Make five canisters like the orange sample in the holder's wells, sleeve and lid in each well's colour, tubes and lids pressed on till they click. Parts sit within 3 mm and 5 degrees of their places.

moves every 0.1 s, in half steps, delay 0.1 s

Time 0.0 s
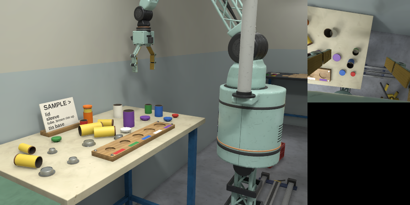C512 R485546679500600500554500584176e542371629

hold
B500501504
B500503515
B500505529
B500508543
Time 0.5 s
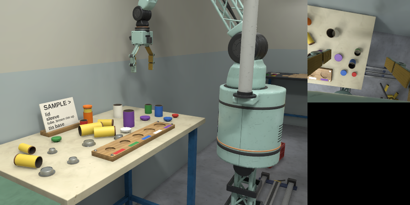C512 R477546670500600500549500587176e539371625

B500511554
B501513564
B502513571
B502514574
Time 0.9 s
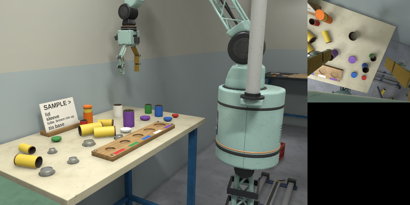C512 R459546641500600500534500594176e526371605

B503514574
B504513571
B504512565
B504510557
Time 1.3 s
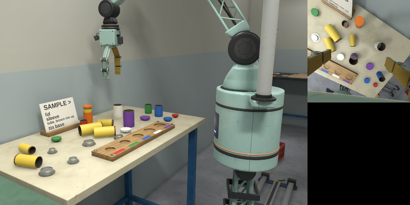C512 R441546598501600501511499599176e515371581

B504508546
B503505533
B502503518
hold
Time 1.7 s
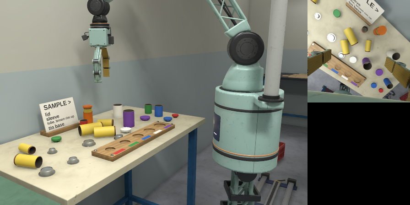C512 R437546582500600502503498600176e512371569

hold
hold
hold
hold
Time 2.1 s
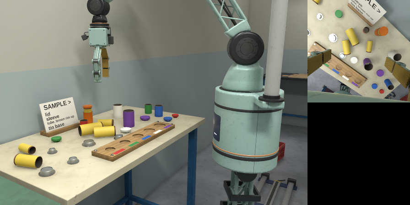C512 R437546583500600500503500600176e512371569

R514496481500504500500
R531492459500510500500
R547488441500516500500
R551488433500520500460
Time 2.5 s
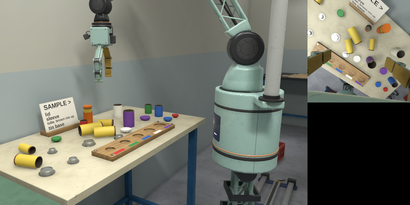C512 R443545575500600500510500600176e516368565

R554488429500524500460
R556490428498524498460
R554498431498520498460
R547508439496516498460
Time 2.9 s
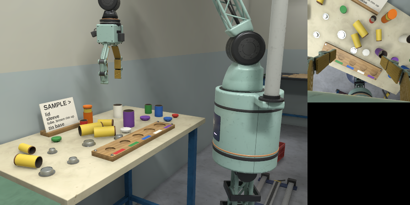C512 R456543559499600502528499596130e525363557

R533518457496508498460
R516526480496502498460
R507522493496500496460
R502508498498500498461
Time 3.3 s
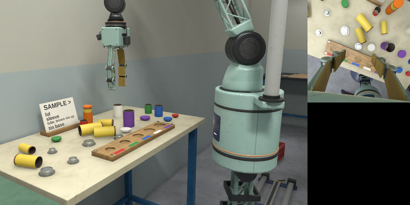C512 R459547554500600501531499595080e524364554

hold
hold
R498500500
R498506500
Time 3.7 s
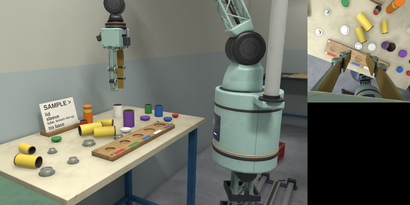C512 R459547554500600501531499595055e524364554

R500516500e500516502
R500528500e504528500
R502536500e504538500
R500542500e498542502
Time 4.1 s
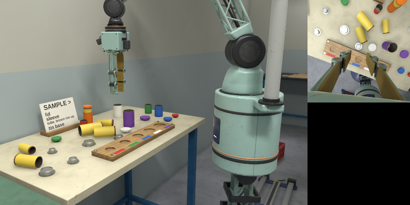C512 R459554554500600501531499595055e523369554

R500554500e490546501
R500548500e492544501
R500542500e498540500
R500536500e504538500
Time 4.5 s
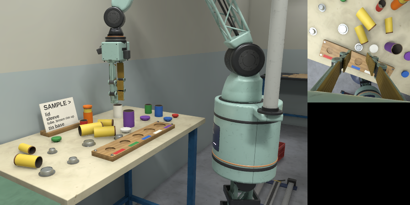C512 R459563554500600501531499595055e522379554

R500540500e502540500
R500542500e500542500
R500542500e500542500
R500540500e502542500
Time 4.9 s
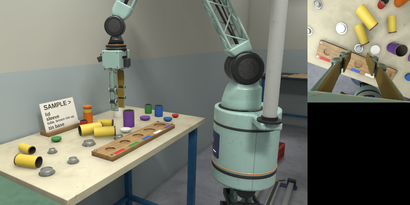C512 R459572554500600501531499595055e522388554

R500540500e502540500
R500542500e500542500
R500544500e500542500
R500542500e502542500
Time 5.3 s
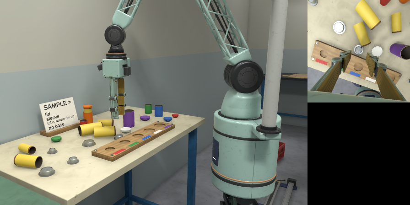C512 R459581554500600501531499595055e522397554

R500542500e502542500
R500542500e500542500
R500540500e500540500
R500538500e502540500
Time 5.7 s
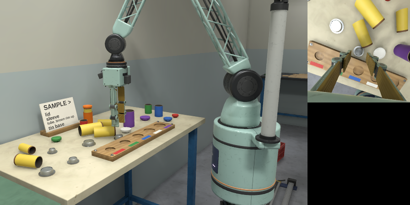C512 R459590554500600501531499595055e522406554

R500538500e502540500
R500536500e504538500
R500528500e510534501
R500516498e510522501
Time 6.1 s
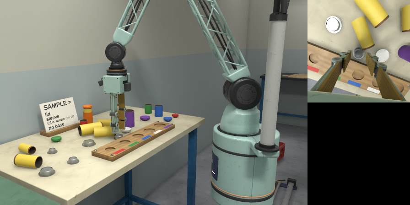C512 R459598554500600501531499595055e523414554

hold
R500500500
hold
hold
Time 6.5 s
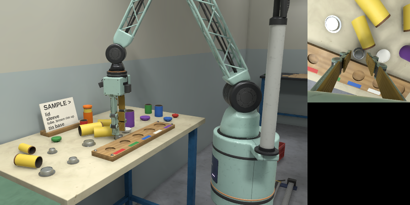C512 R459598554500600501531499595055e524415554

hold
R500512500
R500522502498500500500
R500524502
R502518500
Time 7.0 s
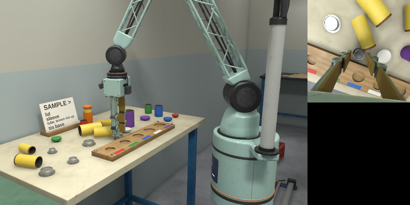C512 R459601554500600500530500595055e521416554

R500512498
hold
hold
R500500500500500500477
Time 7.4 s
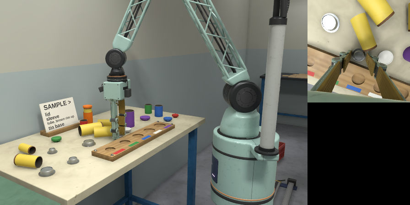C512 R459603554500600500531500595055e520417554

hold
R500502500
hold
hold
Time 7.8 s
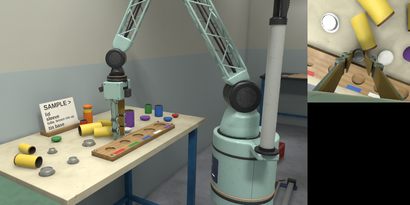C512 R459603554500600500531500595036e519417554

hold
hold
R500500500500500500495
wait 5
R504478500500492500500
R508454499500482500500
R514448498500472500500
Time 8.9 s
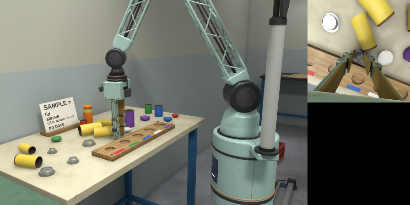C512 R460600554500600500527500596036e524415554

R521458496500464500500
R529466493500462498500
R535468492500462498500
R535474492500462498500
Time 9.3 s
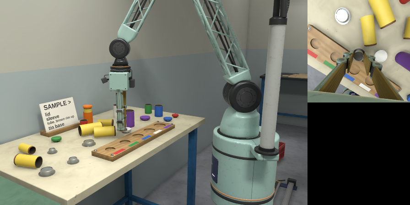C512 R465591553499600500501500600036e535409554

R539478492500460498500
R543484493500460498500
R545490493498462498500
R545508491498466498500
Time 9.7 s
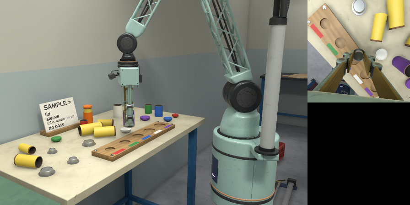C512 R474587552499600500471499596036e544406553

R543528491500470498500
R529544493500482498500
R512548497
R502532500
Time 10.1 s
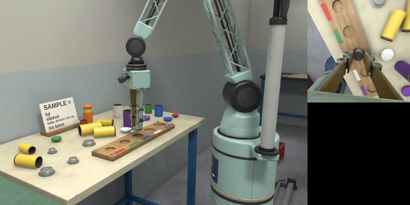C512 R481595550500600500454500589036e540407552

hold
hold
hold
R500508500
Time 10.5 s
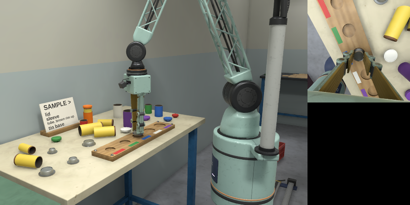C512 R481596550500600500454500589036e539408552

R500514502
R498518502
R500516500
hold
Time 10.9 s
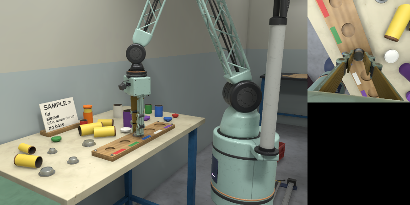C512 R481599550500600500454500589036e535410552

R500504500
hold
hold
R500500500500500500513
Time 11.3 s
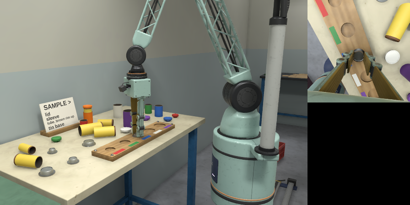C512 R481600550500600500454500589036e534410552

R500500500
hold
hold
hold
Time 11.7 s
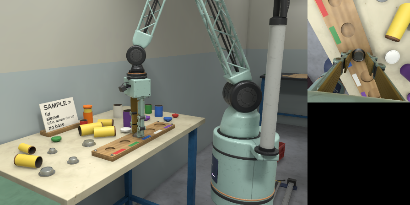C512 R481600550500600500454500589049e535410552

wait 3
R489476491500498500500
R472454481500494502500
R448454464498480504500
R425472454498464504500
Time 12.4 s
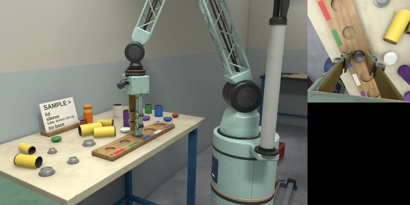C512 R477593547499600500451500587049e539408550

R421484447496452504500
R427490450493444505512
R429494454491442507500
R429494454489444507500
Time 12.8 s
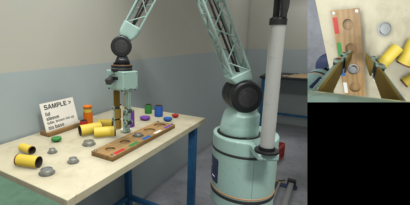C512 R461590537498600497423500563049e532411547

R429494454489444507500
R429496452489442507500
R429496452489442505500
R429494452487444505500
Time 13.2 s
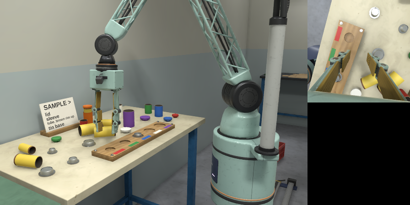C512 R446589526498599490403501525061e523416544

R429496452488444503500
R431496452488442503500
R429498452488442501500
R430496454488444501500
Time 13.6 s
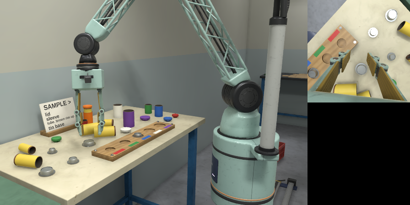C512 R431587516504599483402501482061e510423542

R429498454488444499500
R430496454490444499500
R429498452490444497500
R431498452490444497500
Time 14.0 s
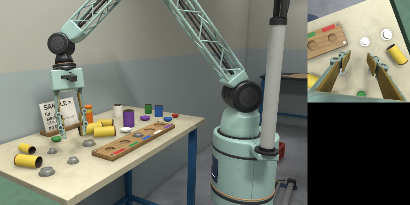C512 R415586505516597481421502439061e495435537

R429498454490444497500
R431498454492444495500
R427500452492444495500
R423504447495448493500
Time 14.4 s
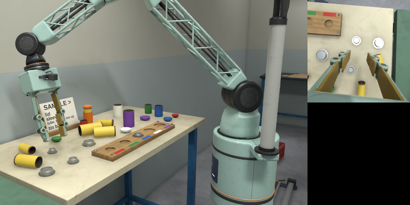C512 R401585496527595485449501414061e479452529

R421508447496460496500
R421516447496472498500
R442526464498486500500
R464534476
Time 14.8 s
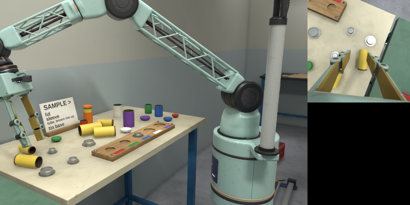C512 R385586485534594492475501403061e465473519

R485524488498500502500
hold
hold
hold
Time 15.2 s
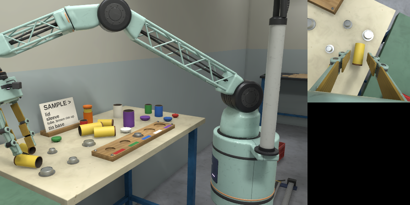C512 R382590483534594492476500403061e463476519

hold
hold
R500522500500502500500
R500542498500504500500
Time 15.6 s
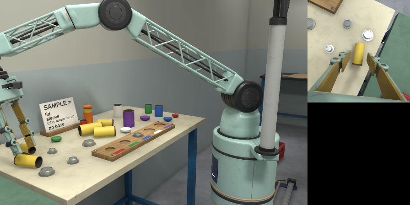C512 R382591483533594491475500403061e463476519

R500548498
R500536500
R500528500
R500524500
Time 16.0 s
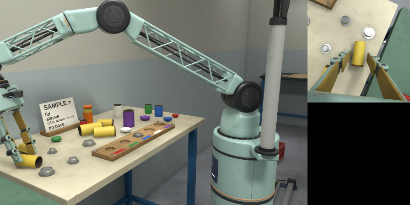C512 R382600483534594491474500404061e461480518

R500514500
R500508500
hold
hold
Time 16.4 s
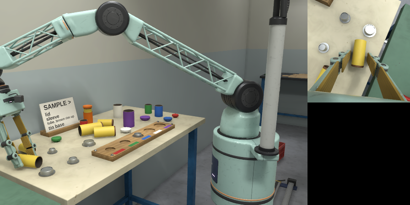C512 R382602483533594491474500404061e461480518

R500500500
R500500500500500500478
R500502500
hold
hold
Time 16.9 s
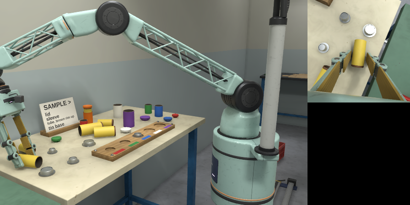C512 R382603483533594491474500404043e461480518

hold
hold
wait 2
R511474507500502502500
R522448516501506506500
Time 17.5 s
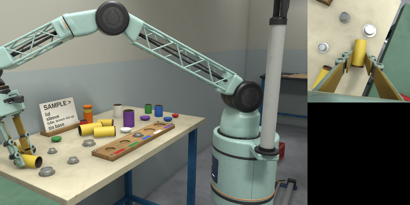C512 R382603483533594491474500404041e462478519

R538444524505512513500
R545464529506518517500
R551472532508520519500
R552472536512524523500
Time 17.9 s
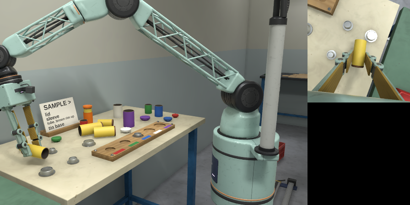C512 R391593488523597491463500407041e476456523

R556478536515530526500
R558482538517532528500
R560486541521532526500
R562488541523534525500
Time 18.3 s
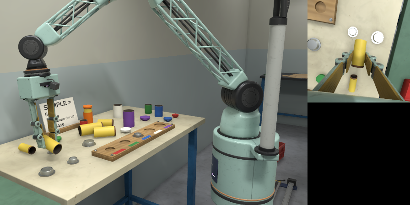C512 R405589498499600499441499419041e497435525

R558488538524532523500
R556490536524530521500
R553492534526530517500
R553492534527530515500
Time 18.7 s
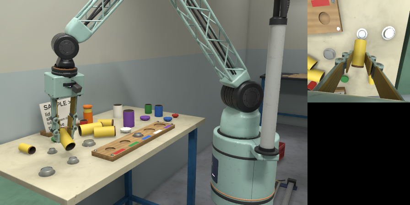C512 R416587505486598513426498433041e512425523

R552492536529530515500
R554490538531532513500
R558492540535536514500
R566490545537538514500
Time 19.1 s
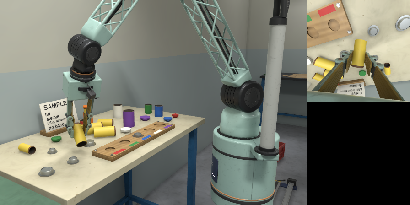C512 R428586513480592535412499452041e519422517

R571488548541540512500
R573488550545542509500
R575488550546544505500
R575488550546546503500
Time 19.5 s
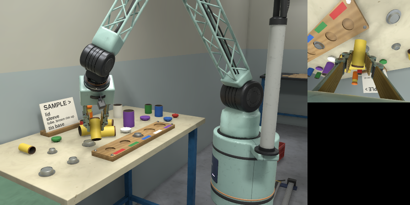C512 R444583524485577562402498479041e518426506

R577488551548546499500
R579490551549546495500
R581490553547544491500
R583492553543544491500
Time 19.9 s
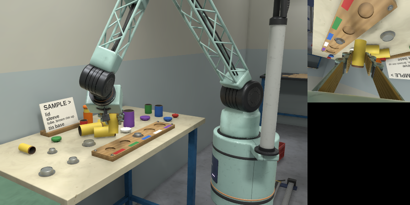C512 R463581537511551585401499513041e507437498

R585500553535534492500
R583510553523522490500
R558524536513512493500
R526536517
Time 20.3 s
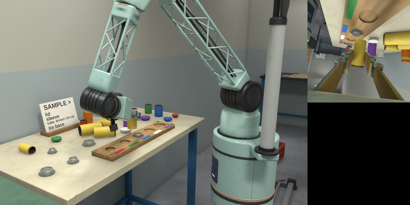C512 R479582547526537589404500529041e499445496

R506528503
hold
hold
hold
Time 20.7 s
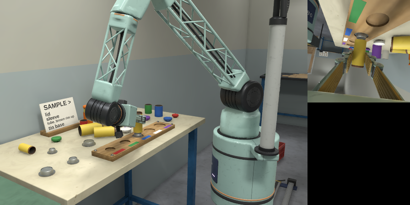C512 R481586548528535589405500530041e496448495

R500508498
R500518496
R498522496
R498518498
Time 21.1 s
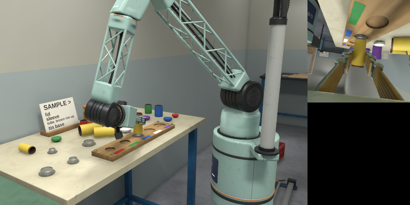C512 R480589547529535589405500531041e494450494

R500516500
R500512500
R500506500
R500502500
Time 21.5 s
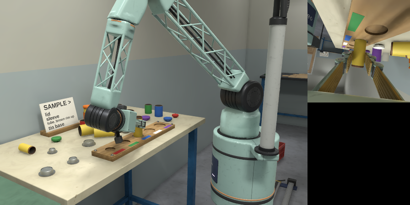C512 R480592547529535589405500531041e492452493

hold
hold
R500500500
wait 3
R500500500500500500514
hold
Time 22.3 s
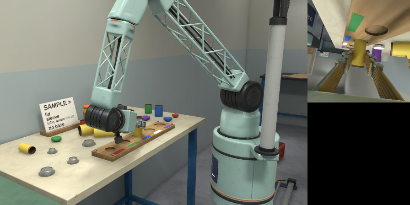C512 R480592547529535589405500531042e493452493

hold
R500500502
hold
hold
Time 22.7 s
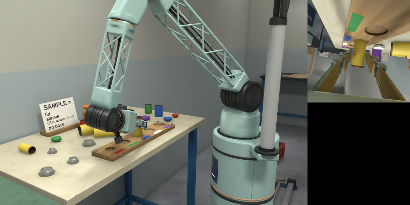C512 R480592547529535589405500531056e493452493

hold
R500484500485500504500
R502470502471500509500
R505458507464500512500
R500458504464500512500
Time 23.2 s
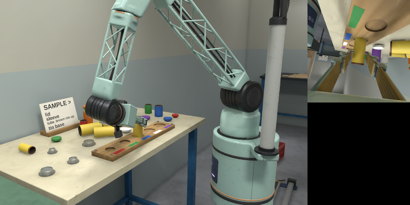C512 R481588548527547584405500530056e503438502

R502450502467502510500
R502448504467502510500
R500458504462500512500
R503470506458500514500
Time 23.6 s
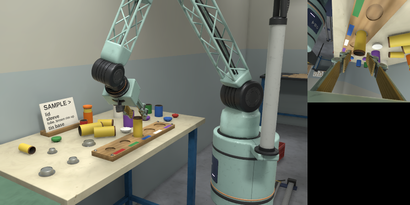C512 R481577548522569569405500531056e524419520

R503484506454500515474
R502494504450502515500
R502498504448502517500
R500500504448500517500
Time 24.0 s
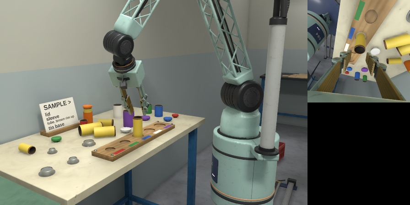C512 R481575550513592538405501531035e544407539

R502498504452500517500
R500500502454500515500
R502500502458500516500
R500500504471500511500
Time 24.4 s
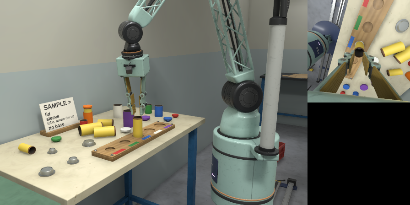C512 R482575550503600509405501530030e558402551

hold
hold
hold
R500510500
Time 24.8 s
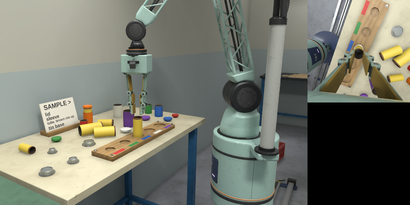C512 R481574551500600500405500530030e560401553

R500520498
R500522498
R500516498
R500512500
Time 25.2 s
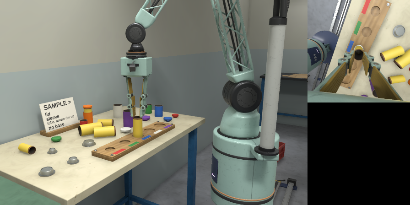C512 R481578550500600500405500530030e556402553

R502512500
hold
hold
R500516500
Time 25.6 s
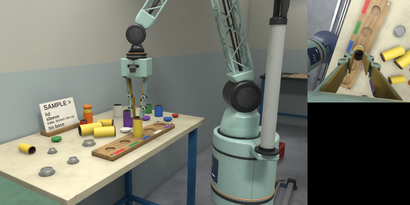C512 R481578550500600500405500530030e556402553

R500518500
hold
R502518500
hold
hold
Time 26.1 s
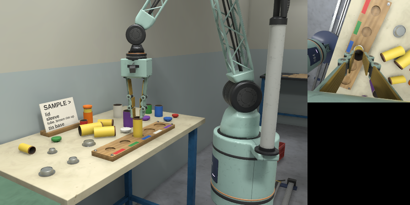C512 R481579550500600500405500530030e556402553

R506494517
R510474537
R519470568
R524482595
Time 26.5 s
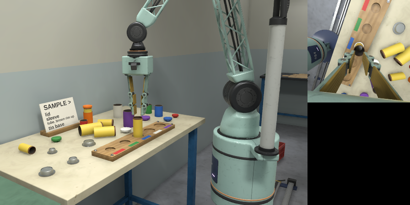C512 R483574558500600499405500530030e561401556

R528496610
R530502612504502498538
R530506614
R528508614506500499500
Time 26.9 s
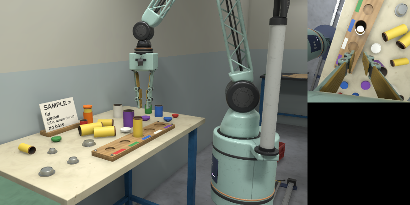C512 R490575585499600497405500531039e564401564

R528506612
R528506612
R530508612
R530508614
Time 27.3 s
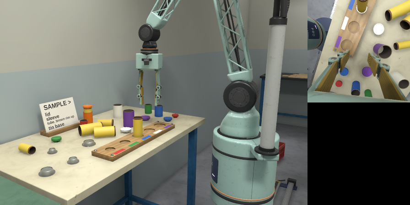C512 R495576605499600497405500531068e564401572

R530508612
R530508612
R528510612
R528512612
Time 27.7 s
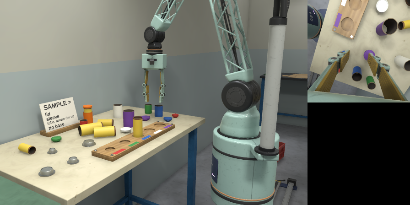C512 R501578629499600497405500531068e562404584

R528516610
R527522602
R518532574
R511536543
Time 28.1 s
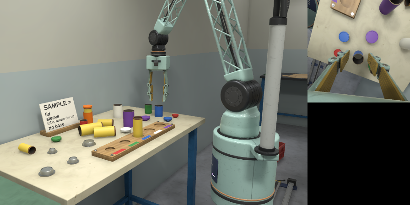C512 R507584651499600497405500531068e559408597

R506522519
hold
R500498500
hold
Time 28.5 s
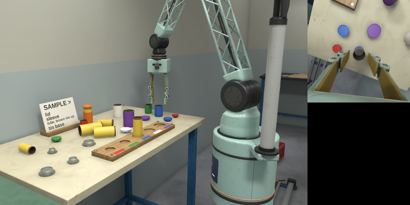C512 R507586652500600499405500531068e557409599

hold
hold
R500520502
R500538504
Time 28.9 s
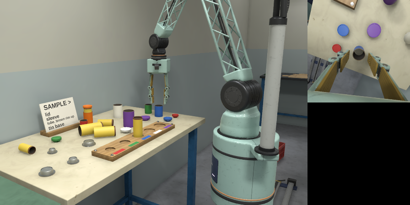C512 R507588652500600500405500531068e556409600

R500540504
R500528500
R500518498
R500512500
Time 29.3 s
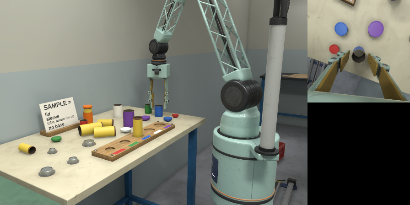C512 R507594653500600500405500531068e552412604

hold
hold
R500500500
R500502500500500500478
hold
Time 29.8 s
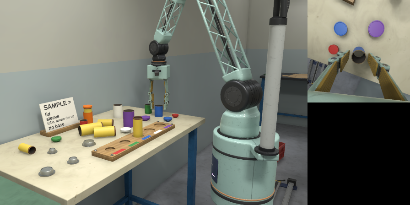C512 R507595653500600500405500531067e552412605

hold
hold
hold
hold
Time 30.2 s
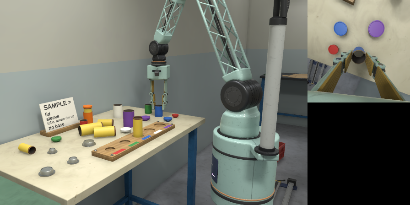C512 R507595653500600500405500531048e551412605

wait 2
R496478483
R490456463
R485446434
R479454417
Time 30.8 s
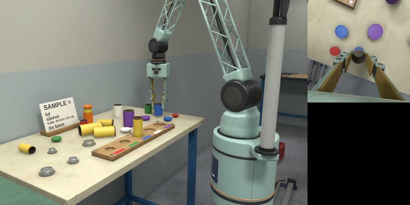C512 R506589647500600501405500531048e556408596

R476462405
R474466401
R475468399
R477468397
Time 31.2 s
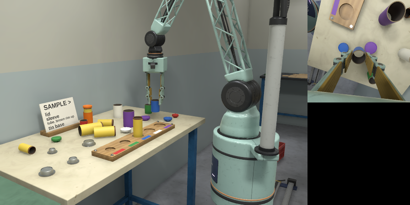C512 R500579624501600502405500531048e561403580

R475470401
R475472401
R475470399
R475470397
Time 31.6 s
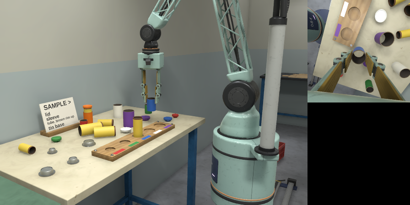C512 R494573603500600503405499531048e566400568

R477470399
R475472399
R475472399
R475472399
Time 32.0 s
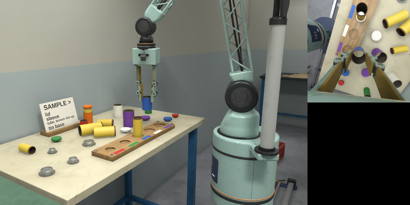C512 R490567584500600503405499531048e571399560

R475472399
R475476399
R475484399
R476496407
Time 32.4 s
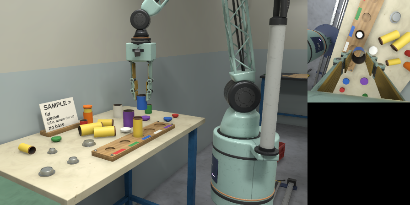C512 R484561562500600503405499531048e573399555

R485518438
R491534469
R497526492
R500510498
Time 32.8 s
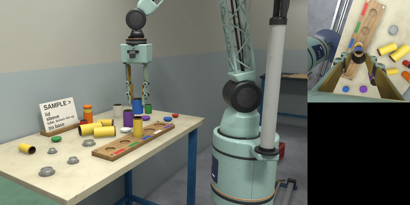C512 R481566551500600502405500531048e567400553

hold
hold
R500506498
R500514498
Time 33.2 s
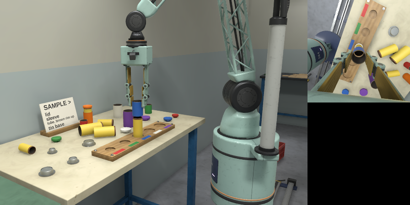C512 R482566551500600500405500531048e567400553

R498520498
R498526500
R500544500
R500564500
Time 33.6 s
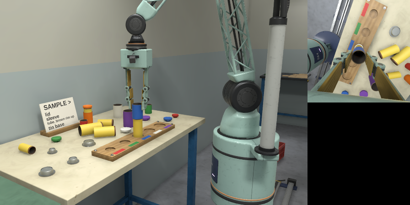C512 R482571550500600500405500531048e561401553

R500570500
R502566500
R502552500
R500540500
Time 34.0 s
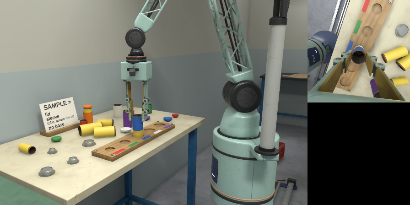C512 R482585550501600500405501531048e548405553

R500526500
R500514500
R500506500
hold
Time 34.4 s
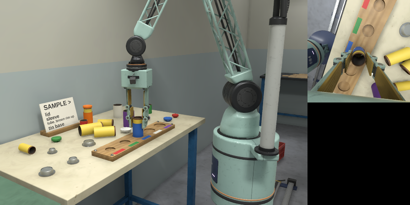C512 R482590550500600500405500531048e544406552

hold
hold
R500498500500500500514
hold
hold
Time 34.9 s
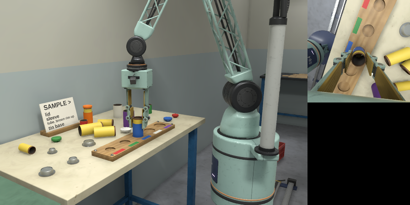C512 R482590550500600500405500531049e545406552

hold
hold
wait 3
R500470500
R502436502
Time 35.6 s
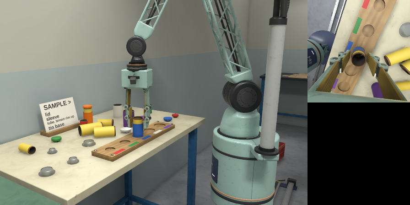C512 R481588550500600500405500531062e547405553

R509414513
R515420530498498500500
R528450557496494500500
R541484583496492500506
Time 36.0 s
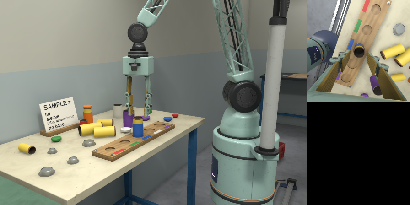C512 R485572557499600498404499529062e565400555

R544508591496492500500
R545516587496492500500
R543522585498492500500
R543524585500490500500
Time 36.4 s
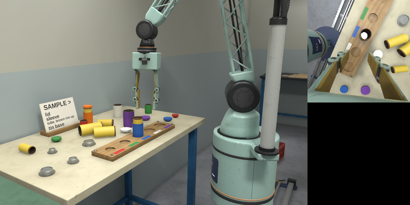C512 R493574573498600492403500523068e568400562

R545524583500490498500
R543526585500492498500
R543528583500492498500
R545528583500490498500
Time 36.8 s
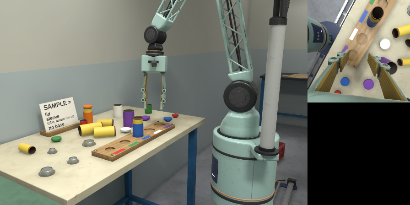C512 R503580593497599487401499516068e566401571

R543528585500490498500
R545528585500490498500
R547532588500490496500
R547536588502492496500
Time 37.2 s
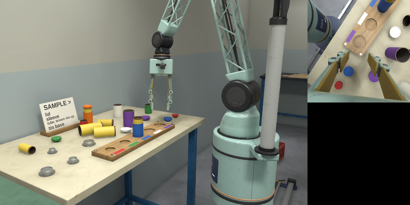C512 R511585609497598483400498509068e563404585

R543542585502494496500
R537544568
R523546545
R512534519
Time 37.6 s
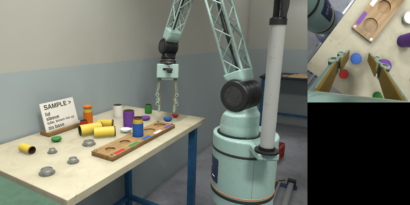C512 R519595626497598481400498506068e558408600

R505516507
hold
hold
R500504500
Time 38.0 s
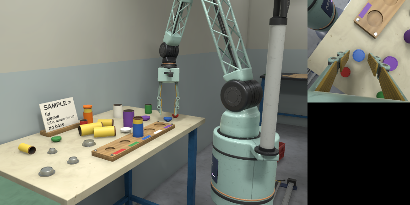C512 R520597627499599483400500505068e557409600

R500514502
R499524506
R497524506
R500518502500498500500
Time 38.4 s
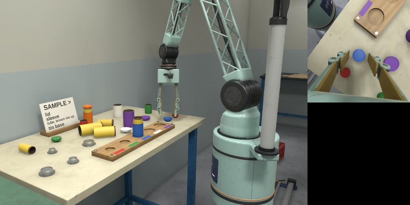C512 R520600628499599483400500505068e554411604

R500512500
R500508500
hold
hold
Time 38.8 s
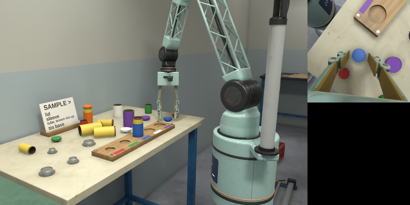C512 R520603628499599483400500505068e553412605

R500500500500500500473
hold
R500502500
hold
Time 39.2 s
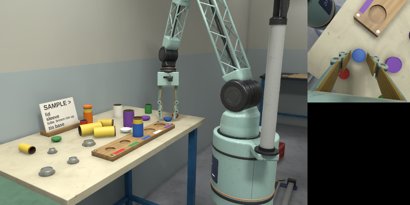C512 R520603628499599483400500505049e553412606

hold
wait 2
R500500500500500500490
hold
hold
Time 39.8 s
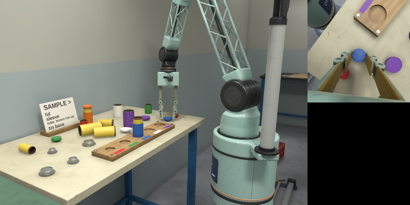C512 R520603628499599483400500505048e553412606

hold
hold
R492476485
R482452466
R470444438
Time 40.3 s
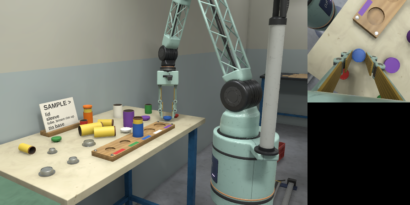C512 R518598624499599484400500505048e555409599

R460450421
R456454409
R454456406
R452462406
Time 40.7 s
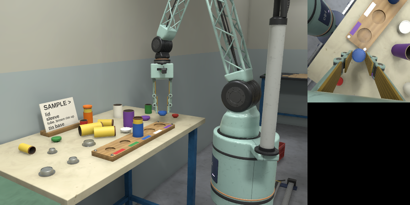C512 R509587606500599486400501505048e560404581

R454462405
R454462405
R454462405
R452462404
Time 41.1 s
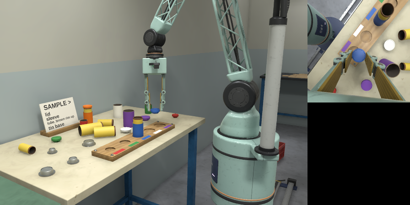C512 R499579586500599487400501504048e564401569

R452464406
R452464404
R452468404
R452476404
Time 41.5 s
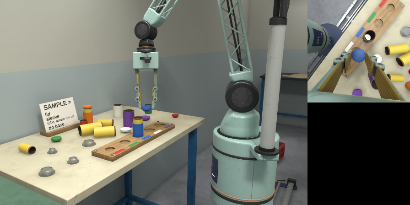C512 R487571563500599487400501505048e566400561

R455486411490500503500
R470510438
R485530470
R495526491
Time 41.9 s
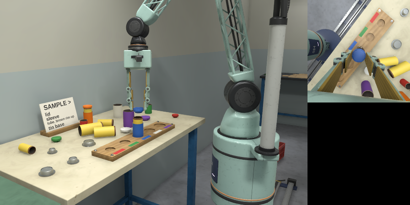C512 R482574552500599483400501504048e560401558

R498508498496502502500
R500500500
hold
hold
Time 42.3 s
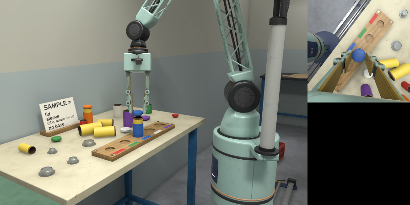C512 R482574552499598482400500505048e559401558

hold
R500508500
R500514500
R500518500
R500518500
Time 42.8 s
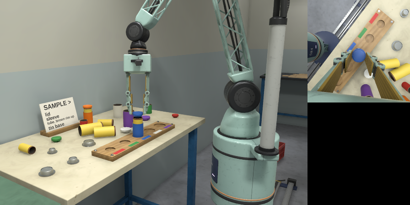C512 R482576552499598482400500505048e557402559

R500516500
R500514500
R502512500
R500514500
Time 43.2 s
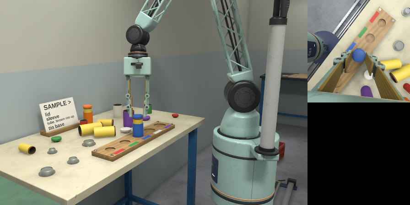C512 R482578552499598482400500505048e555402559

hold
hold
R500508500502500500514
R502502500
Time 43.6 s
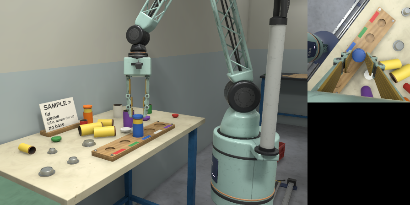C512 R482578552499598482400500505048e555403559

hold
R500502500
hold
hold
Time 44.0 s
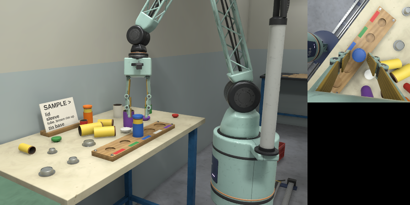C512 R482579552499598482400500505062e555403559

hold
hold
R494470497
R485444494500500500483
R458444481502498498500
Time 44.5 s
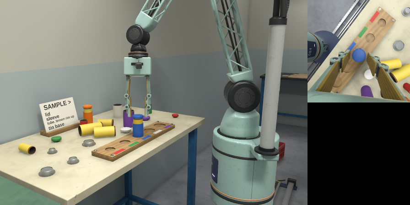C512 R481574551499598482400499505062e560401558

R425464468502494498500
R406486460504492498500
R404498459504492500500
R400510457504492500500
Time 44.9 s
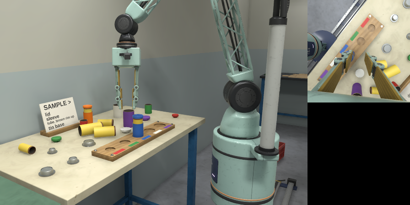C512 R465567545500599486400500501045e549404554

R402512457504490502500
R402514457504490504500
R402516457504492504500
R402516457504492504500
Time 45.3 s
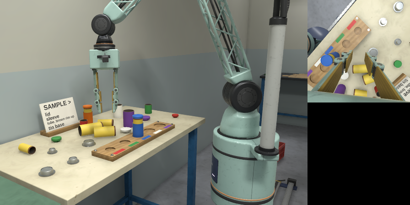C512 R445570536502599490400502494045e531411549

R402516457504492504500
R402516457504492504500
R402520457506490505500
R402524457505490507500
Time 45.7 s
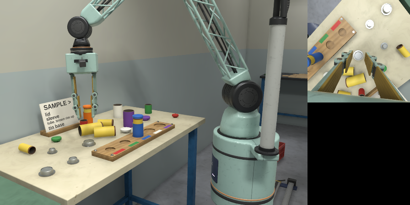C512 R424573527503600494401502488045e514421543

R406530458505492507500
R412544462503492506500
R417558465503492506500
R435574473503494506500
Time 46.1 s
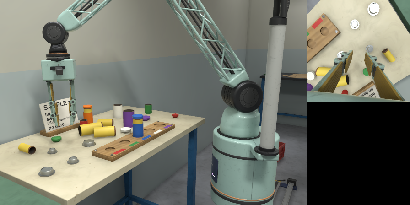C512 R402582517503600499402502481045e497433536

R454582479501496506500
R475572489
R488554495
R498528498
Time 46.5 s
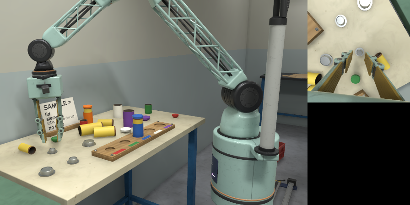C512 R396596514502600500402502479045e487442532

R500510500
hold
hold
R500516500
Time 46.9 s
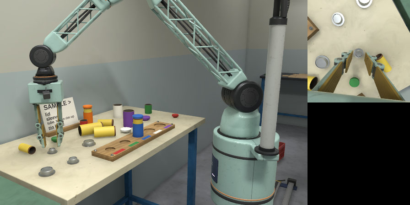C512 R396598514500600500402500479045e488442532

R500528498
R500526498
R502514500
hold
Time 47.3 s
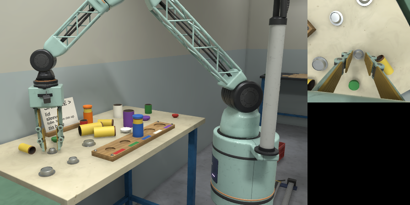C512 R396603514500600500402500479045e486444532

hold
hold
R500500500500500500477
hold
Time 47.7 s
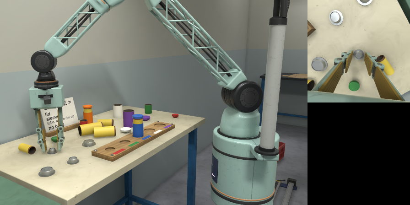C512 R396603514500600500402500479041e486444532

hold
hold
R500502500
hold
R500502500500500500495
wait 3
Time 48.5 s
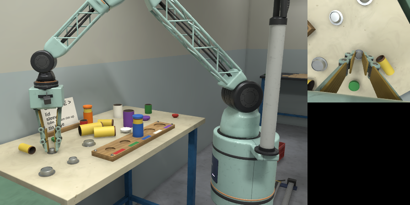C512 R396603514500600500402500479026e486444532

hold
R518482498
R539462496
R567454495
R587464495
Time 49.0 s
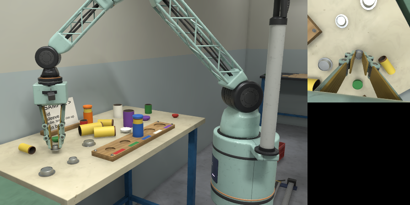C512 R406596513498600500402498479026e494437532

R599474495
R603476493
R603482493
R603482493
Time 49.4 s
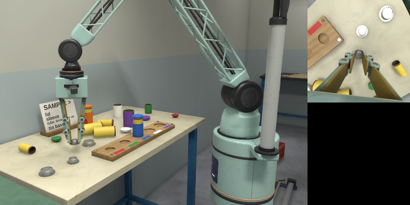C512 R428592512497600500402497479026e509425532

R603486493
R603490493
R597500494
R591510496
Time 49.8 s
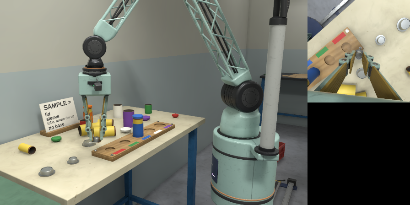C512 R450591511498600500402498479026e524416533

R561524496
R526534497
R504526498
R500510500
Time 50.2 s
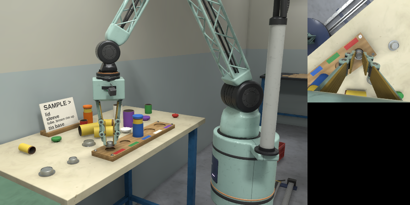C512 R456596510500600500402500479026e524417531

hold
hold
R500506500
R498514500
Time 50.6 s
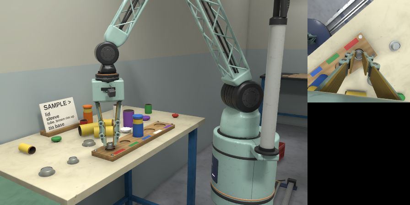C512 R456597511500600500402500479026e523417531

R498518500
R500516500
R502510500
hold
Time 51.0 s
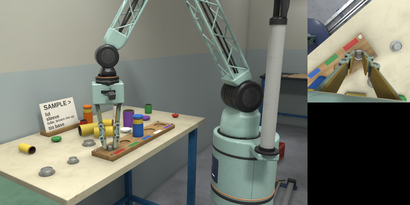C512 R456599510499600499402499479026e522418531

hold
hold
R500500502
R500498502
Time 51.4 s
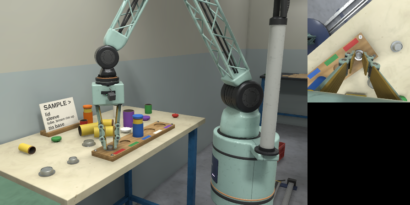C512 R456599510500600500402500479026e521418531

R500502500
R500506500
hold
hold
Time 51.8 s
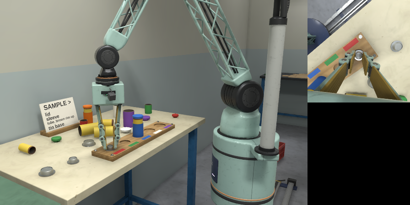C512 R456599511500600500402500479026e521418531

R500502498
R500500498
R500502498
R500506500
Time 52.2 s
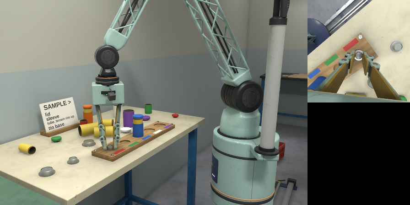C512 R456599510500600500402500479026e521418530

hold
hold
R500494500
R500484500
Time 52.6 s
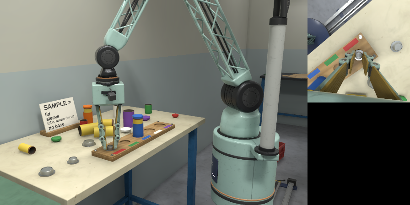C512 R456599510500600500402500479026e521418531

R500480500
R500486500
hold
hold
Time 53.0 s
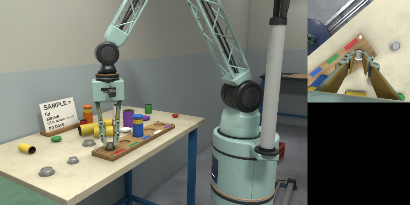C512 R456596510500600500402500479026e524417531

hold
R500500502494500497500
R500502504488500497500
R500502504488500499500
R500500502
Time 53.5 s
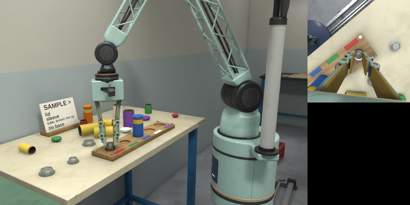C512 R456596511501600495402500479026e522417534

R500500502498500500500
hold
hold
hold
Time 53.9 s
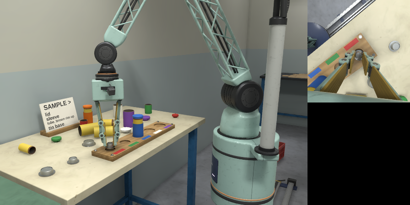C512 R456596511502600493402500479026e522417535

R500502498
R502506498
R502508498
R500510500
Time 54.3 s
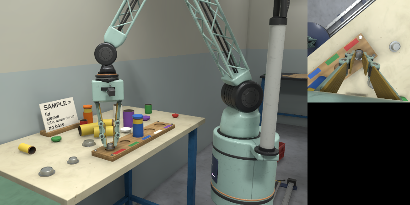C512 R456597511501600493402500479026e522417534

R500512500
R500514500
R500510500
hold
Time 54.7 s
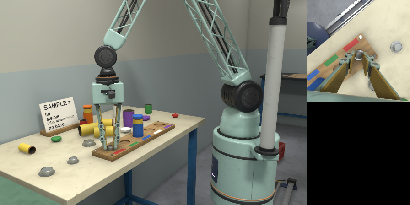C512 R456600511502600493402500479026e520418534

hold
R500500500
R498498500
R498502500
R500504500
R500504500
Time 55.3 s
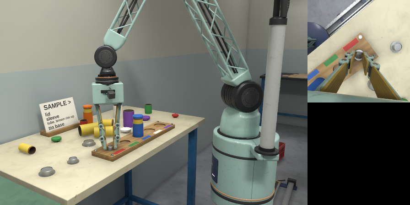C512 R456600511502600493402500479026e520418534

hold
hold
R500500500
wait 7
R500500500500500500513
R500502500
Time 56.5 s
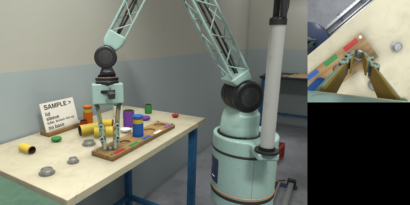C512 R456600511502600493402500479026e520418534

hold
hold
hold
hold
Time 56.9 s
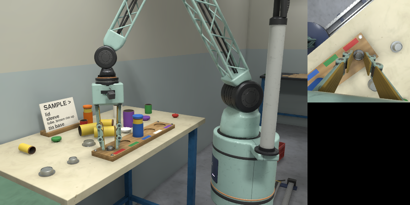C512 R456600511501600493402500479039e520418534

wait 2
R486476498502498500500
R468454499504494500500
R436452501516484504500
R403470502527474509500
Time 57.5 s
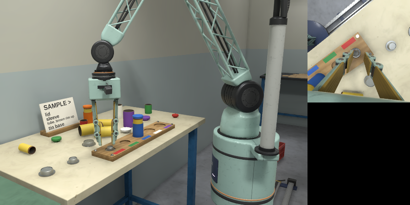C512 R449592511500600498404500473039e521418533

R387484500537466512500
R385488502540462516512
R381492501540462522500
R381492501539462528500
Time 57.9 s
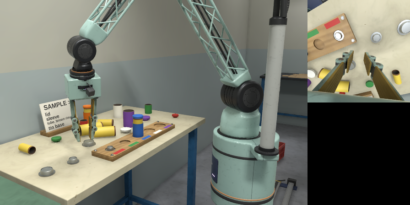C512 R421589511486596524416501446051e513425522

R385492500537462530500
R392490498533464532500
R400494499529466531500
R403496500527468533500
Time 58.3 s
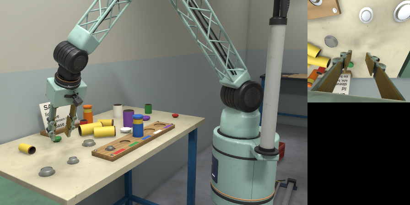C512 R399588512462585537432501427051e507431514

R406498498523468533500
R400502497519472530500
R404510498514478524500
R426524498508486515500
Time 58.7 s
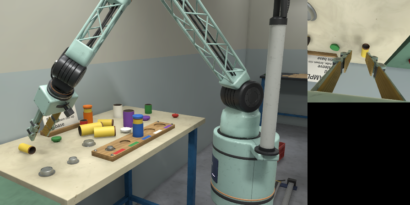C512 R381589511444574539444501417051e499438510

R458526499
R482516498
R494504499
hold
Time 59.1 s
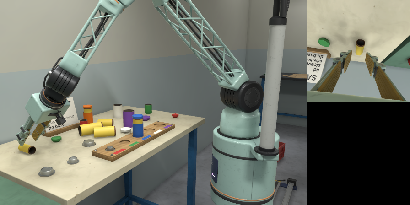C512 R375593511441571538446500416051e495442509

hold
R500522500
R500542500
R498546500
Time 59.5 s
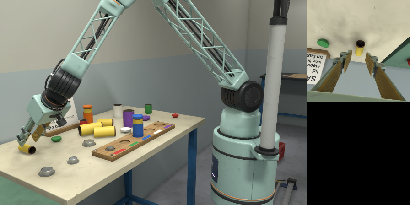C512 R375599511441571538446500416051e492445508

R500532500
R500520500
R500514500
hold
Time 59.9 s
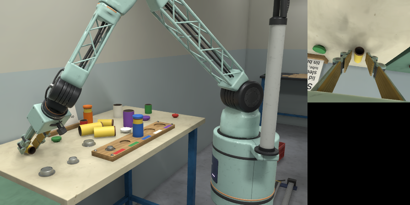C512 R375603511441571538446500416051e490448507

hold
R500500500
R500502500500498500478
hold
hold
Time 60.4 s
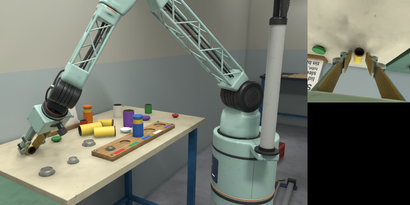C512 R375603511440571538447500415051e490448507

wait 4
R500500500500500500497
R500500500500500500497
R500500500500500500497
hold
hold
hold
R518478500496502496500
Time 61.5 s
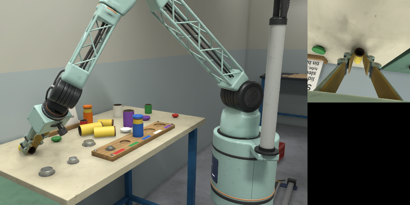C512 R375603511440571538447500415032e490448507

R536460502495502491500
R546458503490504485500
R544478503484506476500
R544484503483506474500
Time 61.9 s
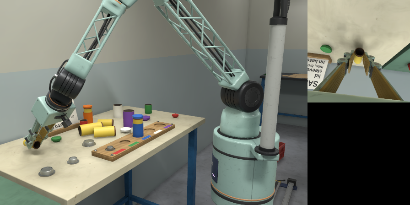C512 R382596511446577535445500416032e497439512

R546484501481506472500
R544486503481506472500
R542488501481504472500
R542488501481504474500
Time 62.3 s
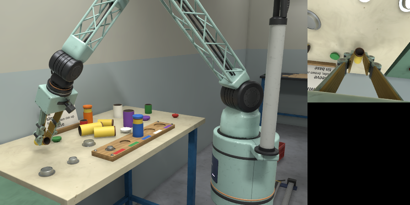C512 R392593512463589526442500419032e502433519

R544490501479506472500
R550490501475508467500
R554488502474508465500
R564484503470508461500
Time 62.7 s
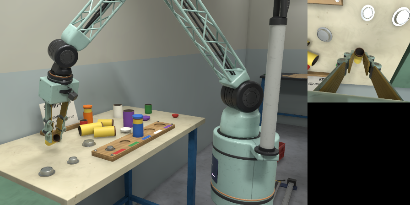C512 R404590512485598512438500422032e503430527

R574484502465508456500
R578482502459510453500
R580482501459510453500
R580484503459510455500
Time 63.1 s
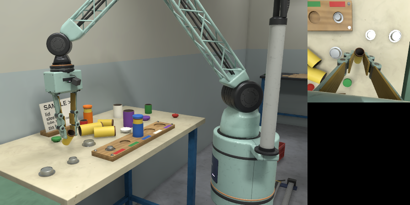C512 R419587513511599490433500426032e501430538

R580482503457510455500
R580482503455508455500
R582484503455508455500
R586492503464508462500
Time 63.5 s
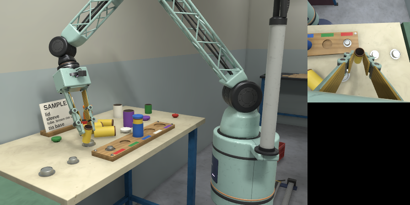C512 R436583513536585462428499430032e494434551

R588500503473506473500
R568514501484502482500
R534532504
R510528501
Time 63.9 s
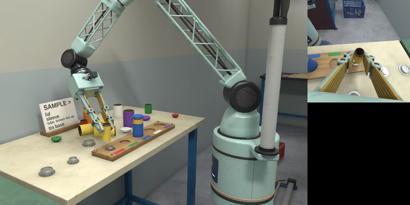C512 R452584513546571447425499433032e491437556

R504512502
hold
hold
R500506498
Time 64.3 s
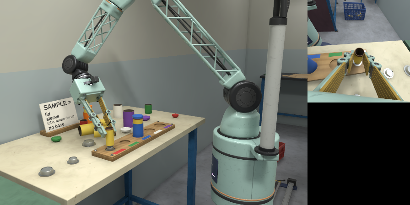C512 R453587514548570447426500433032e490438556

R500512498
R500518500
R500518500
R500516500
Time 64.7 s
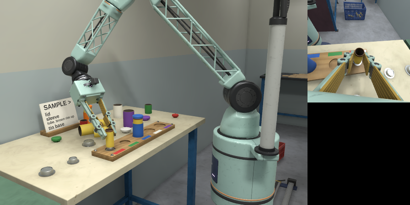C512 R453590513548570447426500433032e488440556

R500512500
hold
R500502500
hold
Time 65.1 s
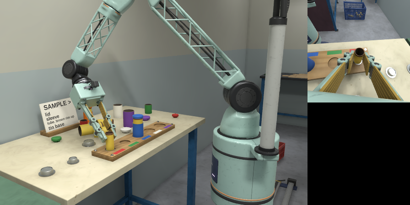C512 R453592513548570447426500433032e487441556

hold
R500500500500500500513
hold
hold
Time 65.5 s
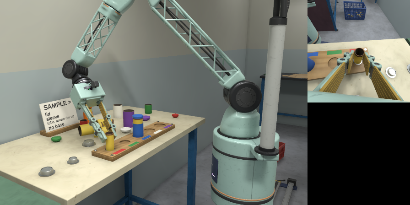C512 R453592513548570447426500433045e487441556

R500498500
hold
hold
hold
R502486498515500514500
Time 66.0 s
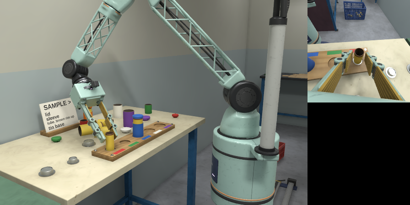C512 R453592513548570447426500433045e487441556

R505472494529500525500
R511456491537500532500
R503456494539500534500
R507454495539498534500
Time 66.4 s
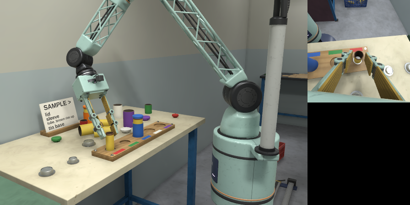C512 R454585512532588465426500433045e508424548

R507466495540498537500
R507484493542500537474
R507492493542500537500
R503496492533498530500
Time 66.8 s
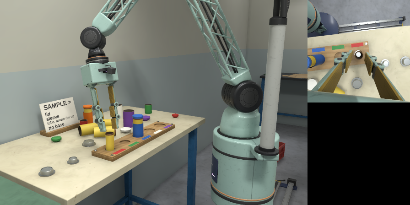C512 R455580511507599493426500433031e531412538

R501496494516498516500
hold
hold
hold
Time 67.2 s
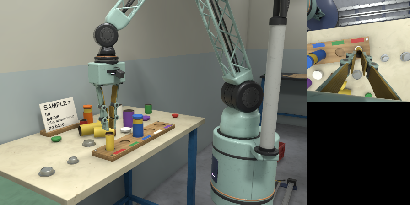C512 R456580511500600500426500433019e535411535

hold
hold
R502512500
R502522500
R500522500
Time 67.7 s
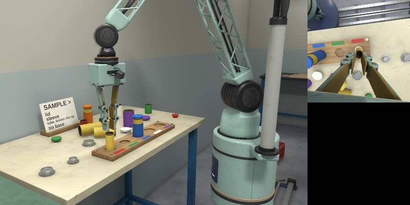C512 R456582511500600500426500433019e533412534

R498516500
R500512500
R500512500
hold
hold
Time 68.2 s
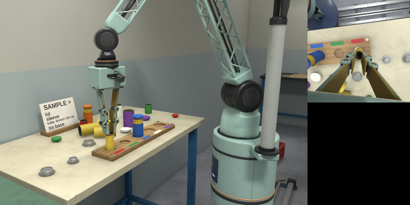C512 R456584511500600500426500433019e532412534

R500514500
R500518500
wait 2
R495490508
R488466521
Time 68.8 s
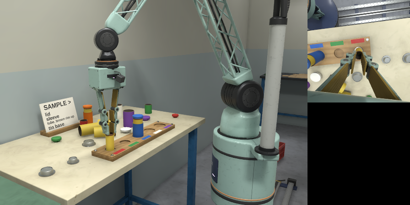C512 R455583511500600500426500433019e532412534

R475456548
R460466574
R448486589
R448498593502500500539
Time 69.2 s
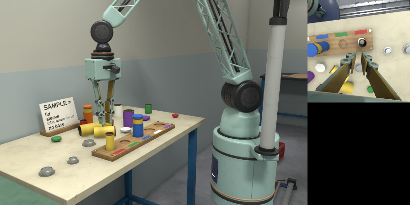C512 R446576527500600498426499433019e532411542

R446508593
R448510593
R448512591
R450512593
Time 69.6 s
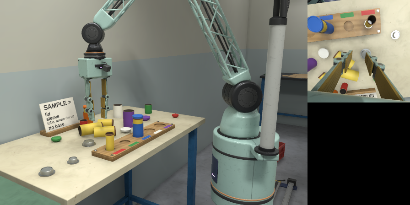C512 R435578547501600498426499432058e524415550

R448514593
R448512593
R448514593
R448514593
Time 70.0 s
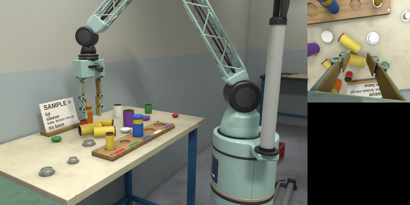C512 R424581567501600498426500432058e514420560

R446516593
R448518591
R450522589
R455528582
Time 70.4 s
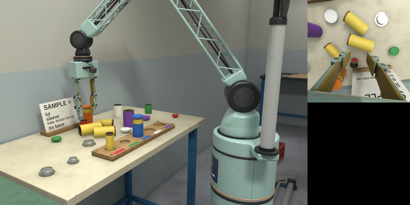C512 R414584584501600498426500433058e505427570

R466534559
R480536532
R493522513
hold
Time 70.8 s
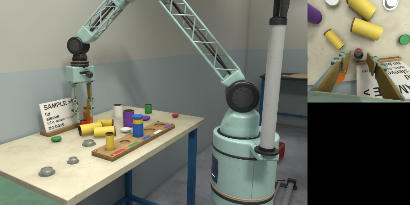C512 R409591592501600499426500433058e499432575

hold
hold
R498520500
R496538500
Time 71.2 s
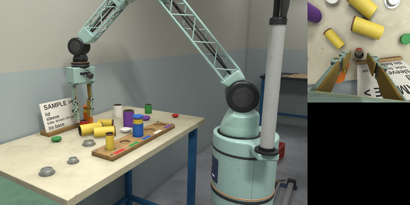C512 R409593592500600500426500433058e498432574

R496542500
R500530500
R500518500
R500512500
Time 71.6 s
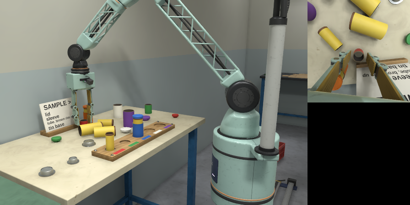C512 R409600592500600500426500433058e495436575

hold
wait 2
R500500500500500500478
R500502500
hold
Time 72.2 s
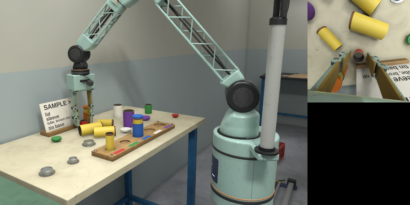C512 R409600592500600500426500433058e494436575

hold
hold
hold
hold
R500500500500500500497
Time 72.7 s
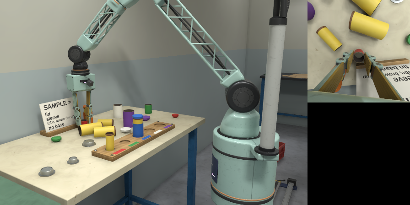C512 R409600592500600500426500433038e494436575

R500500500500500500497
R500500500500500500497
R500500500500500500497
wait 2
R505470492500502500500
R510440483500504500500
R522422460500508500500
R533430439500514500500
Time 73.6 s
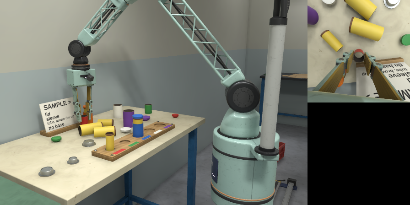C512 R412588587499600500423499436038e501430572

R545442420500516498500
R552456411498518498500
R552472407498520498500
R554474405498520498500
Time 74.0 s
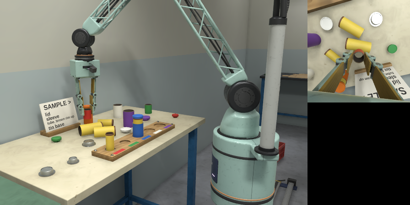C512 R423579568498600501415499448038e514420561

R554478405498518496500
R554482405496518496500
R555482403496520498500
R555482403496520498500
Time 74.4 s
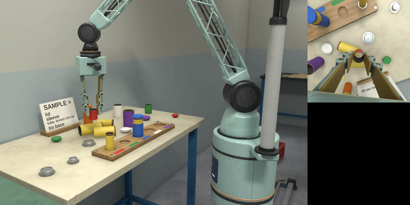C512 R435575547498600501408499461038e525414552

R555480403496518498500
R554482405496518496500
R555484403496518496500
R555490403496518496500
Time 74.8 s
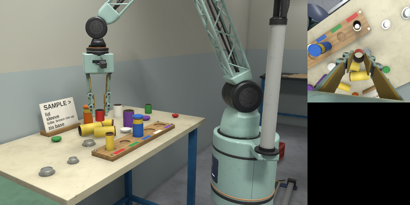C512 R446571527499600502404499474038e535410543

R552494405496514498500
R550504413494508497500
R533524441
R517536472
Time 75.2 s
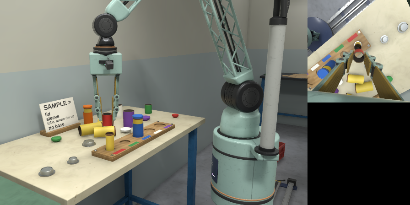C512 R455572512498600502402499479038e540409536

R505528492
R502510498
hold
hold
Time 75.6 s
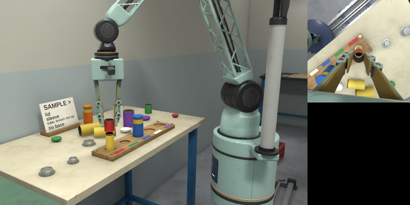C512 R456576511500600500402500479038e538410536

R500504500
R500508498
R500510498
R500508498
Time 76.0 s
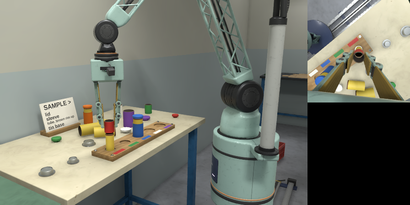C512 R456577511500600500402500479038e536410535

R500514500
R500524500
R500546500
R500564498
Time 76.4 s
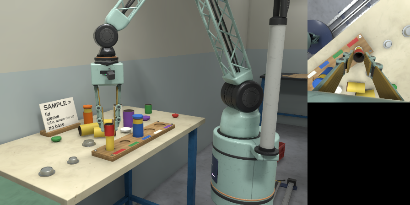C512 R456585511500600500402500479038e532412534

R500566498
R500554498
R502536500
R500520500
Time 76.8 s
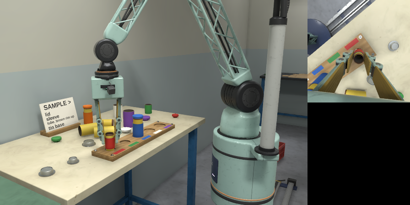C512 R456596510500600500402500479038e524417531

hold
R500502500
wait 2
R500500500500500500514
hold
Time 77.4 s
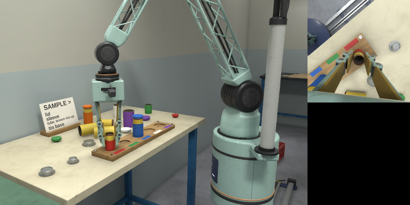C512 R456596510500600500402500479038e523417531

hold
hold
hold
hold
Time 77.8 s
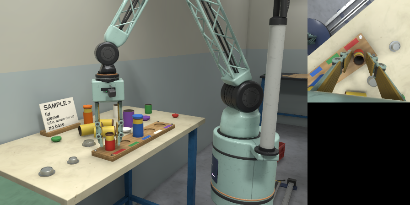C512 R456596510500600500402500479052e523417531

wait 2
R498466500
R500432502
R503404506
R507398513
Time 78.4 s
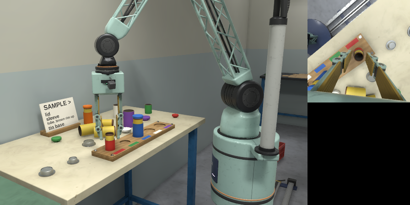C512 R456581511499600499402499479052e533412534

R522404535502502498500
R536422560502504498506
R548452582500504498500
R554476594500506498500
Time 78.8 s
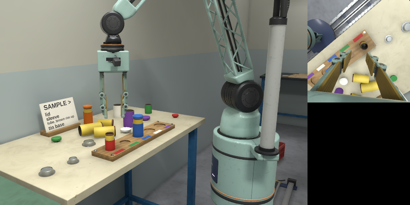C512 R463567522499600499402499481058e550404543

R558496601502506496500
R558506601502506496500
R558514601504506496500
R560514599504506498500
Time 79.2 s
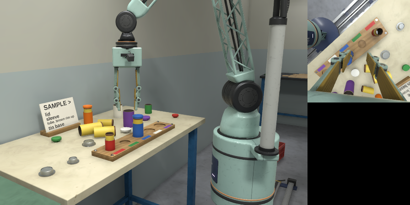C512 R475567544499600498401499485058e560401552

R558514599506506499500
R558514601506506497500
R558516599506506497500
R558516599506506497500
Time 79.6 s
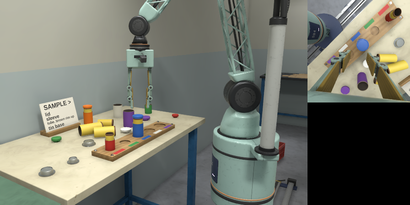C512 R488571568499600497401499490058e568400558

R560514599506506497500
R556514599506506497500
R556514595506506497500
R556514595508506497500
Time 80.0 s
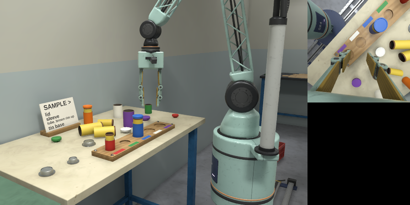C512 R500574588498600497400498494058e572399563

R556514593508506497500
R555514590508506497500
R555514590507506495500
R555514590507506495500
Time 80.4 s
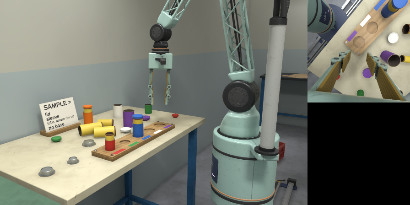C512 R511576608498600497400498498058e574399569

R554514592507506495500
R556516593509506495500
R556522595509506495500
R556530593507506495500
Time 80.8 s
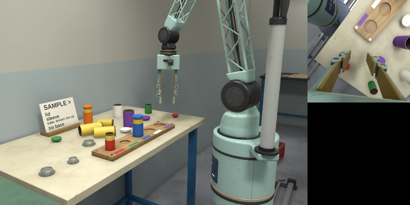C512 R521579625498600497400498502058e574400578

R553542590
R546558579507504495500
R538568560
R522566535
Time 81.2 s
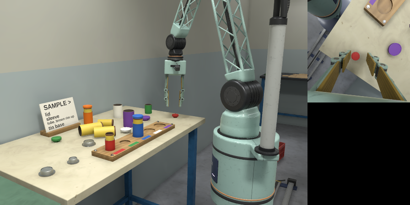C512 R530591642498600497400498505058e568405596

R511550513
R504526502
hold
hold
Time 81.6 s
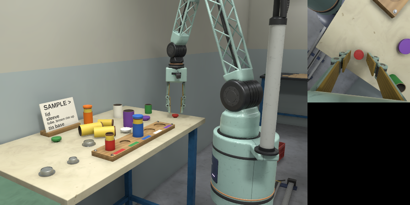C512 R532597644500600500400500505058e564408601

hold
R500512502
R498522504
R498524504
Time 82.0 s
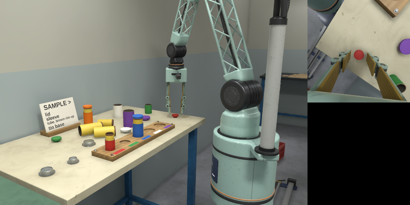C512 R531600644500600500400500505058e562409604

R500516502
R500512500
hold
R500502500
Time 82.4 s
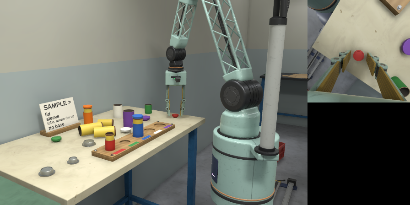C512 R531603644500600500400500505058e560410606

hold
R500500500500500500473
R500500500
hold
hold
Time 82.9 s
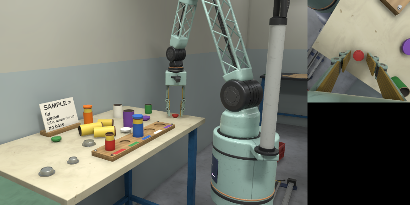C512 R531603645500600500400500505058e560410606

hold
hold
hold
hold
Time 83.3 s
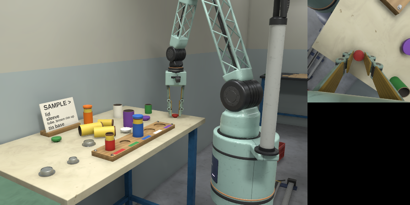C512 R531603645500600500400500505038e560410606

hold
hold
R500500500500500500490
hold
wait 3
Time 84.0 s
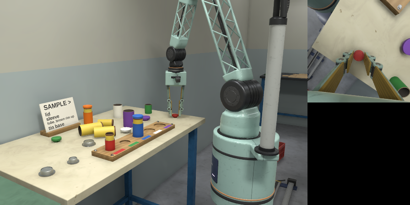C512 R531603645500600500400500505038e560410606

hold
R498470498
R495436491
R490412477
R480410464
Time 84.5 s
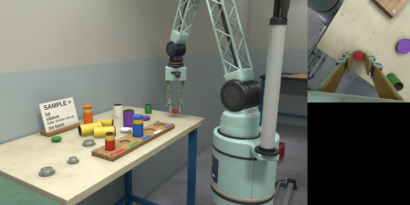C512 R529589642500600501400500505038e567405594

R468418444
R458432427
R451452416
R448466408
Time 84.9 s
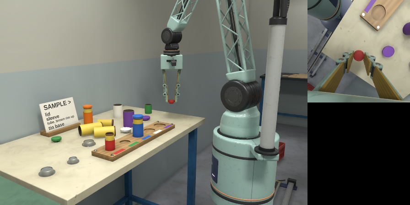C512 R521575626501600503400501505038e575400575

R446480408
R446488406
R448492406
R448490406
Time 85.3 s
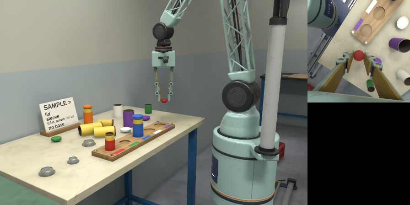C512 R511573608502600504400501505038e576399567

R448490408
R448490408
R448492406
R448492406
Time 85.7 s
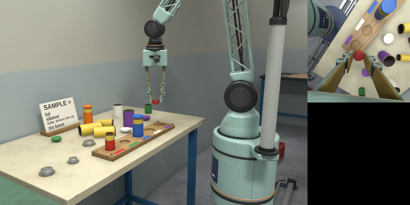C512 R498570586501600504400501505038e575399562

R446492404
R446490404
R444490401
R444490401
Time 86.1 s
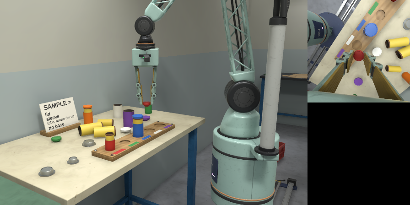C512 R487567566501600503400501505038e570399557

R446490402
R444490401
R444490403
R444492403
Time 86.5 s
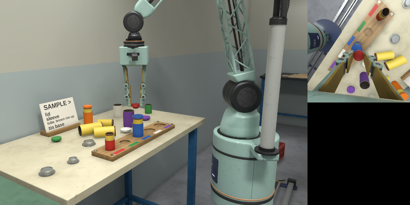C512 R475565545501600503400500505038e563401551

R444492401
R444494401
R444502401
R446512404
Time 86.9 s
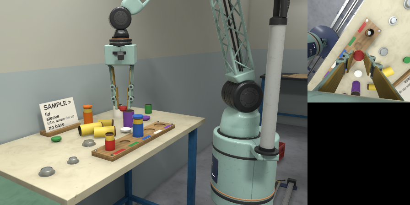C512 R465564527501600502400501505038e553404544

R449532412
R458556427
R471568451
R488562477
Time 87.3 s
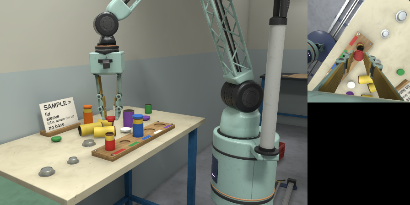C512 R456574511502600502400502505038e538409535

R499542494
hold
hold
R500500502
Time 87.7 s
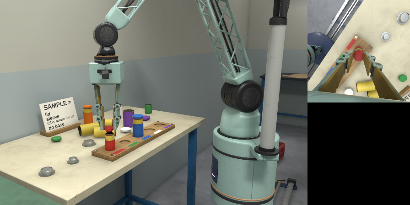C512 R456579510500600500400500505038e535411535

hold
hold
R500506498
R502514496
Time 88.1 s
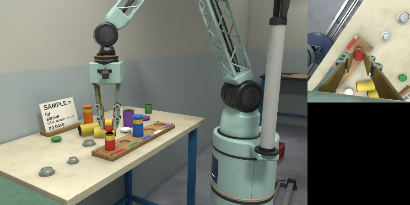C512 R456580510500600500400500505038e535411535

R502518498
R500518500
R498516500
R500514500
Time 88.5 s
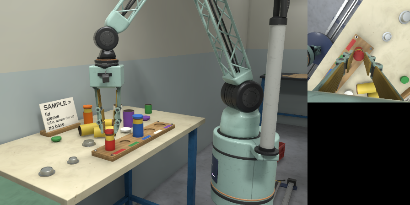C512 R456583510500600500400500505038e532412534

R500512500
R500514500
hold
hold
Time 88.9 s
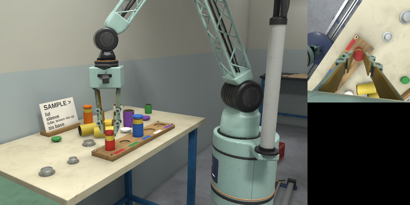C512 R456583510500600500400500505038e532412534

R500508500500500500514
R500504500
R500502500
hold
hold
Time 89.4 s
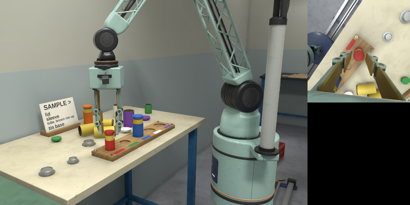C512 R456584510500600500400500505052e532412534

hold
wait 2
R494472497
R485448490500500500497
R460450476
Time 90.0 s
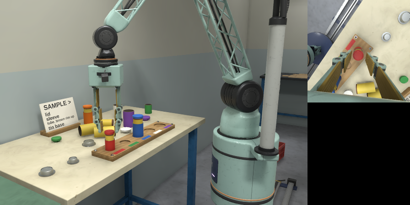C512 R455578509500600500400500505052e535411534

R428478458
R413508448
R413526446
R417544451
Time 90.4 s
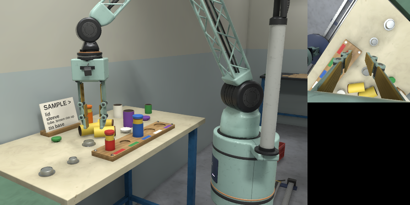C512 R436578498502600501400502505049e523417528

R422556455
R438572463
R455580473
R475570485
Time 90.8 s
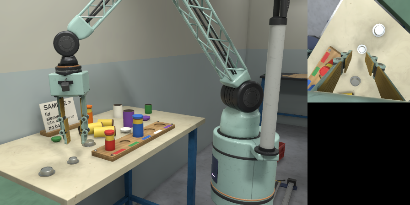C512 R424593491502600501400502505049e507429521

R489554493
R498528498
hold
hold
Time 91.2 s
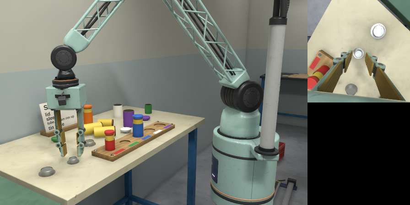C512 R423598491501600500400501505049e503432520

hold
R502512500
R504522498
R502524498
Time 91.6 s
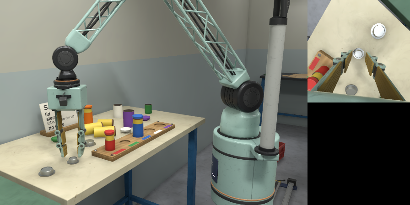C512 R424601491500600500400500505049e502433519

R500516500
R500510500
R500506500
R500502500
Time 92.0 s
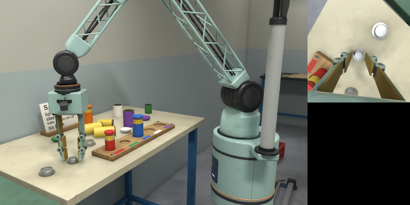C512 R424603491500600500400500505049e501434519

R500500500500500500478
R500500500
R500502500
hold
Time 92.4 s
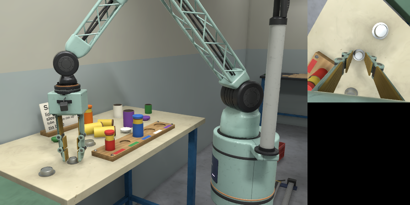C512 R424603491500600500400500505031e501434519

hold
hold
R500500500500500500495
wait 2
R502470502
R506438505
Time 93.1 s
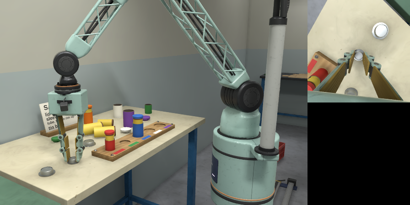C512 R424599491500600500400500505031e502433519

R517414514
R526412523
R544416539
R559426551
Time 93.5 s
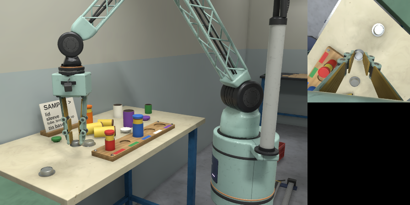C512 R431581497499600500400499505031e516422526

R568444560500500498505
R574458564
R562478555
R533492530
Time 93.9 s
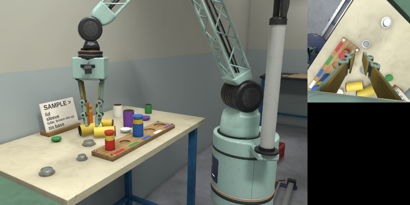C512 R445573509498600499400498505027e532412535

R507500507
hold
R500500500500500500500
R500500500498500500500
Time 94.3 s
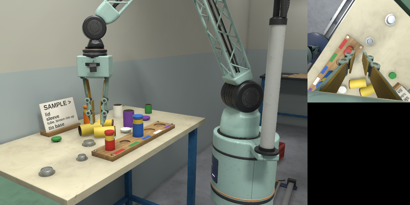C512 R445573509499600499400499505027e532412535

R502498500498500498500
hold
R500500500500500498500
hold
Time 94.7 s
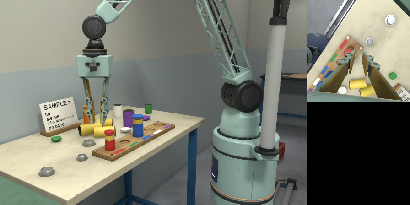C512 R445573509500600498400500505027e532412535

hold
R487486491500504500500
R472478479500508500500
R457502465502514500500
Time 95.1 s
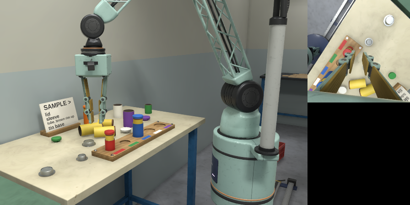C512 R441570506500600498400500509027e531413535

R444538456502520500500
R448568460502522500500
R463582472500522500523
R478588482500520502500
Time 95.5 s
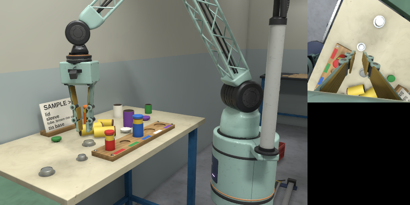C512 R431585499502600500403501525031e516421527

R487586489500516504500
R497568494
R498548500
R500526500
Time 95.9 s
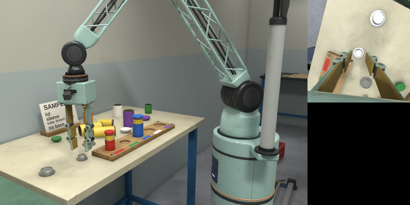C512 R430598498501600501405501530050e507428523

hold
hold
hold
R500514500
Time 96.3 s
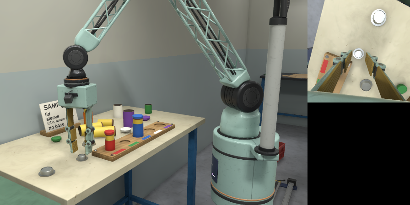C512 R430599498500600500405500530050e507428523

R502526500
R502526500
R500514500500502500500
hold
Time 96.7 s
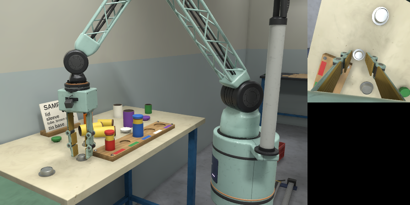C512 R430603498500600500405500531050e505430523

hold
R502500500500500500477
hold
hold
hold
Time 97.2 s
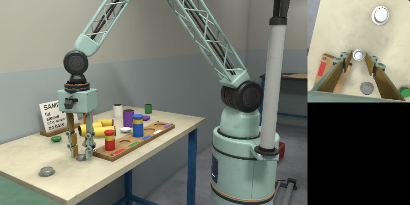C512 R430603498500600500405500531043e505430522

hold
hold
hold
R500500500500500500495
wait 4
R500470502
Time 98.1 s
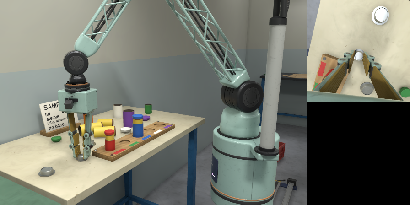C512 R430603498500600500405500531031e505430522

R502440502
R509412507
R515406514
R528404523
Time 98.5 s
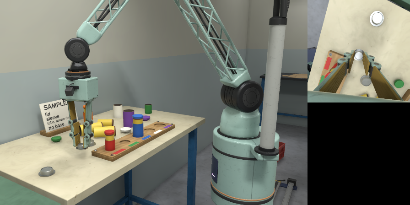C512 R433584500499600500405499531031e515422527

R541410533
R556430544
R566448555
R574468564
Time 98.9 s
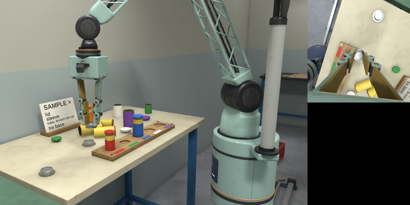C512 R443571508498600499405499531031e532412535

R579486567
R579508567
R576526564
R566550557
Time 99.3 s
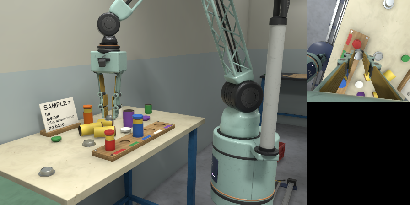C512 R461573524499600499405499531031e545406542

R555570546
R537584532
R522588518
R511576507
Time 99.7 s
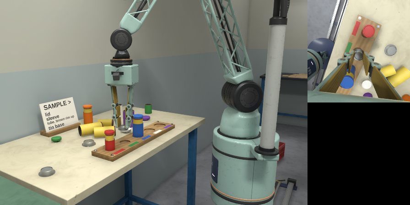C512 R468589530500600500405501531031e537409543

R504554502
R502526500
hold
hold
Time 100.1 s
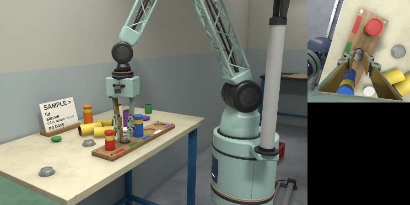C512 R469596530500600500405500531031e531412542

hold
R498508500
R498514500
R500518500
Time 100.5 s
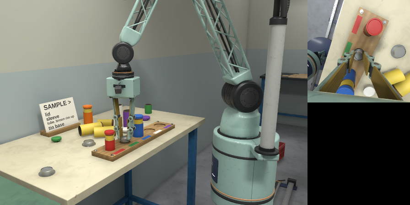C512 R468597530500600500405500531031e529412541

R502516500
R500510500
hold
hold
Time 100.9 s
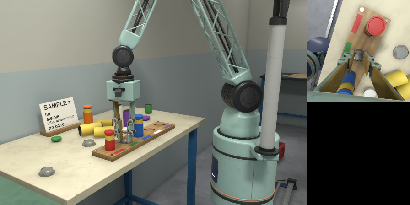C512 R469600530500600500405500531031e528413541

hold
R500500500500500500513
hold
hold
hold
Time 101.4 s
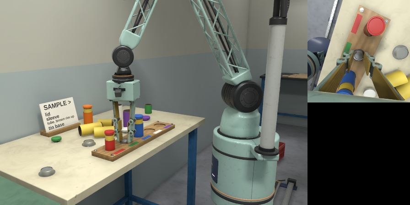C512 R469600530500600500405500531044e528413541

hold
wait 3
R500454502
R500410502
R502392500
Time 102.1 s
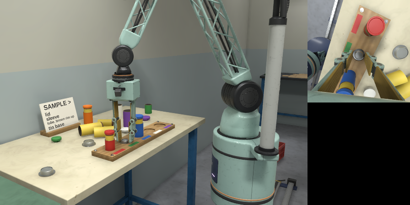C512 R468593530500600500405500531044e536409543

R498412500
R498422500
R500430500
R498442500
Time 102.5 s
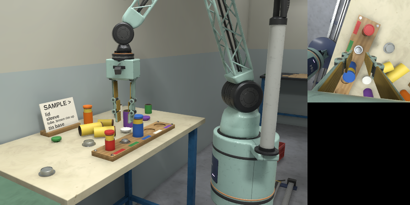C512 R469572531499600500405499531044e551404545

R500450500
R498460500
R500470500
R500480500
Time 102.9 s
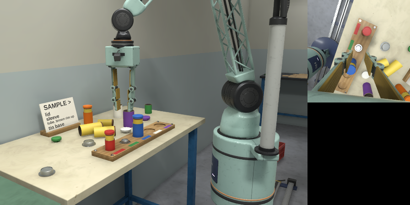C512 R469563531500600500405500531044e558402547

R500486500
hold
hold
hold
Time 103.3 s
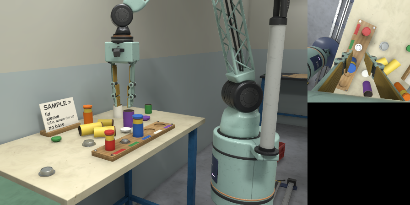C512 R468561531500600500405500531044e558402547

hold
hold
B503506500
B510516500
B517528500
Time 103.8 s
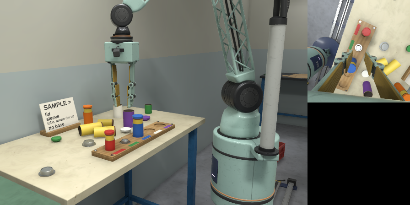C512 R466561526500600500405500531044e557402544

B523538500
B528546500
B531551500
B532554500
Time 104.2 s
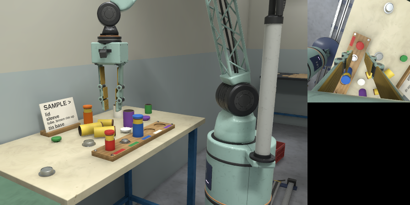C512 R453561506500600500405500531044e545402526

B532554500
B531551500
B527545501
B522537501
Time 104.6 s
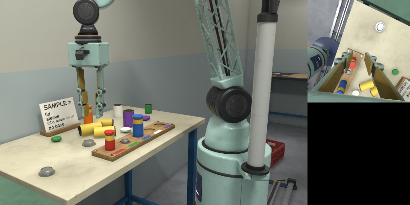C512 R440561485500600501405500531044e531402504

B517527500
B510516499
B503506500
hold
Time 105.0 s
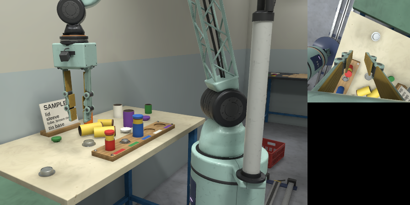C512 R436561479500600501405500531044e526402496

hold
hold
hold
R502488522
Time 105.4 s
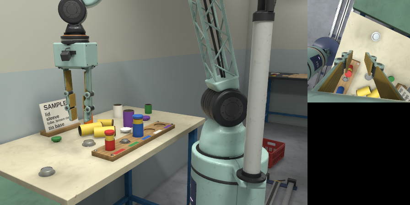C512 R436561480500600500405500531044e526402496

R503476547498504502500
R504484575494512503500
R504504591490520503500
R503516597489526505500
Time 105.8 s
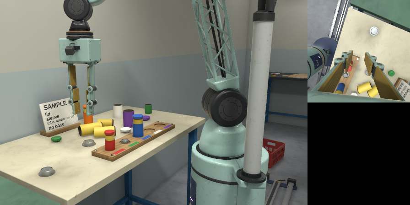C512 R437559494498600495408500538044e530401502

R504518591489530507512
R505520587489530507500
R504522589491530509500
R504522589493532509500
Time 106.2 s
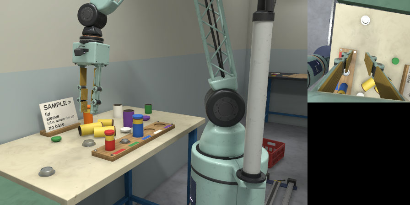C512 R438564516489598484420501560056e531401510

R504522591493532511500
R504524593493532511500
R506524593493534511500
R506524595495534511500
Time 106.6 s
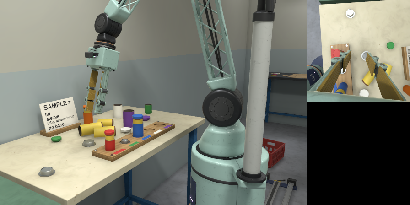C512 R438568536477595479437502577056e531401519

R504526595496534514500
R504524593496534514500
R506526595496534514500
R505524597496534516500
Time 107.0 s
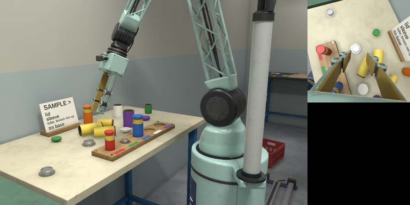C512 R439573556462590480457502590056e529403529

R504526595498534516500
R504524595500534514500
R504524593500534514500
R504526595500534516500
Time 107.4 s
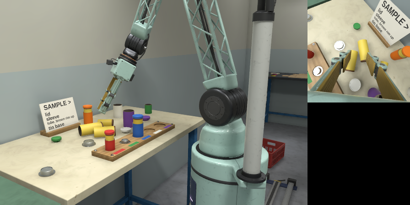C512 R440578574449585487477502597056e527406541

R503528599502534516500
R503532599502530514500
R504536593503520508500
R503542579504512504500
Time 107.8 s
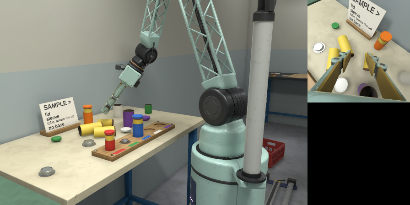C512 R441586597439579497497502600056e524412557

R501542550
R499530524504504500500
R497514508
hold
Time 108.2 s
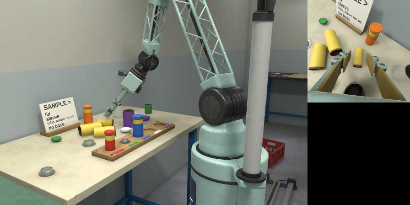C512 R441591602438579499498501600056e521416566

R498500500
hold
R500512500
R498530502
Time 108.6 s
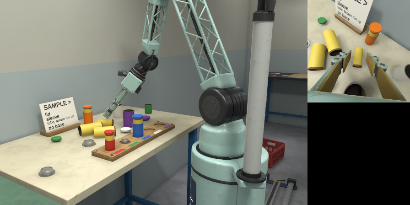C512 R441592602439579499499500600056e520416566

R498540502
R500538500
R502532500
R500526500
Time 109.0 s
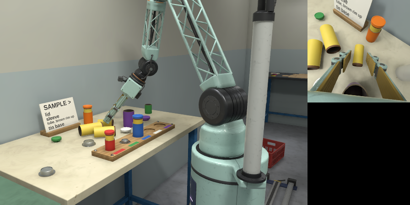C512 R441601602439579499499500600056e515421573

R500516500
R500510500
hold
hold
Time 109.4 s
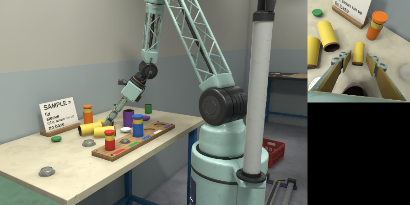C512 R441603602439579499499500600056e513423575

hold
R500500500500500500478
R500502500
hold
hold
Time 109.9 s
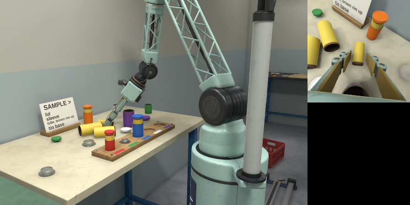C512 R441603602439579499499500600043e513423575

hold
hold
hold
R500500500500500500497
R500500500500500500497
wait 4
R500470496500494498500
R501444494501488494500
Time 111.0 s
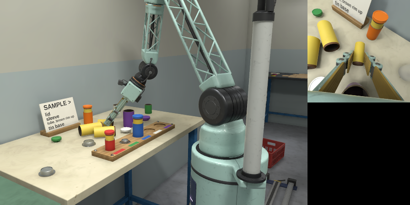C512 R441602602439579499498500600037e514422573

R503442488501484488500
R501460490502480484500
R503468488502478484500
R505466489502478484500
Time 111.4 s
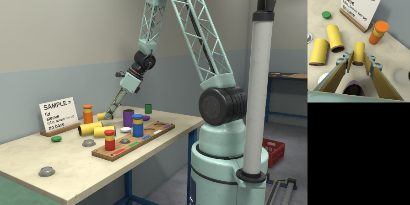C512 R441590599448585492484499599037e520415562

R506468485502478482500
R508470479504478480500
R507474477506478479500
R507474473506476479500
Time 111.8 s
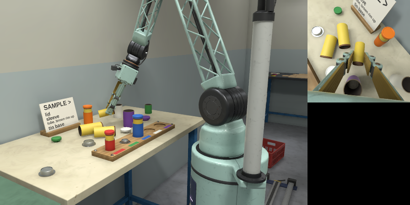C512 R443584595461591488468499595037e522411554

R512476465509474475500
R515476457511470473500
R516476449515466469500
R520480444518462468500
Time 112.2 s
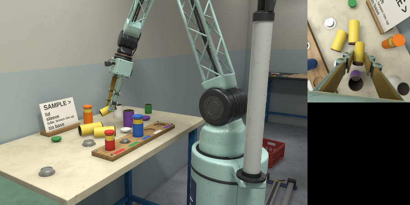C512 R446578587482598490448499585037e521408543

R521484438522462468500
R521492438524462468500
R519496440523464470500
R518496442523466474500
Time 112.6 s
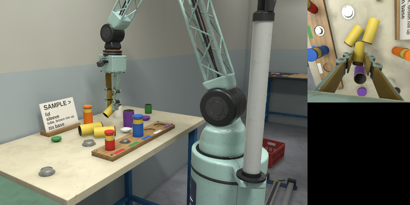C512 R450576574504600506426499568037e519406530

R520498442525470477500
R520498444524480479500
R518500446524490481500
R518498446524496481500
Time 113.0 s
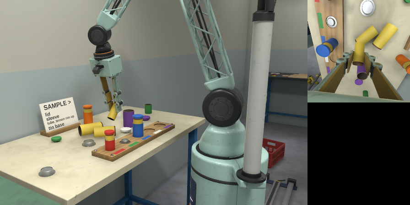C512 R454575564515596524417499555037e515405518

R518500446524498479500
R520500446524500479500
R518500444524502479500
R520500442526502479500
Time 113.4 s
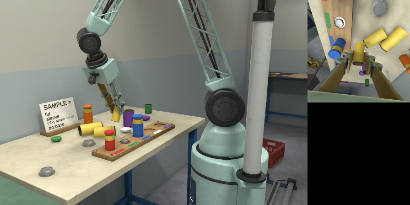C512 R459574551528585546416499554037e505408507

R521504440526502479500
R523506436528502479500
R524512432526502479500
R524528428520502480500
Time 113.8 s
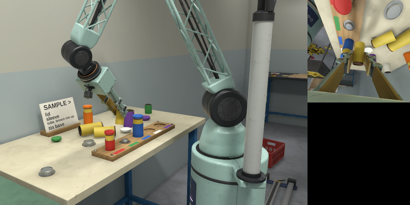C512 R462575539536570561415498553037e490416493

R524544432514504485500
R517550456505504490500
R510548481
R506530497
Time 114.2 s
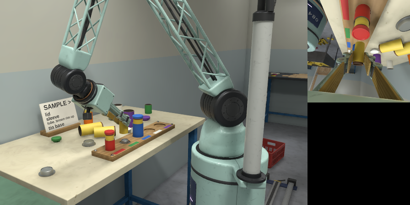C512 R466584527541560568415498553037e476425481

R502512498
hold
hold
hold
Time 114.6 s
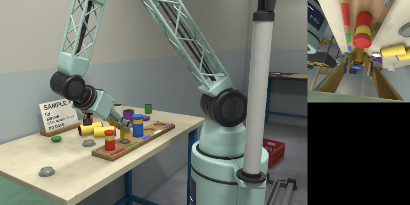C512 R466586527543561566416500554037e475426482

hold
R502508500
R502516500
R500522500
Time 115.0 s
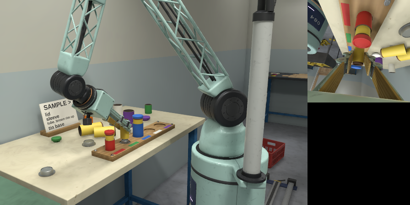C512 R467588527543561566416500554037e474427482

R500520498
R500516498
R500510500
hold
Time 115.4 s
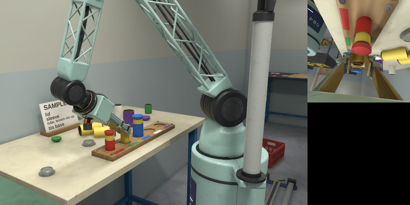C512 R467591527543561566416500554037e471429481

R500502500
hold
hold
R500500500500500500513
hold
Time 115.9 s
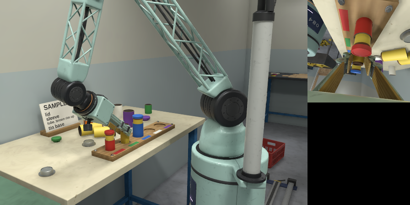C512 R467592527543561566416500554037e471429481

hold
hold
hold
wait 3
R502488502487500509500
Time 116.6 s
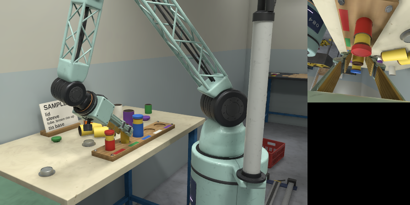C512 R467592527543562566416500554050e471429481

R504476504476500517500
R505468507469500523500
R502468502468500521500
R504462504468500521500
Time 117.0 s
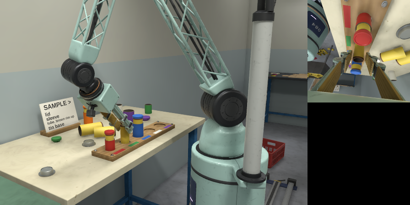C512 R467586528534578552416500554050e492415492

R504458504470500521500
R504464504468500521500
R502474504466500520500
R503482506463500522500
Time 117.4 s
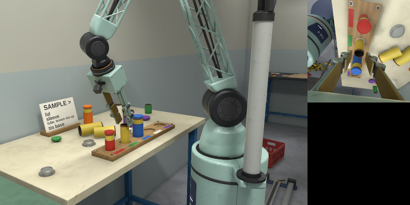C512 R468578529519594528416501554050e519404503

R504488504465502522474
R504494504467502523500
R502500504470500521500
R504498504474500519500
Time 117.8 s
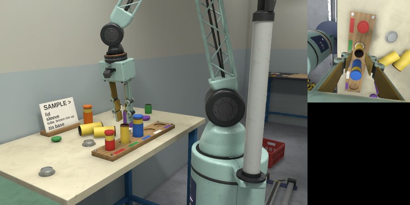C512 R469577530505600507416501554033e535400510

R502498502485500512500
hold
hold
hold
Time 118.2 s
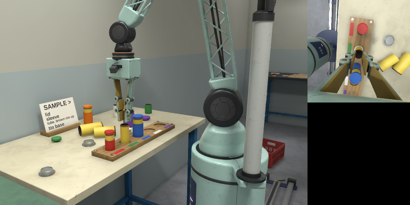C512 R469577530500600500416500554024e539399511

hold
R500502500
R498512500
R498520502
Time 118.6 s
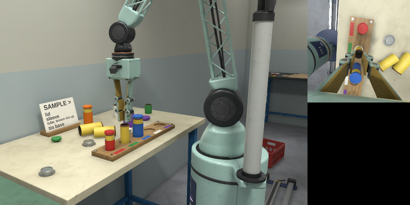C512 R469579530500600500416500554024e538399511

R500522502
R502516500
R500512498
R500512500
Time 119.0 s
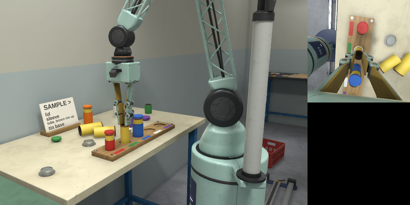C512 R469581530500600500416500554024e534400512

R500512500
R500512500
hold
hold
R500482500
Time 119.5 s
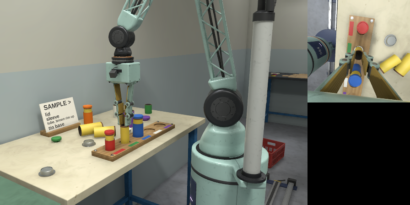C512 R469581530500600500416500554024e534400512

R500454500
R502438498
R498444500
R500452500
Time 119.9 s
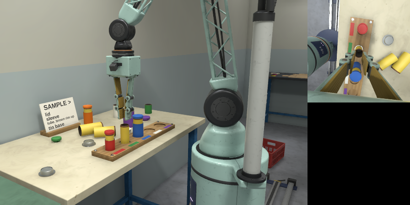C512 R469572530499600500416499554024e546398509

R500458500
R500466500
R500476500
R498484500
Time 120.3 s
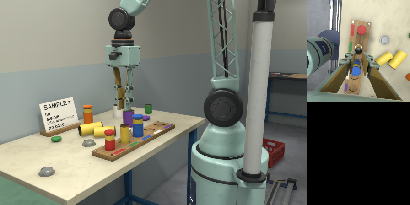C512 R469563530499600500416499554024e552397507

R498490500
hold
hold
hold
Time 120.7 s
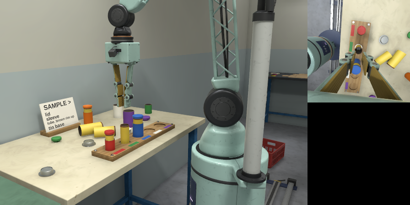C512 R469561530500600500416500554024e553397507

hold
B503505500
B508514500
B515524500
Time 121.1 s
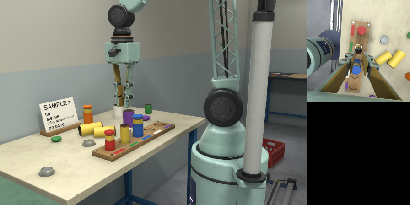C512 R468561529500600500416500554024e552397505

R500500500 B521534500
B526542499
B530549499
B532554499
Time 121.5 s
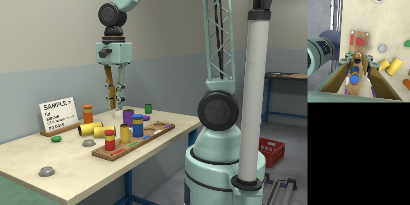C512 R458561514499600500416500554024e541397488

B533556500
B534556500
B533554499
B531552499
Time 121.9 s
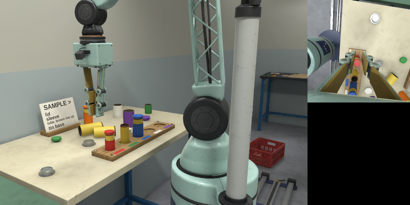C512 R443561491500600500416500554024e525397464

B528547500
B524539500
B519531500
B513522500
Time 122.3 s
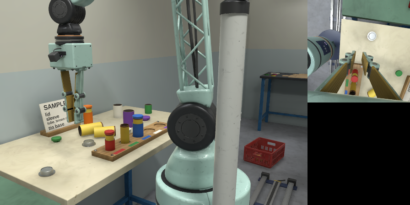C512 R430562470500600500416500555024e514397447

B507512500
hold
hold
hold
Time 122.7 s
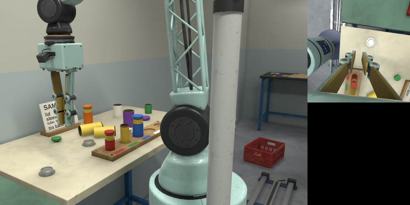C512 R428561467500600500416500555024e512397444

hold
hold
R484486500
R464476502
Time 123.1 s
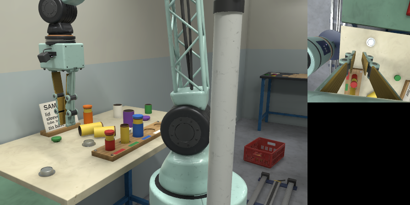C512 R428561468500600500416500555024e512397444

R437496503
R421532502
R427566502
R448584501500500502536
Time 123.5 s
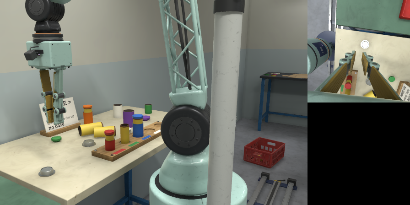C512 R413566468501600500416501555024e495400448

R468594501
R480596500
R488594501
R494590501
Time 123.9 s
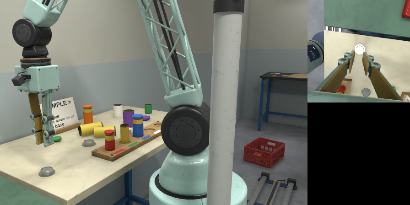C512 R407586468501600500416501555050e473406452

R498572500
R500550500
R500524500
hold
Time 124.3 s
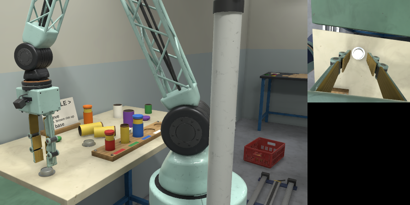C512 R407598468500600500416500555060e462410455

hold
R500500500500498500500
hold
hold
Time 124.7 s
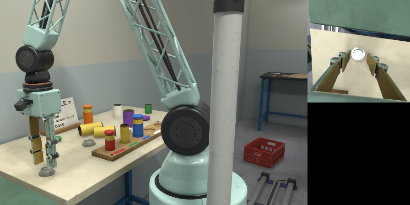C512 R407598468500600500416500554060e462410455

R504510500
R506522501
R504524500
R500516500
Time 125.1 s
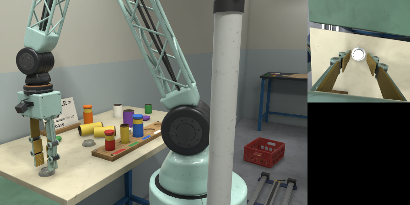C512 R408601468500600500416500554060e459412456

R500510500
hold
hold
R500500500500500500477
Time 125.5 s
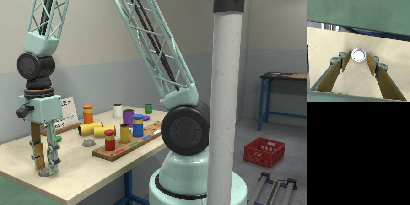C512 R408603468500600500416500554060e458412456

hold
R500502500
hold
hold
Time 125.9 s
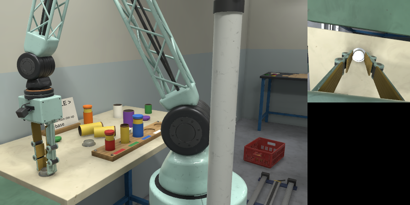C512 R408603468500600500416500554041e458412456

hold
hold
R500500500500500500495
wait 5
R502470504
R507436509
R524414525
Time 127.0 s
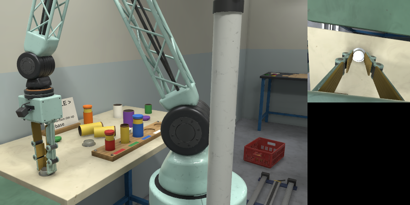C512 R408599469500600500416500554041e465409455

R538418542
R554428560
R561444571
R568460580
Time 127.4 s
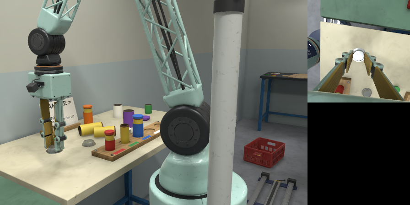C512 R418581481498600498416499554041e486402456

R572472582
R574480584
R574482584
R573482586
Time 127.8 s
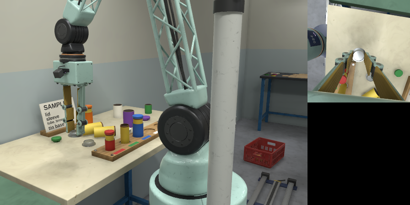C512 R431576496497600497416499554041e498400459

R574482584
R574484584
R574484584
R575484586
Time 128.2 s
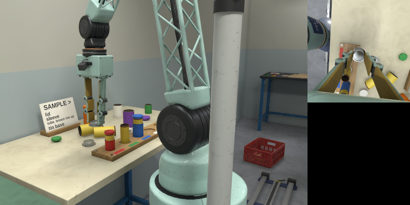C512 R449571517497600498416499554041e505399461

R576482584
R574484584
R574484584
R574484584
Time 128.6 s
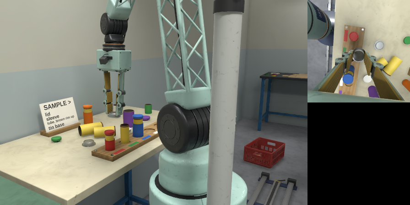C512 R464567535497600498416499554041e510399465

R574484584
R573488586
R575494586
R574512584
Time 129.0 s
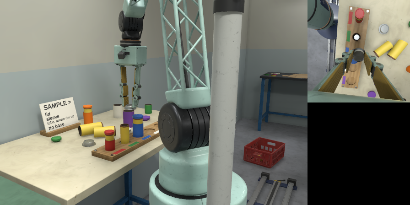C512 R478565551497600498416499554041e513401473

R568534578
R557562566
R545584551
R529600533
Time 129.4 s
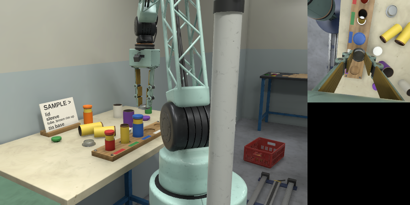C512 R492576568499600498416500554041e513405491

R516600518
R507584509
R504560502
R502530498
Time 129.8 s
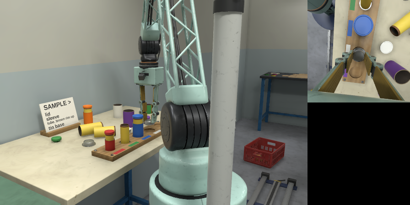C512 R494593570500600499416501554041e509412507

R500510500
R500500500
hold
hold
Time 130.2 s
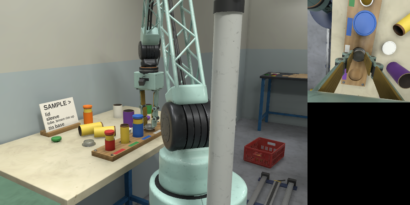C512 R494595570500600500416500554041e509412507

hold
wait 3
R502508500
R502516500
R500520502
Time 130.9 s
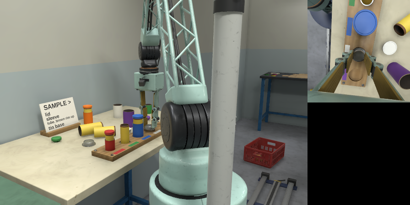C512 R495597570500600500416500554041e509413509

R500516500
R500510500
hold
hold
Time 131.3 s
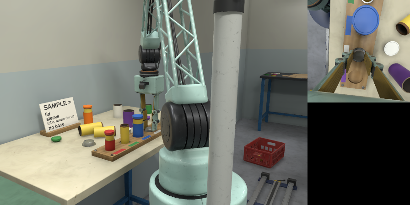C512 R495599570500600500416500554041e508414511

R500500498500500500513
hold
R500500500
hold
hold
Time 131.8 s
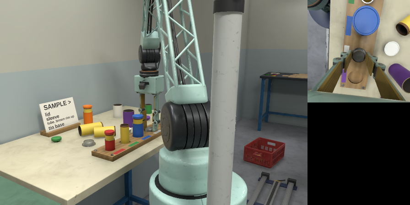C512 R495599570500600500416500554054e508414511

hold
R500470500500502502500
R498438500498506502500
R494414497491514505500
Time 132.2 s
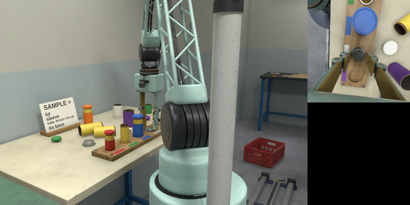C512 R495593570499600500417500556054e510411506

R486414499487524511500
R476416495482530514500
R464424494482530514512
R448438495482530516500
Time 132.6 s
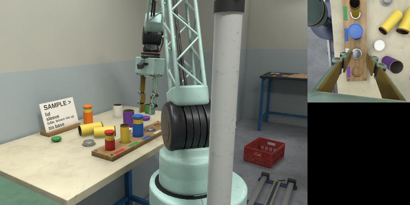C512 R488573569489599490432500573060e514407496

R437450491484530518500
R424470492486530519500
R419488489486530521500
R415504489486530523500
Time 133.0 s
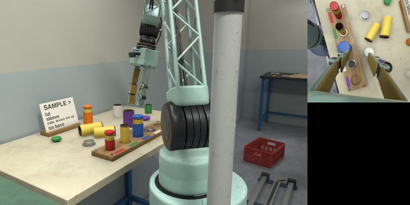C512 R472568567475596485450500587066e513407495

R417514489490530523500
R419526489491530525500
R423536488491530525500
R432554493494526521500
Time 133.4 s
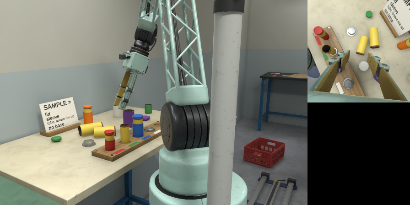C512 R457573565460591485467501595066e510409500

R445568492498520518500
R466566496499512512500
R488552499
R498528500502502504500
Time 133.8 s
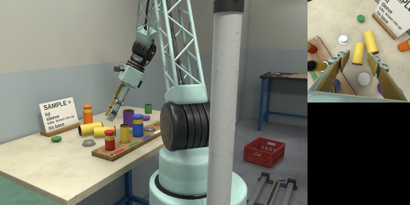C512 R449586564452587487476501597066e506414511

hold
hold
hold
R500526500
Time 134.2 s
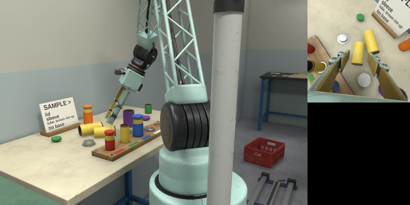C512 R449588564451586489477500597066e506415512

R500552500
R500558502
R500546498
R500536500
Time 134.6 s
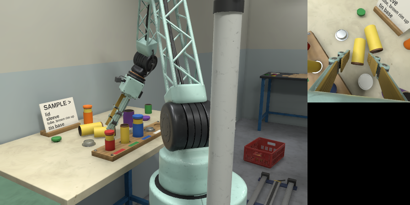C512 R449599564451586488477500597066e504420521

R500528500
R502516498
R500510500
hold
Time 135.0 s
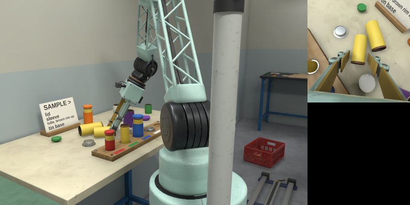C512 R449602564451586488477500597066e503422525

hold
R500500500500500500478
hold
R500502500
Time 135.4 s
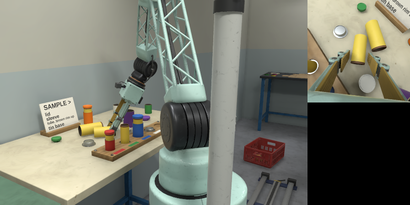C512 R449602564451586488477500597066e503422525

hold
hold
hold
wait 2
R502470500503504492500
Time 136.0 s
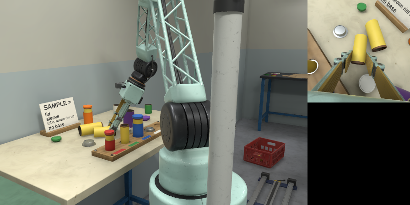C512 R449603564451586488477500597046e503423525

R504444500504506484500
R504440496504506478500
R504458502503508474500
R504464502505510472500
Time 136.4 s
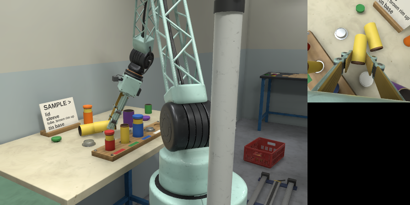C512 R450593564461592492481500598046e502414510

R506462503505510470500
R508466501503508470500
R510466503503508470500
R512468503503510470500
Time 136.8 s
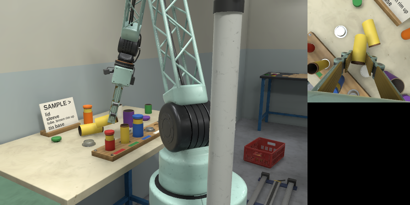C512 R451585564480598497488500599046e498410498

R514466503503510468500
R519462506502512462500
R525460507502514458500
R537460508501514452500
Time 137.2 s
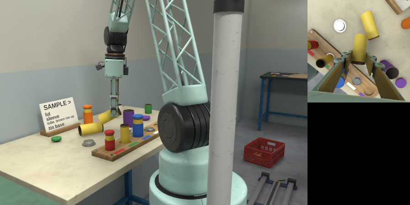C512 R456576565507600500498500600046e493409493

R549462509497516447500
R557470512496518443500
R563480513496518441500
R565488513494518439500
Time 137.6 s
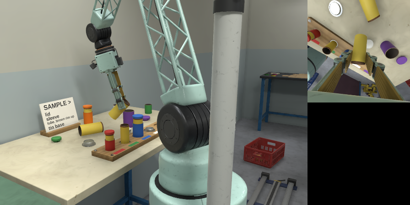C512 R466570566537593496509500600046e483414499

R567496513490520439500
R567504513488518440500
R569510511486518440500
R569524511487516448500
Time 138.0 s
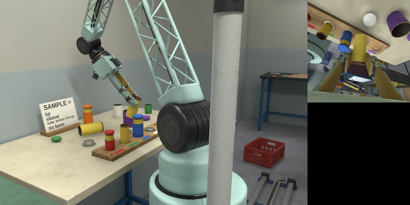C512 R480569569568571483523501597046e469428518

R567544513490510459500
R552550507493506473500
R522552504
R506534501
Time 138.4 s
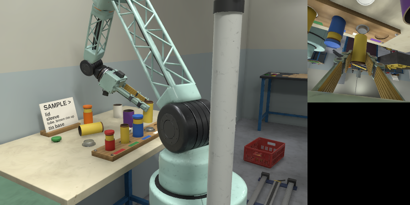C512 R492578571581552472532500595046e463442534

hold
R500502498
R500502500
hold
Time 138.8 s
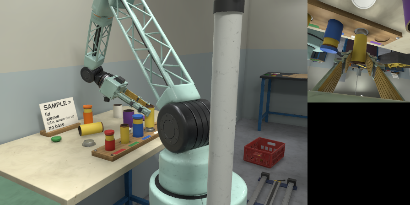C512 R492581571582551473531500595046e462443535

hold
R500508498
R500516498
R500520500
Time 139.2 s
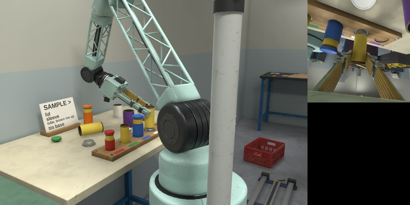C512 R492582571582551473531500595046e461444536

R500518500
R500514500
R500510500
R500506500
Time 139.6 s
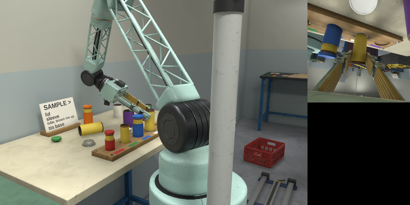C512 R492586571582551473531500595046e460446537

hold
hold
R500500500500500500514
hold
hold
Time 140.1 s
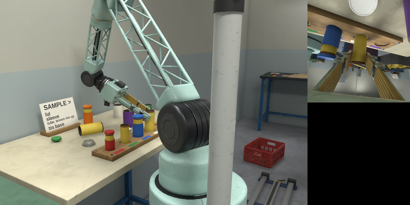C512 R492586571582551473531500595051e460446538

hold
hold
hold
R502486500506500517500
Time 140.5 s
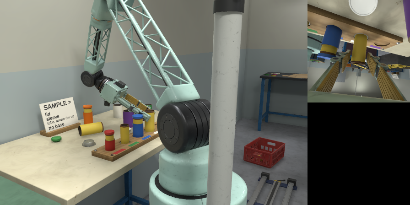C512 R492587571581552474531500595061e460446538

R504470498511500533500
R506454497514500542500
R502456500514500542500
R504450498514500542500
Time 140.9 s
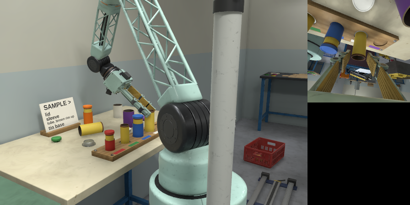C512 R493577571564574480530500595061e476428523

R504458498514500544500
R504470498515502550473
R504484498516502554500
R506492499518500556500
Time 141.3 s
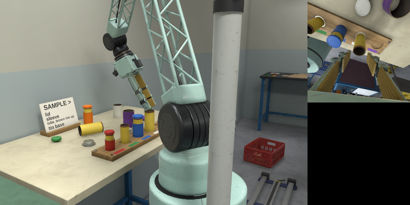C512 R494572570533594489531500595043e497412504

R504498498518500554500
R504498498518500554500
R502498500514500542500
R504498502508502521500
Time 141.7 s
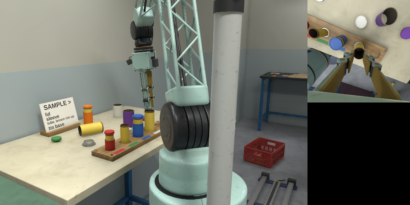C512 R495572570503600499530500595034e513405489

hold
hold
hold
R500512498
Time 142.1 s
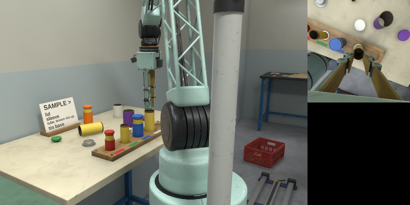C512 R495572570500600500531500595034e514404488

R500522498
R500524500
R500516500
R500512500
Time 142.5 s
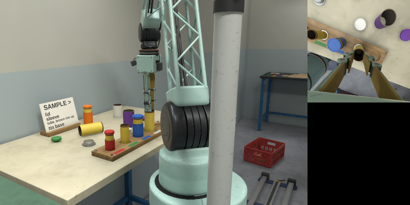C512 R495576570500600500531500595034e513405491

R500514500
hold
hold
R495484510
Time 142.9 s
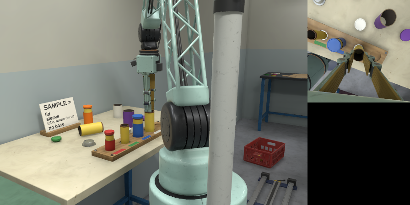C512 R495576570500600500531500595034e513405491

R485458525500498500500
R466454553500494500500
R449472581500492500500
R440494596498490500500
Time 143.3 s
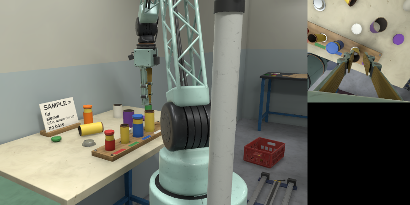C512 R486568583500600500527500596034e511407494

R439502598500490500540
R439510600502490502500
R439514598502488502500
R440516596504488502500
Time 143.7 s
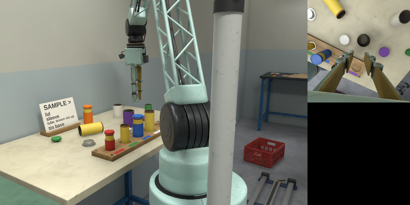C512 R474570604501600498519502598061e503415512

R437516598504488502500
R439516598504490502500
R439516598504490502500
R439518598506488503500
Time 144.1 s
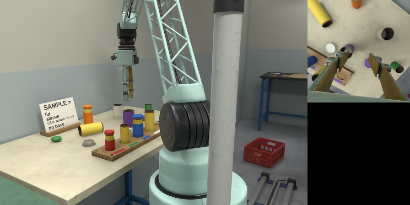C512 R462573622501600498512502599074e494427529

R439520598506490503500
R442526594506492503500
R445530587506494503500
R459538564
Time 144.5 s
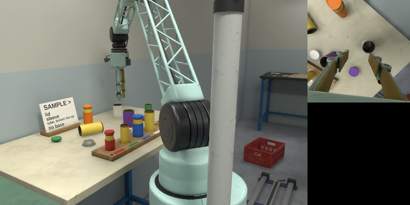C512 R450577642501600498506502600074e486441544

R476540538
R490524517
hold
R500498500
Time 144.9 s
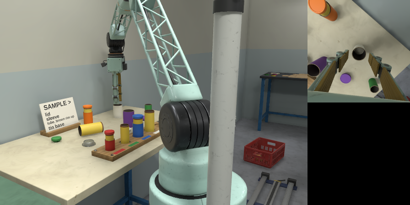C512 R447583647501600500506500600074e484446549

hold
R500504500
R500520500
R498538502
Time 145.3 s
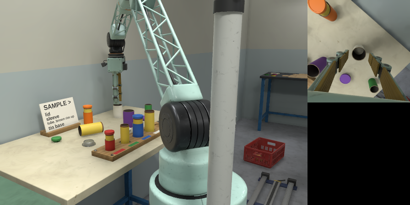C512 R447584647500600501506499600074e484446549

R498542502
R500530502
R500518500
R500512500
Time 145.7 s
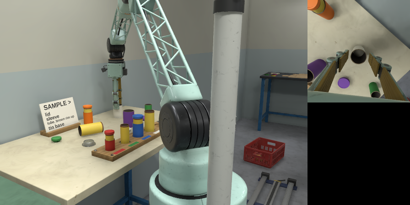C512 R446592647500600500506500600074e483448551

hold
hold
hold
R500500500500498500477
hold
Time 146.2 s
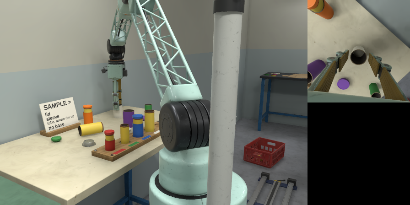C512 R446592647500600500505500600074e483449551

hold
hold
hold
hold
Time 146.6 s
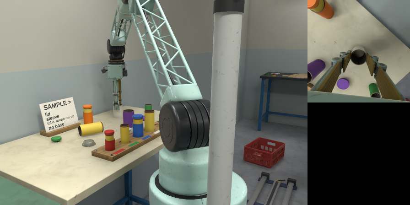C512 R446592647500600500505500600053e483449551

hold
hold
R502470496
R507436491500496500500
R517412472500488500500
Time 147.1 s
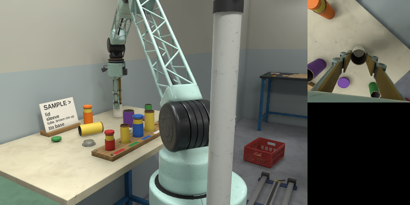C512 R447585646500600501503499600053e484445549

R529414453498480500500
R541424434498474500500
R548438423498472500500
R553456413498472500500
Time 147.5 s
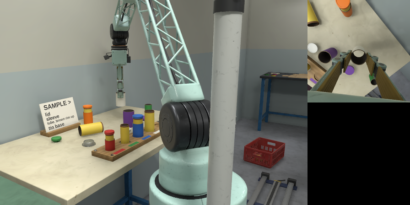C512 R455569634499600502486498599053e491431534

R556464407496472498500
R558472406496472498500
R558476406496470498500
R560476406494470497500
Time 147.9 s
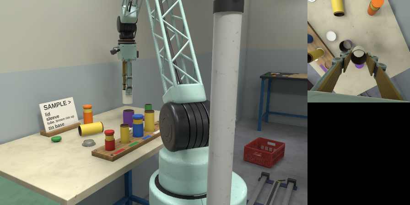C512 R469562611499600503462497592053e500417515

R558476406494472497500
R558476406494472497500
R558476406496472498500
R560480406494472497500
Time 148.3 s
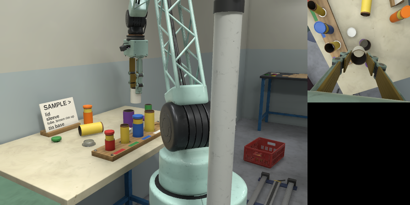C512 R482557591498600503443497582053e509408497

R560482406494474497500
R558490408494482495500
R553500413496488496500
R537520439
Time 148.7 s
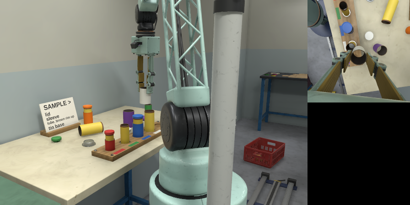C512 R492555574499600502433497575053e516402479

R519534470
R505528492
R502510498
hold
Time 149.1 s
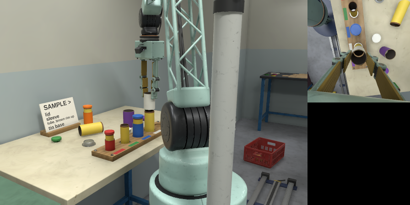C512 R495560570500600501433499574053e516402479

hold
R498508500498500500500
R498516500
R500524500
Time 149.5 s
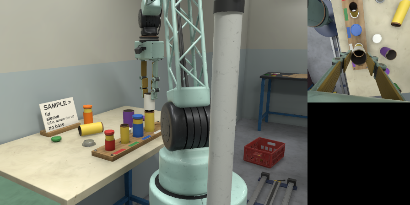C512 R495562570500600500433500574053e516402481

R500528498
R500548500
R500570500
R500578500
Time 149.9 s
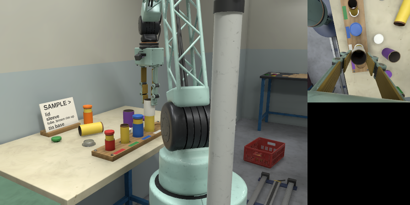C512 R495574570500600499433500574053e514405489

R500574498
R500560500
R500546500
R500528500
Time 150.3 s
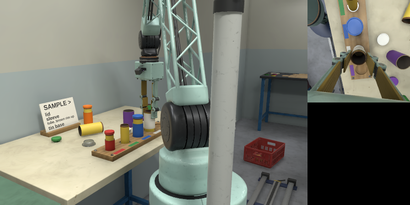C512 R495586570500600499433501574053e511409499

R500516500
R500506498
hold
hold
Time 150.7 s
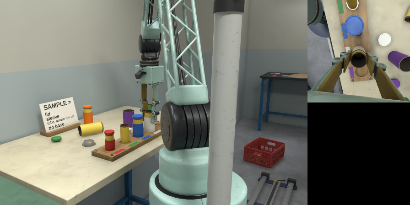C512 R495588570500600500433500574053e511409501

R500500500500500500514
hold
hold
hold
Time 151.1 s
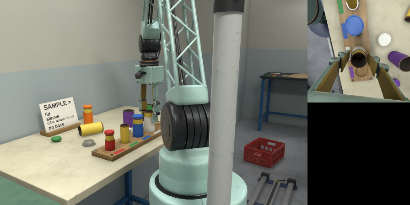C512 R495588570500600500433500574067e511409501

hold
hold
R500470500
R498440500
R492414501
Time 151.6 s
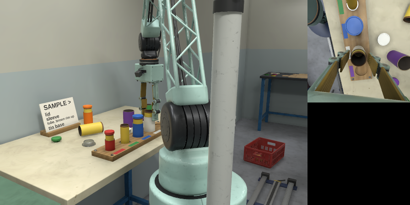C512 R495582570500600500433500574067e512407496

R479412508
R450436513
R419472520498500500506
R403510526
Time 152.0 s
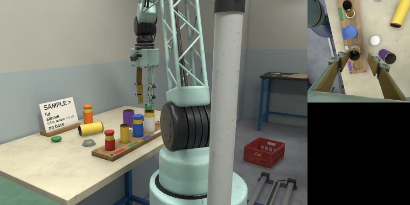C512 R484568573500600501433500574067e510405488

R407534522
R422562518
R440580514
R463592510
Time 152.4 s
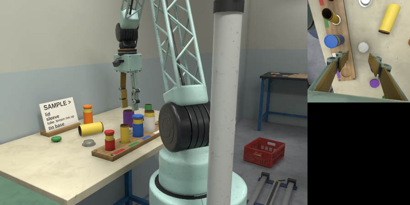C512 R467582577502600499433502574073e499411501

R477594506
R490578503
R496554502
R500528498
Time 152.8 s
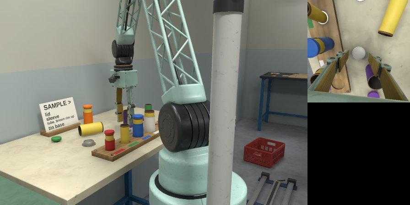C512 R465597577501600499433501574073e493417513

hold
R500500500
hold
hold
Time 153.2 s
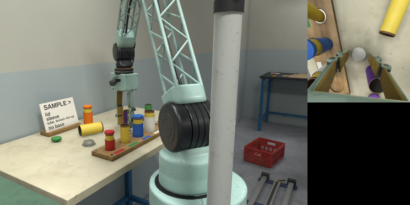C512 R465597577500600500433500574073e493418513

hold
R500512500
R500522502
R500526502
R502518500
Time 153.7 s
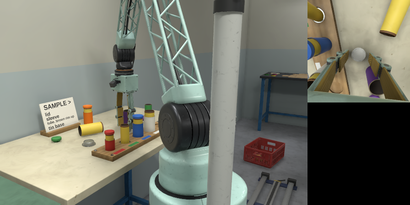C512 R465601578500600500433500574073e492419516

R500510500
R500506500
hold
hold
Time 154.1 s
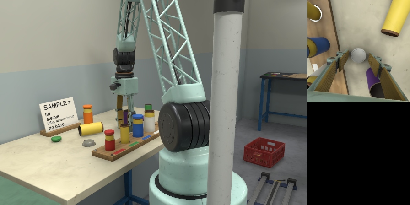C512 R465603578500600500433500574073e491420517

R500500500500500500473
hold
hold
hold
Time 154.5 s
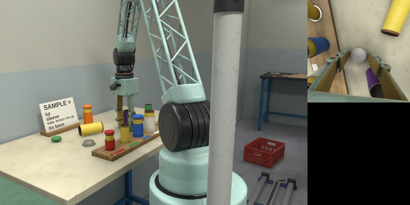C512 R465603578500600500433500574060e491420517

hold
hold
hold
hold
R500468498500500500490
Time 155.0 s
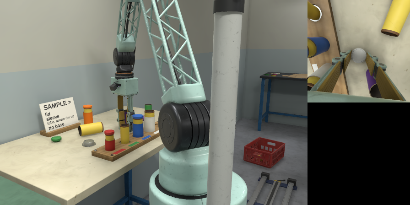C512 R465603578500600500433500574053e491420517

R502434498
R508404497
R514396497
R529392493
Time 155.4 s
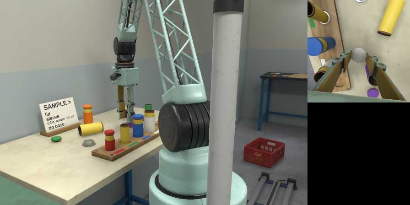C512 R467584577500600501433499574053e498412504

R543400490
R568420485
R588442481
R601472478
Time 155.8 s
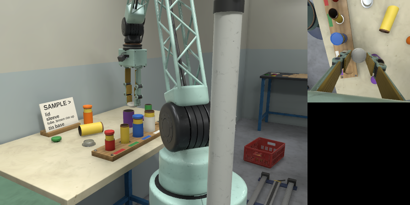C512 R480567574498600501433498574053e509405489

R599494476
R568524483
R531538491
R508532499
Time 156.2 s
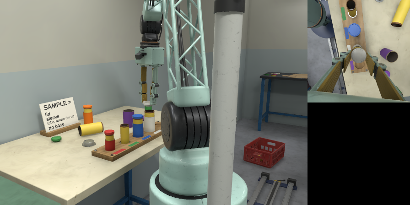C512 R495571570499600500433500574053e515404487

hold
hold
hold
R500510500
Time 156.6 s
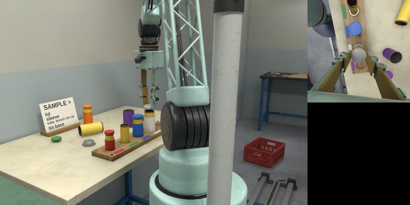C512 R495571570500600500433500574053e514404488

R502518500
R502520500
R500518500
R500516500
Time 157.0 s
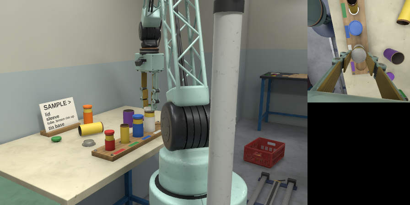C512 R495575570500600500433500574053e513405491

R500514500502500500500
R500514500
R500516500
hold
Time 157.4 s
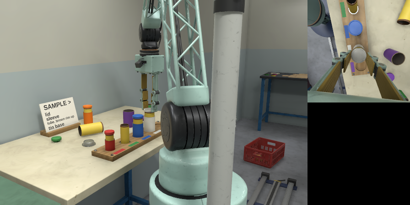C512 R495576570500600500433500574053e513405491

hold
R500510500500500500514
R500504500
hold
hold
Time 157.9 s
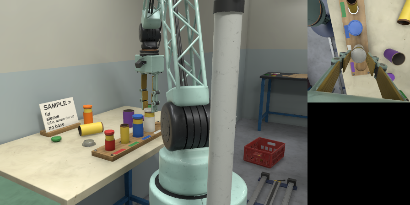C512 R495576570500600500433500574067e513406492

R500498500
hold
hold
hold
R499472506
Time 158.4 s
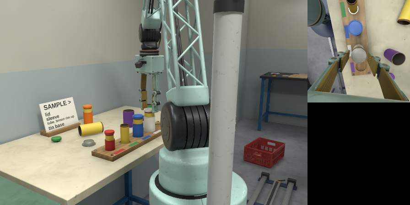C512 R495576570500600500433500574067e513405491

R500448518500500500496
R499446548
R497466582
R495488602
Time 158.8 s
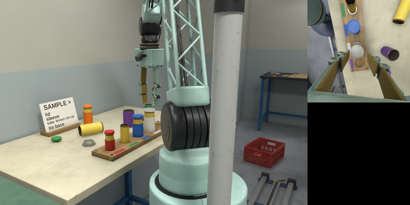C512 R494566580500600500433500574063e514405492

R497500606
R497512606
R497514606
R497516604
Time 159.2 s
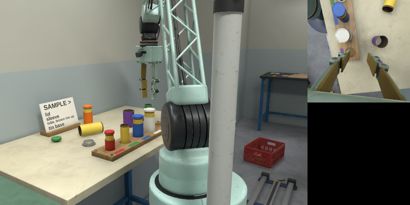C512 R494567602500600498433501574063e512413510

R497516606
R497516604
R495518606
R495518606
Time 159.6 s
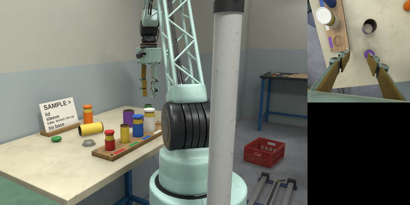C512 R493570625500600498433501574063e510423528

R497518604
R497518604
R497520604
R497526604
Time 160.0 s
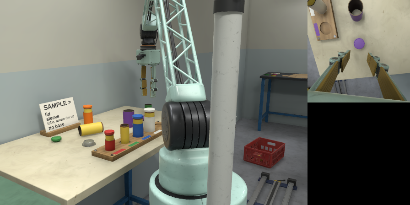C512 R492574647500600498433502574063e509436545

R497530602
R496542596
R495550582
R496554554
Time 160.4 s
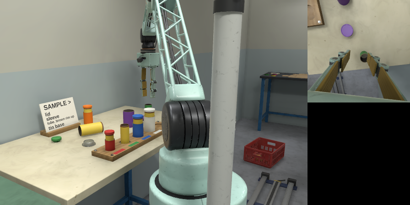C512 R491581667500600498433502574063e507451561

R499548526
R499528508
hold
hold
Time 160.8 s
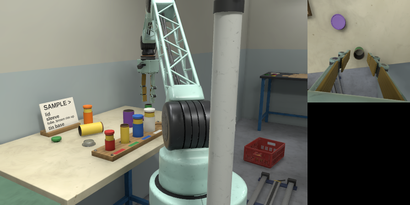C512 R491588670500600499433501574063e507455564

hold
R500522502
R500540502
R500544502
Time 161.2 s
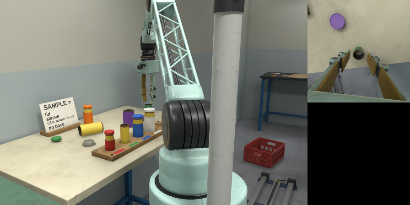C512 R491592670500600500433500574063e507457565

R500530500
R500518500
R500512500
R500504500
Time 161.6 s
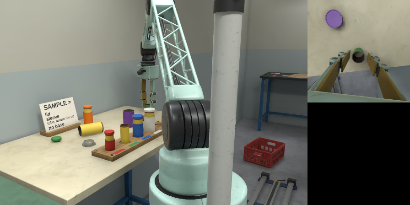C512 R491597670500600500433500574063e506458566

hold
hold
R500500500500500500478
hold
hold
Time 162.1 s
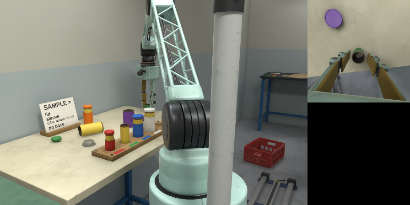C512 R491597670500600500433500574063e506458566

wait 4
R500500500500500500497
R500500500500500500497
hold
hold
hold
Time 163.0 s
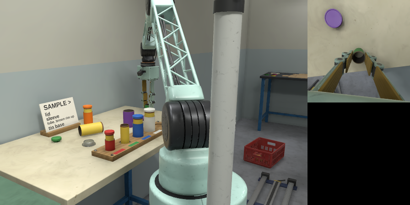C512 R491597670500600500433500574043e506458566

hold
R499470492
R498440480
R493422453
R487430428
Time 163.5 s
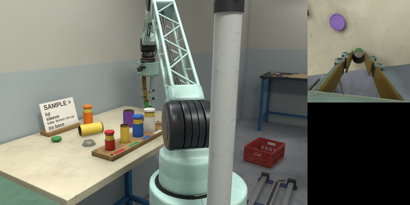C512 R490587665500600501433499574043e507451560

R484442408
R485454398
R483470396
R483476392
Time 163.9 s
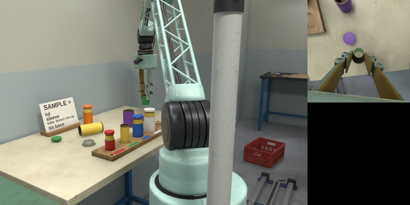C512 R486576642500600502433498574043e506434542

R481480389
R481480389
R481480389
R481480389
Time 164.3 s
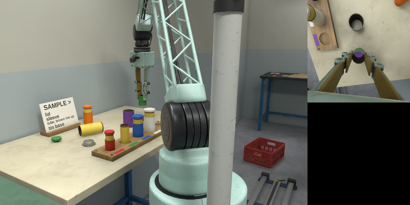C512 R483572618500600503433498574043e506421524

R481482389
R481482389
R481482389
R483480392
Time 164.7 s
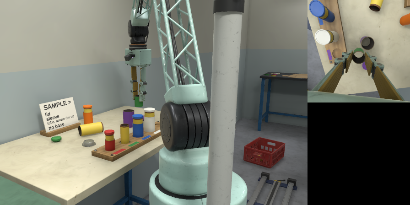C512 R479568594500600503433498574043e506412506

R483480392
R483480390
R481482389
R481482391
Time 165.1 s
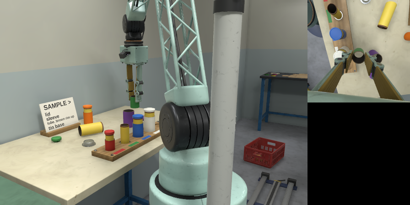C512 R475564571500600503433498574043e508404486

R481482389
R481482389
R481488389
R483494392
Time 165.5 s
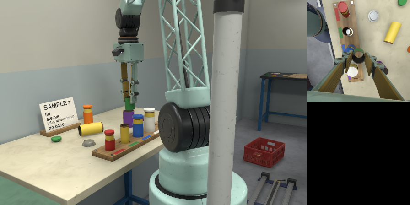C512 R471561547500600503433498574043e512400467

R483512396
R484528408
R490544443
R497546476
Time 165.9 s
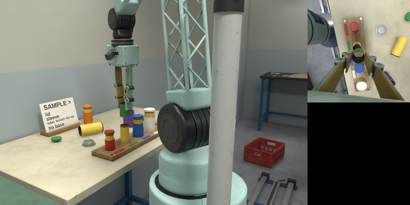C512 R469566531501600503433499574043e513398459

R498532496
hold
hold
hold
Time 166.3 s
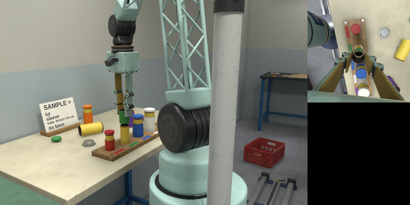C512 R469570531500600500433500574043e511399462

R498504498
R498508496
R500510498
R500510500
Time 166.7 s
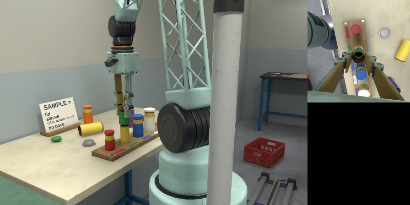C512 R469572530500600500433500574043e511399463

R500516500
R500526500
R500550500
R500572500
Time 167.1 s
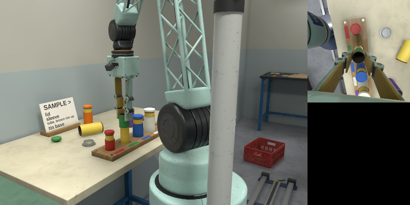C512 R469578530500600500433500574043e507400469

R500576502
R500564500
R500542500
R500522500
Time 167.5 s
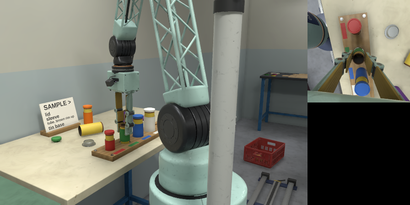C512 R469593530500600500433500574043e499404482

R500508498
hold
hold
hold
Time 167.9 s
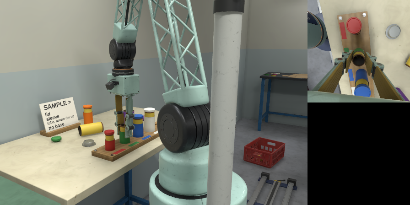C512 R469593530500600500433500574043e499405483

R500500500500500500514
hold
hold
hold
hold
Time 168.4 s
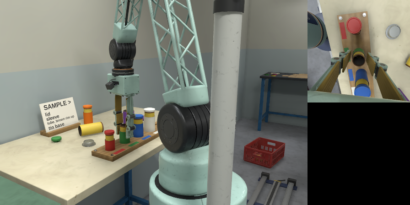C512 R469593530500600500433500574057e499405483

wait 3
R500470500
R498440502
R490418501
R473420507
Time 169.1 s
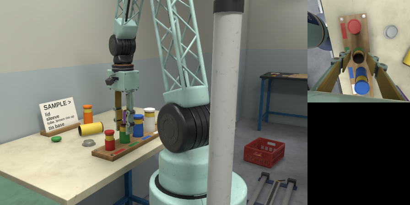C512 R468584530500600500433499574057e505401472

R444442512
R414476519498500500506
R397506523
R397516521
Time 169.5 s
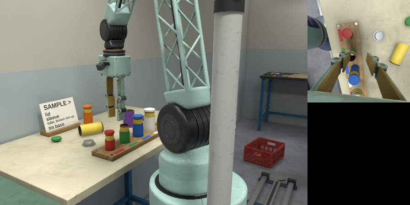C512 R454575533501600501433500574057e500402472

R397524521
R399528522
R399528522
R397528521
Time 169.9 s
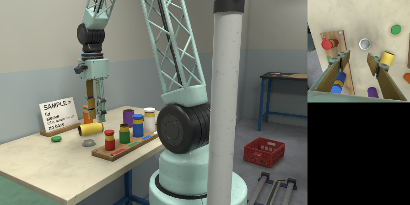C512 R433579538502600500433502574063e484408482

R399528520
R399530522
R399532522
R401534522
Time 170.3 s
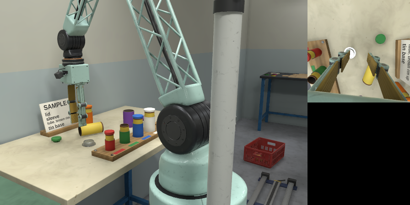C512 R409586543502600499433502574063e468415490

R408538518
R416542517
R440542512
R465540508
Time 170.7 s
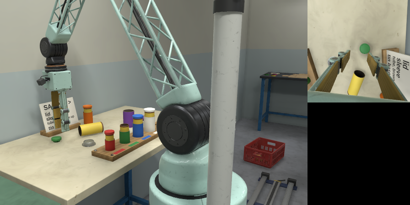C512 R391594546502600499433502574063e454424496

R486524503
hold
hold
R500502500
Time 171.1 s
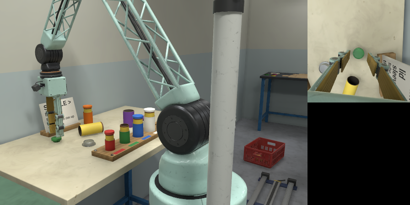C512 R390597546500600500433500574063e452426497

hold
hold
R500510500
R498522498
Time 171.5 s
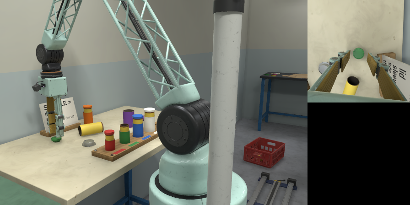C512 R390598546500600500433500574063e452426498

R498526498
R498518498
R500510500
R500506500
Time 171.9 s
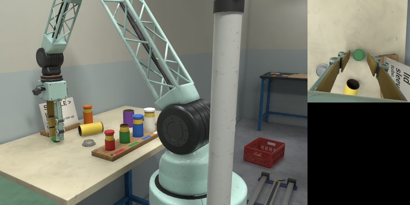C512 R389602546500600500433500574063e450428499

hold
hold
R500500500500500500473
hold
hold
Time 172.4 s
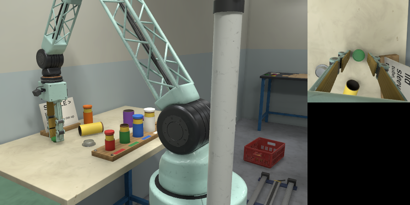C512 R389603546500600500433500574062e450428499

hold
hold
hold
hold
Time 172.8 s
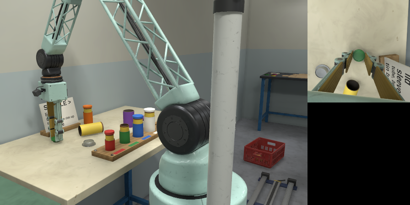C512 R389603546500600500433500574043e450428499

hold
R517478496500500500490
R535456492
R564444487
R582452485
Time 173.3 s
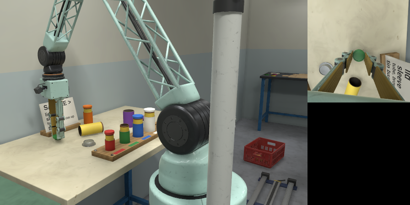C512 R397595544499600501433499574043e458422495

R594456482
R596460482
R598462482
R601464480
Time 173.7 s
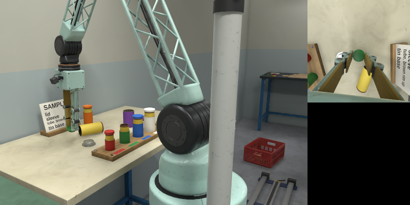C512 R415587541497600501433498574043e475412488

R601464480
R599464480
R599466480
R601466480
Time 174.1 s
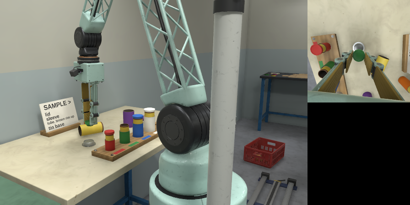C512 R439579536497600500433498574043e492405478

R601468480
R601470480
R599480480
R592490482
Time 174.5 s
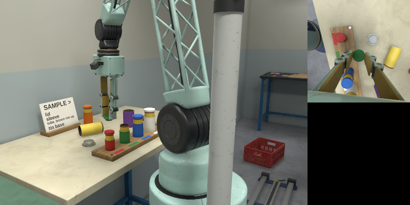C512 R457573533497600500433498574043e507400467

R562512488
R531530495
R508528501
hold
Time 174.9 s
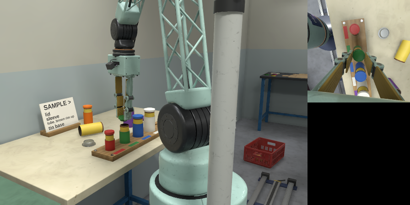C512 R469577531499600499433500574043e508400468

hold
hold
R500508498
R500514498
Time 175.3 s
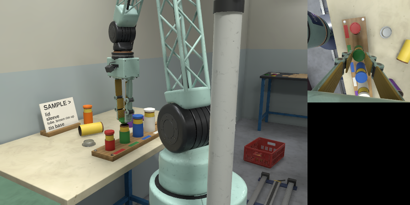C512 R469577530500600500433500574043e508400468

R500518500
R500516500
R500516500
R500514500
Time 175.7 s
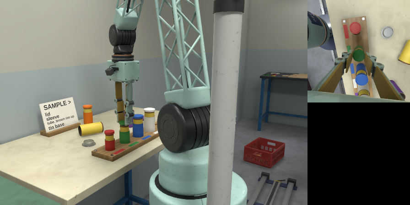C512 R469580530500600499433500574043e506401471

R500512500
R500514500
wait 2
R500508500502500500514
R500502500
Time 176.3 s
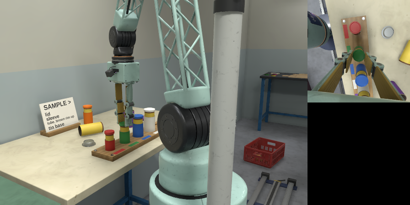C512 R469581530500600500433500574043e506401471

hold
hold
hold
R500498500
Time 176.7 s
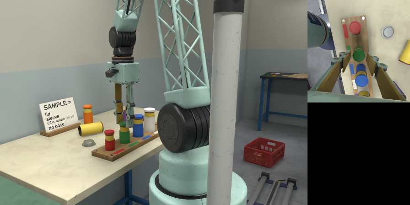C512 R469581530500600500433500574057e506401471

hold
hold
hold
R492476501
R480456502
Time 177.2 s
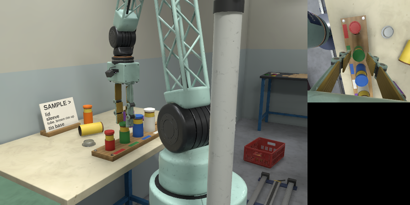C512 R468579531500600500433500574057e507401470

R451456507
R420474514
R404488516
R402498514498500502508
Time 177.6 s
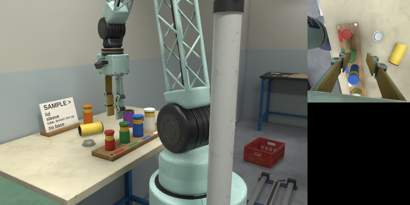C512 R454572532501600501433500574057e502401469

R402514516
R406528514
R420550512500498504500
R439570510
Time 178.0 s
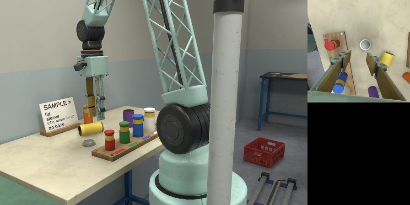C512 R435578535502600500433501574057e488406478

R457584506
R474584503
R490570501
R498550502
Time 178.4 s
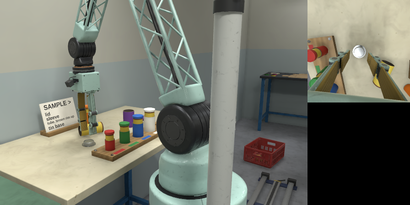C512 R428596536501600499433501574065e475413490

R500526500
hold
hold
hold
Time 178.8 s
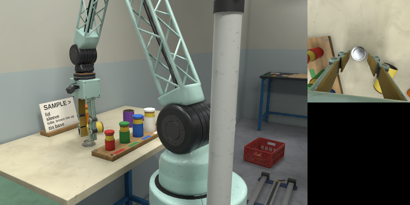C512 R428598536500600500433500574065e473414491

R500512500
R502520500
R500522502
R500516500
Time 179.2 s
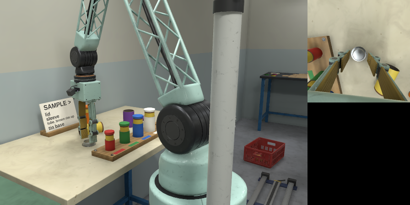C512 R428601536500600500433500574065e471415494

R500510500
R500506500
hold
R500502500500500500477
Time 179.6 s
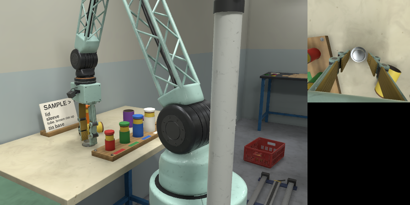C512 R428603536500600500433500574065e470416494

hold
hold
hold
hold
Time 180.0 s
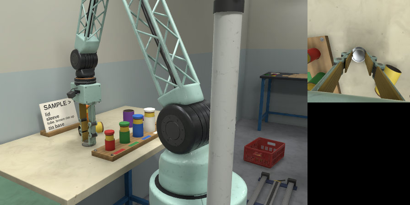C512 R428603536500600500433500574046e470416495

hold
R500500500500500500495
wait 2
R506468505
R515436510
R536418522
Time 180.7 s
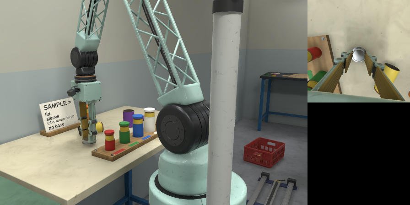C512 R431594538499600501433499574047e476413491

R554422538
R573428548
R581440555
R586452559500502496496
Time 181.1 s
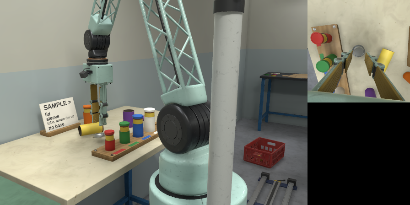C512 R446580548498600499433499574041e491407485

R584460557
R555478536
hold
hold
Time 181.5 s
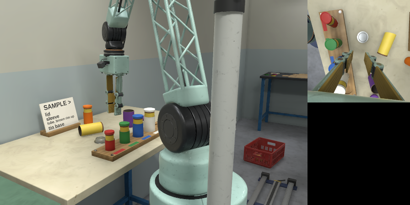C512 R455575554498600499433500574042e498405485

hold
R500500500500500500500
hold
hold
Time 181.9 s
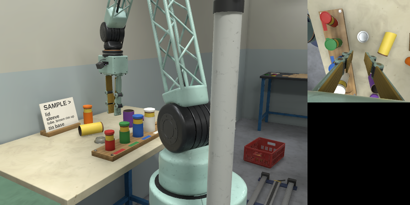C512 R455575554499600499433500574042e498405485

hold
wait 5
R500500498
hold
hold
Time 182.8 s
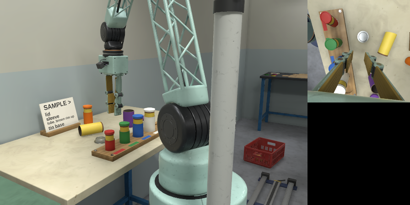C512 R455575554499600499433500574042e498405485

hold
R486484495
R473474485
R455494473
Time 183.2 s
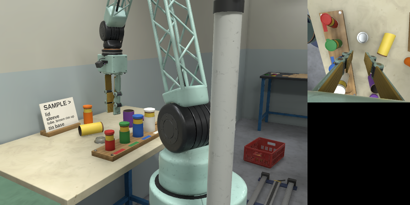C512 R452572553499600500433499574042e498405483

R441528466
R443560468500500498500
R460576476500500500523
R475584487
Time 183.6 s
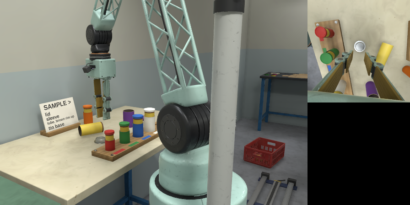C512 R441583546501600500433500574042e488408487

R489580493500498502500
R496566496
R498546500
R502522500
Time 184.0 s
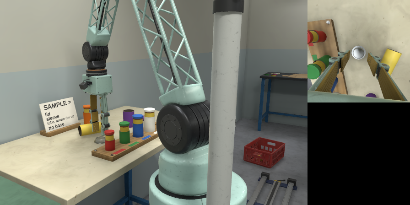C512 R440597546501600500433501574065e479414496

hold
R500500500
hold
hold
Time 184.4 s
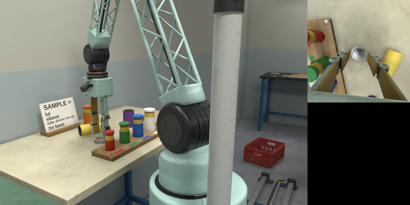C512 R440598546500600500433500574065e479414496

hold
R500514498
R500528498
R500526500
R500512500
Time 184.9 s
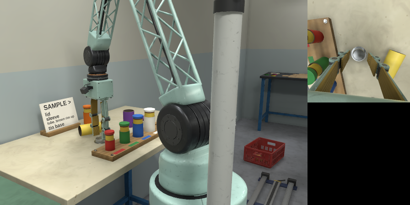C512 R439602545500600500433500574065e477416499

R500504498
hold
hold
R500500500500500500477
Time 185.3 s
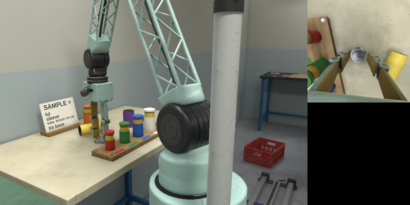C512 R440603545500600500433500574065e477416500

hold
hold
hold
hold
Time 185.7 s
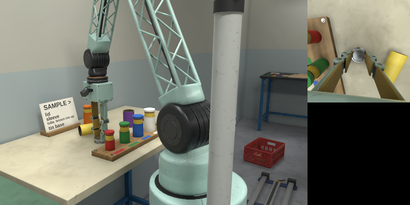C512 R439603545500600500433500574046e477416500

hold
R500500500500500500495
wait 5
R504472502
R508442505
R523416512
R536414524
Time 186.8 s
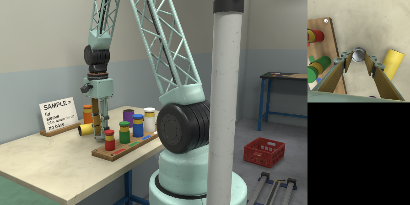C512 R441592546500600501432499574046e484411493

R553418536
R562430543
R571442550
R579450551
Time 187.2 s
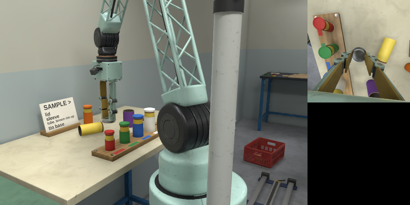C512 R454576555498600500432499574046e497406486

R583458555
R583464555
R583466555
R585466555
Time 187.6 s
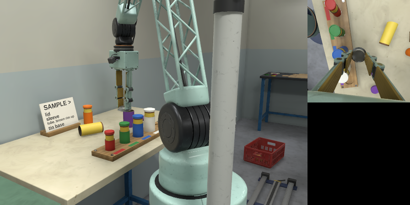C512 R472568567498600499432499574046e507404486

R585466555
R584470557
R586480557
R586500557
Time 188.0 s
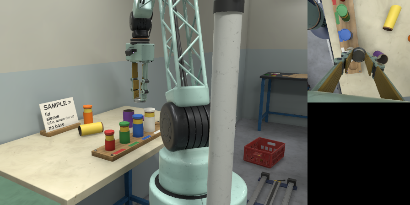C512 R490561579498600499432499574046e513404488

R581530553
R570560546
R551584534
R534596524
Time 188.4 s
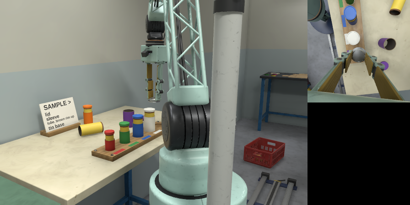C512 R504572588499600498433500574046e517409502

R519598514
R509594507
R504578502
R502558500
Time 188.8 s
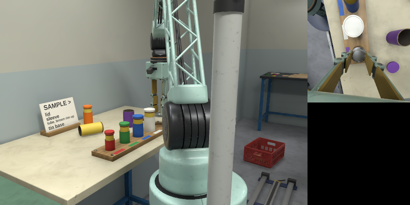C512 R507590590500600499433501574046e516416516

R500528498
hold
R500500498
hold
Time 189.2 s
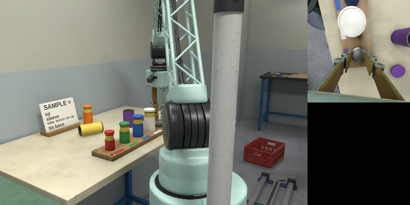C512 R507596590500600500433500574046e516417519

hold
hold
R502502502
R502506502
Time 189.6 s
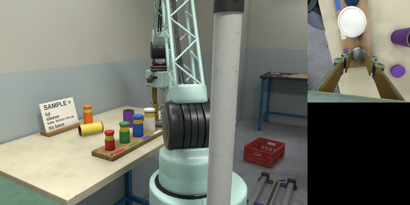C512 R507596590500600500433500574046e516417519

R502508502
R500508500
R500512500
R500516500
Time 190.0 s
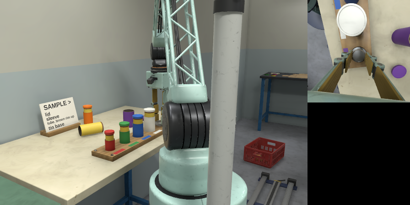C512 R507598590500600500433500574046e516418521

R500512500
hold
hold
hold
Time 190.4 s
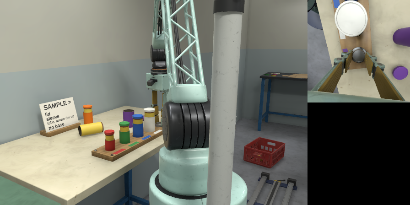C512 R507599590500600500433500574046e515419522

R500500500500500500513
hold
hold
hold
hold
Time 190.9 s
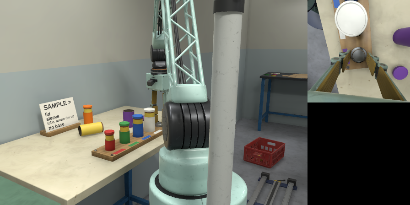C512 R507599590500600500433500574059e515419522

hold
R500470500500502502500
R498438502498502502500
R494410499495502506500
R486406499491502509500
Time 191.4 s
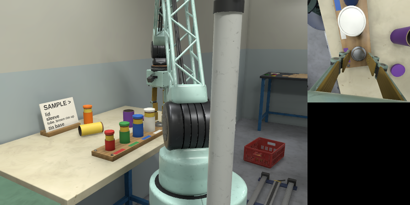C512 R507590590499600500433500575059e517414514

R477400494486504515500
R461408492484506516512
R441422490482506518500
R419442485482506520500
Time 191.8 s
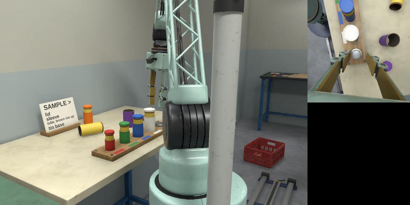C512 R500570589490599492436499577059e518410505

R405472482482506520500
R400496477484506520500
R398518479484506520500
R400526479486506523500
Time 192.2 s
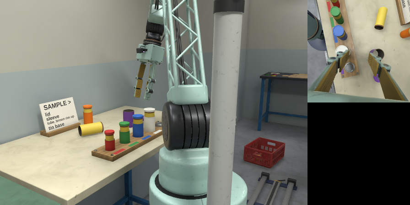C512 R478566584476595481440501580071e513412509

R399530481485506525500
R400530479485506525500
R399530481485508525500
R400530479488508523500
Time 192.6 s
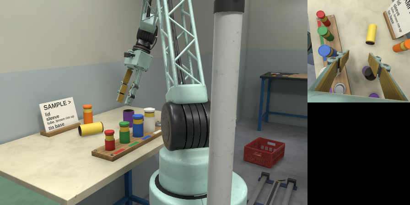C512 R459571580464590473443501582071e507418518

R402532480490506523500
R402536480490506523500
R407540482490506519500
R417544483495506514500
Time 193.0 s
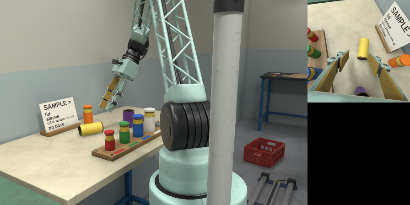C512 R435579575451581467446501584071e499424527

R441544488
R467540492
R488524497
hold
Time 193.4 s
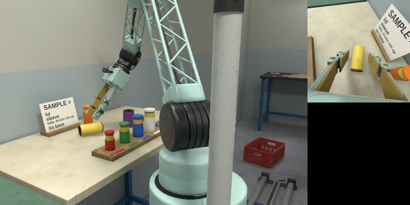C512 R427587574449579467447501585071e494428531

hold
hold
R498526500
R498552500
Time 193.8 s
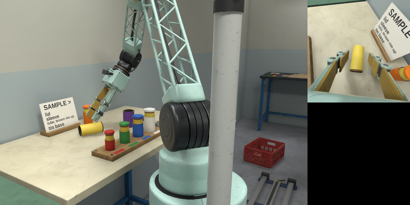C512 R427588574448579468447500585071e494429532

R498558500
R502546500
R502536500
R500530500500500500500
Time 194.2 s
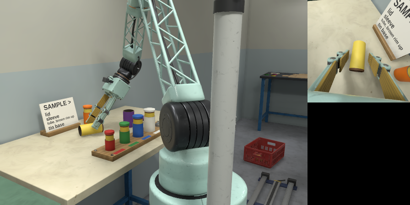C512 R427600574448579467447500585071e492435539

R500518500
R500510500
hold
R500502500
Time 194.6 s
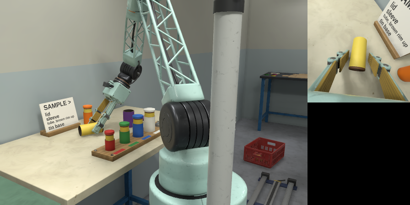C512 R427602574447578467447500585071e491436541

hold
R500500500500500500478
R500500500
hold
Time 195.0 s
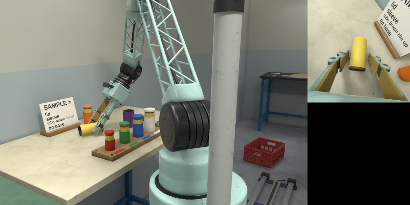C512 R427602574448579467447500585058e491436541

hold
hold
hold
R502470500502504496500
R504438500505508492500
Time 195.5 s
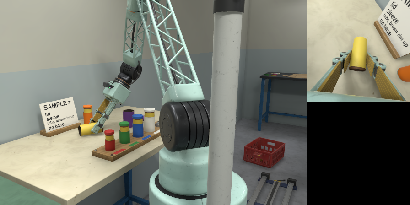C512 R427599574448580469449500586051e492435539

R512418501510516485500
R515424506513524475500
R522428504511526469500
R527438507512528467500
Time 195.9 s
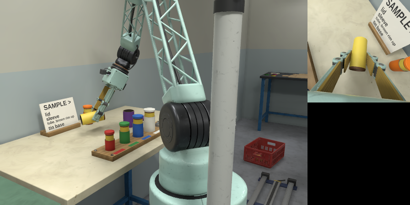C512 R431582575459590484465500594051e495420518

R533446510510528467500
R541452508510528467500
R547460513508528465500
R553466514506528464500
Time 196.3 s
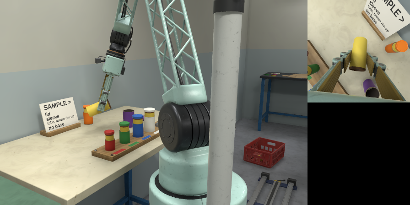C512 R439574576476597496483500599051e496412502

R561472516502530462500
R567480517500532460500
R574486520499534456500
R582492521497536451500
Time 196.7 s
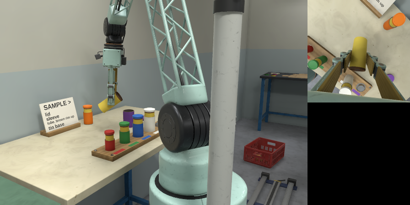C512 R453568580501600499507501600051e495411499

R586494521493538451500
R588498521489540451500
R588498521485538450500
R588500521483538452500
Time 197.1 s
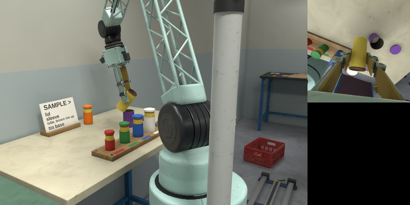C512 R472567584531594487536501593051e489417511

R588502519479538454500
R589504517475538453500
R588512519472538457500
R588520519470538459500
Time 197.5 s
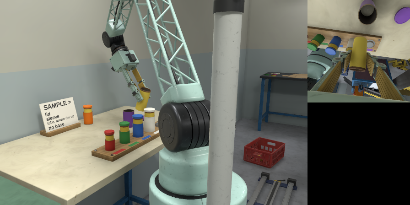C512 R490567589548578461562501579051e486432533

R584540519473530467500
R573564516480520476500
R550568507488510485500
R522564504
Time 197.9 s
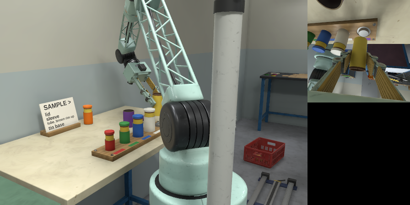C512 R506580592551562441575501566051e489449555

R504540498
hold
hold
R500500500
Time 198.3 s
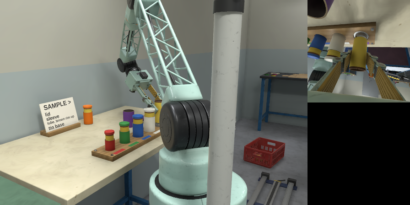C512 R506583592553562441574500567051e488453557

hold
R500506500
R500514500
R500520500
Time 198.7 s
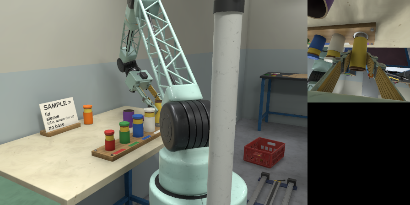C512 R506585592553562442574500567051e488453558

R500520500
R500518500
R500514500
R500508500
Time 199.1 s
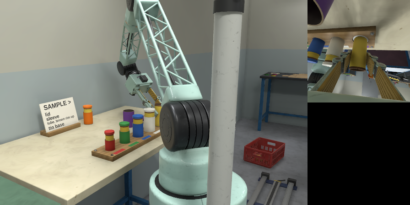C512 R506589592553562442574500567051e487455559

hold
hold
R500500500
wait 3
R500500500500500500513
hold
R498502502
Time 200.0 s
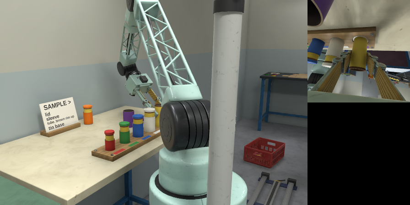C512 R506589592553562442574500567052e487455559

hold
hold
hold
hold
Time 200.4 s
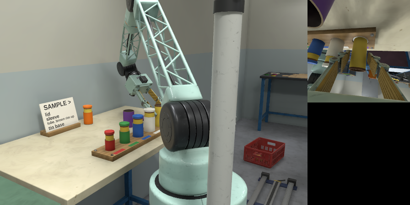C512 R506589592553562442574500567065e487455560

R502482498513500511500
R502464496526500523500
R505450492533500530500
R502450498533500530500
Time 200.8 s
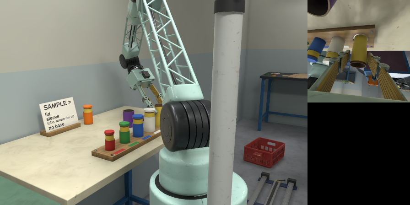C512 R506582591542578454574500567065e494441547

R504442498531500529500
R500440498531502529500
R502454498533502532500
R502468496537500534475
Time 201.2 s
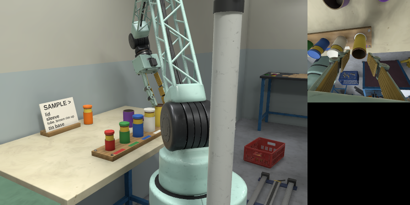C512 R507571591523594474574500567065e506422524

R504484496540500536500
R503492494542502541500
R504496496533502532500
R504496500518500516500
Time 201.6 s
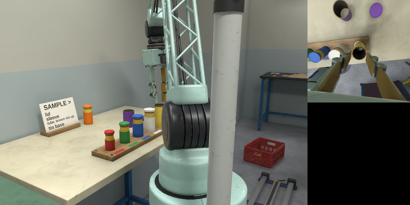C512 R508569590501600499574500567040e517409502

hold
hold
hold
hold
R500502500
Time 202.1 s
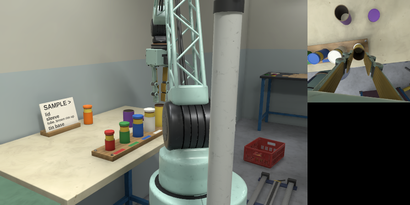C512 R508569590500600500574500567040e518409501

R498512500
R498522500
R500522500
R500516500
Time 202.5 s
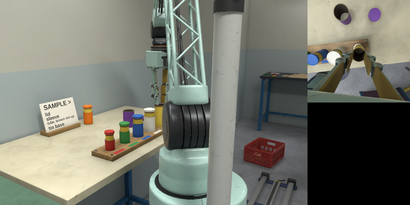C512 R507573590500600500574500567040e518410503

R500512500
R500516500
hold
hold
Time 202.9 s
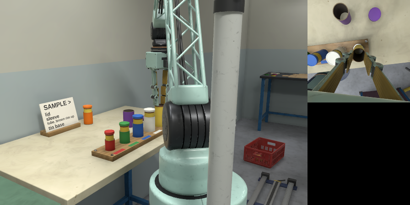C512 R507573590500600500574500567040e518410503

hold
R494488501500502500500
R483466504500504500500
R455460511500508500500
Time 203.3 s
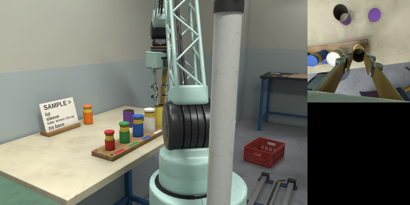C512 R506570591500600500575500566040e517409501

R425474522500514500500
R409498529498518500500
R407514528498520500538
R408526529500518502500
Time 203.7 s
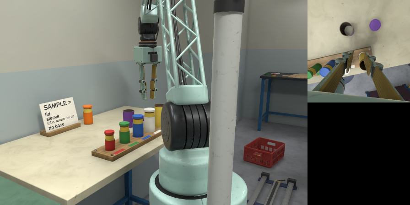C512 R488568596501600499583499556042e509411506

R408530529502518504500
R415536527502516504500
R423542524502512504500
R448542515502506504500
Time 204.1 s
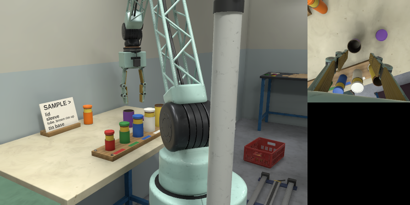C512 R470576601501600499589499546078e499417515

R473536507
R492522503
R498508502
hold
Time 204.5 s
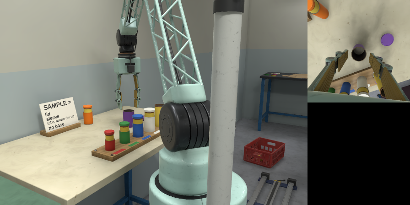C512 R466581603500600500589500545078e497420518

hold
R500520500
R500538500
R500542500
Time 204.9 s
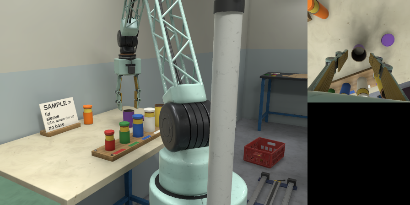C512 R466585603500600500589500546078e496421520

R502530498
R500520500
R500512500
hold
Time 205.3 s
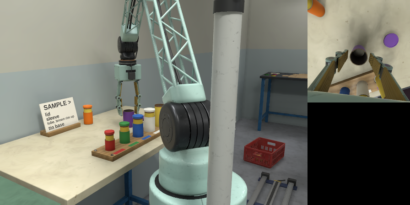C512 R467590602500600500589500546078e495423523

hold
hold
R500500500500500500478
hold
hold
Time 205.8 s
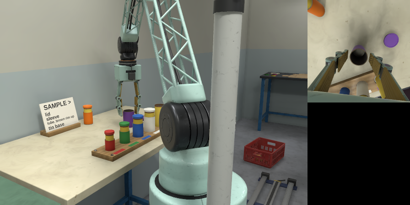C512 R467590602500600500589500546071e495423523

hold
hold
hold
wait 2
R500470500500502500500
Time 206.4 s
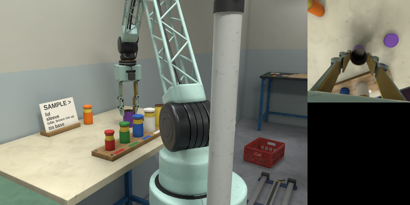C512 R467589602500600500589500545057e495423523

R502434500500504500500
R510404497500508500500
R519400494500512500500
R533398489498514500500
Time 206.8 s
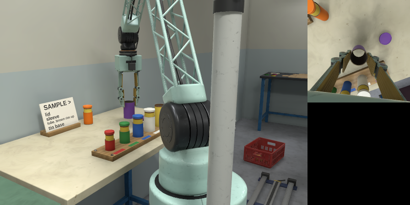C512 R469572602499600501592500540057e500416513

R548402485498514500500
R566420481498516498500
R583434473498516498500
R596456470498514498500
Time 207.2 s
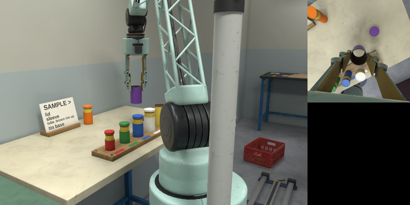C512 R482554598499600501596500530057e509409499

R604472469496514498500
R604488469496512498500
R598502470496508498500
R565522479498504496500
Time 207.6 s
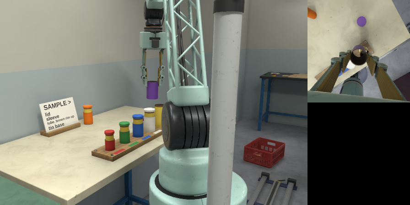C512 R503550591498600501598502522057e518405491

R531538489
R511530495
hold
hold
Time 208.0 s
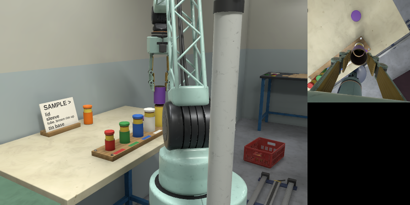C512 R507555590499600500598501521057e519405492

hold
R500508500
R500516500
R500522500
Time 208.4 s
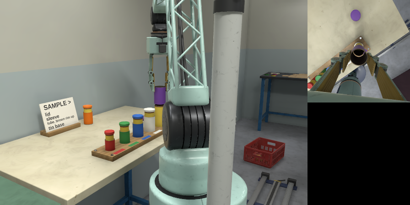C512 R507558590500600500598500521057e519406493

R500528500
R500552500
R500576500
R500588500
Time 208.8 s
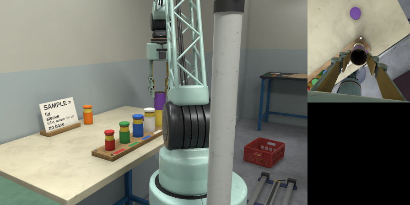C512 R507570590500600500598500521057e518408500

R500582498
R500566498
R500550498
R500532500
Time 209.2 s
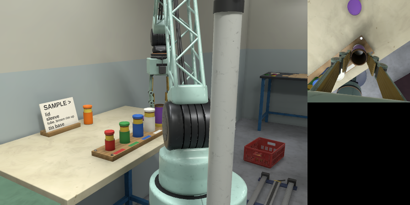C512 R507583590500600500598500521057e517413510

R500518500
R500506498
hold
hold
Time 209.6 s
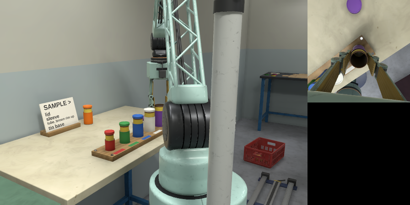C512 R507585590500600500598500521057e517413511

R500500500500500500514
hold
hold
hold
hold
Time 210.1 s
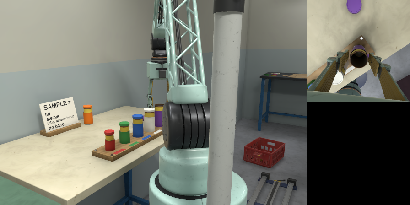C512 R507585590500600500598500521072e517413511

hold
R500472502
R498442504
R495418508
R490420521
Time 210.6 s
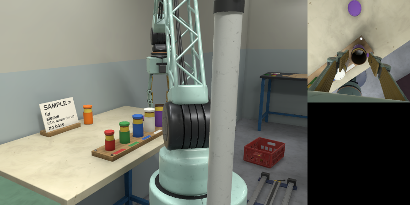C512 R507575591500600501598500521072e517410504

R477450548
R464488577498500500506
R456520590
R459530588
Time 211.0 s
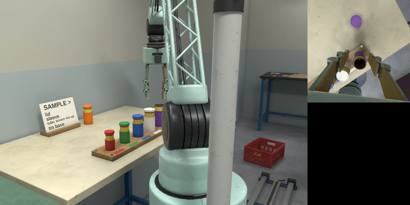C512 R499570607501600499598500521078e514414512

R459540586
R459546584
R463554581
R466564573
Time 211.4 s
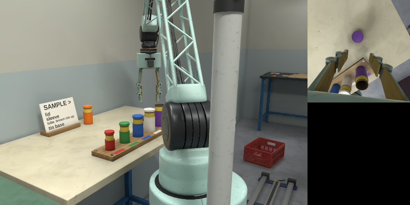C512 R492578622501600498598499521078e508425530

R472574559
R477578544
R487568525
R495552510
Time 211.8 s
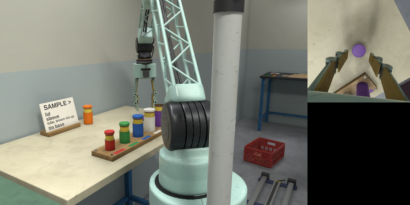C512 R487595632501600498598500521078e504435543

R500526502
hold
hold
hold
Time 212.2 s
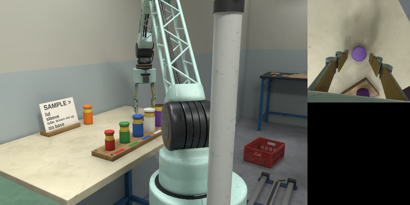C512 R487597632500600500598500521078e504436544

hold
R502514500
R502524500
R502526500
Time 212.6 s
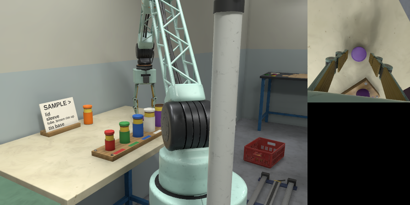C512 R487600632500600500598500521078e504437546

R500518500
R500510500
R500506500
hold
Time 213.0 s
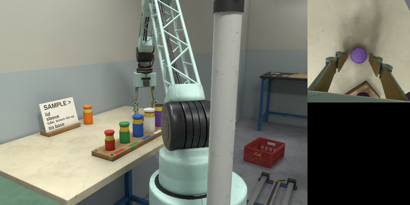C512 R487603632500600500598500521078e504438547

hold
hold
R500500502500500500474
hold
R500502500
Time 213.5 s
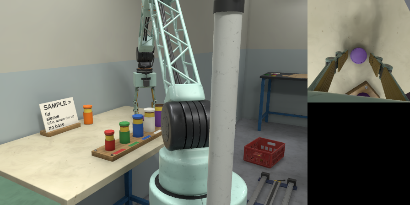C512 R487603632500600500598500521072e504439547

hold
hold
hold
hold
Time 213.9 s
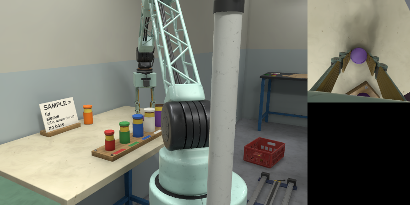C512 R487603632500600500598500521057e504439547

R500500500500500500492
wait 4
R500468498
R503436494
R508408483
R513406471
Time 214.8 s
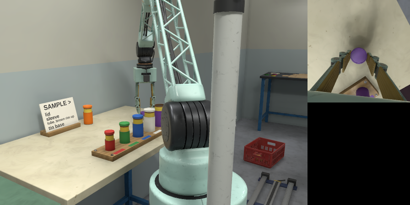C512 R488591631500600501598500521057e506432540

R521406454
R528414441
R536432425
R541444414
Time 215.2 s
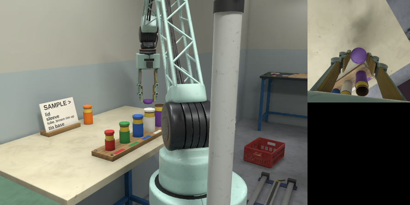C512 R494573619500600502598500521057e511420523

R544456408
R544464404
R544476404
R542490410
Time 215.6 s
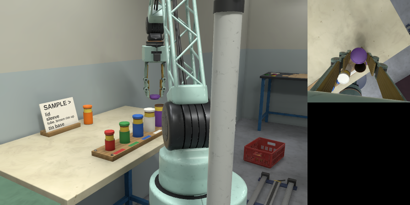C512 R504565596499600502598500521057e517410503

R531514439
R515532469
R503530490
R500512498
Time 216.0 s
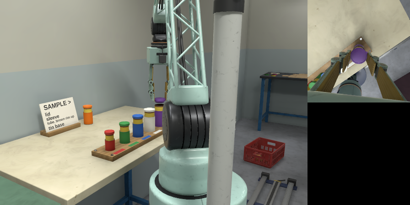C512 R507569590500600500598500521057e518408500

R500500500500500500500
hold
hold
R500508500
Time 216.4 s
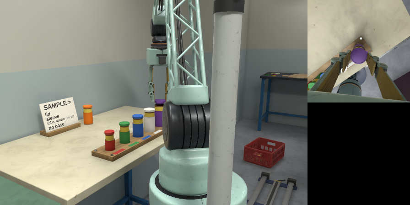C512 R507569590500600500598500521057e518408501

R502514500
R502518500
R500518498
R500518500
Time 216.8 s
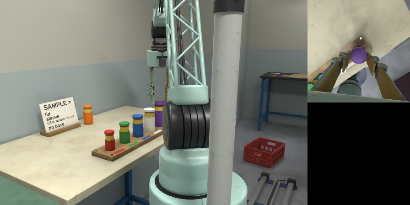C512 R508573590500600500598500521057e518409503

R500514500
R500514500
R500516500
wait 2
R500510498500500500514
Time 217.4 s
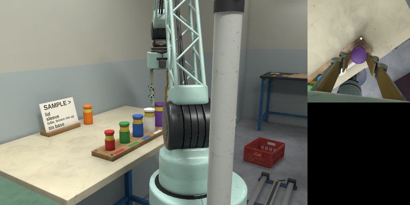C512 R507574590500600500598500521057e518410504

R500504498
hold
R500498500
hold
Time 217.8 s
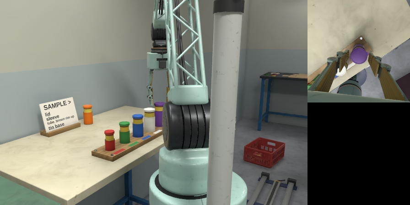C512 R507574590500600500598500521072e518410504

hold
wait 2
R498456502
R496416504500500500538
R491400505
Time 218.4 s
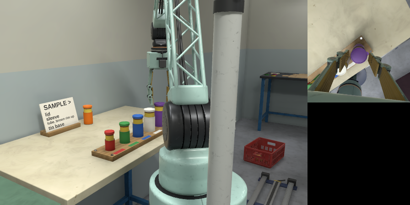C512 R507568590500600500598500521072e518407498

R485416510
R480428514
R476438516
R474452517
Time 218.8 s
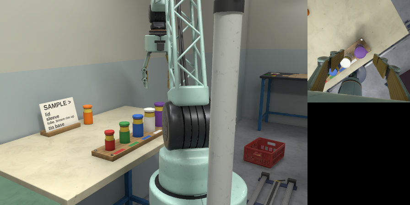C512 R504550592500600501598500521110e518405491

R474462515
R476474516
R480482514500500500500
R487490509
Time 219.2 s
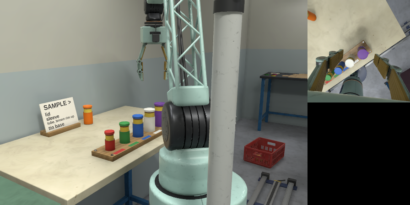C512 R498542596500600500598500521110e516405492

R491492507
hold
hold
hold
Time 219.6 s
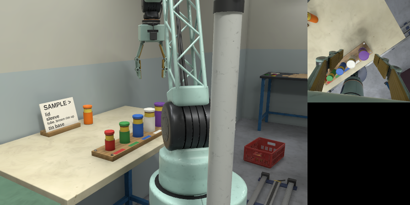C512 R497541597500600500598500521110e516405492

hold
hold
hold
hold
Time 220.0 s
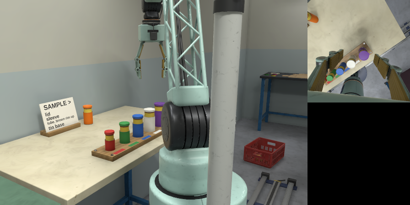C512 R497541597500600500598500521110e516405492

hold
hold
hold
hold
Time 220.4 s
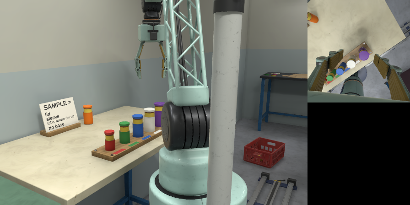C512 R497541597500600500598500521110e516405492

done
